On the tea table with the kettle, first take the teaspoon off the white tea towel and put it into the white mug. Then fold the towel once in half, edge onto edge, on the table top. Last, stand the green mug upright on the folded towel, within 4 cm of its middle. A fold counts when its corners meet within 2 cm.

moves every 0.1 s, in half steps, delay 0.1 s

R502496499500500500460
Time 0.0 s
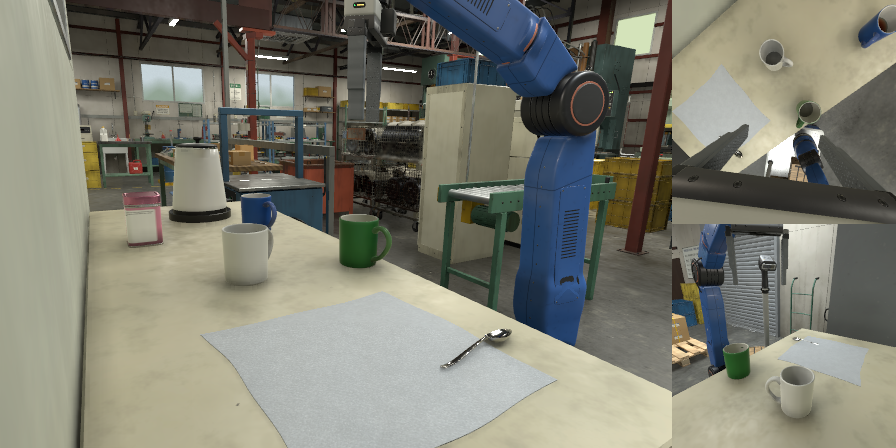C513 R514496428500600500526501596128

R505502484500496503460
R512512459502490506460
R521520430503482510500
R524528408502478513500
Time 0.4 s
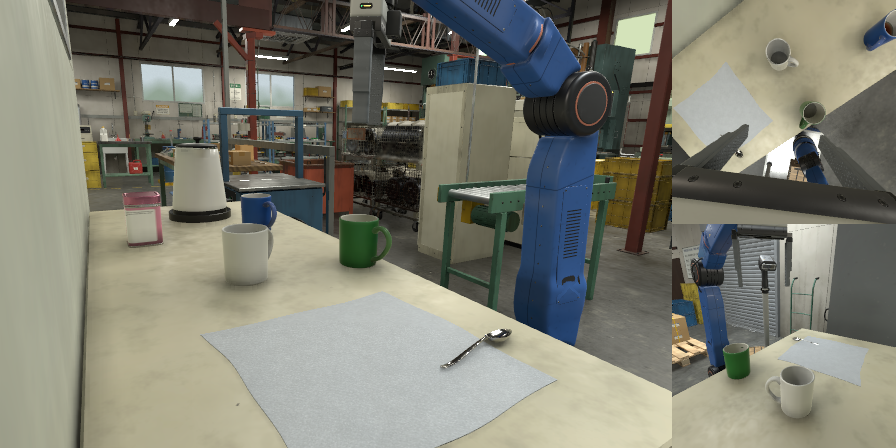C513 R515498423497600501522500598121

R528532396499474516460
R527534391499472516460
R529532390496472515461
R529532390496472515500
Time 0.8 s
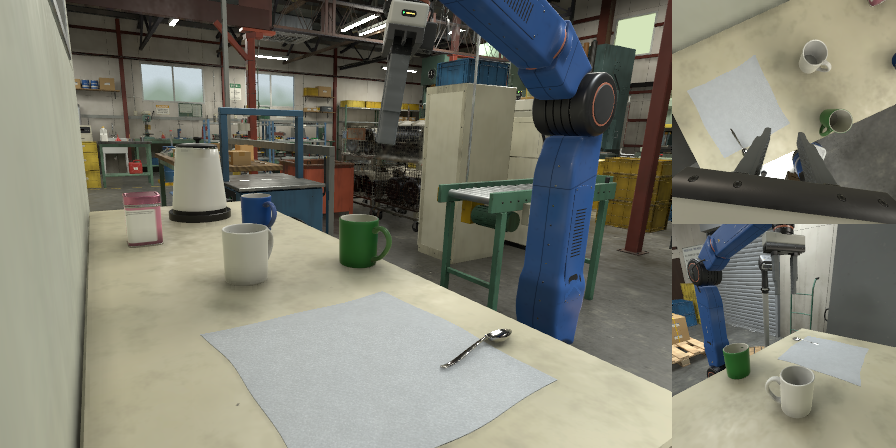C513 R520506402486599500503500600034

R529532390495472514500
R527536388495470511500
R527536391498468504500
R528538396499466496500
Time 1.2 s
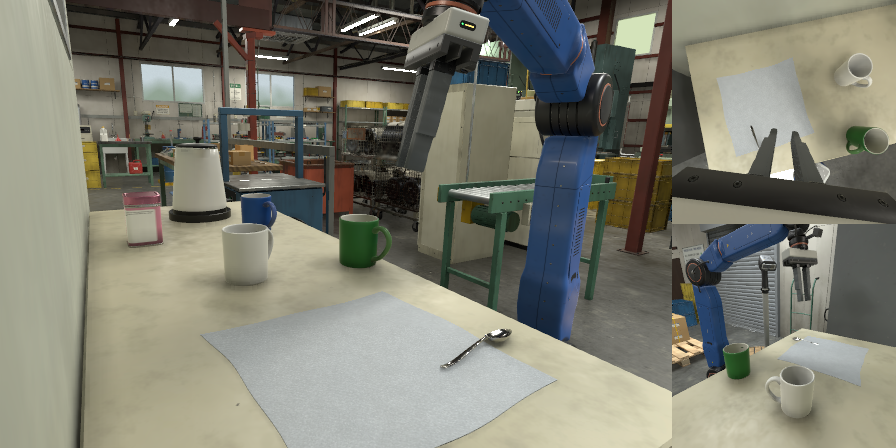C513 R526513379478597495483501598026

R524536408502464486500
R521532423506464481500
R518528437508468477500
R517526448511470475500
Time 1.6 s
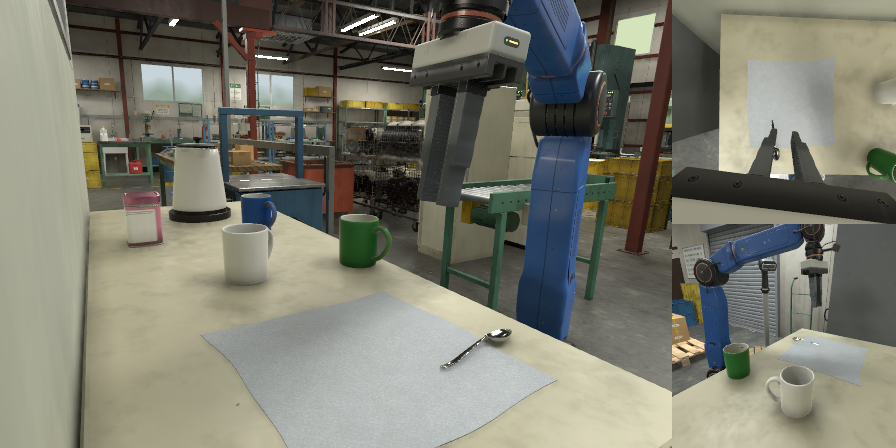C513 R530521361489599494459500591026

R514522458512472476500
R510520466513476478500
R508514474513480483500
R506510481511486487500
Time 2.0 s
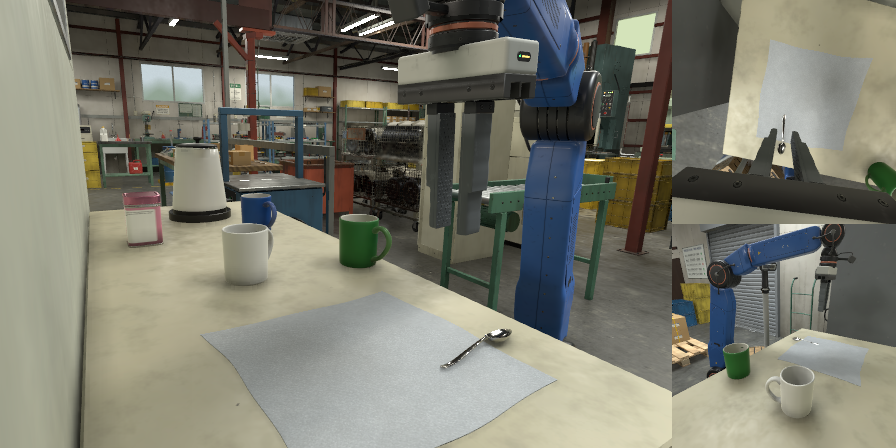C513 R533526353506600503442500582026

R506502491505492494500
hold
hold
hold
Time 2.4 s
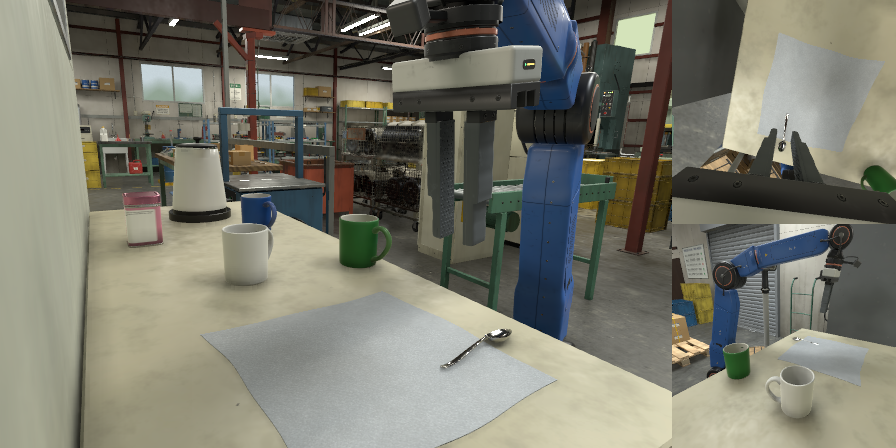C513 R533527351509599507438500578026

hold
hold
R503494500
hold
R504494502
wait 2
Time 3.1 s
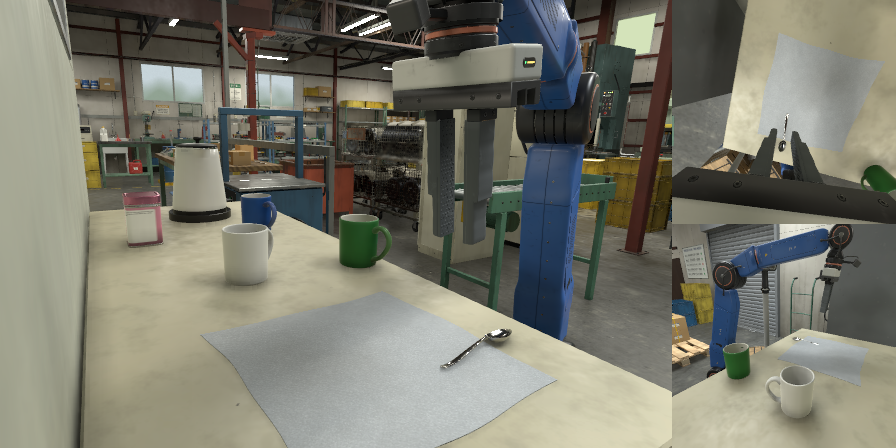C513 R533527351509599507438500579026

R503500500502500499500
R508516507504500495500
R515538514506500491500
R524562522511500487500
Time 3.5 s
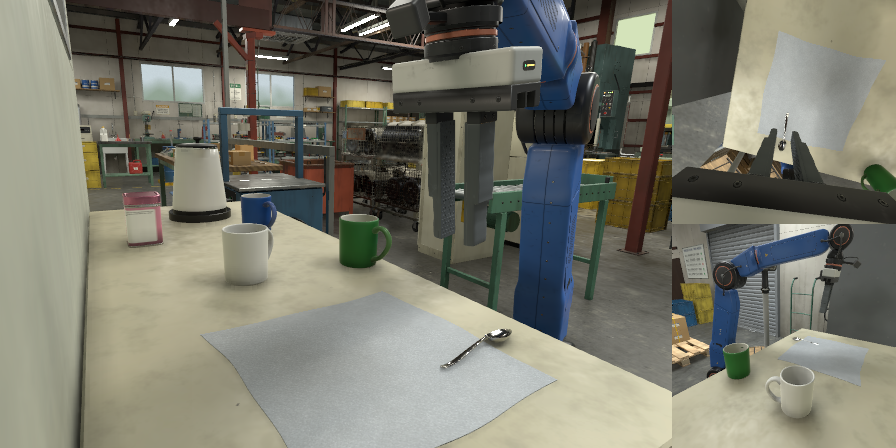C513 R534528352511599508438500579026

R530578528513500483500
R532588531514500482500
R532586531514500482500
R530578528514500482500
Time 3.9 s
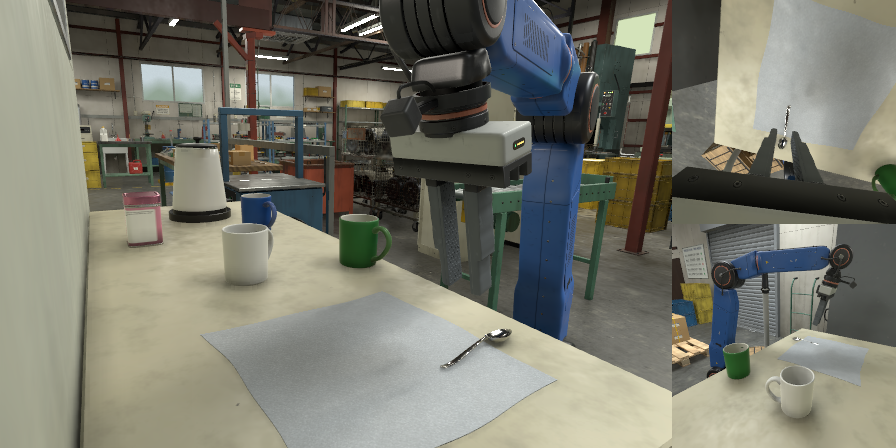C513 R539544357522596517438500579026

R525566524511500485500
R519548519509500489500
R514530512505500494500
R509514506503500498500
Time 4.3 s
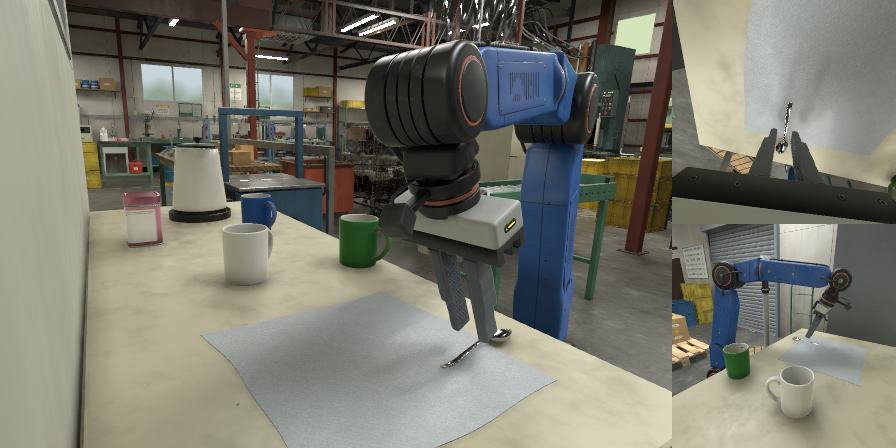C513 R544559362532591525438500579026

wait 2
R501496502
hold
R500502500
R500506500
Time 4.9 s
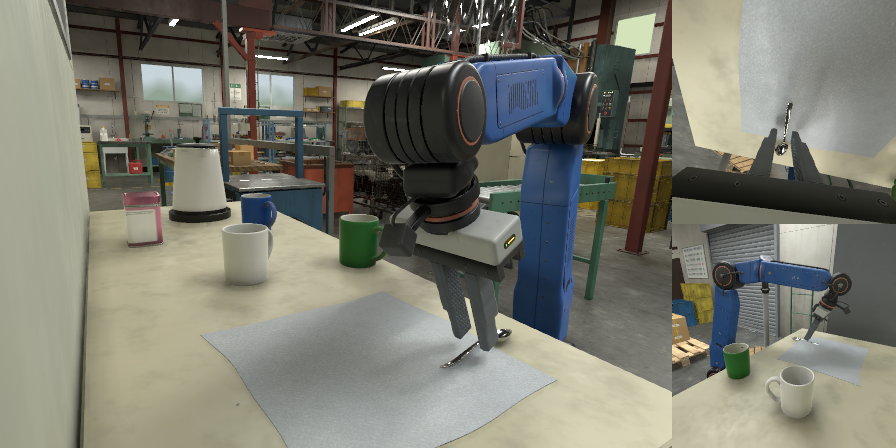C513 R545561363533591526438500579026

R500508500
R500506500
R500508500
R500508500
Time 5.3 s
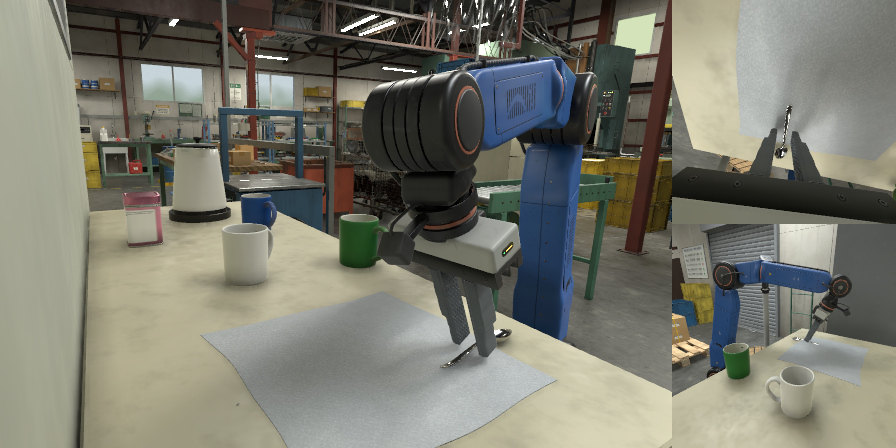C513 R544564362533591526438500579026

R503508500
R503506500
R503496500
hold
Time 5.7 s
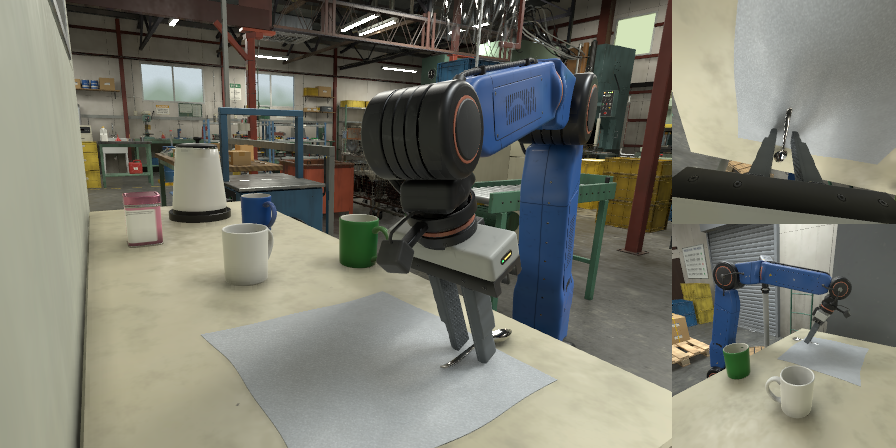C513 R544565362533591526438500579026

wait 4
R501498502500500500474
hold
R503496500
hold
hold
hold
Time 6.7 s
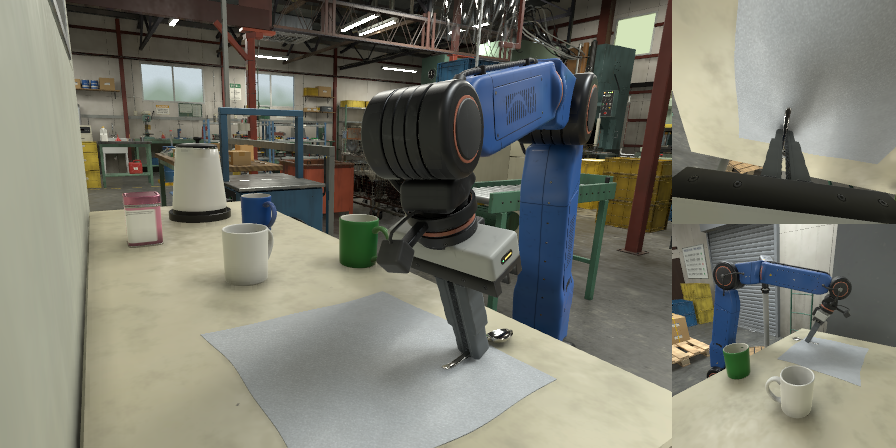C513 R544565362533591526438500579006

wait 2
R490476507495496506500
R478452514489492513500
R467426522483490520500
R459412525479486525500
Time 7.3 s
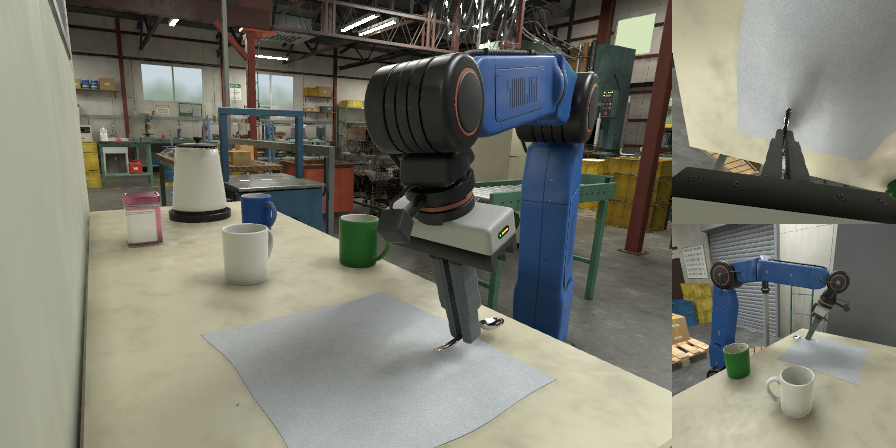C513 R541559364527594522435500576006

R454402526476484528500
R454402526476484528500
R453404527474486526500
R451406528473486524500
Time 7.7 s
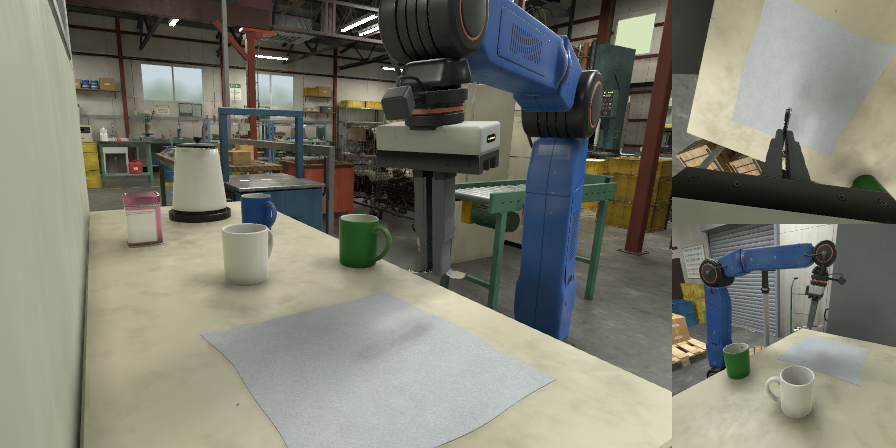C513 R531540369507599507427500569006

R445414533473484524500
R437424539473484524500
R425440547472486523500
R418454555474486522500
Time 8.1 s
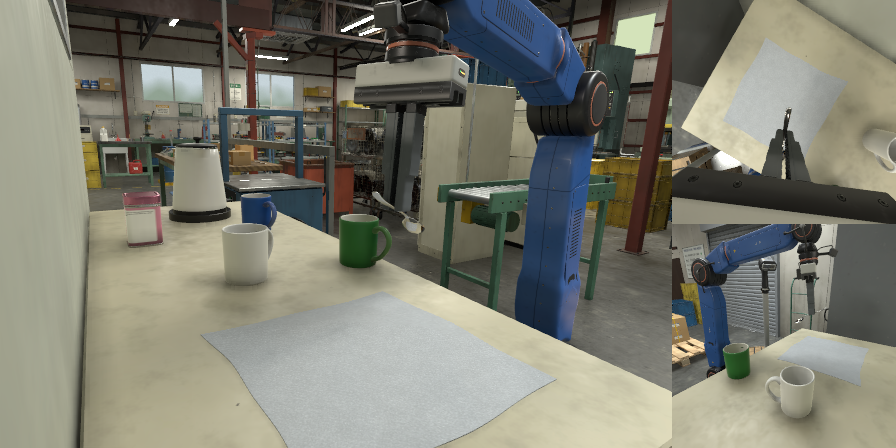C513 R519523377491599487420501560006

R412472559475488520500
R410486563476488518500
R410494563477490517500
R411498565479490515500
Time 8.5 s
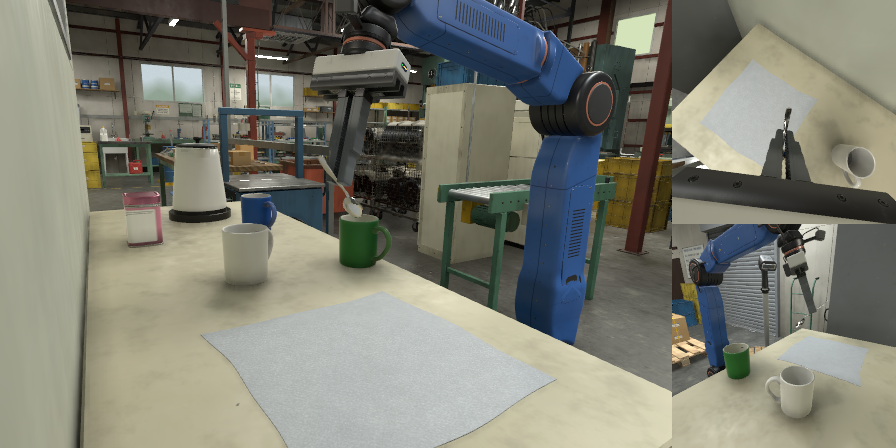C513 R500518389481593467415501552006

R411498565478490514500
R410498563476490515500
R412496562476490515500
R414496563477490512500
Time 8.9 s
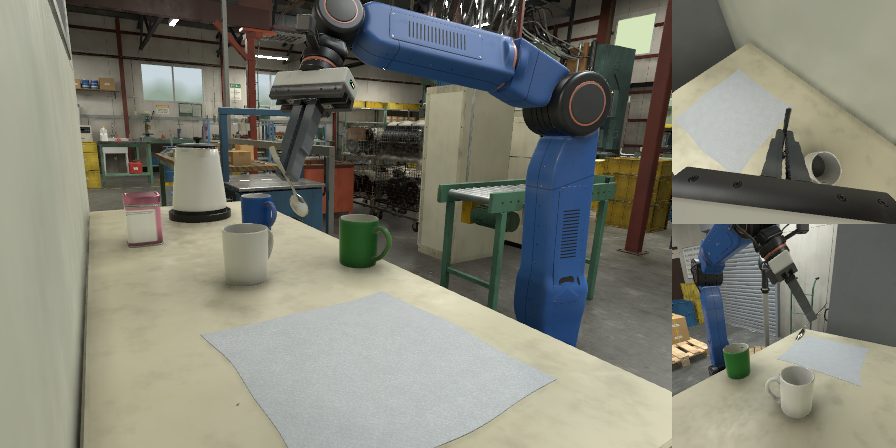C513 R481518403475583451411500545006

R419498559478490511500
R429496552480492510500
R447494539486494508500
R464496526491496504500
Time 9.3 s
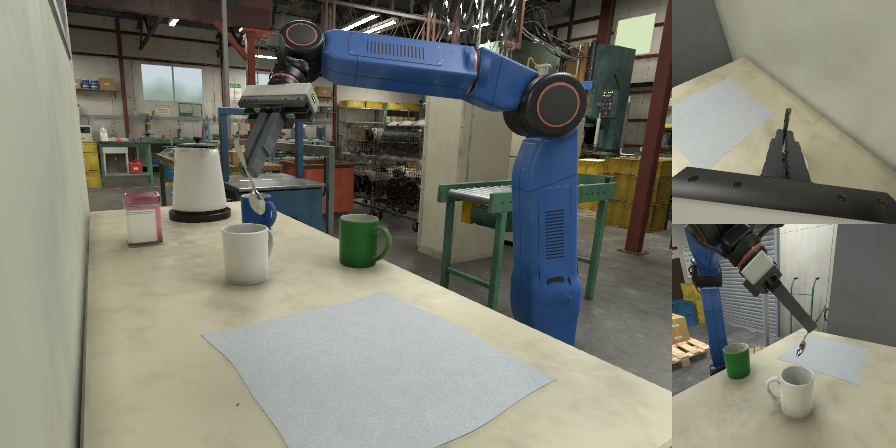C513 R464517415474573437408500539006

R484496512495498504500
hold
hold
hold
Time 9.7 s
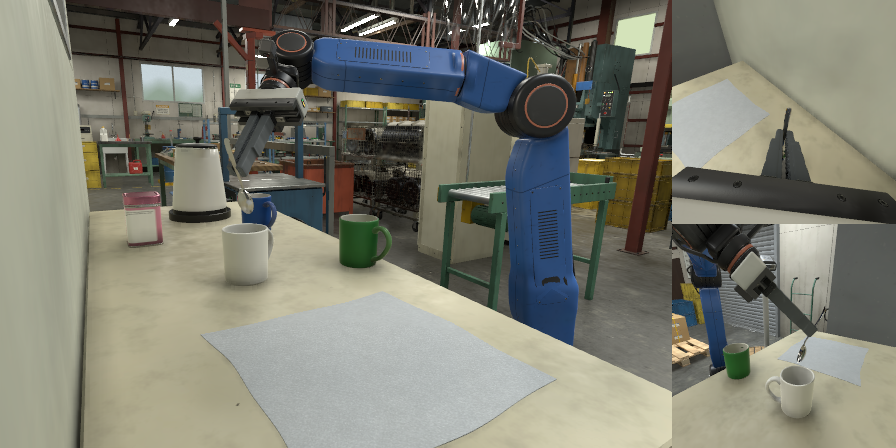C513 R461517417474570434407500537006

hold
hold
R502496496
hold
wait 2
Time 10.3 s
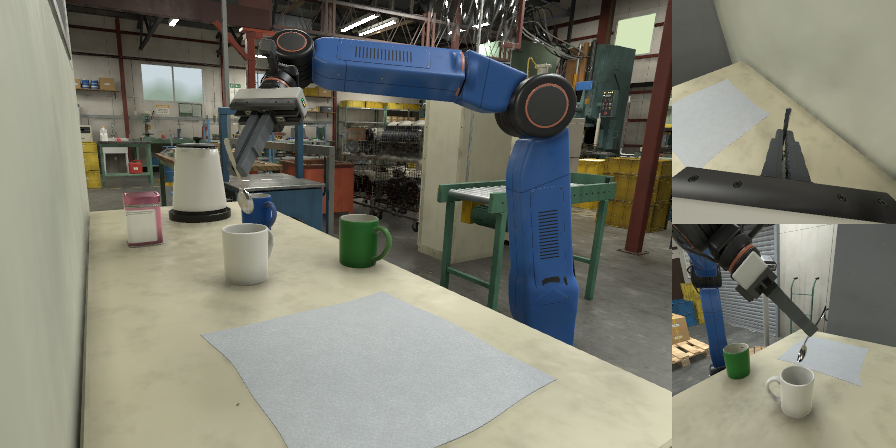C513 R461517417474571434407500537006

R498522504
R495550511
R496570515
R502576513
R504576509
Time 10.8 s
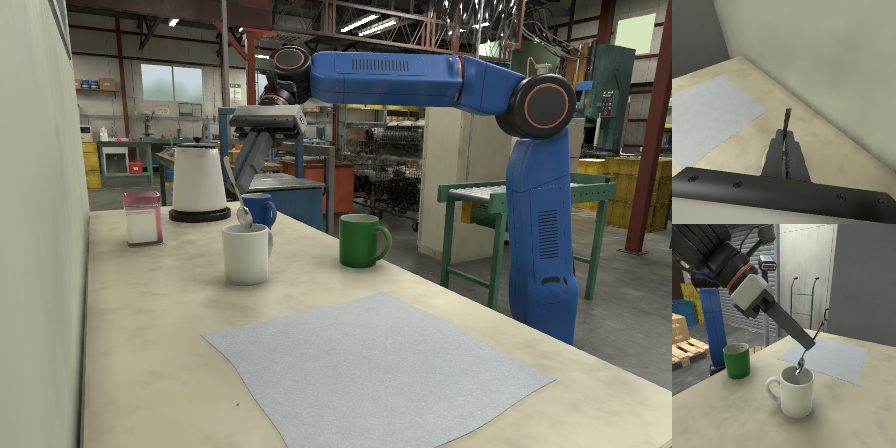C513 R460527419474570434407500537006

R506572508
R506558508
R505540506502500499514
R502520503
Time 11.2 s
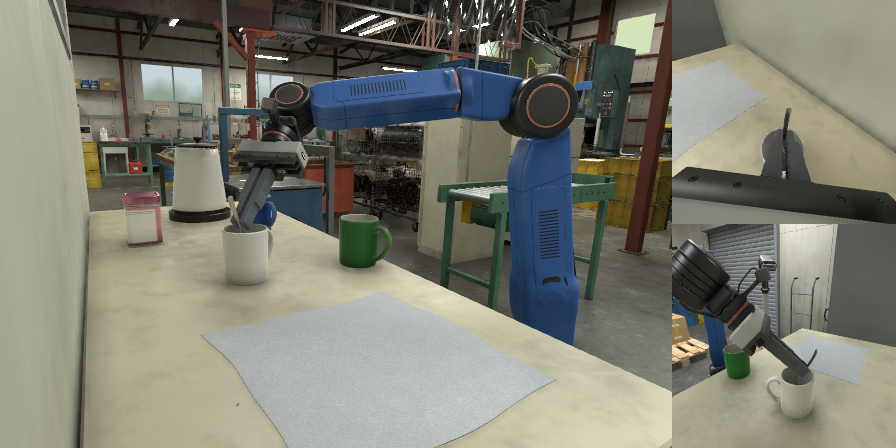C513 R461542421473570434407500537006

hold
hold
hold
hold
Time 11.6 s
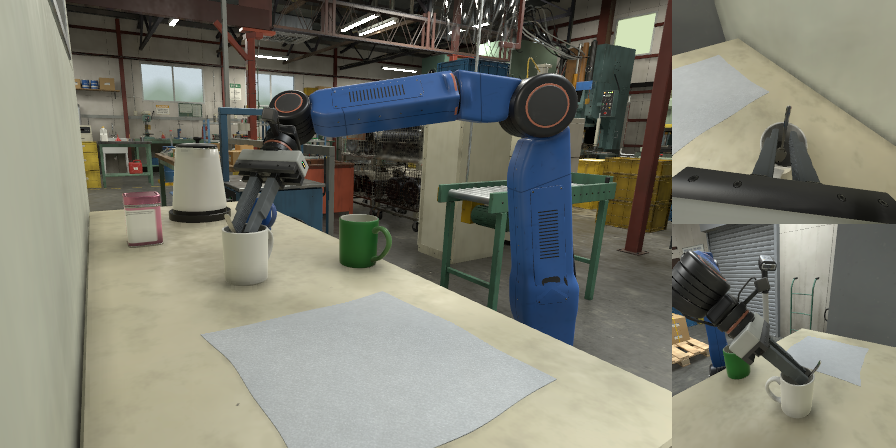C513 R461545421474571434407500537020

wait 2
R509478516
R521462529
R548456525510494503500
R572464507521488505540
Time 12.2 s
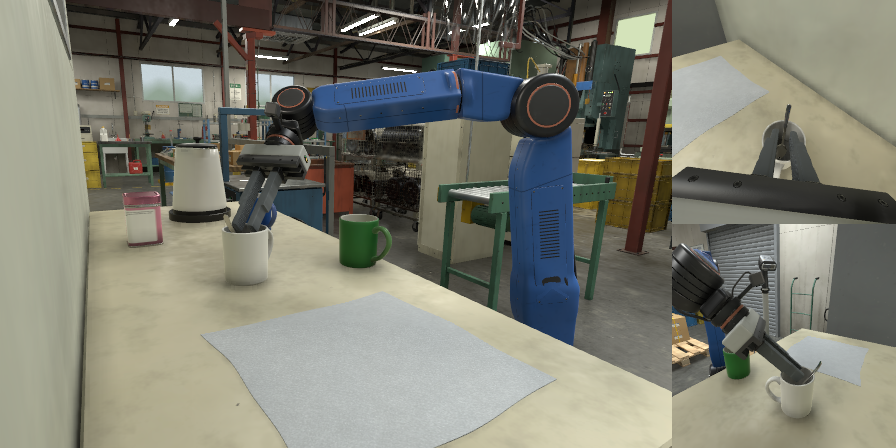C513 R462541425474571434407500537020

R589482480528484507540
R591504458530482508540
R589516450530478510540
R587516449529476513540
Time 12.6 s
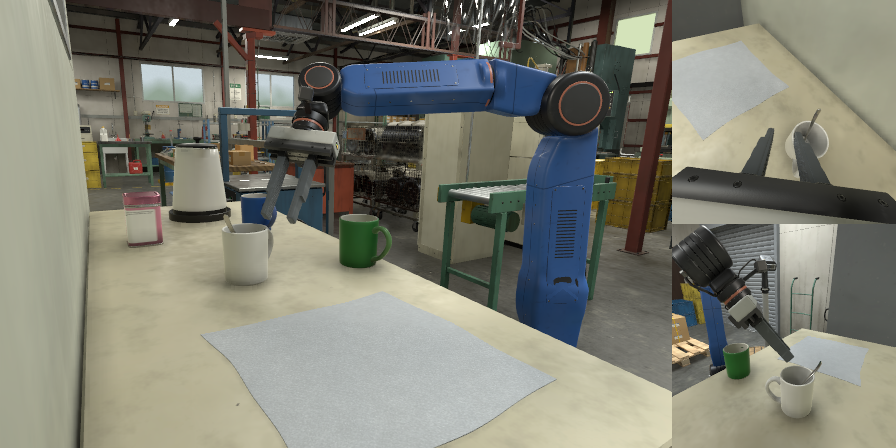C513 R479538422476580445404490527052

R577516453528476512539
R567518459528474507500
R553520464526470501500
R546520469523468498500
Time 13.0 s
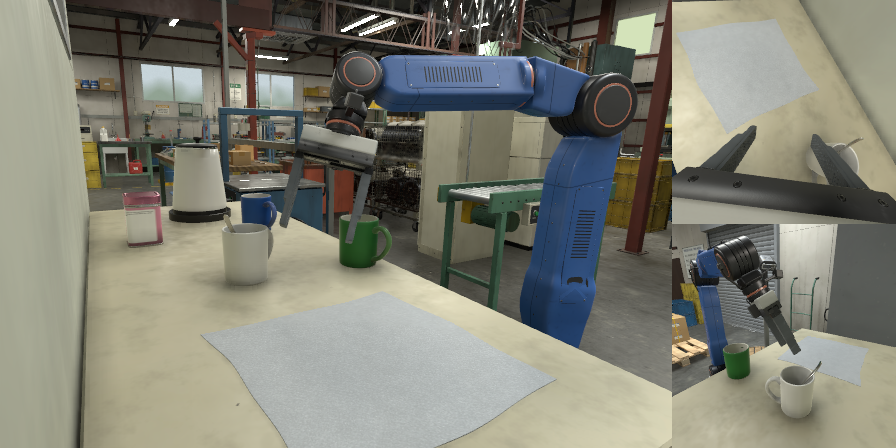C513 R495543412478588458403478506100

R536520474524470495500
R531520478524470495500
R523520481524470492500
R520520483524470492500
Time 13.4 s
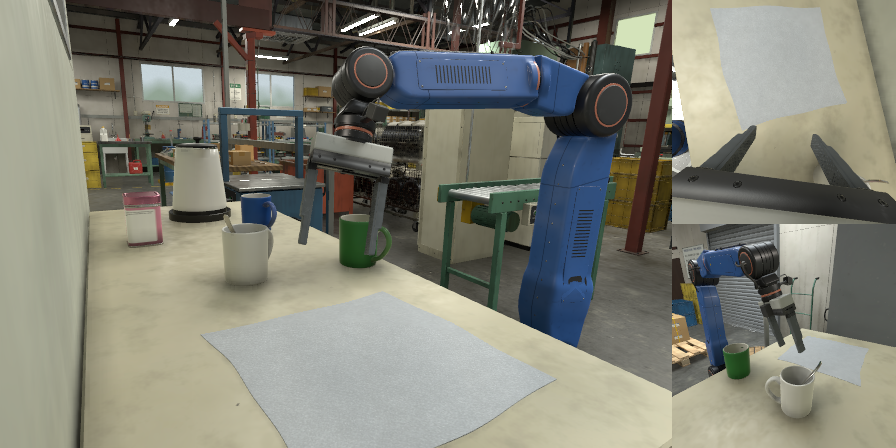C513 R503548407487595471404481481100

R518520484524472492500
R518520484524472492500
R515518487522474493500
R513516488522478496500
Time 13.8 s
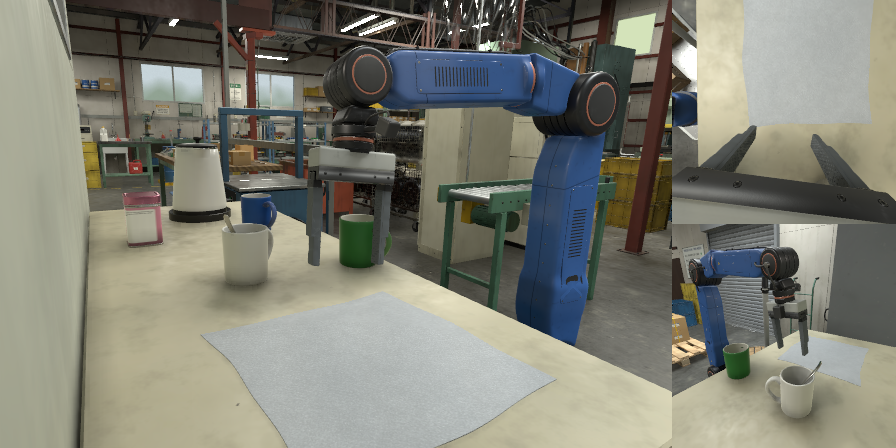C513 R506553404497599487409492459100

R511512492518484497500
R508506494512488499500
hold
R502498499502498499500
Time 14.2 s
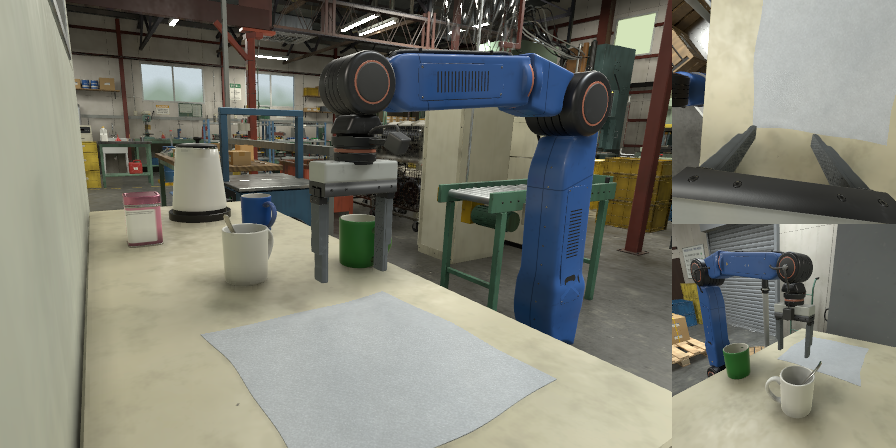C513 R508556402500600499415499447100

hold
hold
hold
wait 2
R502498503
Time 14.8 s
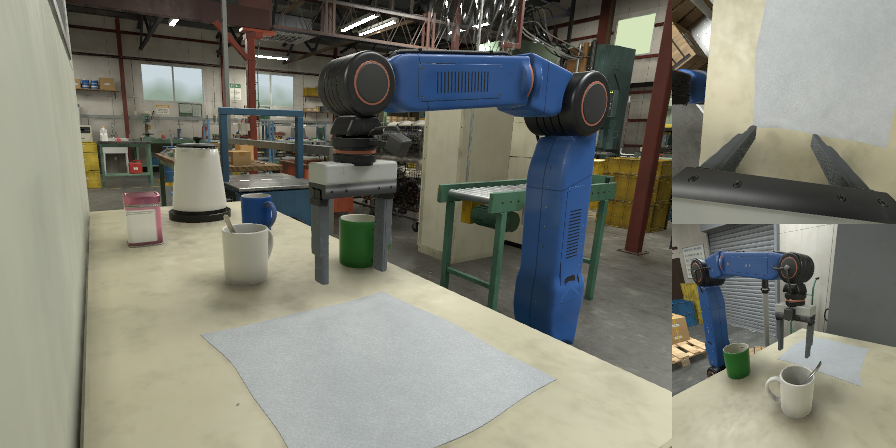C513 R508556402500600500416500446100

hold
R503496500
hold
hold
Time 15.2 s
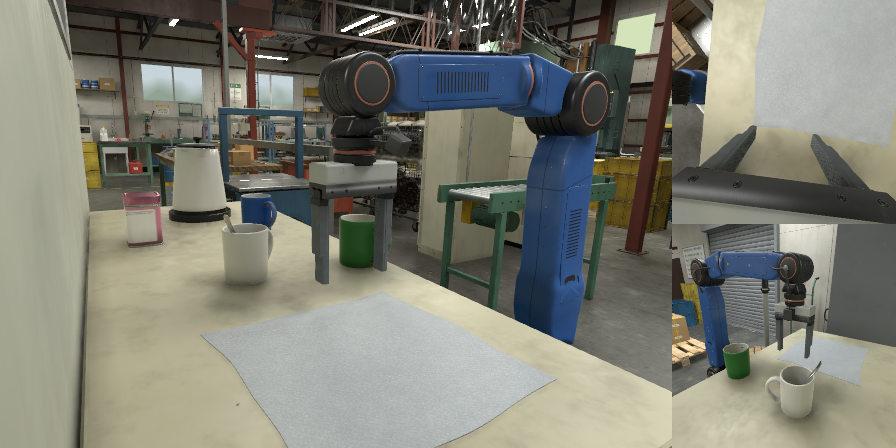C513 R508556402500600500416500446100

R502518499
R502538499
R504546499
R504540499
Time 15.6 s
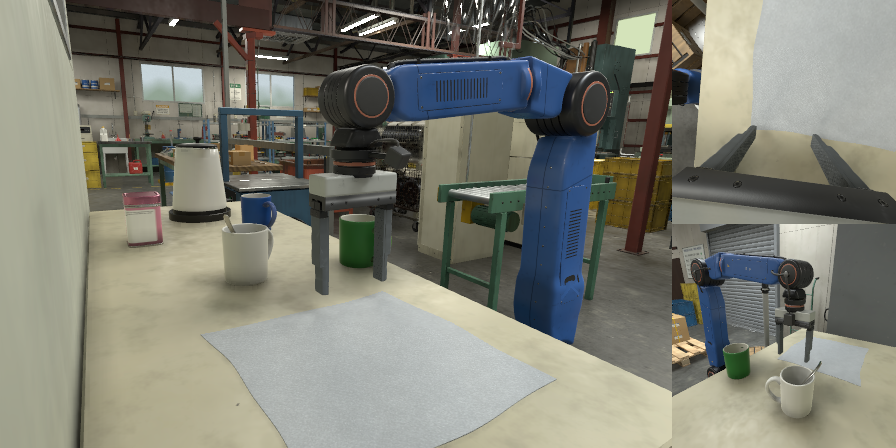C513 R508561402501600500416500446100

R502528499
R502516499
R502506499
hold
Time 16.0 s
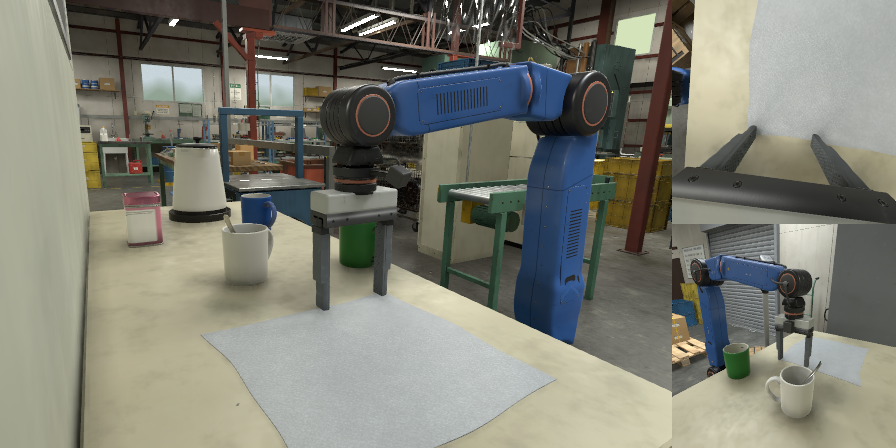C513 R509566402500600499416499446100

hold
R503504500
R503502500
hold
hold
R502502499502500499490
hold
R501502502
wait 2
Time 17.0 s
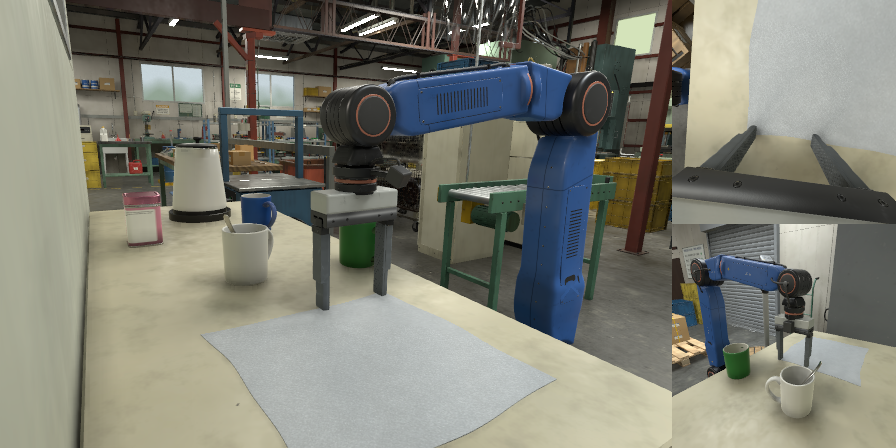C513 R509566402500600499416500446099

hold
R503502500502500499490
hold
hold
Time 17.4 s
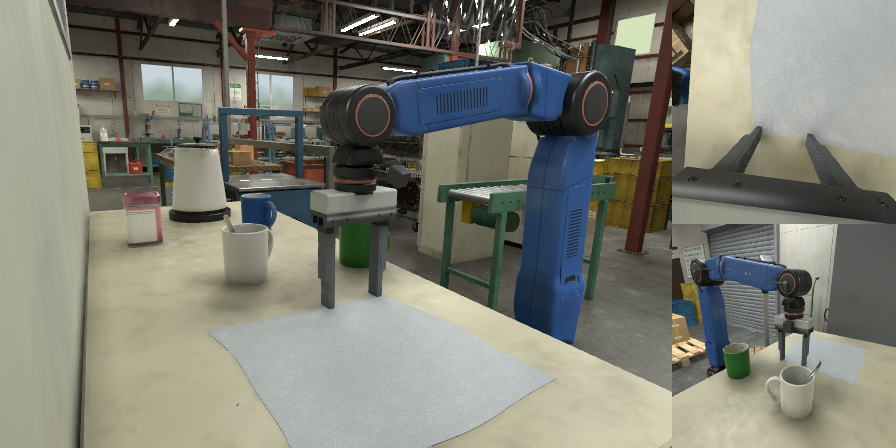C513 R509566402500600499416500446080

R501502502
R501502502502500499490
hold
hold
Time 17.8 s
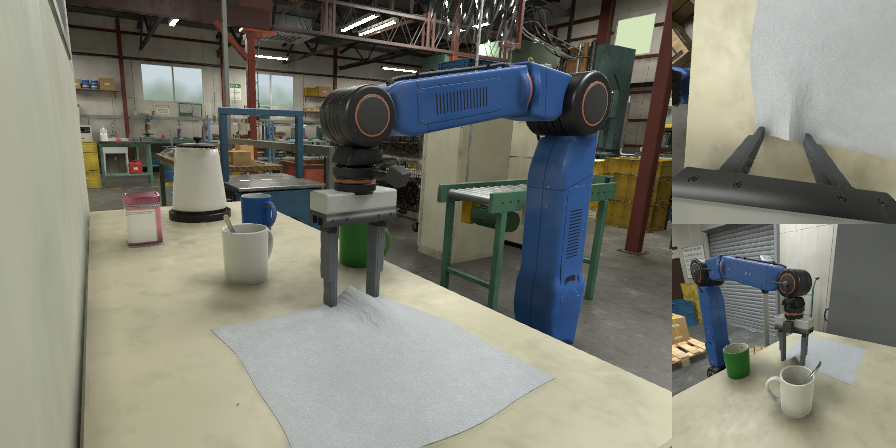C513 R508566402500600500416500446070

hold
R501502502500500500490
hold
R501502502502500499500
hold
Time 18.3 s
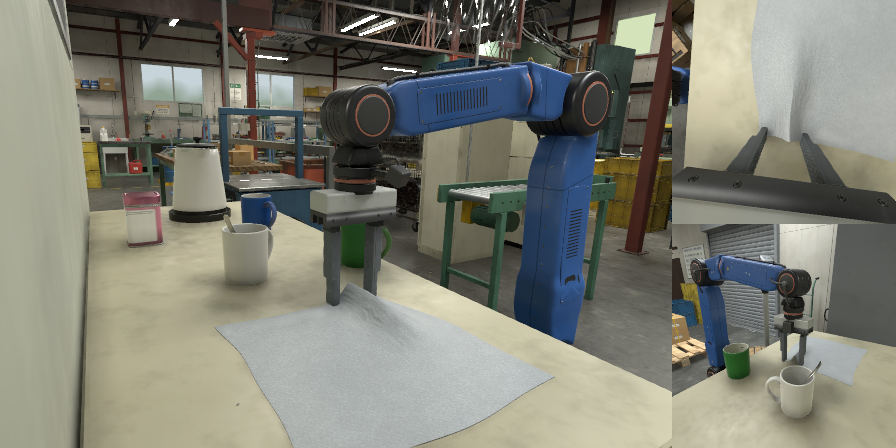C513 R508566402500600499416499446060

R501502502502500499490
hold
hold
hold
hold
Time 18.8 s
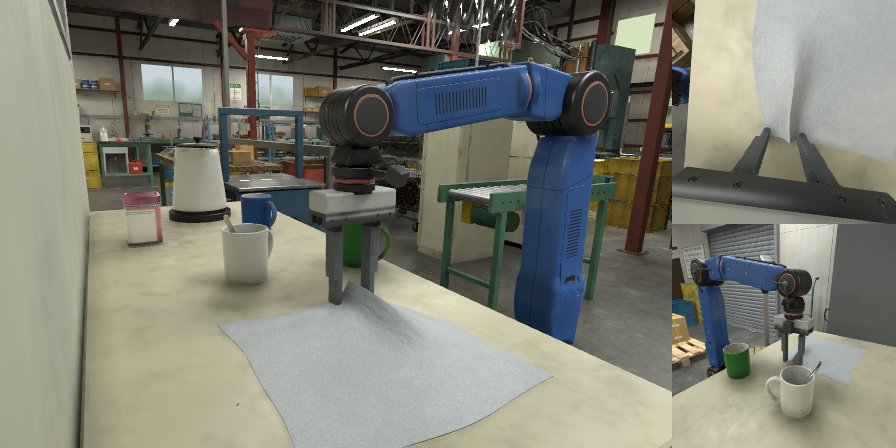C513 R508566402500600499416500446051

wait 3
R503490500
R505466496500504500500
R505452494499512498500
R504454495498524497500
R502464496498534497500
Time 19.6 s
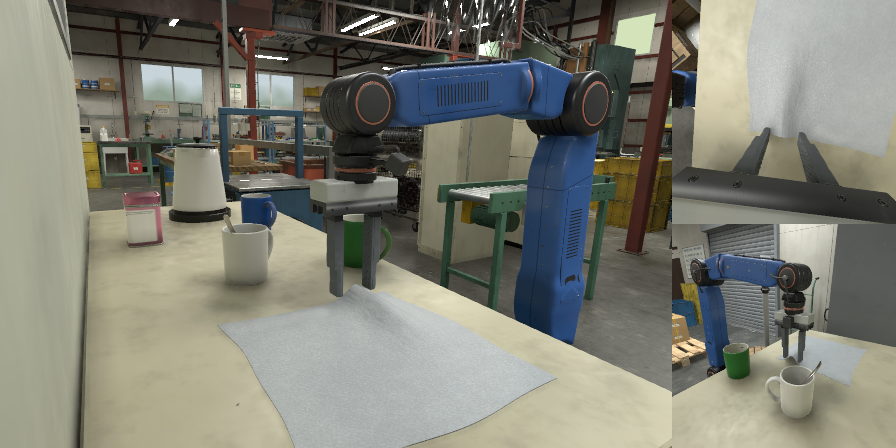C513 R509561402500600499414500449051

R505468496498538497500
R505472496498538494500
R504478499498536494500
R501486502499536491497
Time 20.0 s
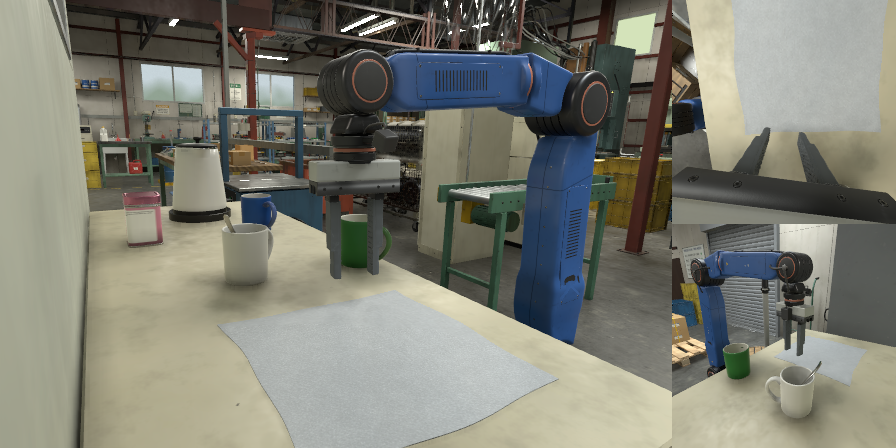C513 R509555401503600497404502473051

R502492503501534487500
R501500504501534484500
R502502506503534483500
R502502506501534484500
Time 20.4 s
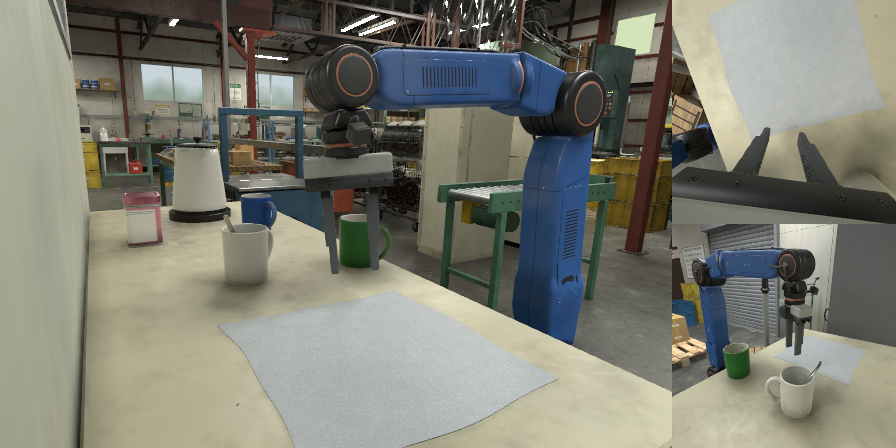C513 R509554402511599495401510498051

R501504504500534483500
R502502506498534484500
R501502504498534484500
R501502504498532484500
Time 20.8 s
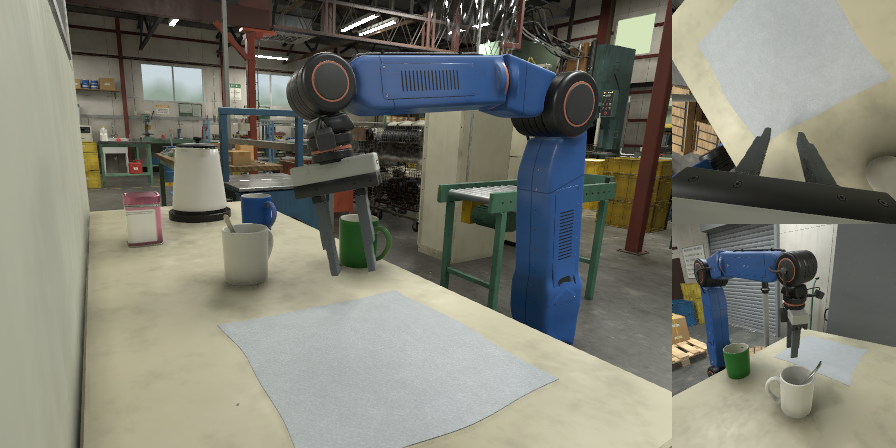C513 R509555403521597491405522523048

R500504503495532484500
R500502503494534485500
R500500503494534485500
R500502503492534486500
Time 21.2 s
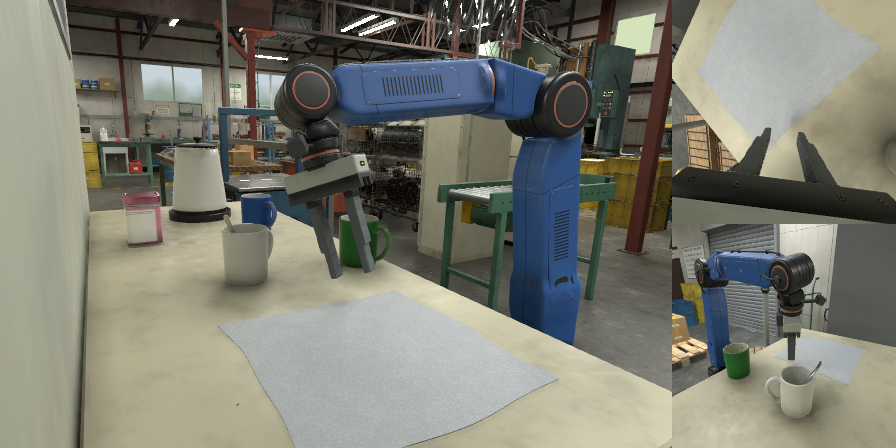C513 R509556404529594482417534543048

R498502501492534486500
R498500501491534487500
R497502500491534487500
R497502502489532488500
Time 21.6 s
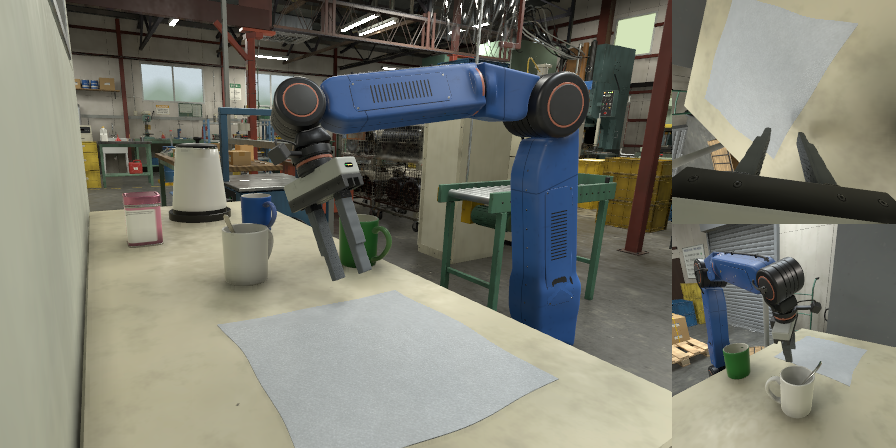C513 R508557404532589469434545560048

R497500502490528490500
R498500501491524491500
R497498500494518495500
R499498498496510498500
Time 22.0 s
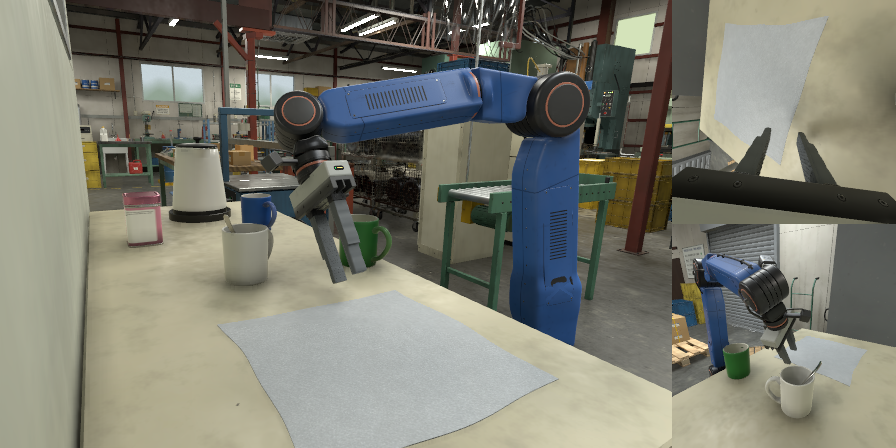C513 R507558405532584456451554568048

hold
hold
hold
R503494500504492502540
R502488503505484504540
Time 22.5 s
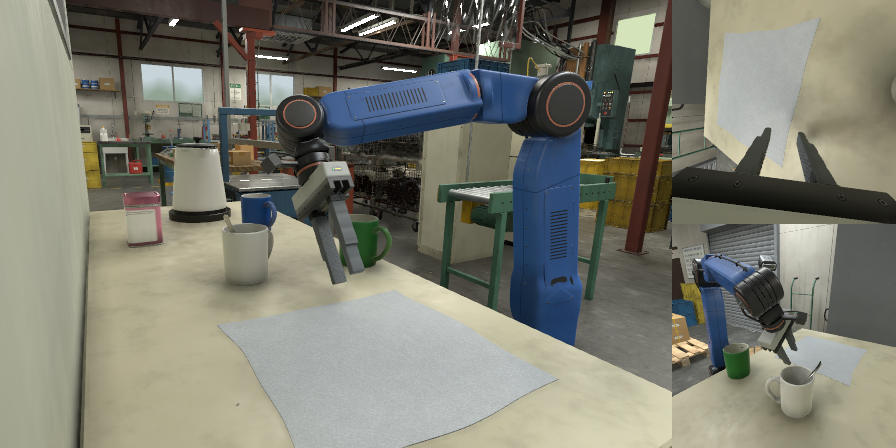C513 R507558405530583453455556569048

R502484503508474507540
R504484505509468509540
R507486502511464509523
R507490502510464510500
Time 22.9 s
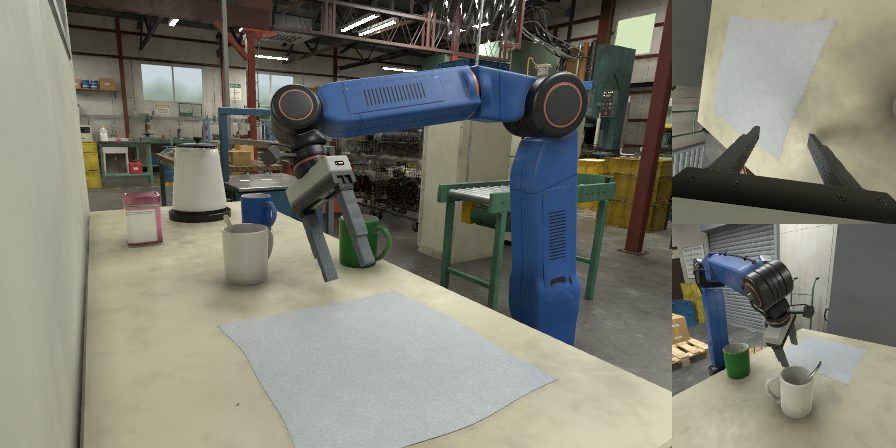C513 R507556405534586462441550563087

R508496501510464510500
R508498501508464511500
R509500499508464511500
R509498499507466512500
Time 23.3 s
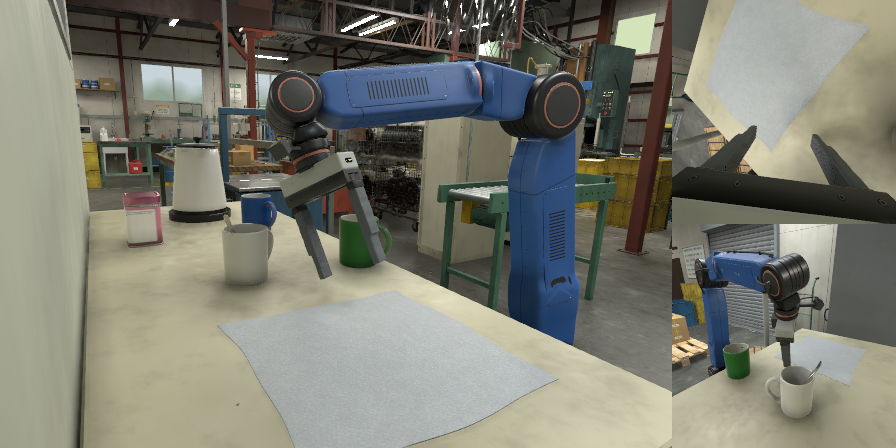C513 R509555406535591478423541549099

R507498500505466514500
R507498500505464514500
R507498500505464514500
R506498498504464512500
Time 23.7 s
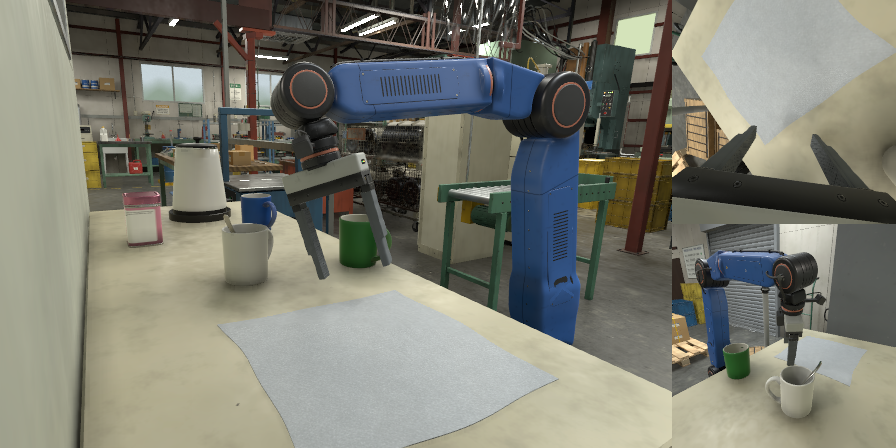C513 R510556406530595490410532529099

R506496498502464513500
R505498496501466514500
R506496498499466516500
R506498498501464514500
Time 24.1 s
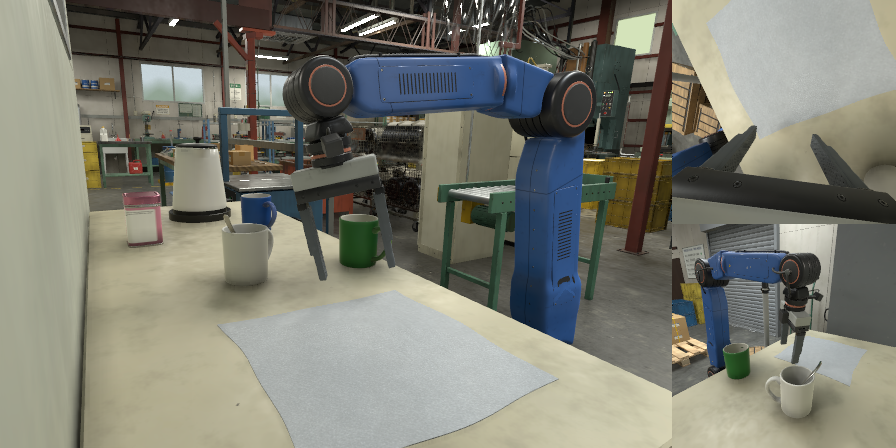C513 R511556405522598499403522505099

R505498496501464514500
R505498494498464514500
R505496494495466514500
R505498494495466514500
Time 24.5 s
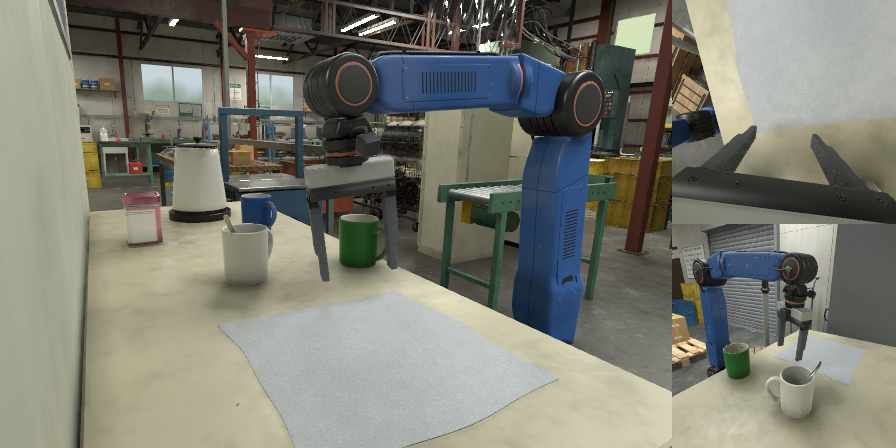C513 R512556405511599503403512479099

R505496494495468514500
R506496495495472511500
R505496496496478508500
R502496496496484505500
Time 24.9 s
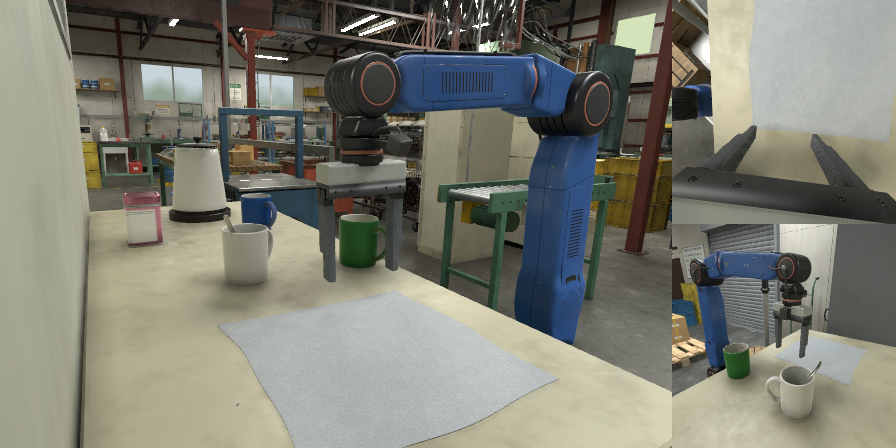C513 R512556404502600501410502457099

hold
hold
hold
R501518502
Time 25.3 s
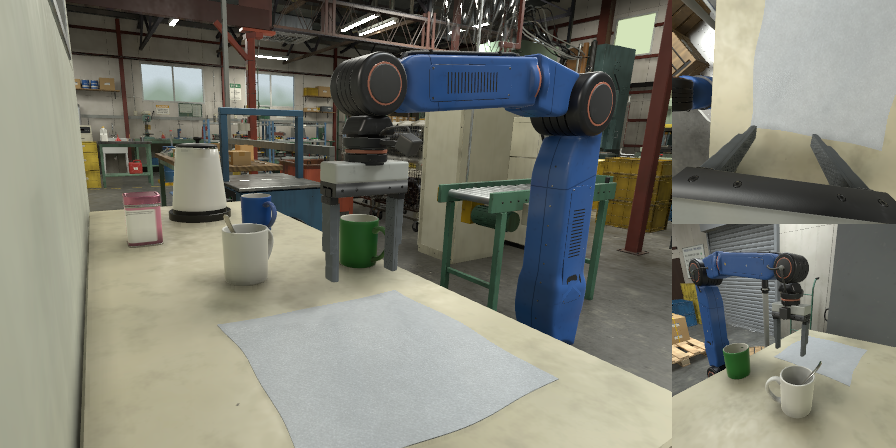C513 R512556403500600499413500450099

R500538503
R498544504
R498538504
R500528503
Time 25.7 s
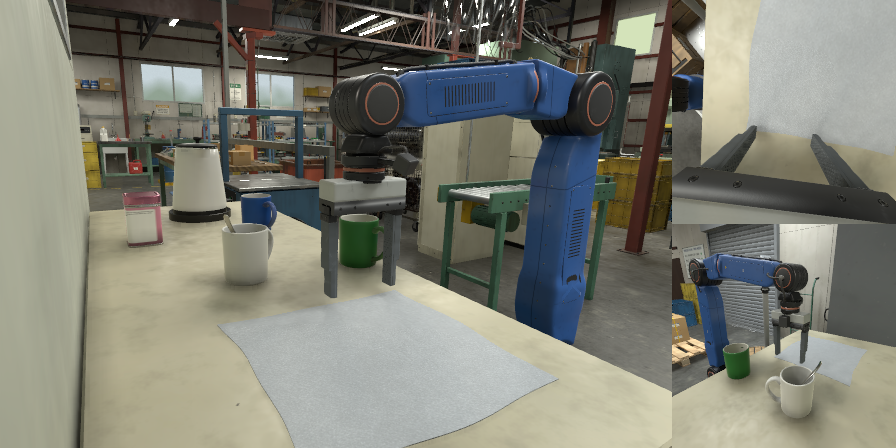C513 R512564404500600499413500450099

R503518500
hold
hold
hold
R502504499
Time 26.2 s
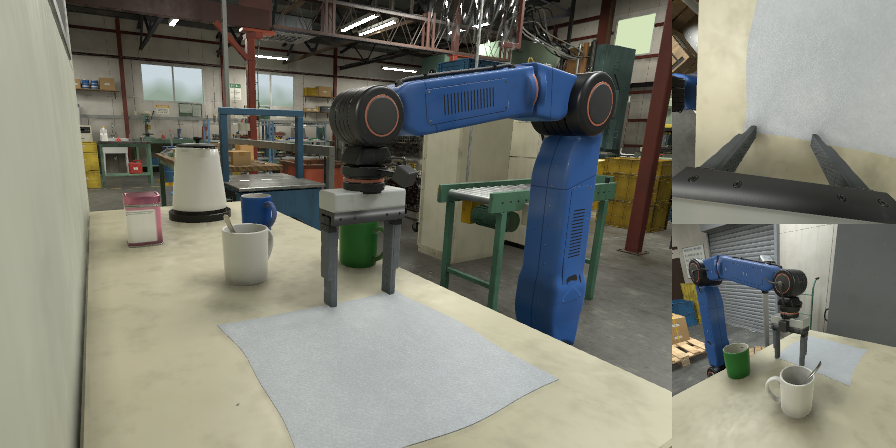C513 R512566404500600499413499451099

hold
R502506499
hold
hold
R502506499501500502490
R502506499501500502490
R502506499500500500490
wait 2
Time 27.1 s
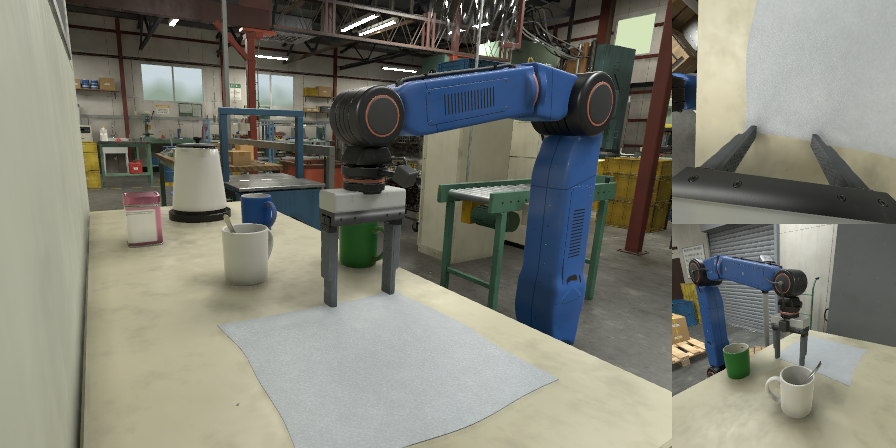C513 R512566404500600499413499450099

hold
hold
R500506500501500502493
hold
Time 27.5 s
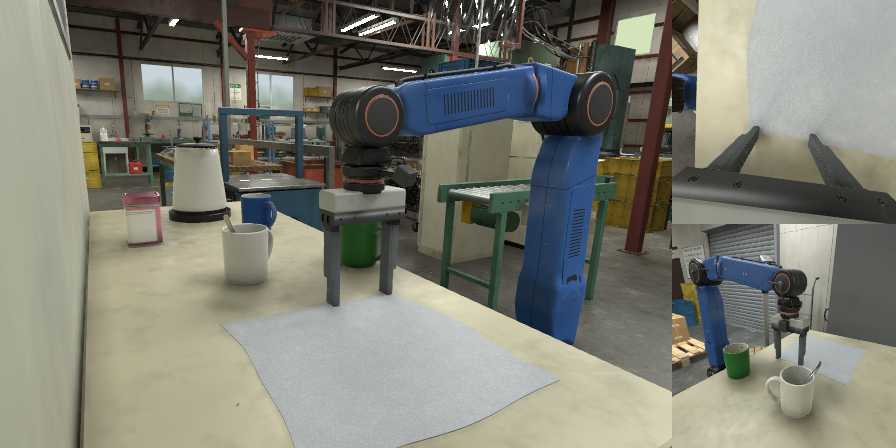C513 R512566404500600499413499450090

hold
R502506499500500500490
R502506499500500500490
R502506499500500500493
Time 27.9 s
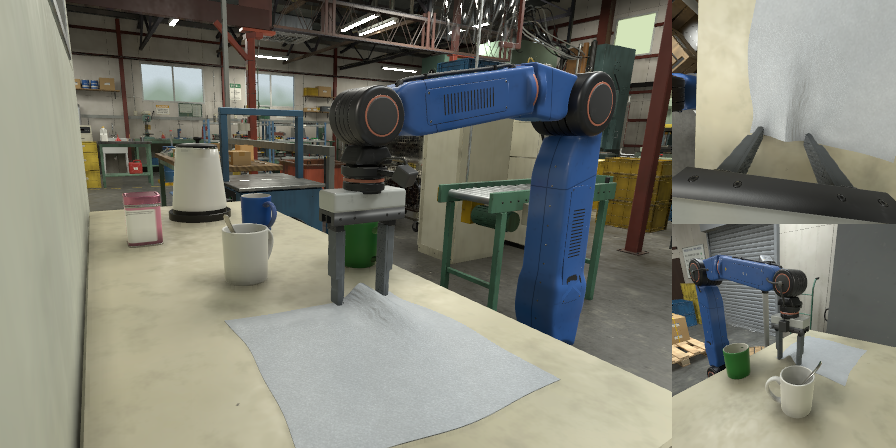C513 R512566404500600499413499450074

hold
hold
hold
R503506500501500502490
R503506500501500502490
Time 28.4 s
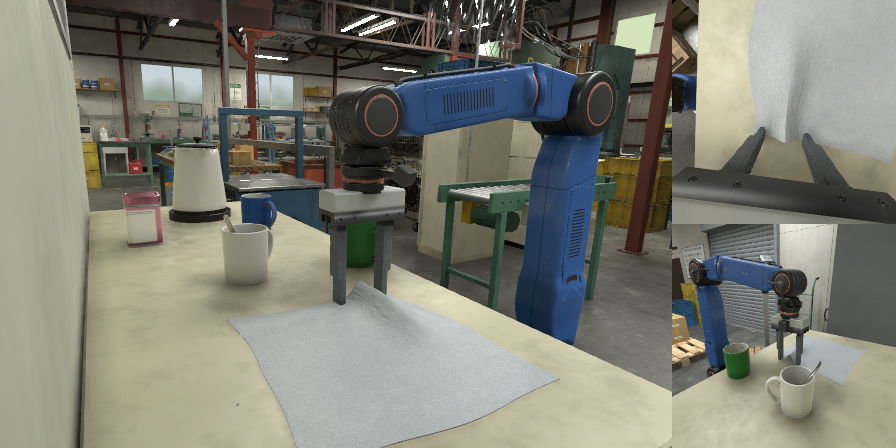C513 R512566404500600499413499450067

R502506499502500499494
hold
hold
R503506500501500502500
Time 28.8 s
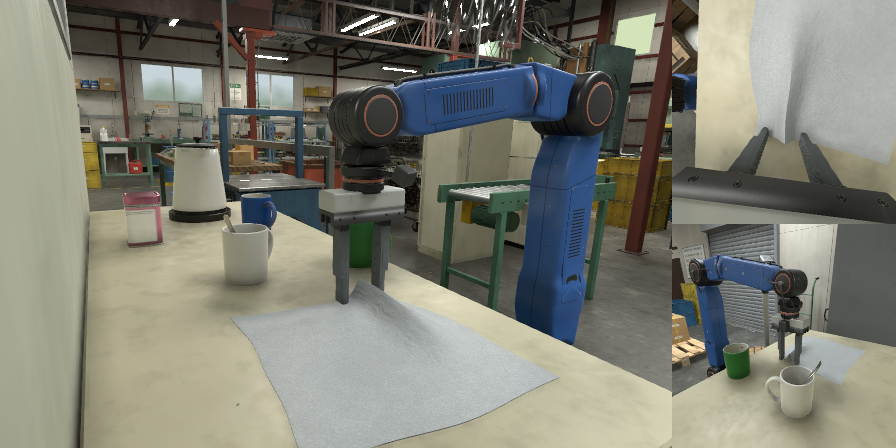C513 R512566404500600499413500450057

hold
hold
hold
hold
R502480499
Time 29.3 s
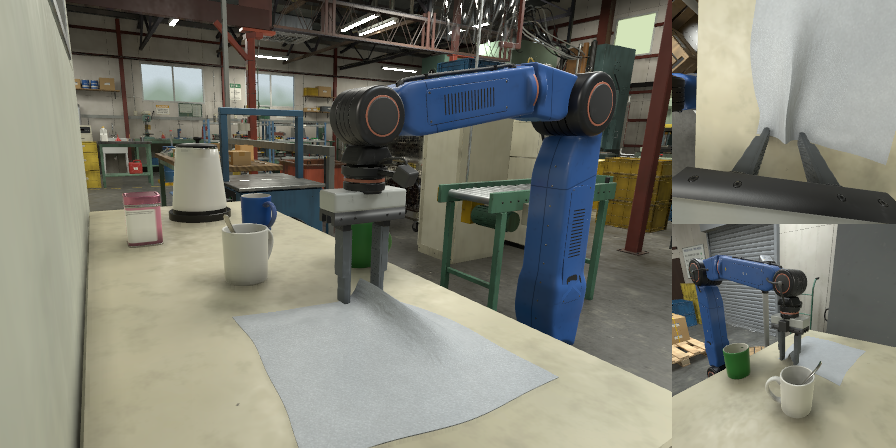C513 R512566404499600499413499450051

R502458499500504500500
R503450498499518498500
R503460498498530497500
R502466496496536495500
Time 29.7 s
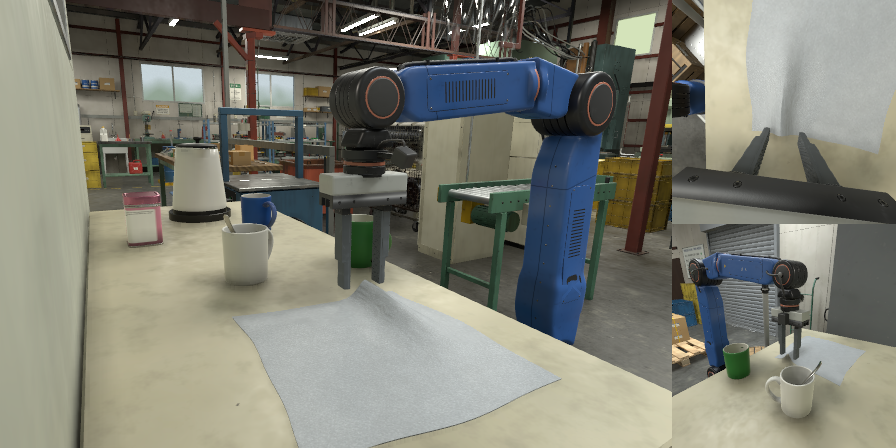C513 R512559404500600499409500458051

R502470496496538495500
R503474498498538494500
R504480499499536491497
R501488502500536490500
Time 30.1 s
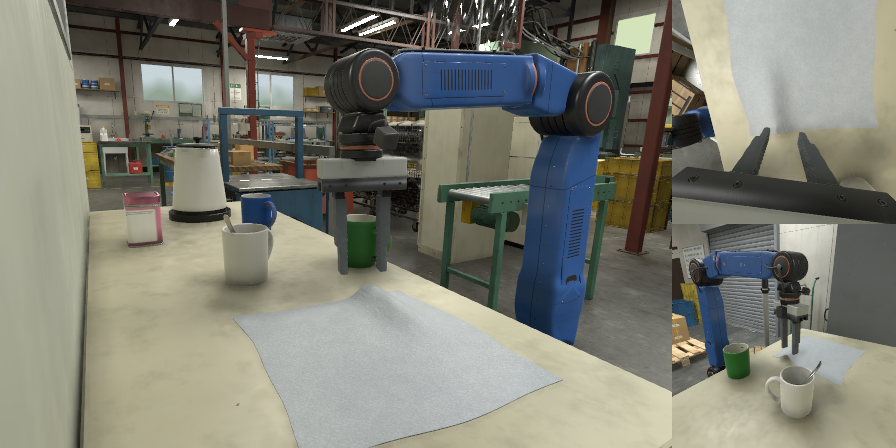C513 R512554403504600496401503484051

R501496504501536487500
R502500506501534484500
R502502506500534483500
R501504504500534483500
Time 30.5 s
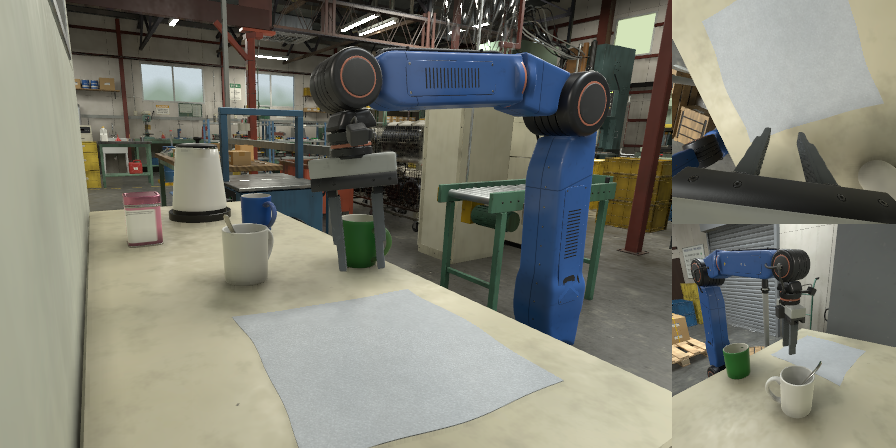C513 R512554405513599494401513509048

R502502506498534484500
R504502505498532484500
R501502504495534484500
R500504503495534484500
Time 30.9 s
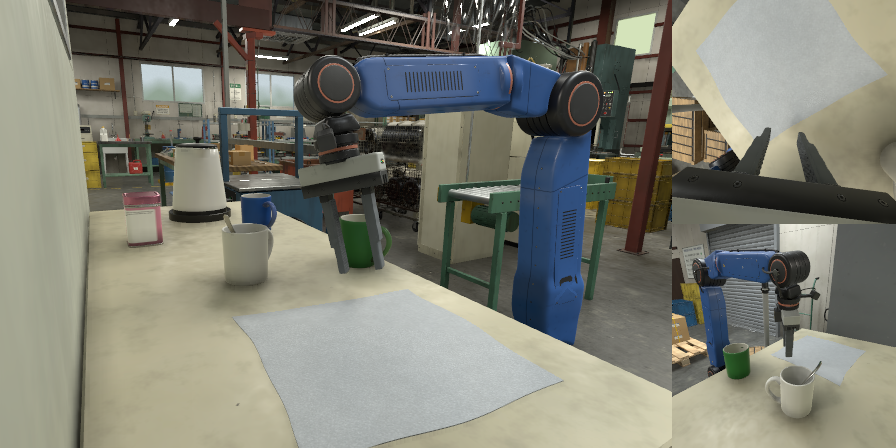C513 R512555406522597488409525532048

R501502504494534485500
R501502502494532485500
R500502503492534486500
R498502501491534487500
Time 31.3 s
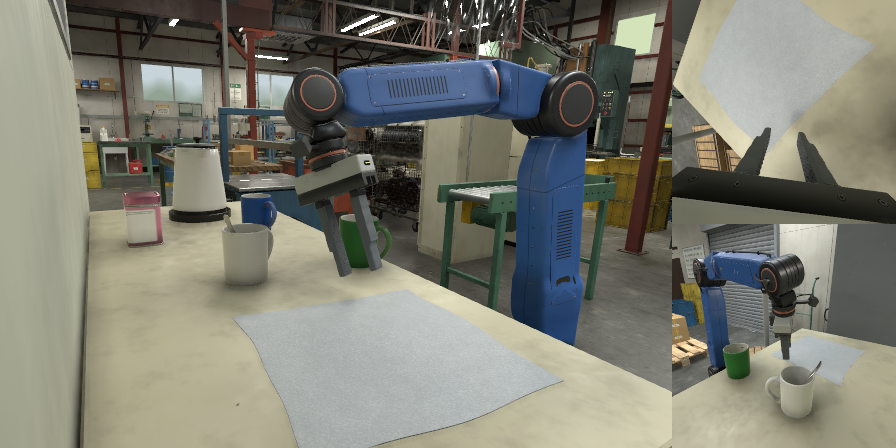C513 R512556406529593478423537552048

R498500501491534487500
R498502501491534487500
R498502501489534488500
R497500502489530491500
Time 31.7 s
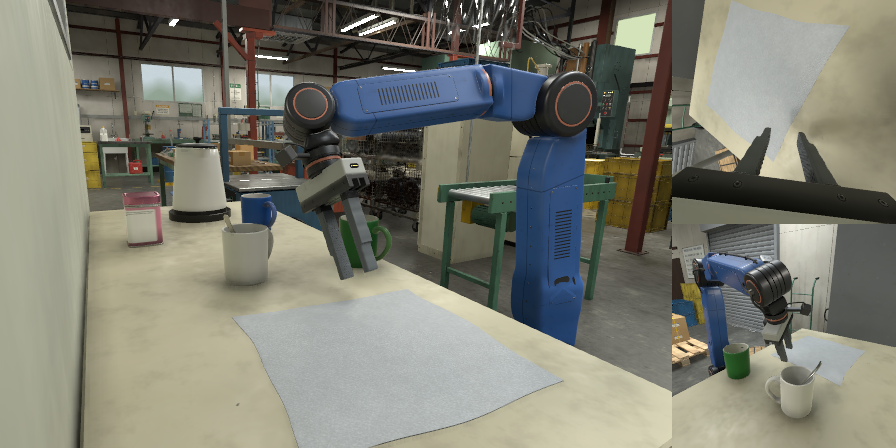C513 R511557407531588464442548566048

R496500501490526493500
R497500500492520493500
R500498500495514496500
R500498500499508498500
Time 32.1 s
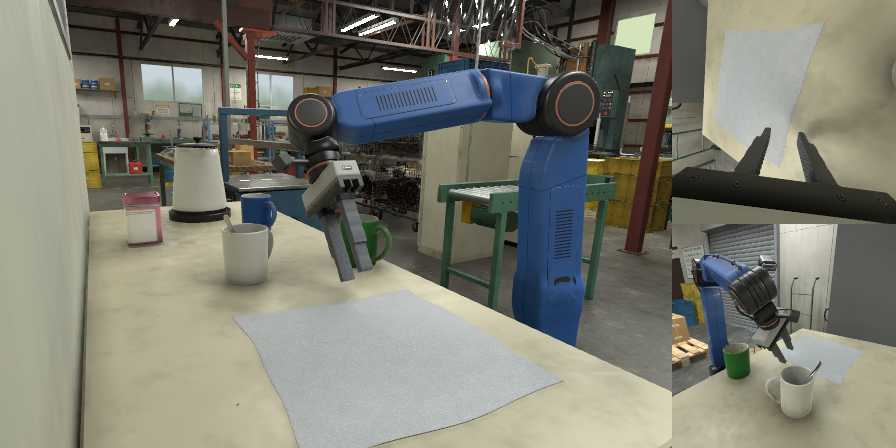C513 R510558407529583453457555571048

hold
R502498499500500500500
hold
R502496499500498500540
R503494498501492502540
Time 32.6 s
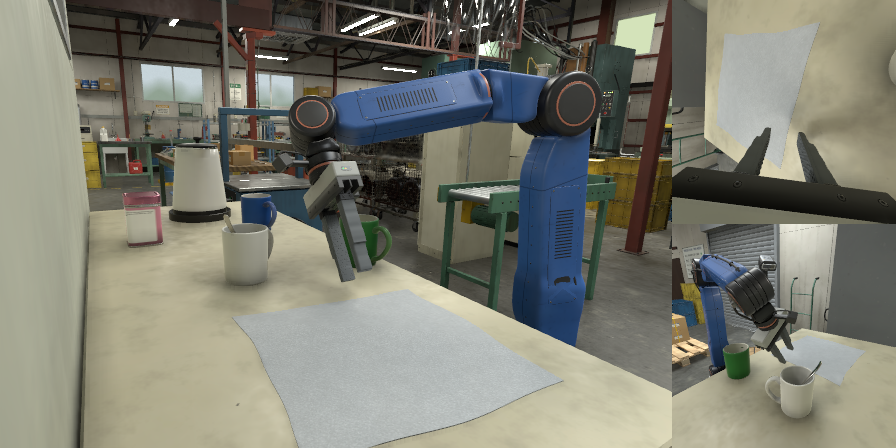C513 R510558407528583451459556572048

R505492496505484504540
R506490495509476506540
R508488494510468507532
R511490495511464509500
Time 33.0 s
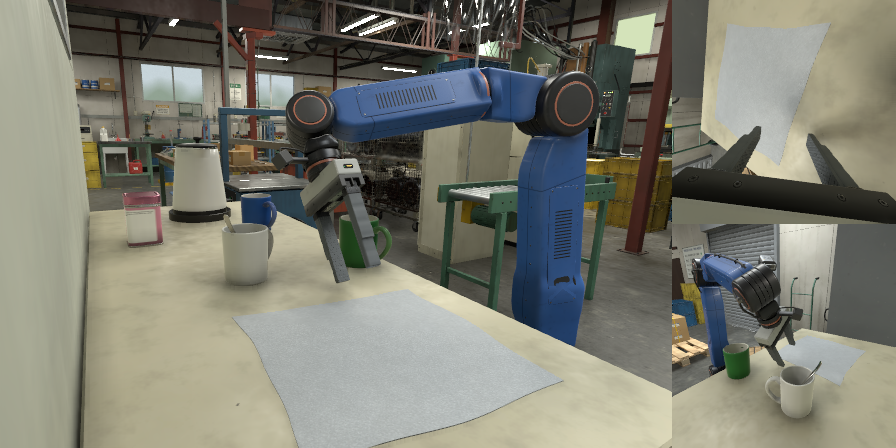C513 R511557407531585457450552569088

R512494493510464510500
R514496492510466510500
R514498492508466511500
R514498492508464511500
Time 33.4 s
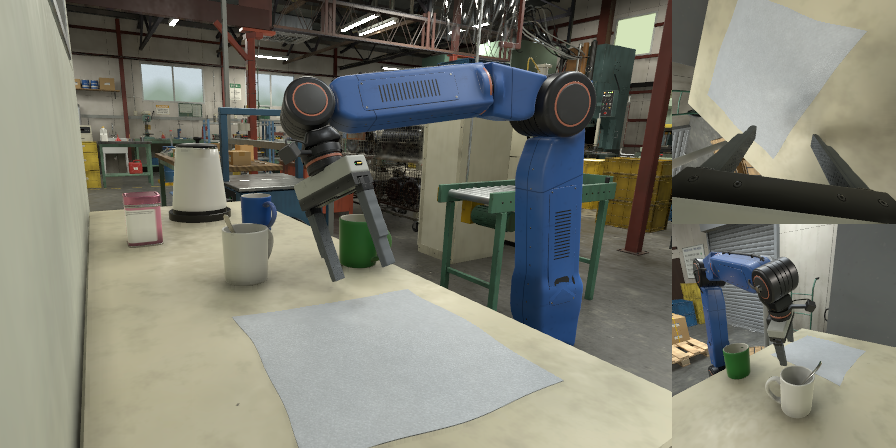C513 R513556405533590472431543557100

R513498491508464511500
R513498491507466512500
R511498492504466512500
R511498492504464512500
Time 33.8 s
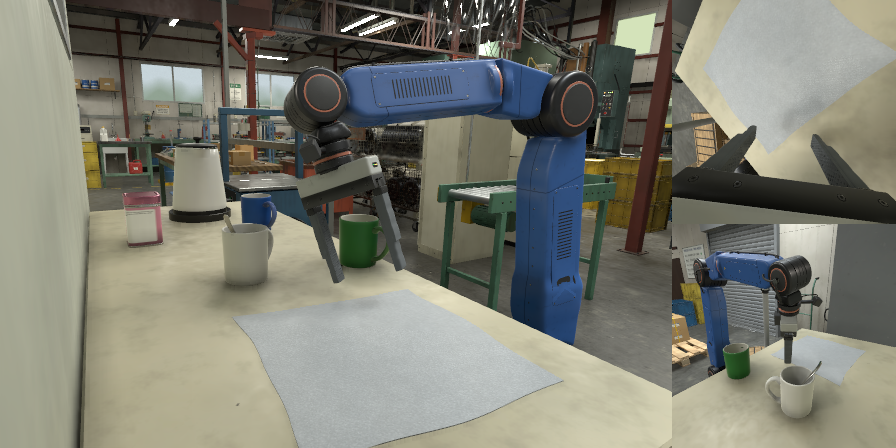C513 R515557404531594486415534540100

R512500489505464514500
R513498491503466515500
R510498490502466513500
R510498490501466514500
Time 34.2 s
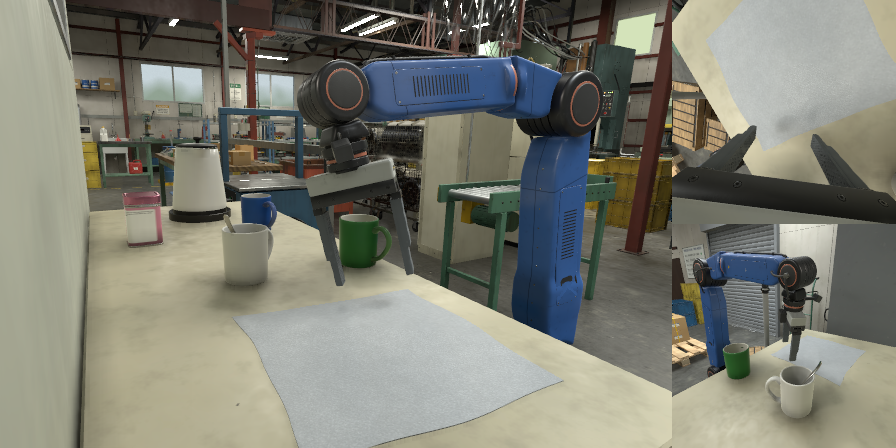C513 R518557402524597496404524517100

R511498487501466514500
R511496487499464516500
R511498487499464513500
R511498487498466514500
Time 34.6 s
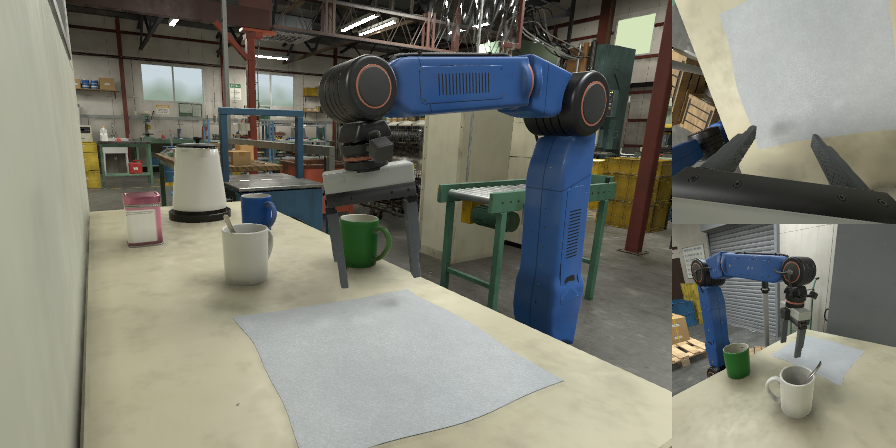C513 R519557400514599501401514492100

R509498486497466512500
R511496487495468514500
R509498489495472511500
R509496491496480508500
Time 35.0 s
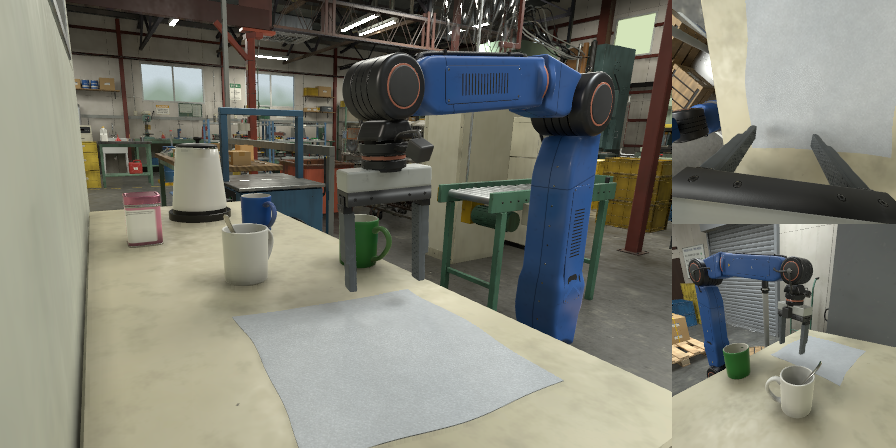C513 R521558397504600501406504468100

R505498494496486505500
hold
hold
hold
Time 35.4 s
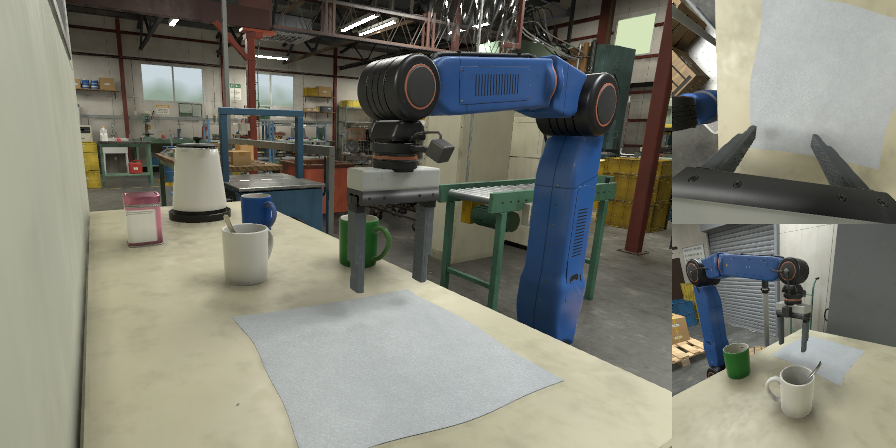C513 R522557396500600499410499457100

R502516499
R502534499
R502538499
R502532499
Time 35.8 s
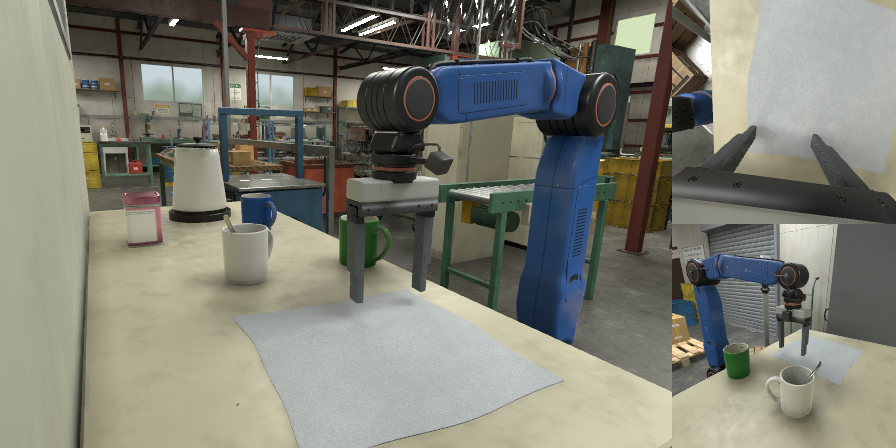C513 R522562396500600499410500457100

R502522499
R502514499
R502506499501498502500
hold
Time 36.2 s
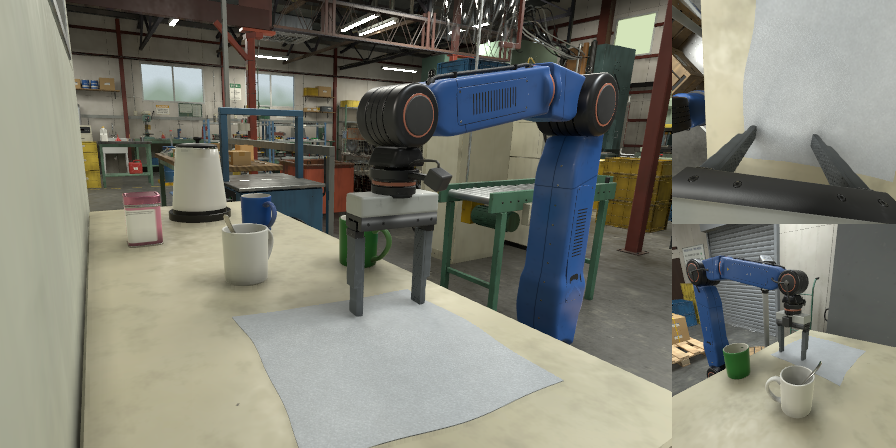C513 R522566396500600499410499457100

R503504500500500500500
hold
hold
R502504499500500500490
R502504499500500500490
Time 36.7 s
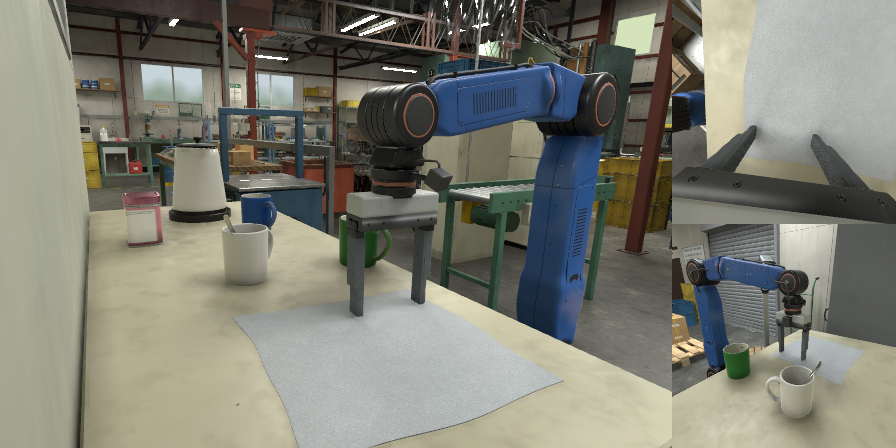C513 R522566396500600499410500457100

R502504499500500500490
R502504499500500500490
R502504499500500500492
hold
hold
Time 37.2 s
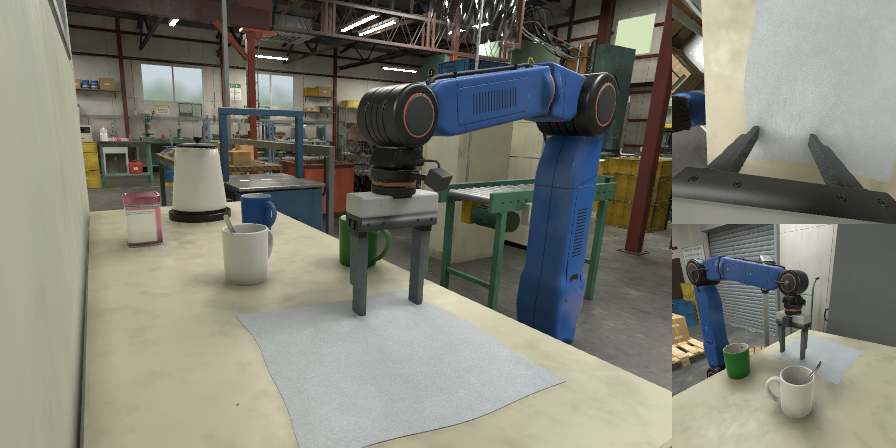C513 R522566396500600499410500457090

hold
hold
hold
R503504500500500500490
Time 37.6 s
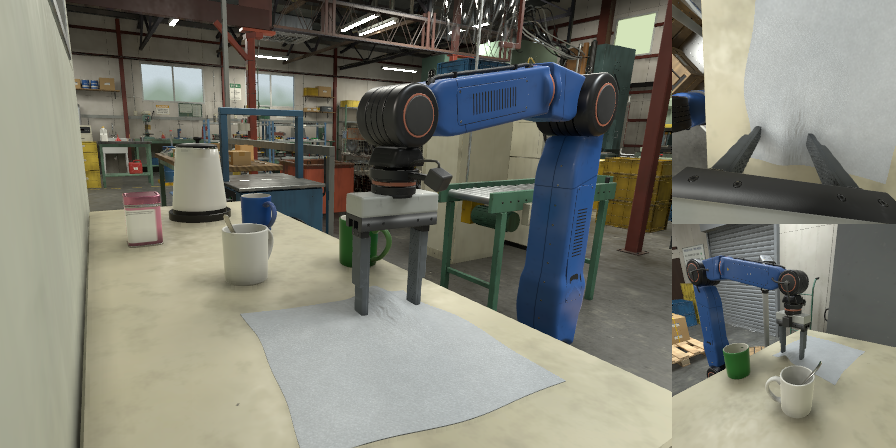C513 R522566395500600499410500457083

R503504500500500500490
R502504499500500500493
hold
hold
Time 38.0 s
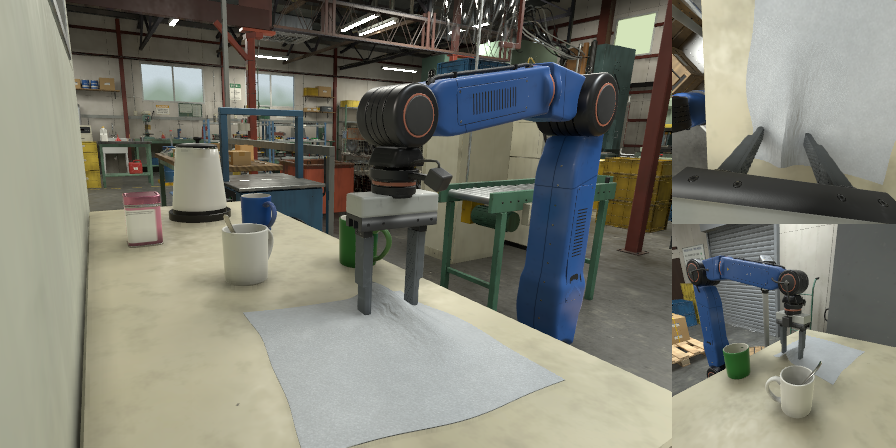C513 R522566396500600499410500457072

hold
R503504500500500500490
R503504500500500500490
R502504499500500500492
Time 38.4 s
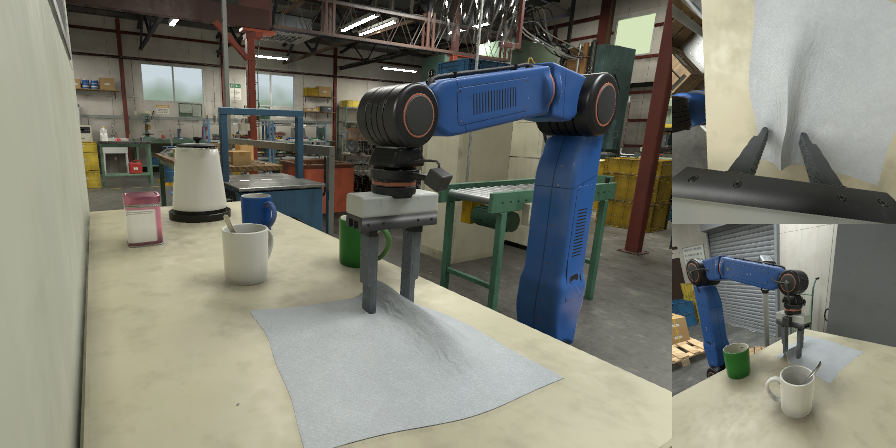C513 R522566396500600499410500457057

hold
R502504499501500502511
hold
R502504499500500500500
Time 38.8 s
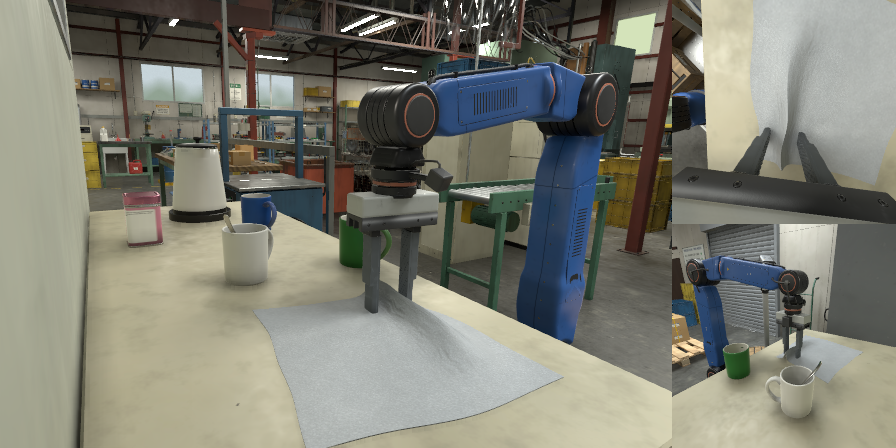C513 R522566396499600500410499457049

hold
hold
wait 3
R502500499
R502492499
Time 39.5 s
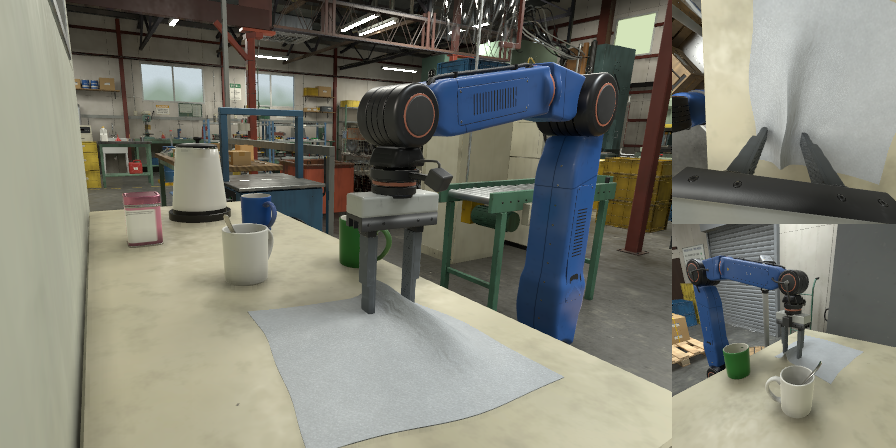C513 R522566396500600500410500457060

R501474502500502500500
R500456503500506500500
R497454510499516498500
R495462516498528497500
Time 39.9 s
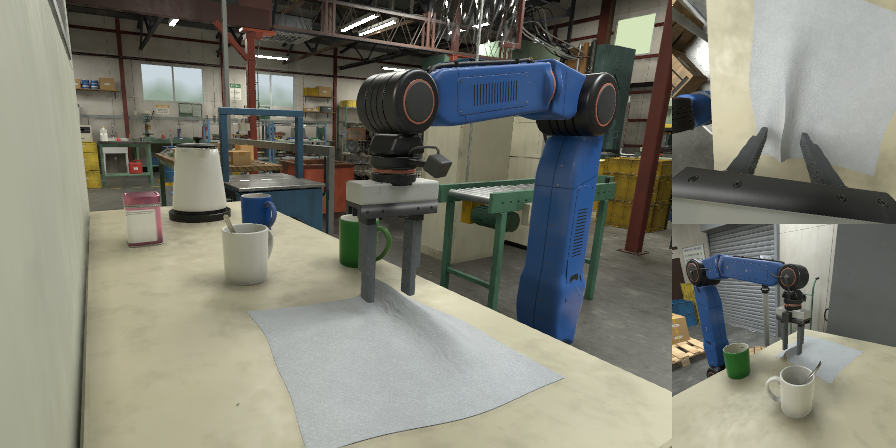C513 R522561396500600500408500460060

R493468520495536496500
R493470520495538496500
R491474519496538495500
R495482516500538493488
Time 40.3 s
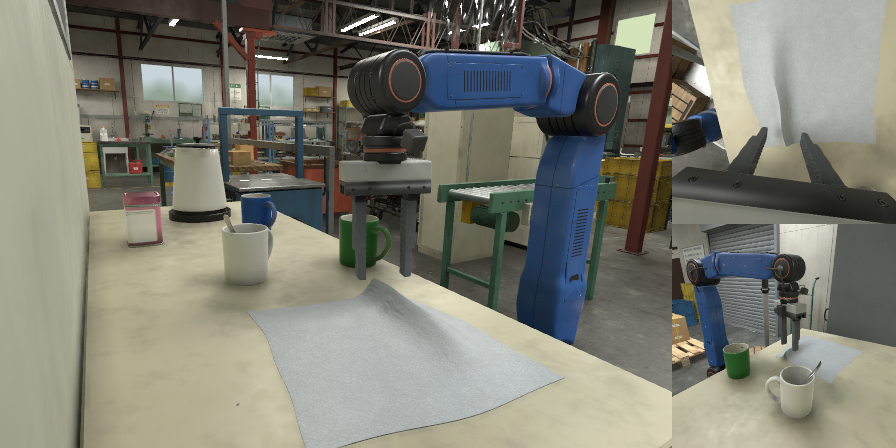C513 R520555400502600496401502484060

R496490515500536490500
R499496513501534487500
R500500510501534484500
R500502510500534483500
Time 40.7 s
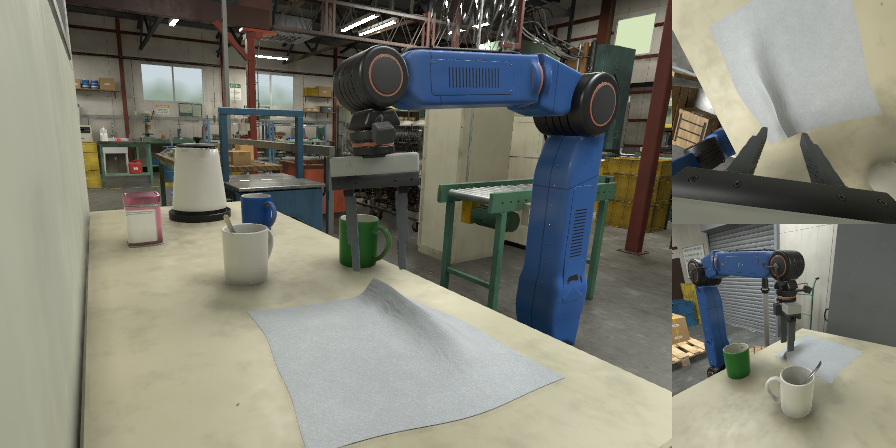C513 R519553403509599494401510510056

R500504507497534482500
R500504507497534482500
R500502507497534485500
R500502507497534485500
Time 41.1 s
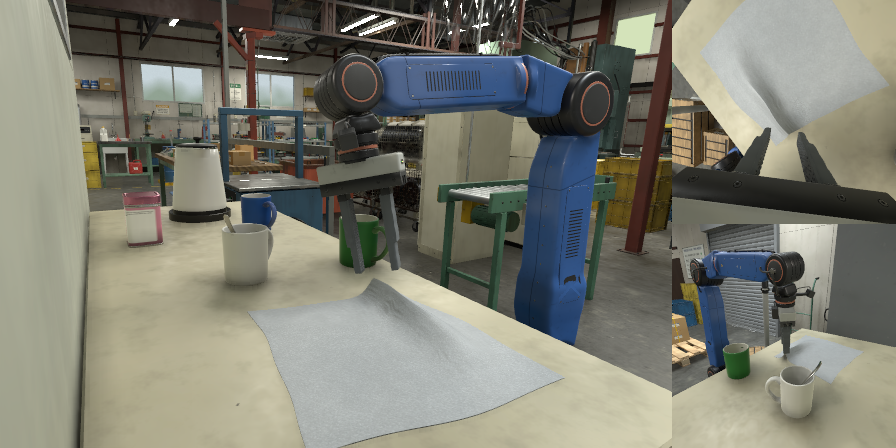C513 R519555405520597489409523534048

R500502507494534485500
R499504506492532486500
R499502506492532486500
R498502504492534486500
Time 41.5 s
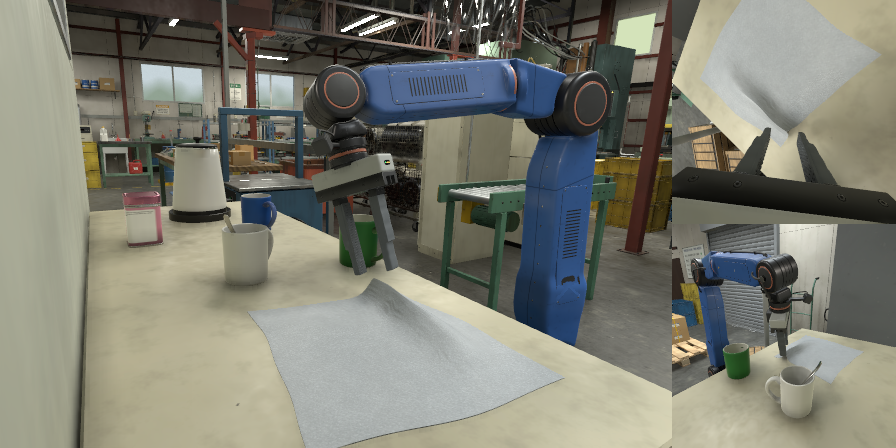C513 R518556407526594478422534553048

R496504505491534487500
R496502505489534488500
R496502505489534488500
R498502504489534488500
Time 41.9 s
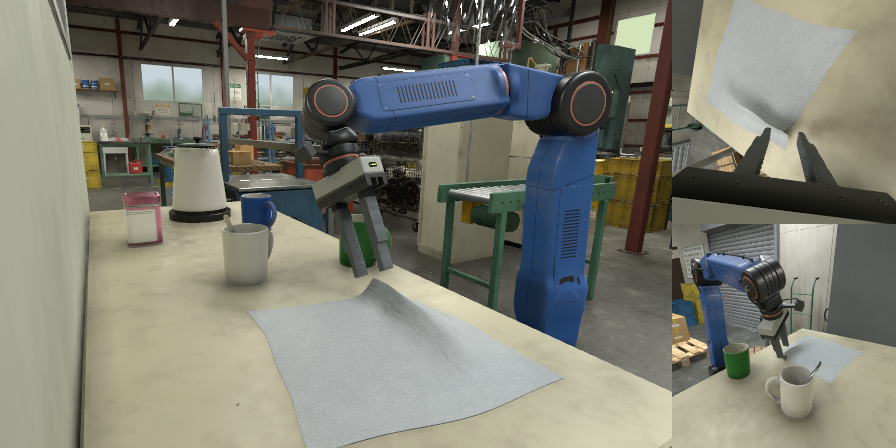C513 R517557408528589465441545567048

R495500504489530491500
R495500504490526493500
R497500502491520494500
R500498503495514496500
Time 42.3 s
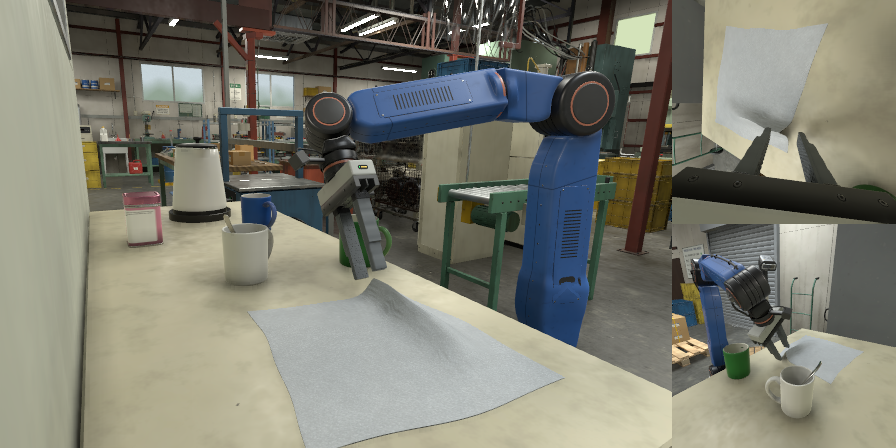C513 R516558409526584452460554574048

R500498500499508498500
hold
hold
hold
R509498489
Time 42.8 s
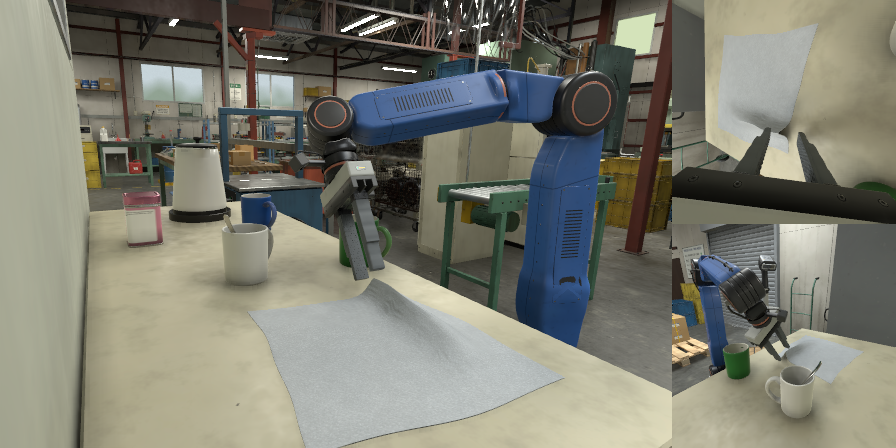C513 R516558409524583450464556575048

R516500478
R518502474
R517506475
R513510481
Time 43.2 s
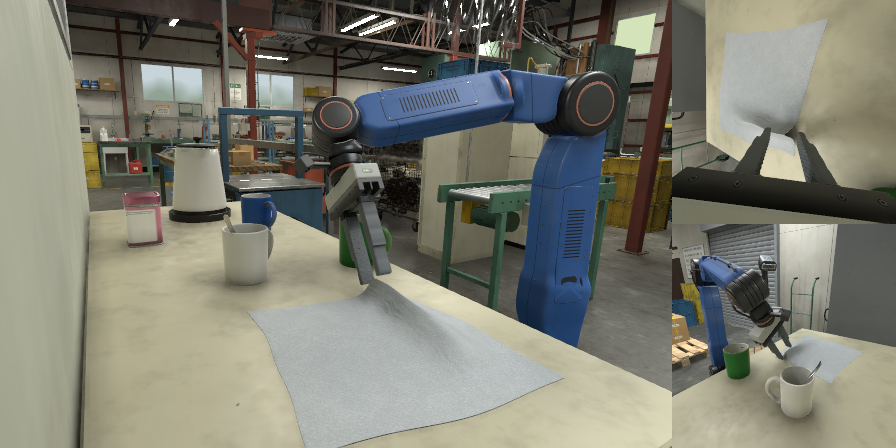C513 R518559405524583450464556575048

R509510486
R506506491
hold
hold
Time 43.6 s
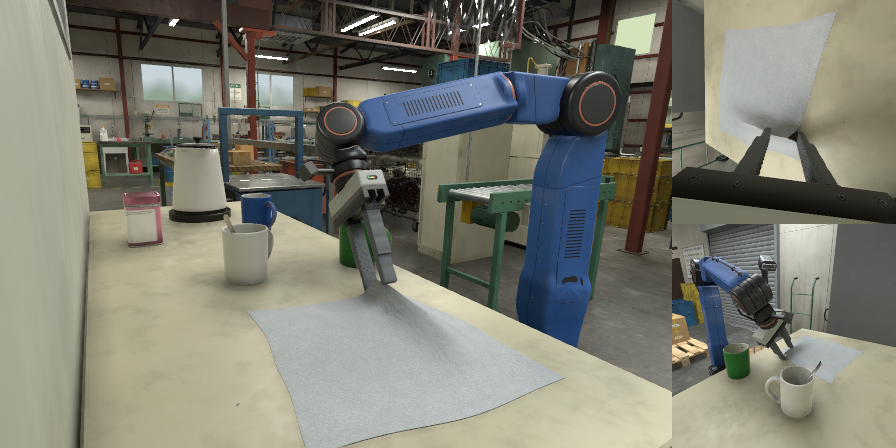C513 R520561402524583450464556575048

R501496502498500501460
R502496499498500501460
R502496499500500500460
R502498499500500500462
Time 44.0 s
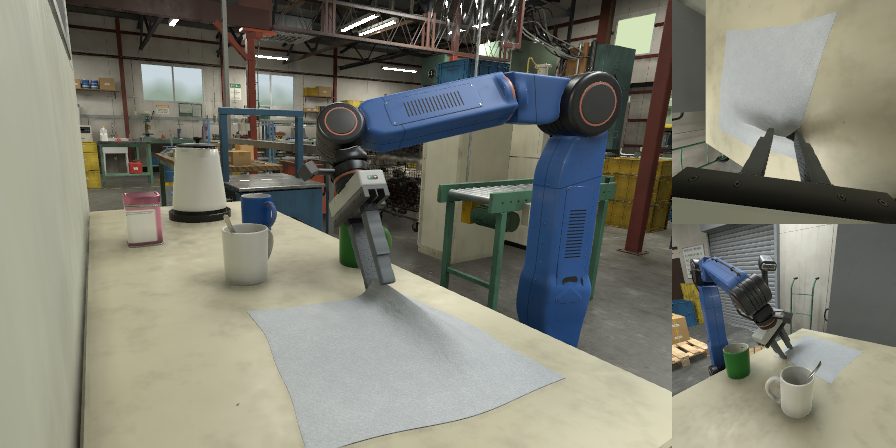C513 R520561402524583449464556575022

hold
hold
hold
hold
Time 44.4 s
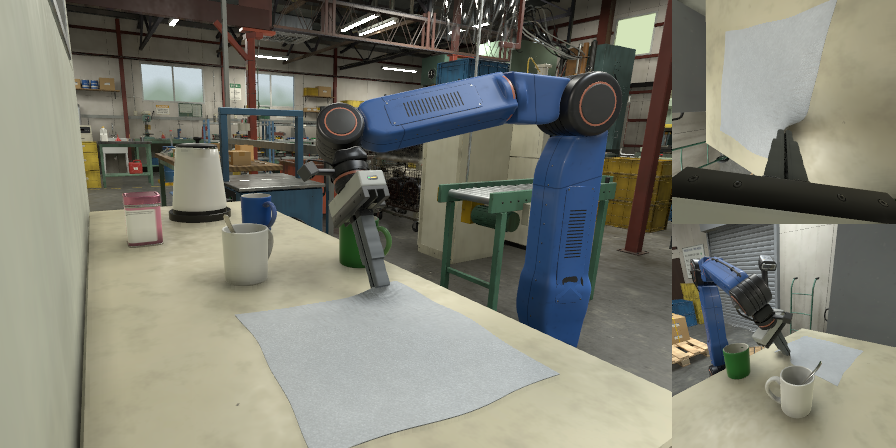C513 R520561402524583449464556575002

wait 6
R498490501507500500500
R492482503514500502500
R490478503518498504500
R489478505520498503500
R489476505520500503500
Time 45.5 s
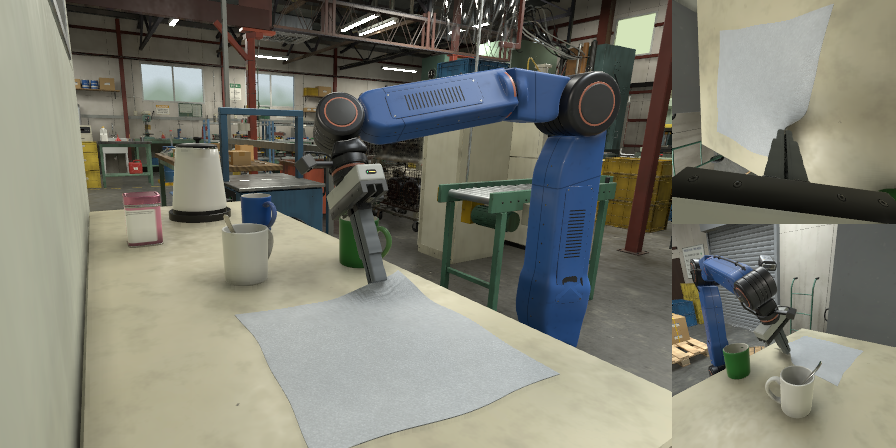C513 R518559403523587456463550579002

R489476505518500501500
R492480503516498501500
R492486503511498502500
R498490501
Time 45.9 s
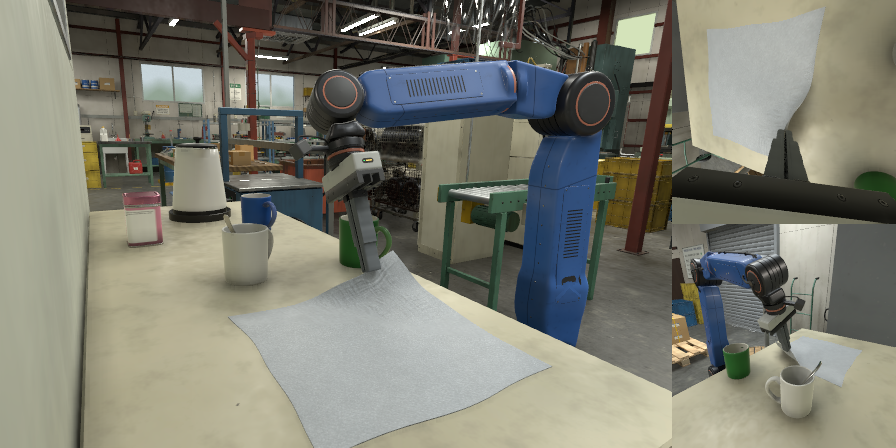C513 R516555404522592468462538584002

hold
hold
hold
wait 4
R504498502504500499500
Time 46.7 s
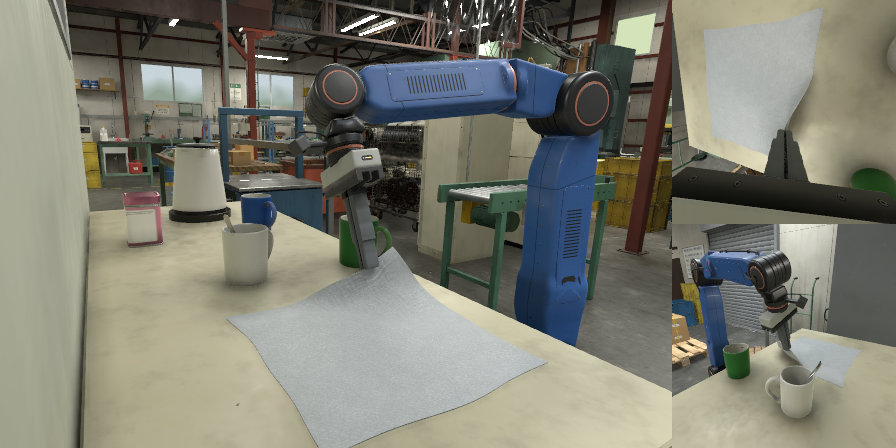C513 R516554405522593470462536585002

R507500502509502499500
R510500503516504498500
R512498503519504499500
R513494501521502502500
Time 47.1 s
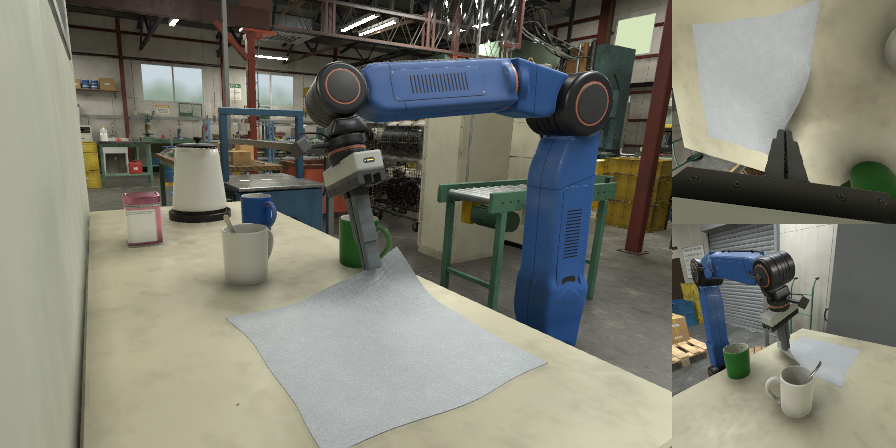C513 R517554405522595477464530588002

R511486495522500506500
R507476482519498513500
R506466471516498518500
R507458458512498523500
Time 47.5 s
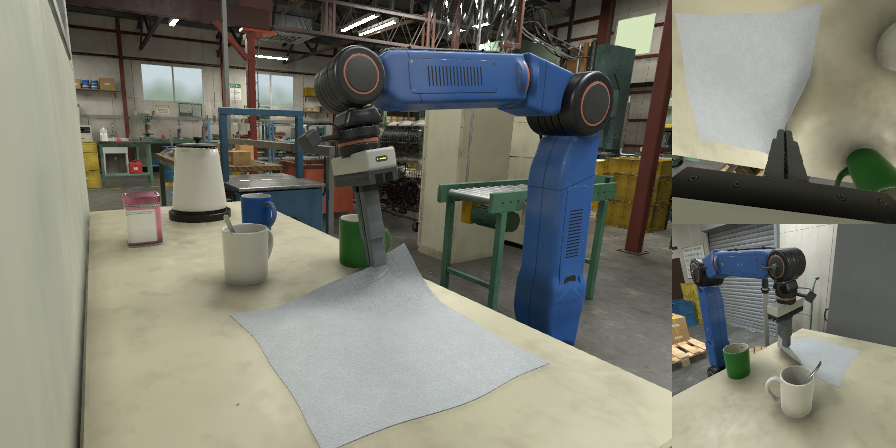C513 R518551403516598491462514591002

R507452445507498527500
R513448429503498525500
R519448417500500524500
R526454407500500520500
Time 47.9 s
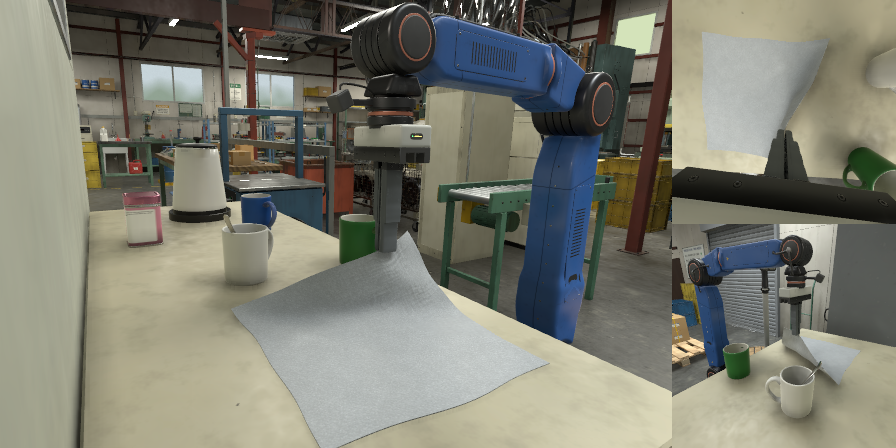C513 R520542391498600497460502591002

R529462404499500516500
R528480406503498510500
R523496409506496508500
R517512415511492505500
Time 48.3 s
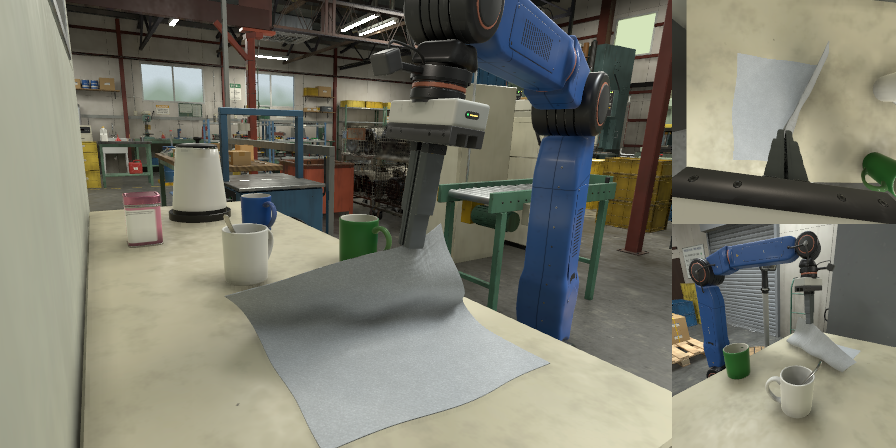C513 R526536371487599499459496591002

R515524422514488502500
R516528424514484502500
R519524424514480502500
R528512423512478503500
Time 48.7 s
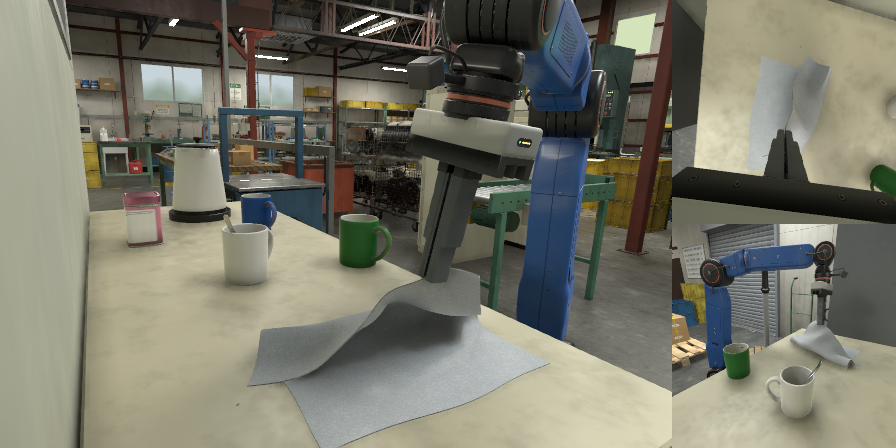C513 R529541355484598507451486586002

R536504427512478506500
R547502439510476510500
R554510455508476511500
R564526486509474513500
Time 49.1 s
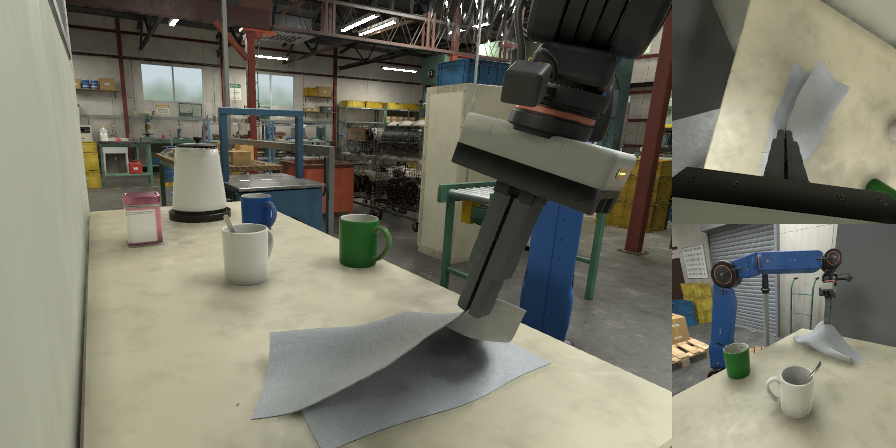C513 R537543341477597513438475575002

R569544514511474515500
R570554538511476515500
R564560550511478515500
R550552548508484511500
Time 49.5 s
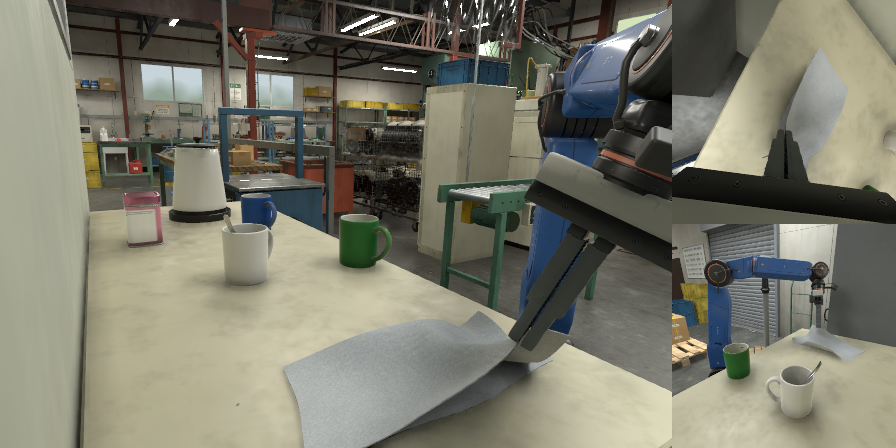C513 R550553344464592515430463561002

R536536538506490508500
R518518521
R508504507503498500500
hold
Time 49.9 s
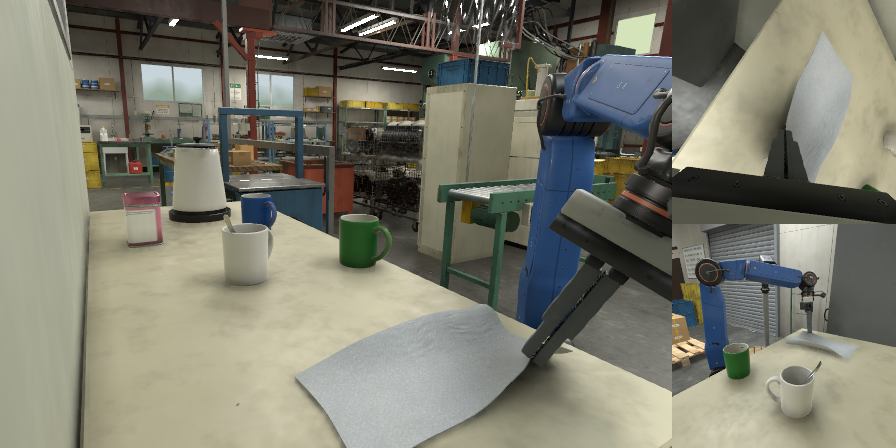C513 R556561351458589516428457554002

R502496499500500500500
hold
R501496502
R501496504
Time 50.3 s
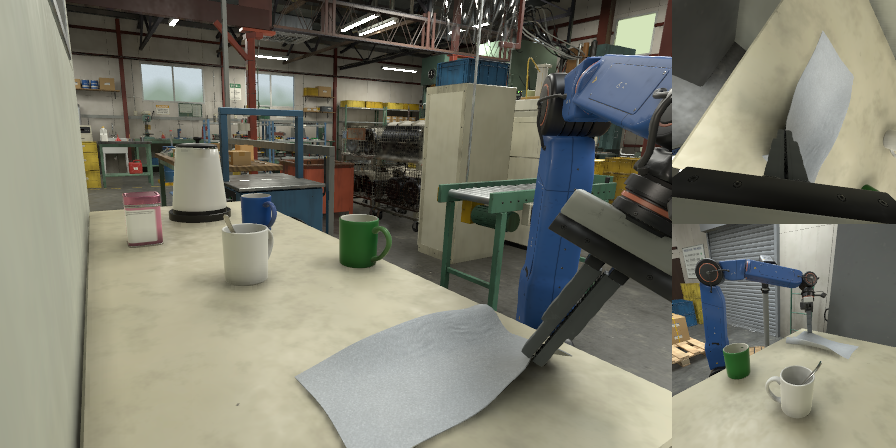C513 R556561351458590516428457554002

R501496509
R502498513
R501498519
R502498526
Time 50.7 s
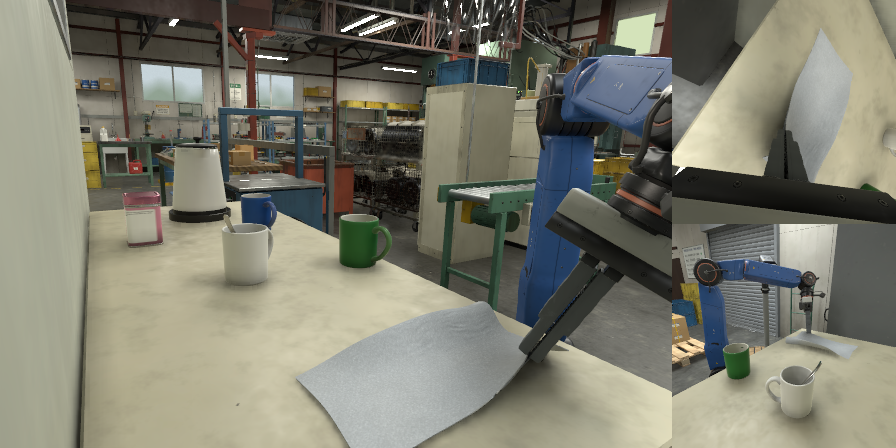C513 R556561353458590516428457554002

R501498532
R500500534
R502502536
R501500529
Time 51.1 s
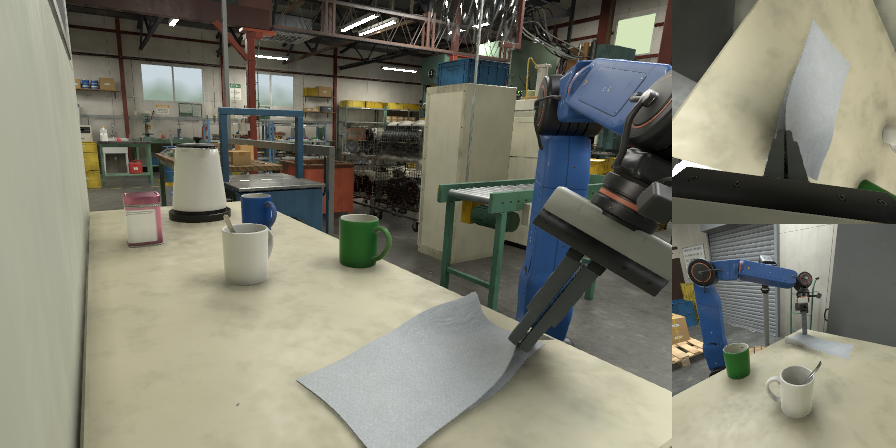C513 R556561359458590516428457554002

R501498522
R501500512
hold
hold
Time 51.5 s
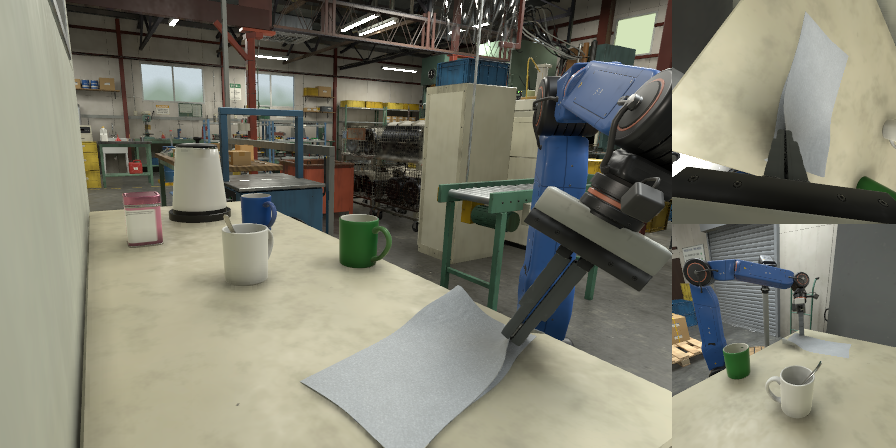C513 R556562363458590516428457554002

R502496499
hold
hold
hold
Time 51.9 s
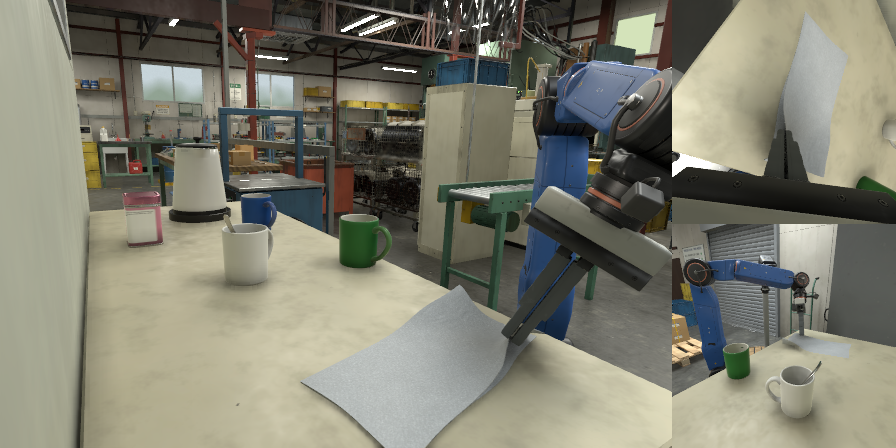C513 R556562363458590516428457554002

hold
R502498503
R502498506
R503498510
R504498512
R505498514
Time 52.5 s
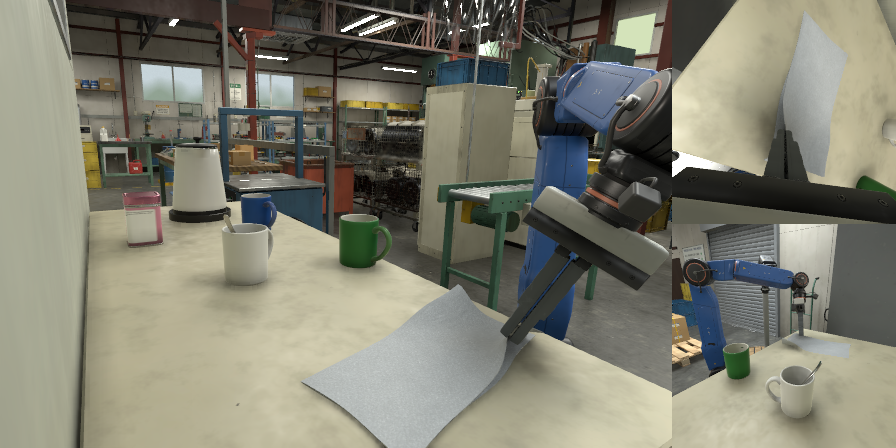C513 R556562365458590516428457554002

R504500512
R503500508
hold
hold
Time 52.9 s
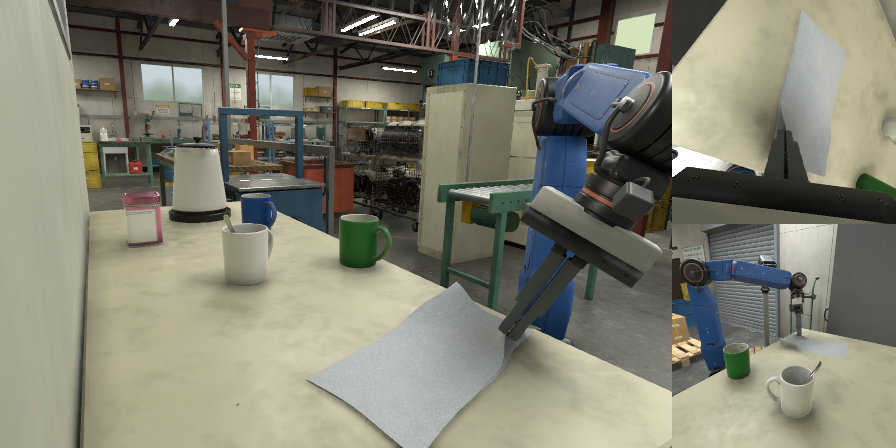C513 R556562367458589516428457554002

hold
R500498500495500504500
R500498503490500507500
R499496506481500511500
R499496508476500515500
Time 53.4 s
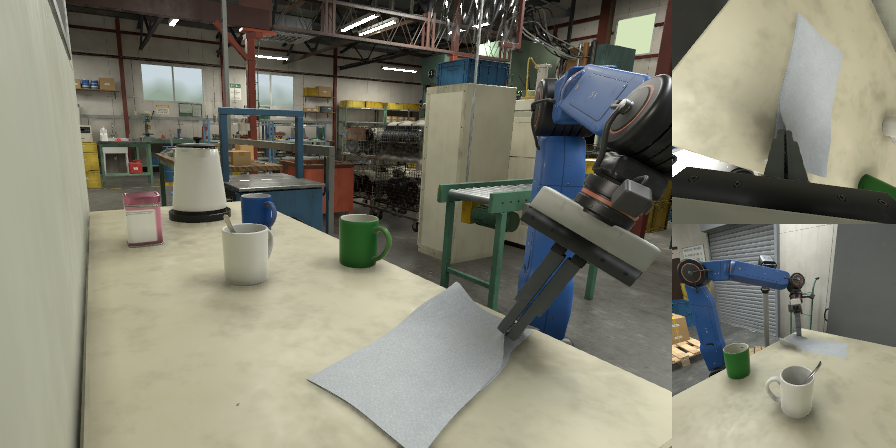C513 R556562367455589512429457556002

R499496508475500516500
R498498507479498515500
R500498503487498509500
hold
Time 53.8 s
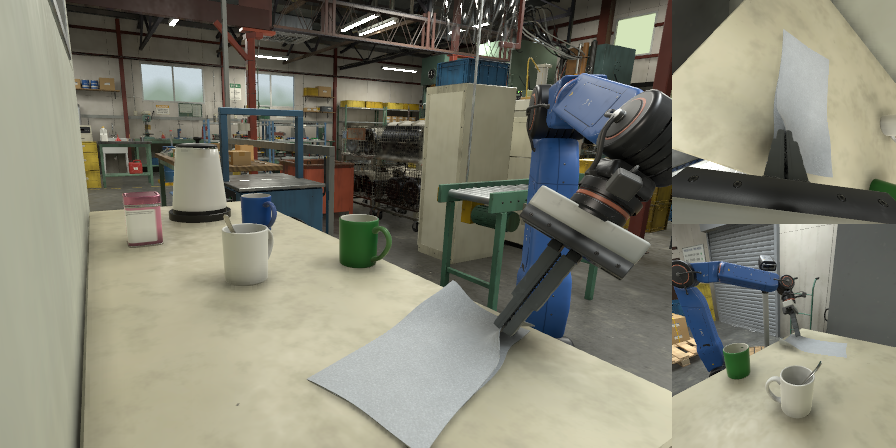C513 R555562369446584498434459563002

hold
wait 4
R502498499500500500516
hold
hold
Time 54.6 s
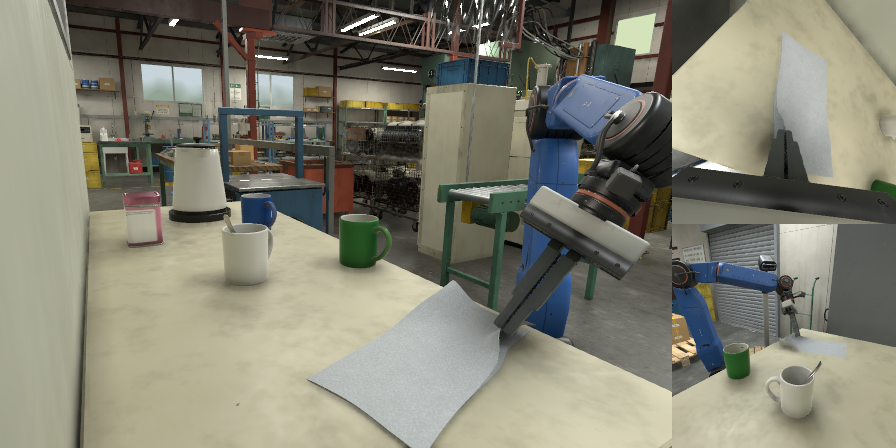C513 R555562369446584497434460563002

hold
hold
hold
R506492498502500499506
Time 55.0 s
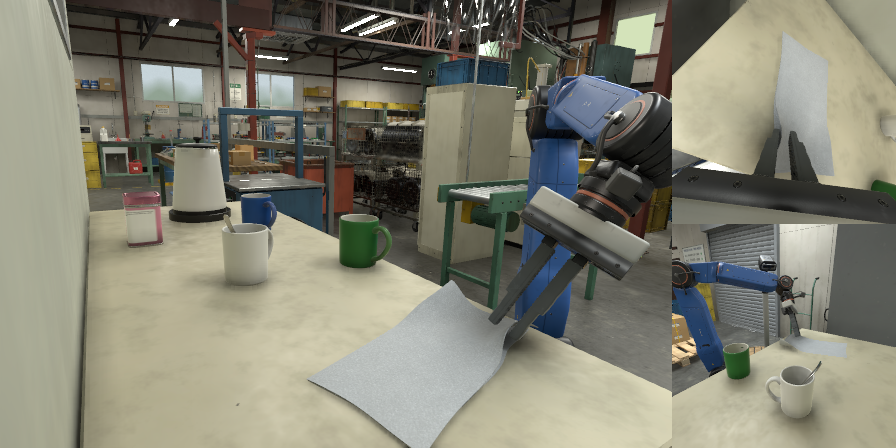C513 R555562369446584497434460563018

R512480496506500495500
R518468494510500493500
R524462495514502492500
R522464496512502493500
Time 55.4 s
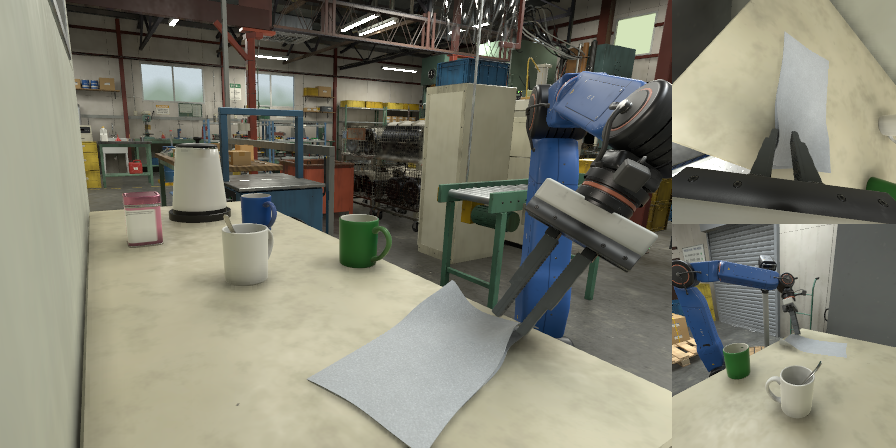C513 R557559368448586500432459561024

R516472495510500493500
R510482497506500495500
R506490498
hold
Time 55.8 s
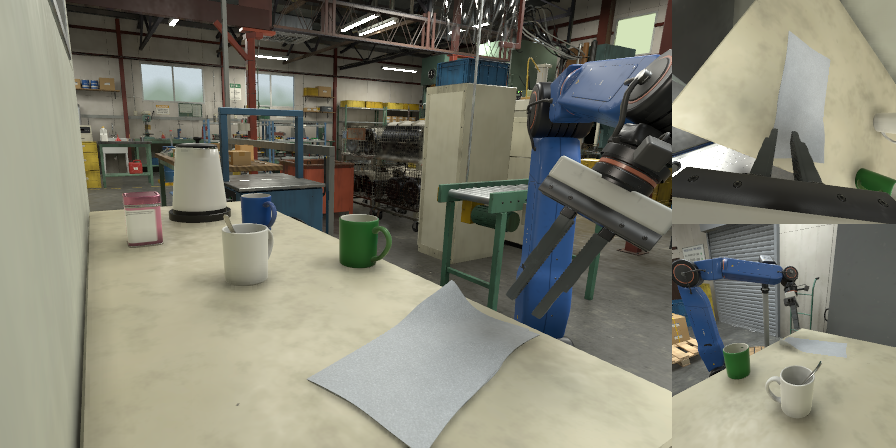C513 R561553368452588506431458559024

hold
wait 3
R490500520502500493476
R476502542502500486500
R463502564503500478500
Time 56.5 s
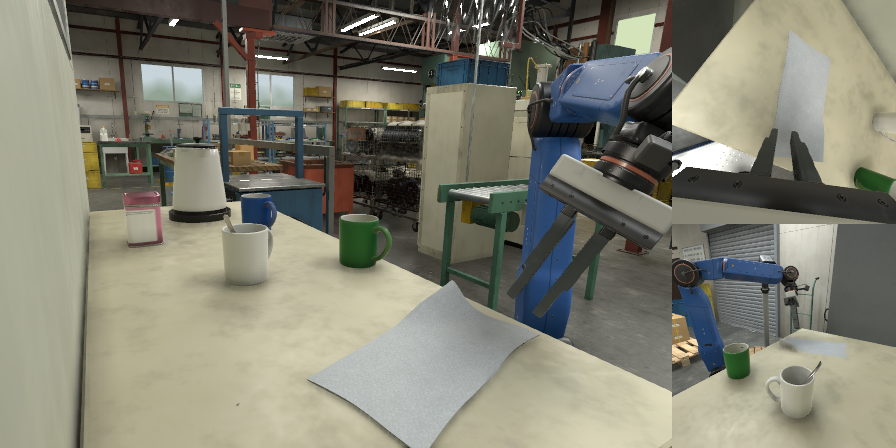C513 R560553369454588507430459558024

R458502578504500472500
R454504583506502471500
R455508577506502474500
R460514561503502478500
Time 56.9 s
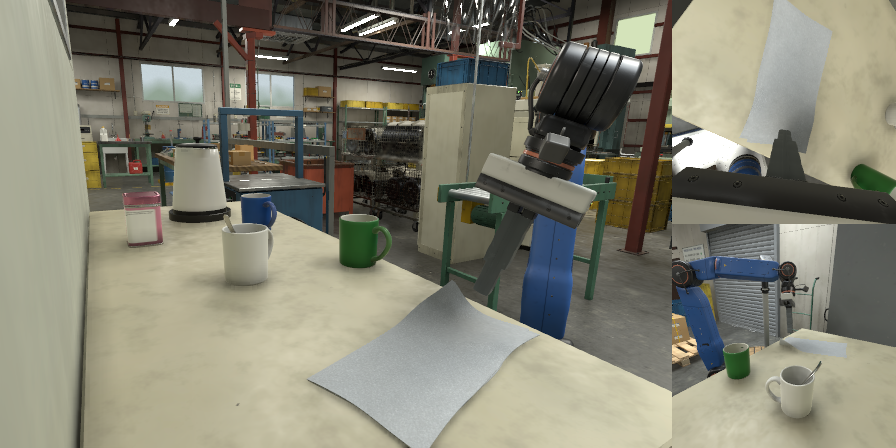C513 R551554384471595509423471558000

R466518542500502483500
R474522529500500490500
R480524520501500494500
R485526513
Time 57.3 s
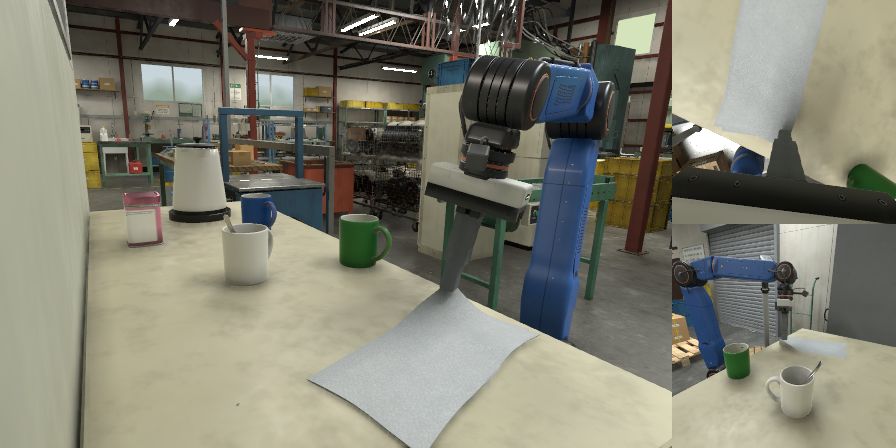C513 R544558394485598510421482558000

R488524511
R493520508
R496514505500500500500
R498508501
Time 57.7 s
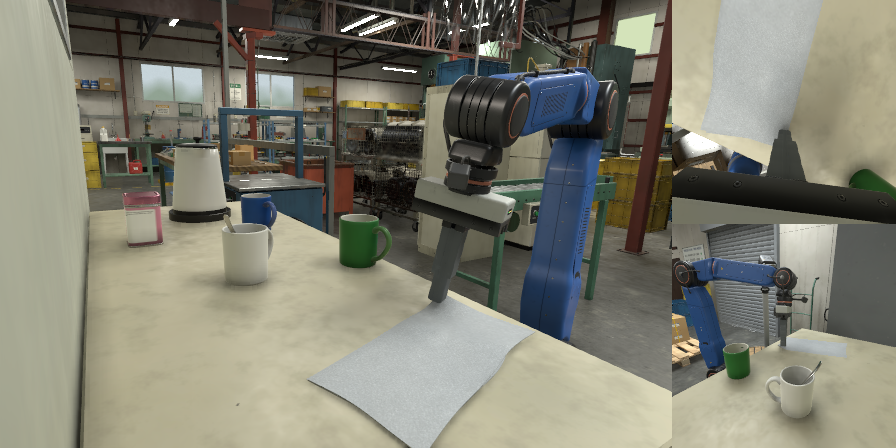C513 R541564397486598510420483558000

hold
R502498499
hold
R503494500
R502474499
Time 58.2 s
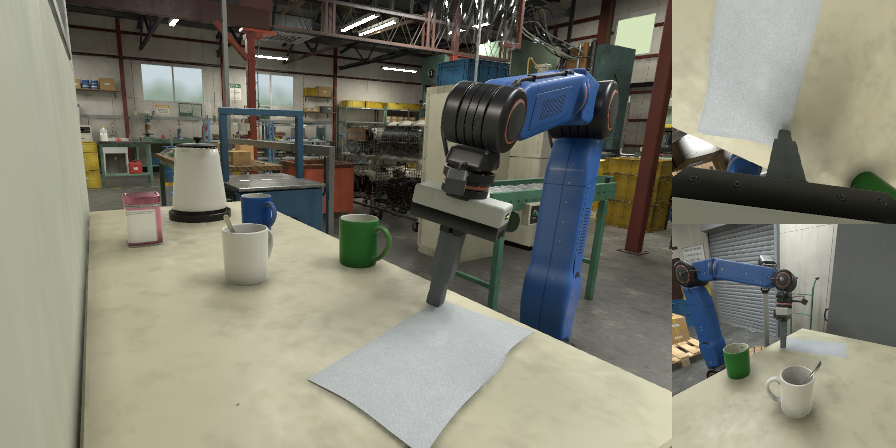C513 R540565397486599510420483558000

R500452503500502500540
R493430515499510498540
R486420532498520497540
R480420544496530495540
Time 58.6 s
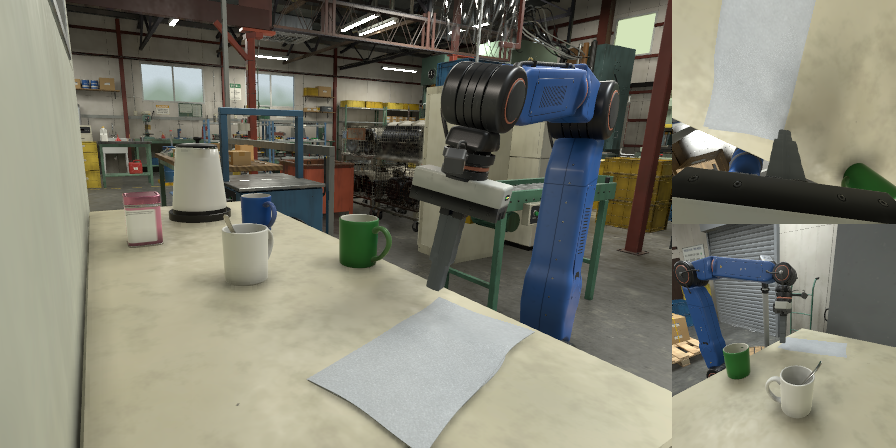C513 R540557399487599510422484560008

R476430552496534495540
R474440559496534495540
R472446563495534496535
R468456568495536496500
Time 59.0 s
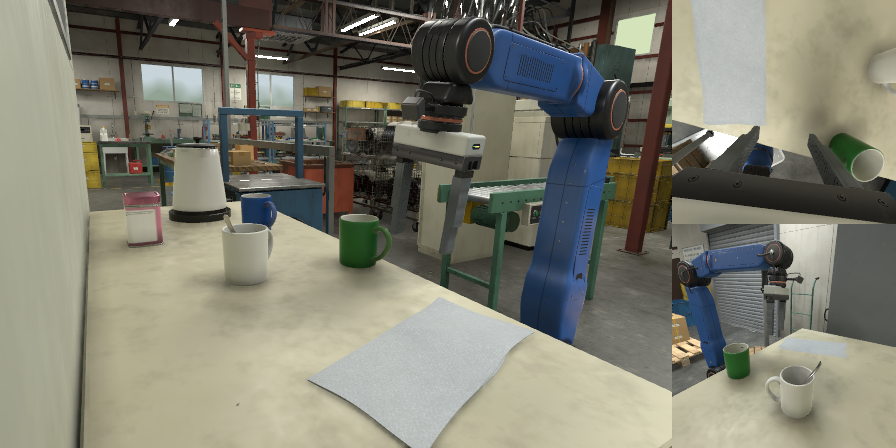C513 R535542409493599508437489577088

R466466572495536496500
R464476576495534496500
R465482580495534496500
R461490586496534498500
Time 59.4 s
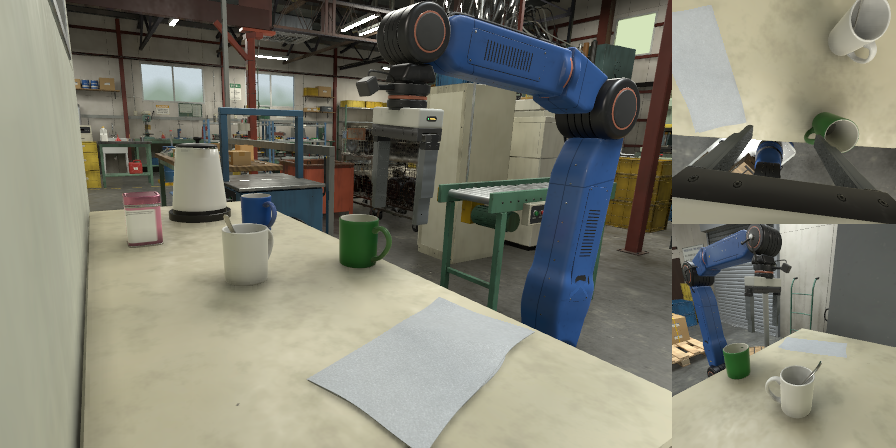C513 R527535424498600504458495591112

R461500586497532500500
R463514579497524500500
R470522567498514501500
R477524549500508500500
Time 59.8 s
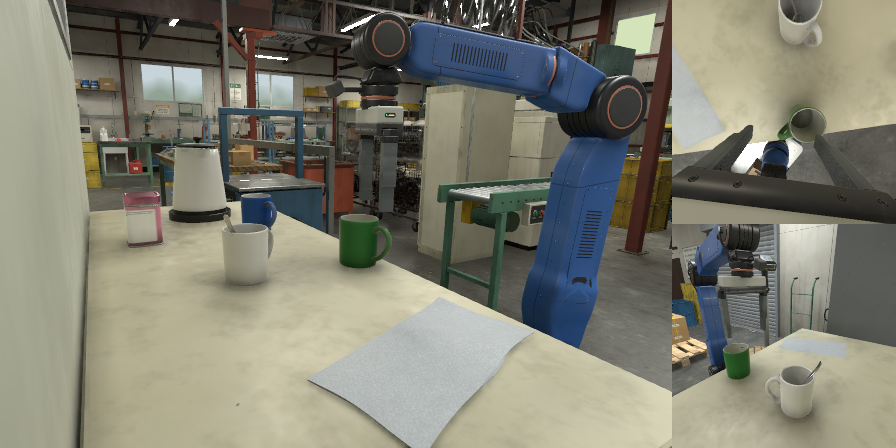C513 R519535442500600500479500598112

R486518532
R493508515
R501500504
R502498499501500502500
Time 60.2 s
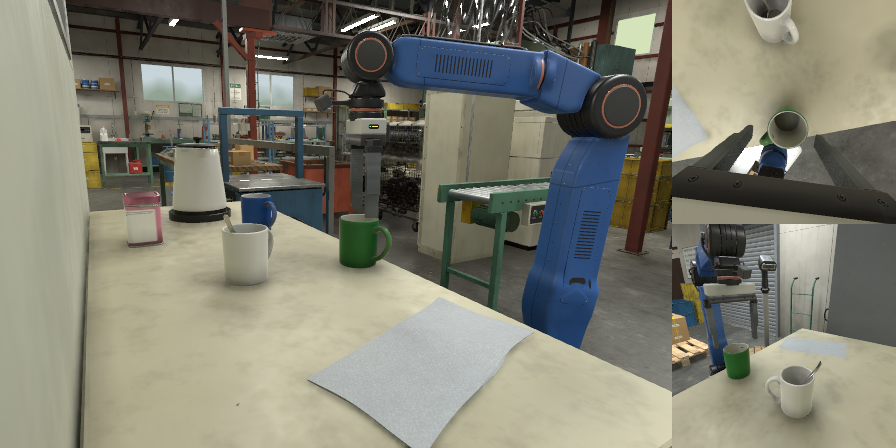C513 R515539450501600499483501599112

hold
R502498499
R500510503
R498524507
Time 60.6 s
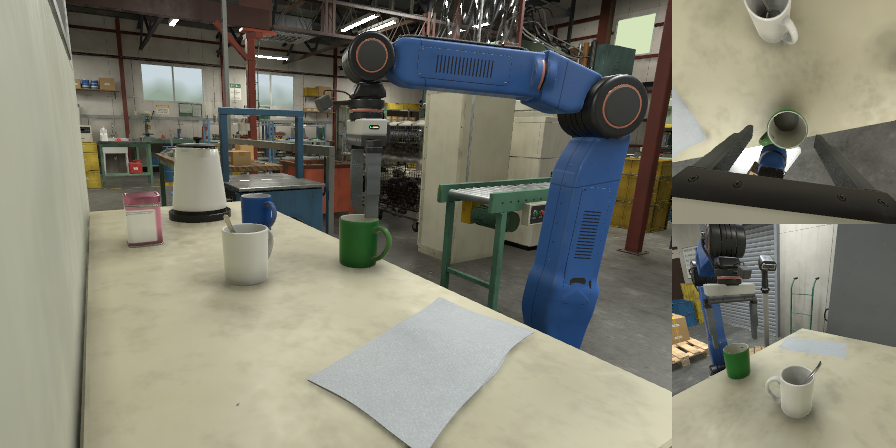C513 R515540450500600500483500599112

R498538507
R500540503
R500536500
R502524499
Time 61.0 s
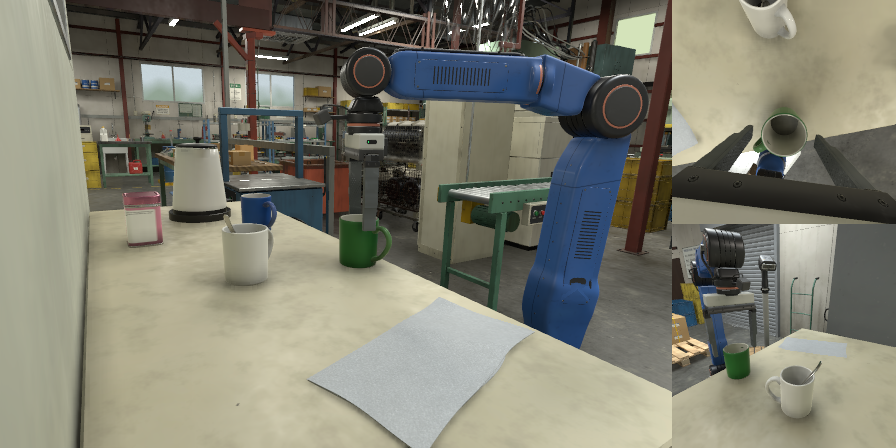C513 R515547451500600500483500599112

R502512499
hold
hold
hold
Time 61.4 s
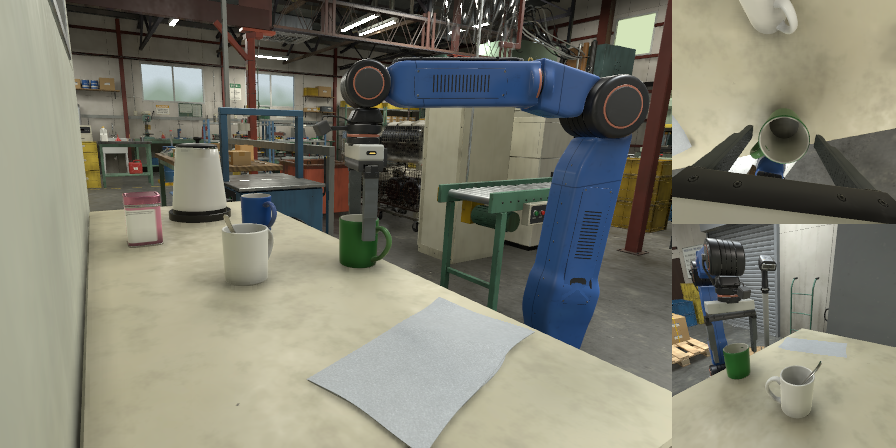C513 R515551451500600500483500599112

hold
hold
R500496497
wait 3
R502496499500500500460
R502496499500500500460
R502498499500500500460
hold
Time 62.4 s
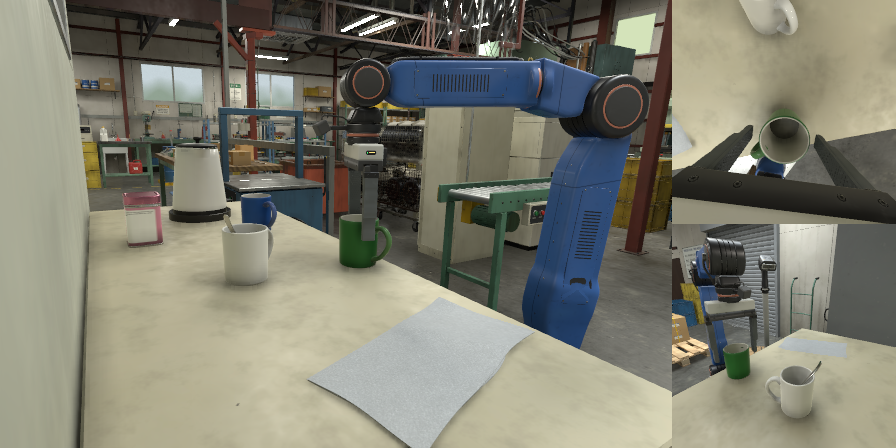C513 R514551451500600500483500599101

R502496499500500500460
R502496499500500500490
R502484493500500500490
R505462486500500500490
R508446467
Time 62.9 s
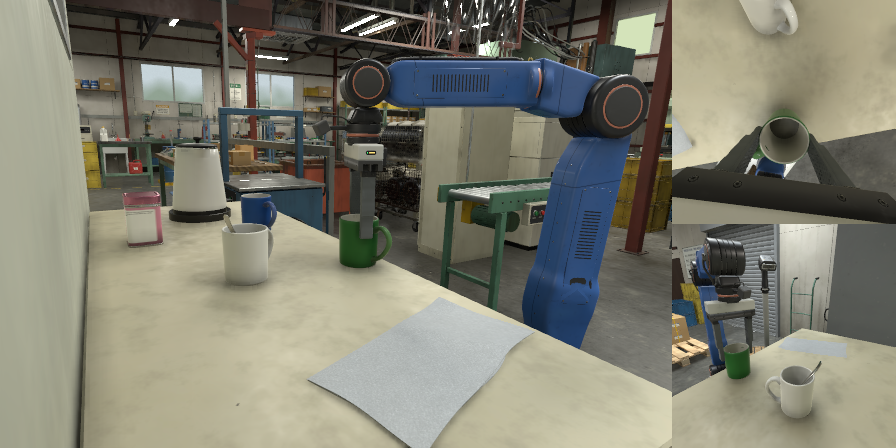C513 R515550451500600500483500599079

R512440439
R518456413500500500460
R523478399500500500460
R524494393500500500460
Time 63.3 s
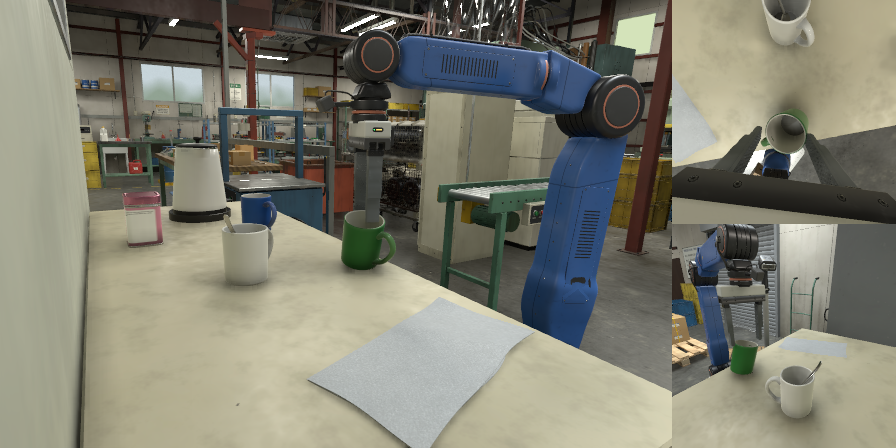C513 R517540439500600500483500599082

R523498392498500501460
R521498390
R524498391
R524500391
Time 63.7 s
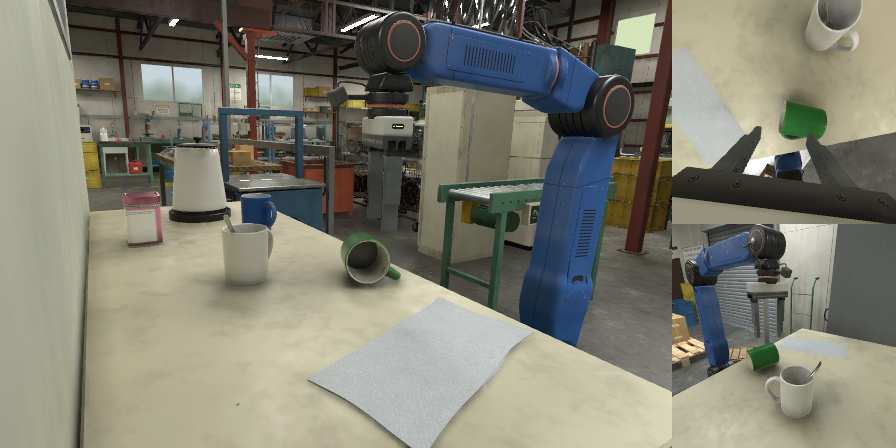C513 R522539417499600501483499599082

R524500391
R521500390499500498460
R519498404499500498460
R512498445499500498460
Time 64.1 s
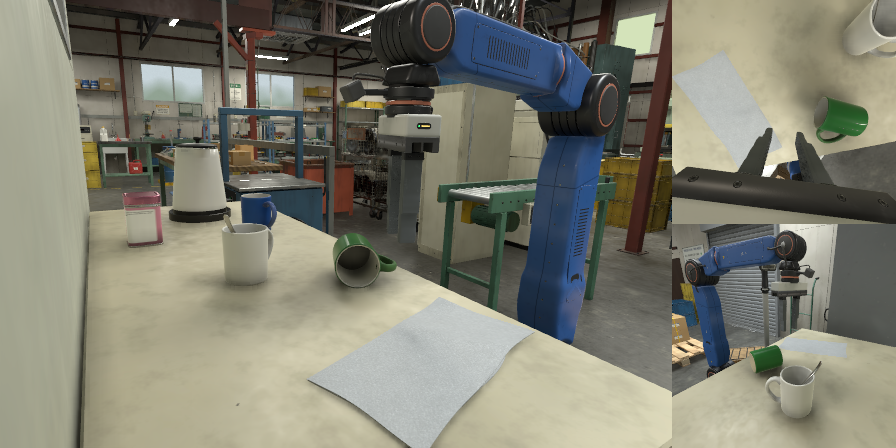C513 R526539395499600501483499599042

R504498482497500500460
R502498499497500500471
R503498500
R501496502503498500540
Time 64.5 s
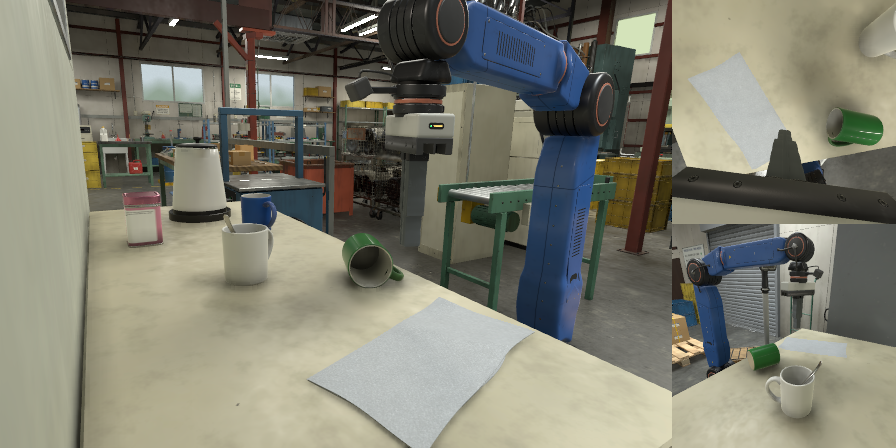C513 R528539388500600500483500599000

R498496504503494500540
R495496511507486500540
R491496519510478500540
R489496523513472498540
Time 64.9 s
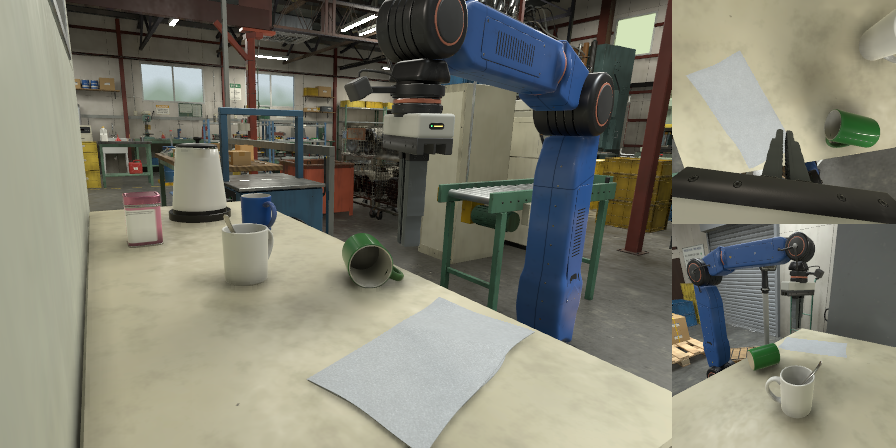C513 R527539389500600503478497598021

R489496525515468497540
R487498527515466497540
R488498528516466495528
R490498527516466495500
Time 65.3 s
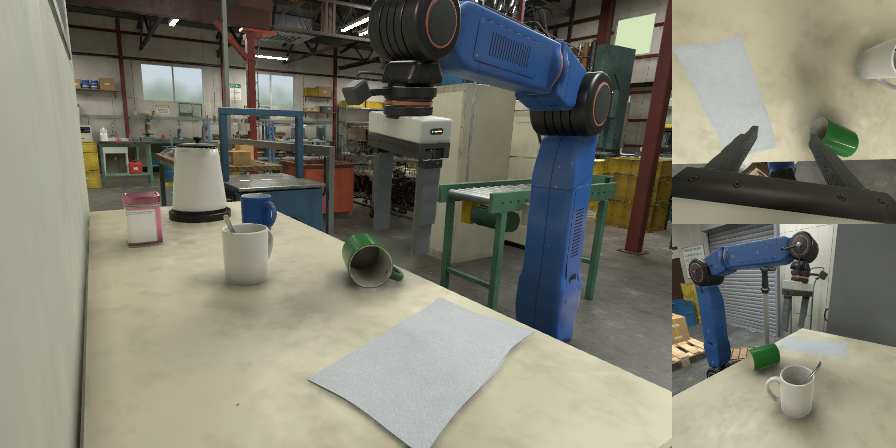C513 R524539394500599512457489590101

R490498524516466495500
R492498526517468493500
R490500524516468491500
R492502523516468491500
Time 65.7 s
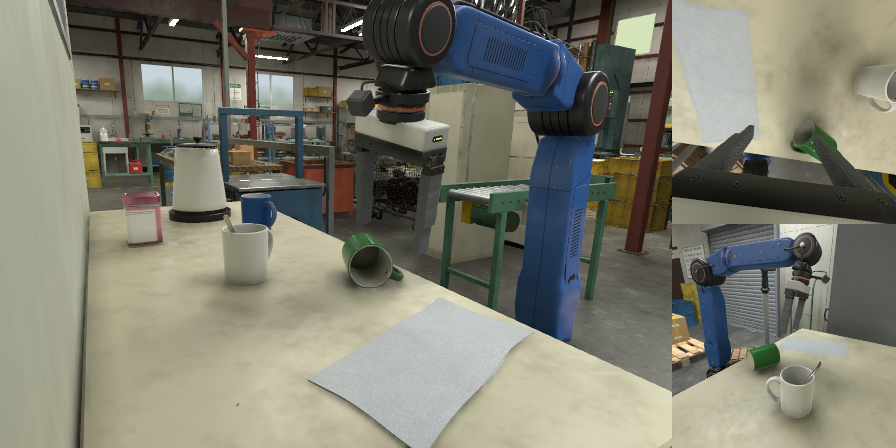C513 R522539400500597524436481575108

R493500525516468491500
R493500525517468490500
R495502524516468488500
R495504521515468487500
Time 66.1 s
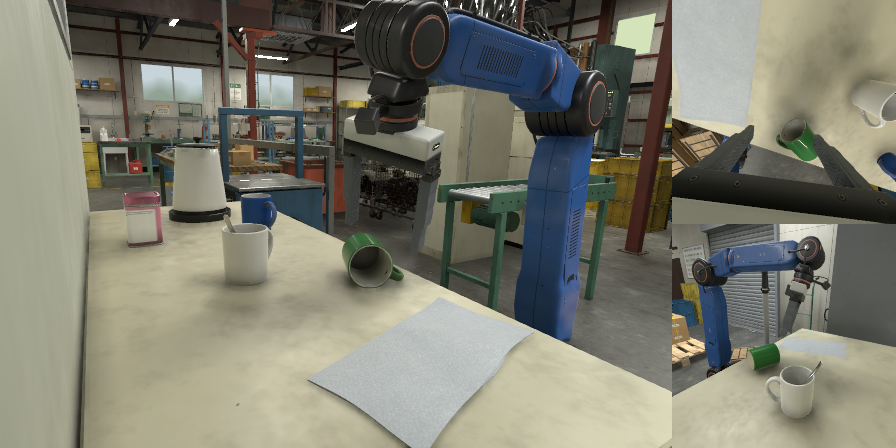C513 R520540405499594535419479555108

R497502522517468485500
R495504521517470485500
R497506520517470485500
R498506521515470484500
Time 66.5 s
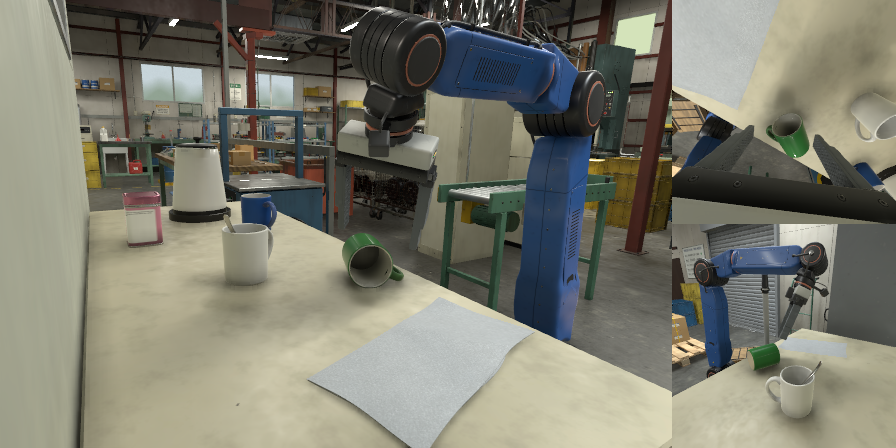C513 R518542410500589545407483533108

R498504521515470484500
R498506521514472482500
R499506518516472481500
R500508517516474481500
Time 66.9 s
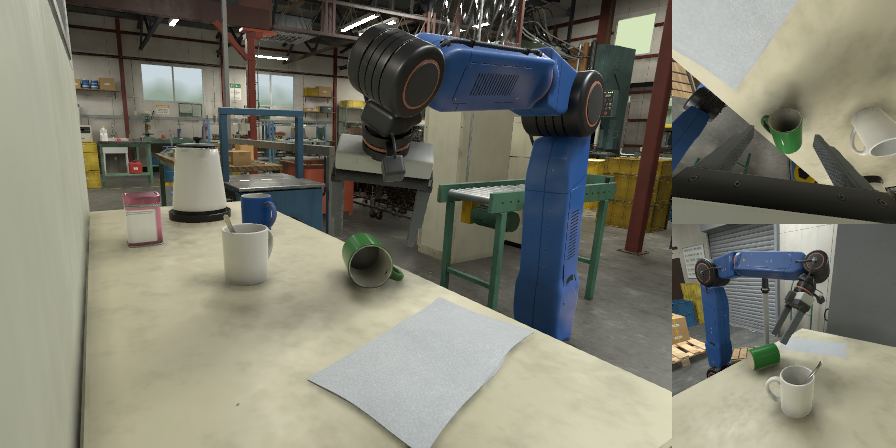C513 R518544414499584554401493510108

R502508516514476482500
R501506514512480486500
R501502509509486489500
R501500504505492494500
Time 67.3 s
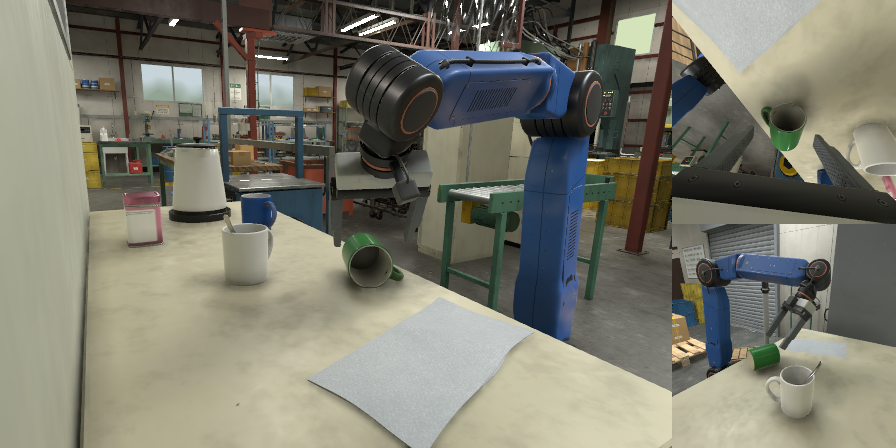C513 R517546418499578563400505493108

hold
hold
hold
R501510514
R497524527500498500500
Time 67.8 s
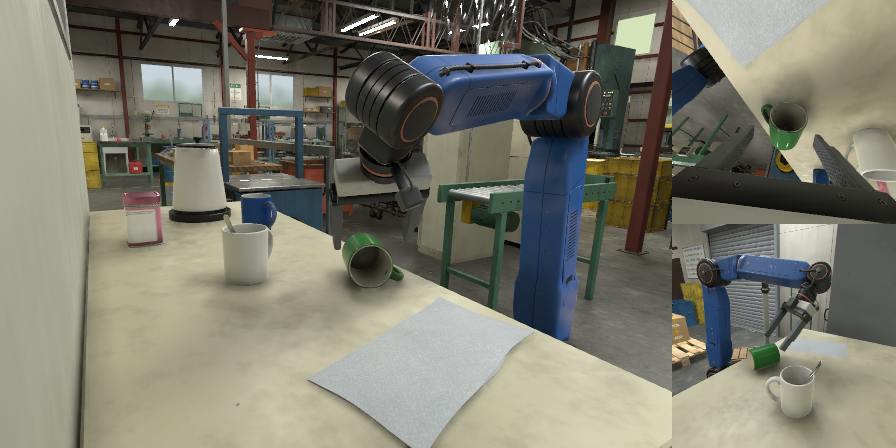C513 R517546418499576564401508489108

R496532535
R497534537
R500534534
R501530529500500500460
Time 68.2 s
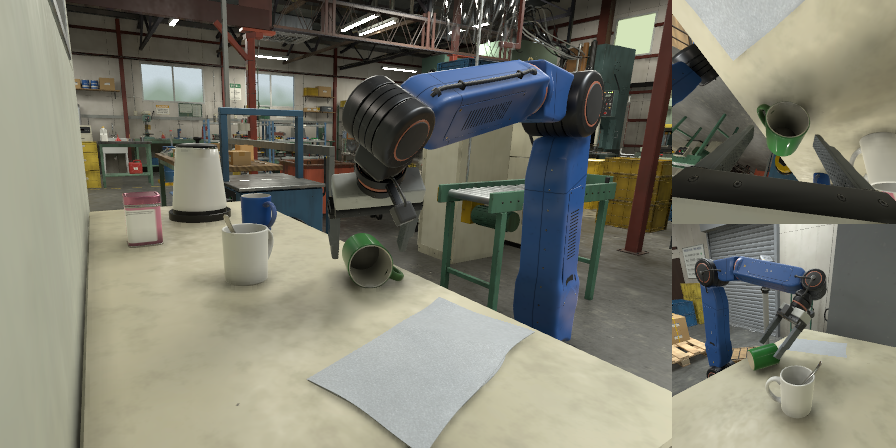C513 R516553425499576565401509488108

R502524523500500500460
R501520519500498500460
R501510512
hold
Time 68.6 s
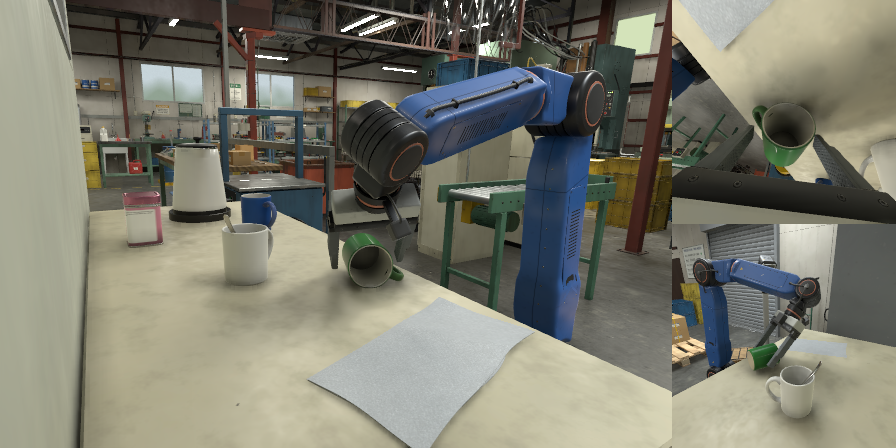C513 R516559430499576565401509488108

R503498500498500501460
R503496500498500501490
R503496500500500500490
R502496499500500500490
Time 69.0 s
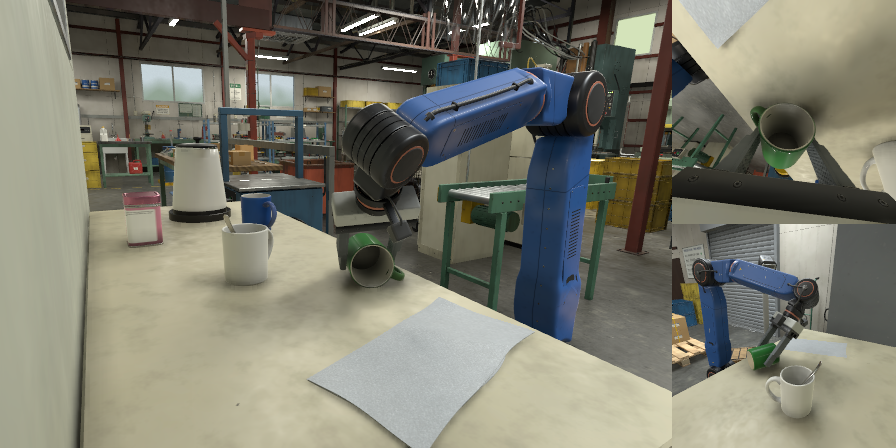C513 R516560431499577564401509488078

hold
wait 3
R502492499
R502486499498500501500
R502476496493500500500
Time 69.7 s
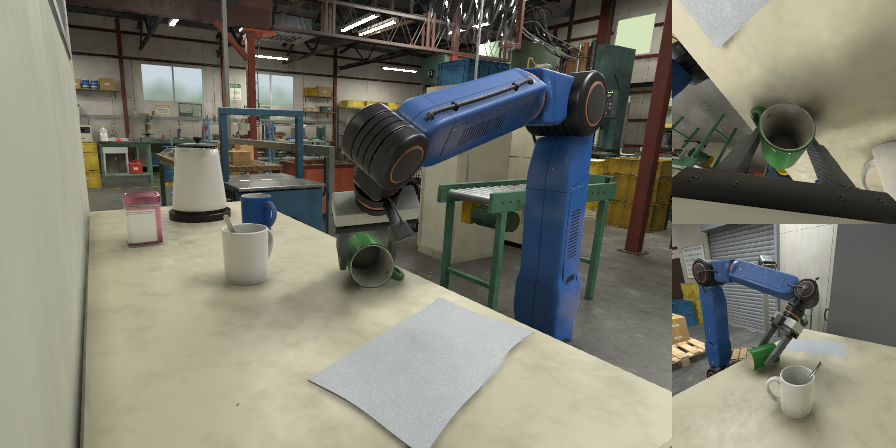C513 R516560430499577564401509488078

R504470492489502498500
R507464480479502498500
R509464469468500496500
R512464462462500496500
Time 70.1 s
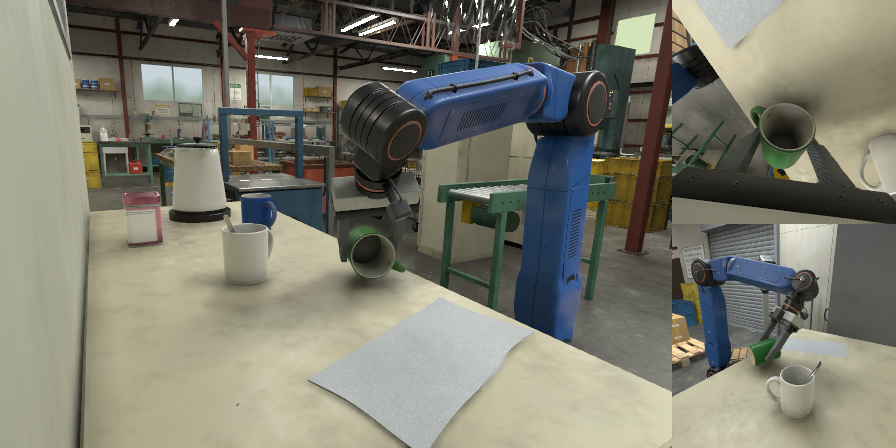C513 R517555428500582557401508488078

R513468456462500496500
R514472448463500497500
R515474442463500497500
R517478435462500496500
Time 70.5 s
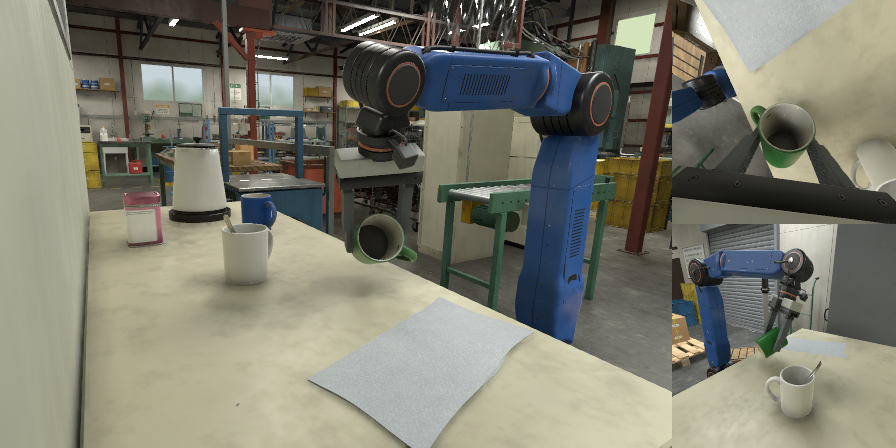C513 R519549419502595533401508485078

R519482431462500496500
R520486429460500497500
R519488427460500497500
R520490426462500496500
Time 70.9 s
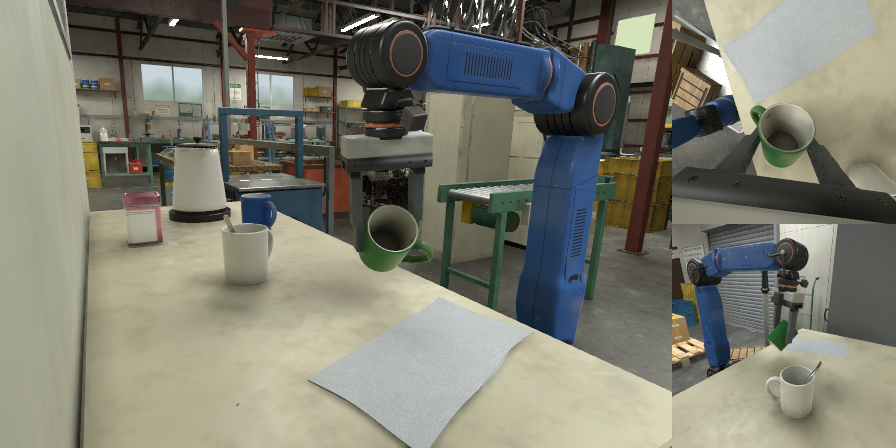C513 R522546405505600506402506483078

R521494423461500494500
R521498423459500495500
R521500423460500497500
R522502425462500496500
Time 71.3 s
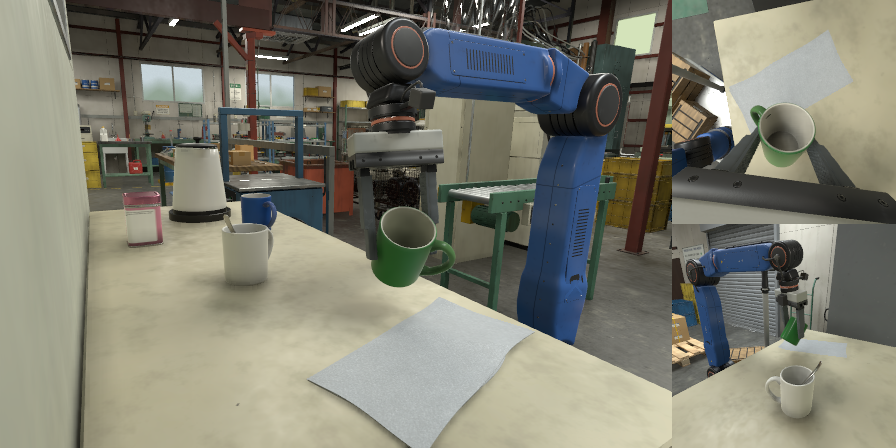C513 R526545390509597478402505481078

R520504426462500496500
R518508430459502495500
R519510434459502495500
R517514438462500496500
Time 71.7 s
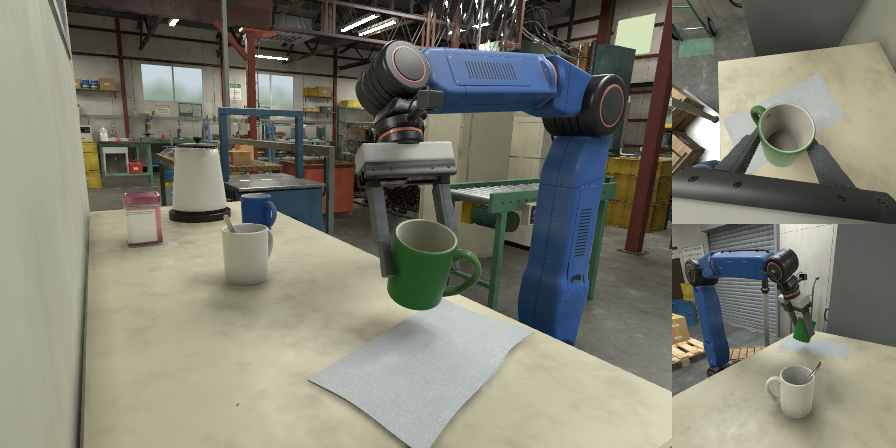C513 R530546375512587453402503481078

R516516444463500497500
R513514453466500498500
R511512467472500496500
R506510478480500497500
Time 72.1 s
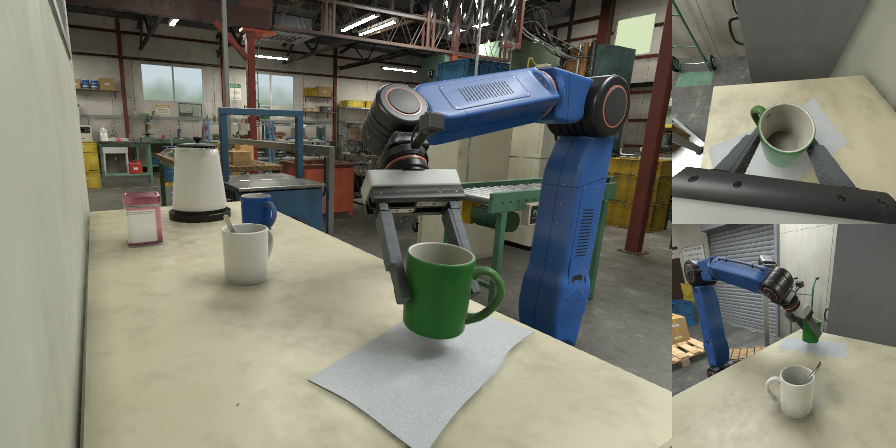C513 R533549363514572432402500480078

R505506486489500498500
R504500495494500499500
hold
hold
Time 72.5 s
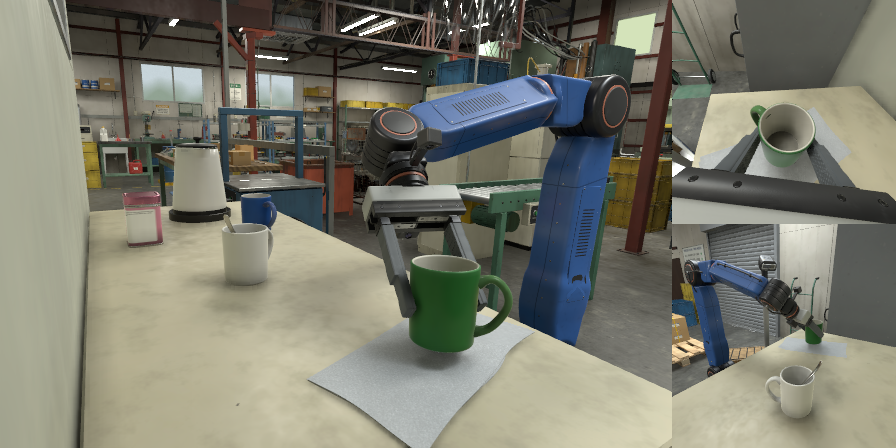C513 R534551360515564425402500480078

hold
R503500500501500502500
R500504503504500502500
R499506506506500501500
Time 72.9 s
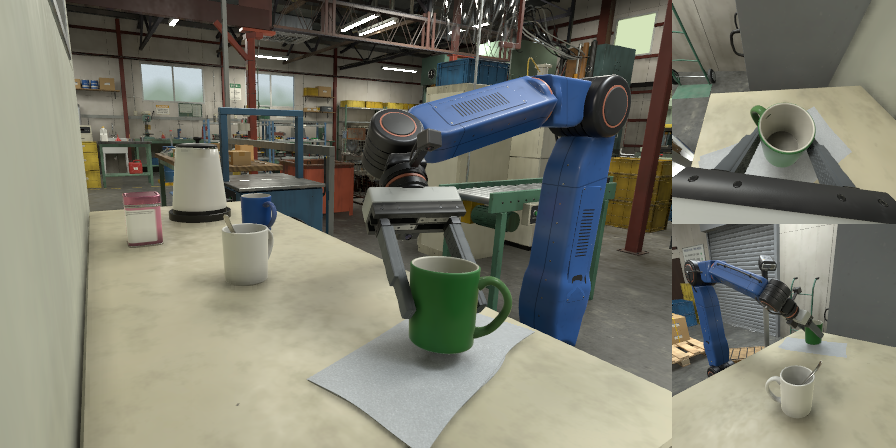C513 R534552360515565425402499480078

R498506507507500500500
R499506506506500501500
R501508504504500502500
R503508500
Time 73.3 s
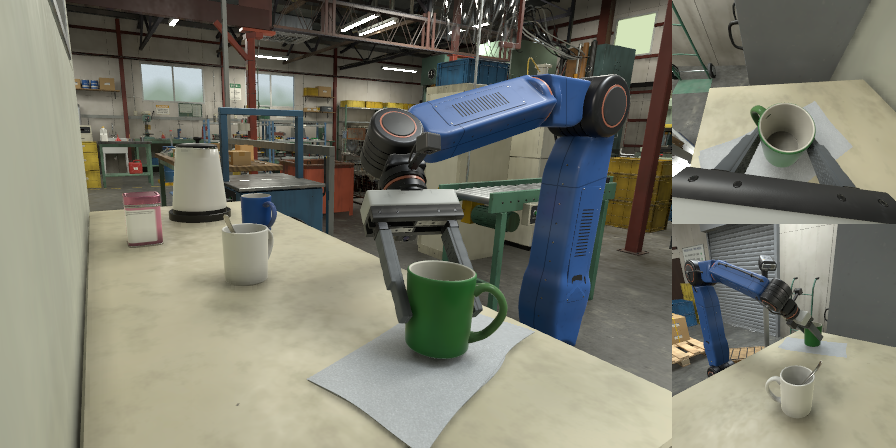C513 R533554361514568428402500480078

R503506500
R502506499
R502506499
R502496499
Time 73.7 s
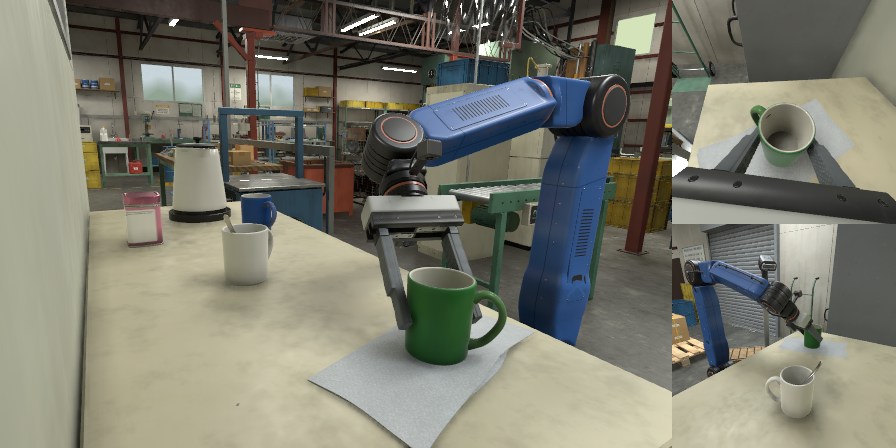C513 R533556361514568428402499480078

hold
R502496499
hold
hold
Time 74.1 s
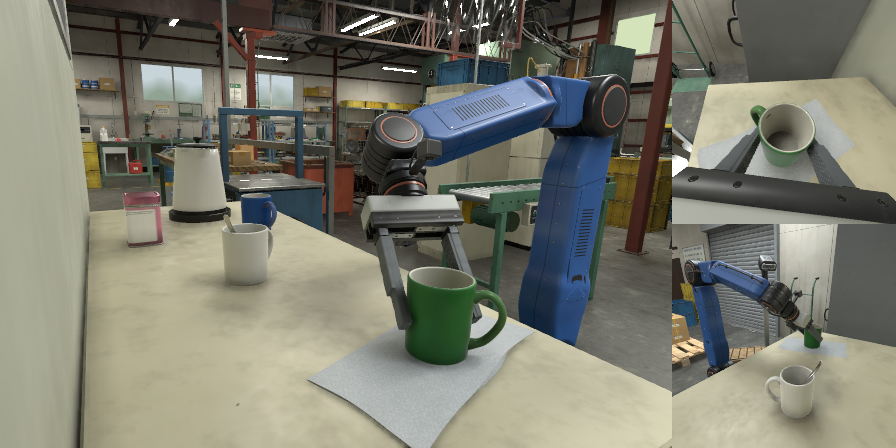C513 R533556361514568428402499480078

hold
hold
hold
hold
R502498499500500500534
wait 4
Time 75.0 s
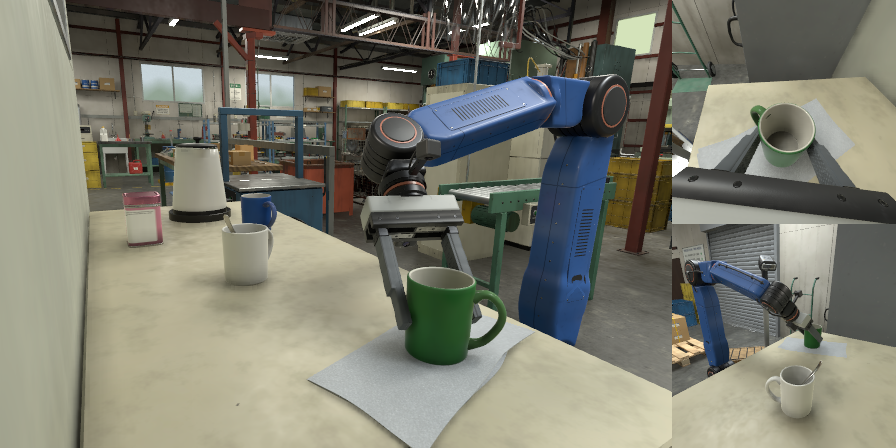C513 R533556361514568428402500480078

hold
hold
R500486510
R498470524
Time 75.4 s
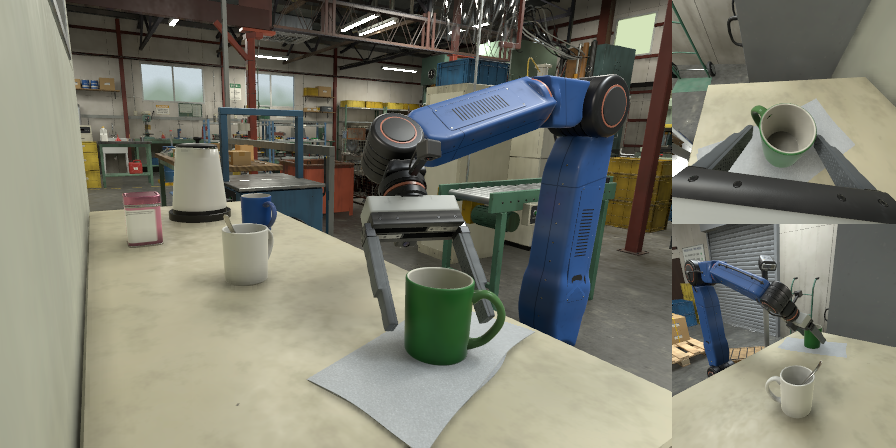C513 R533556361514568428402500480112

R494452539
R490438554
R488428561
R489426563
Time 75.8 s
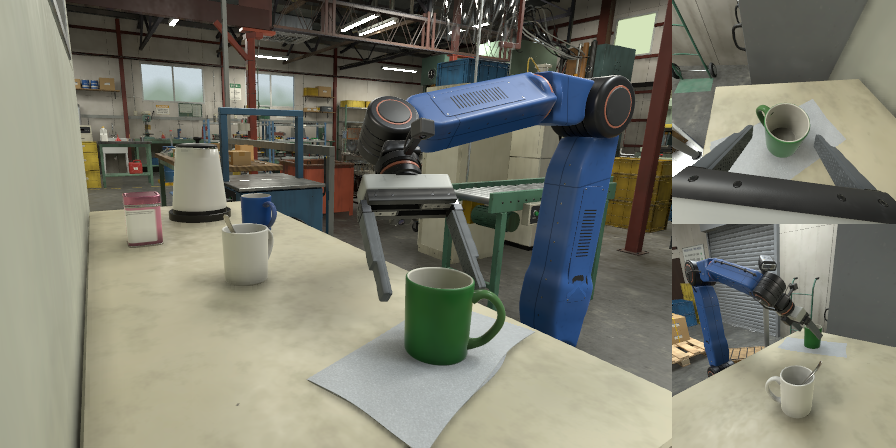C513 R532548369514568428402499480112

R491430559
R493438552
R494452539
R496468525
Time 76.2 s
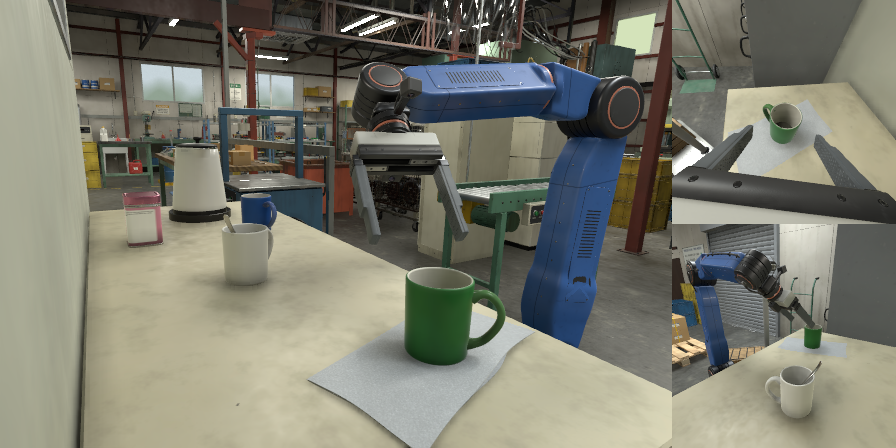C513 R529534382514568428402499480112

R498482514
hold
R502496499
hold
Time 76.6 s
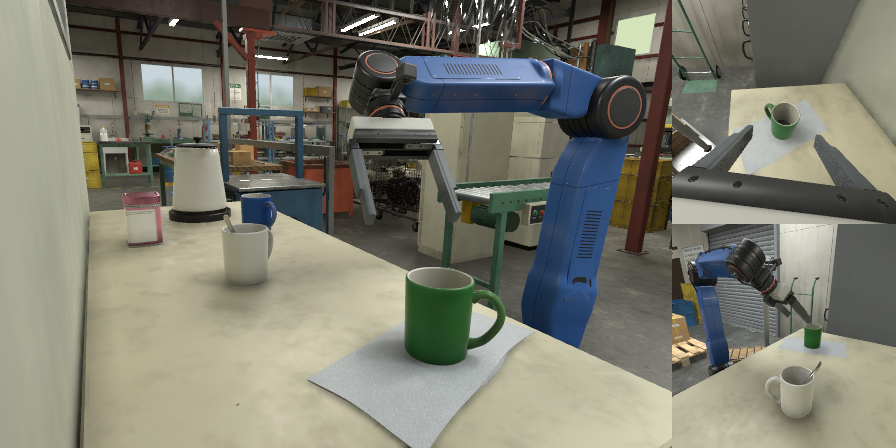C513 R528529386514568428402499480112

hold
hold
hold
hold
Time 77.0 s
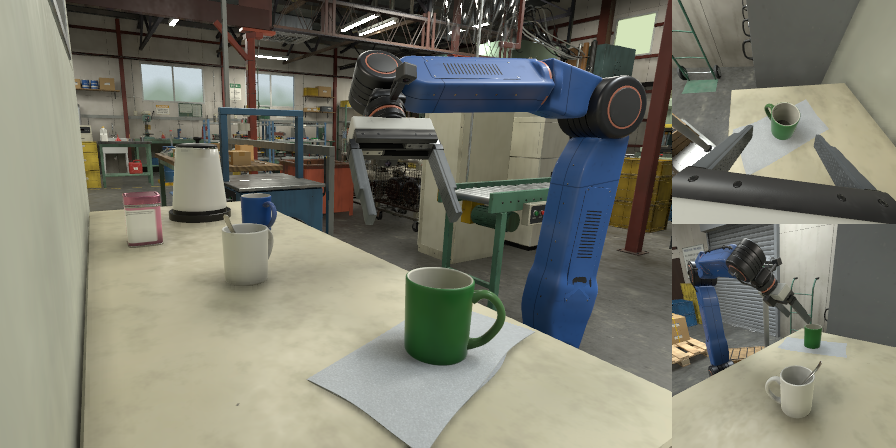C513 R528529386514568428402499480112

hold
hold
hold
hold
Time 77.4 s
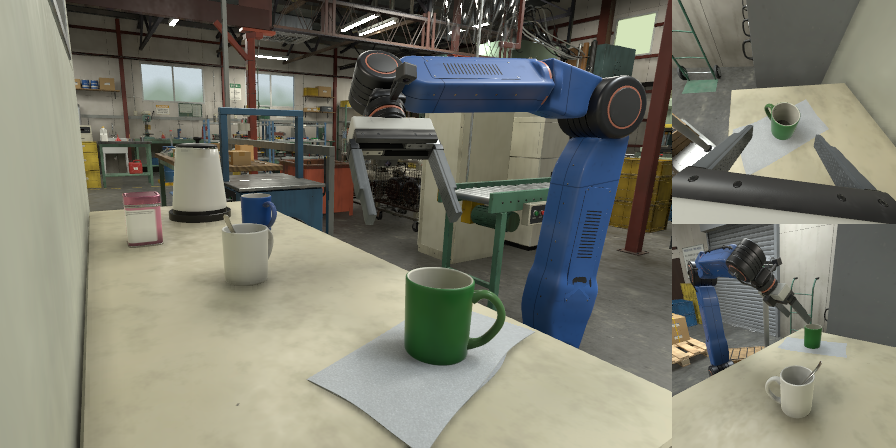C513 R528529386514568428402499480112

done
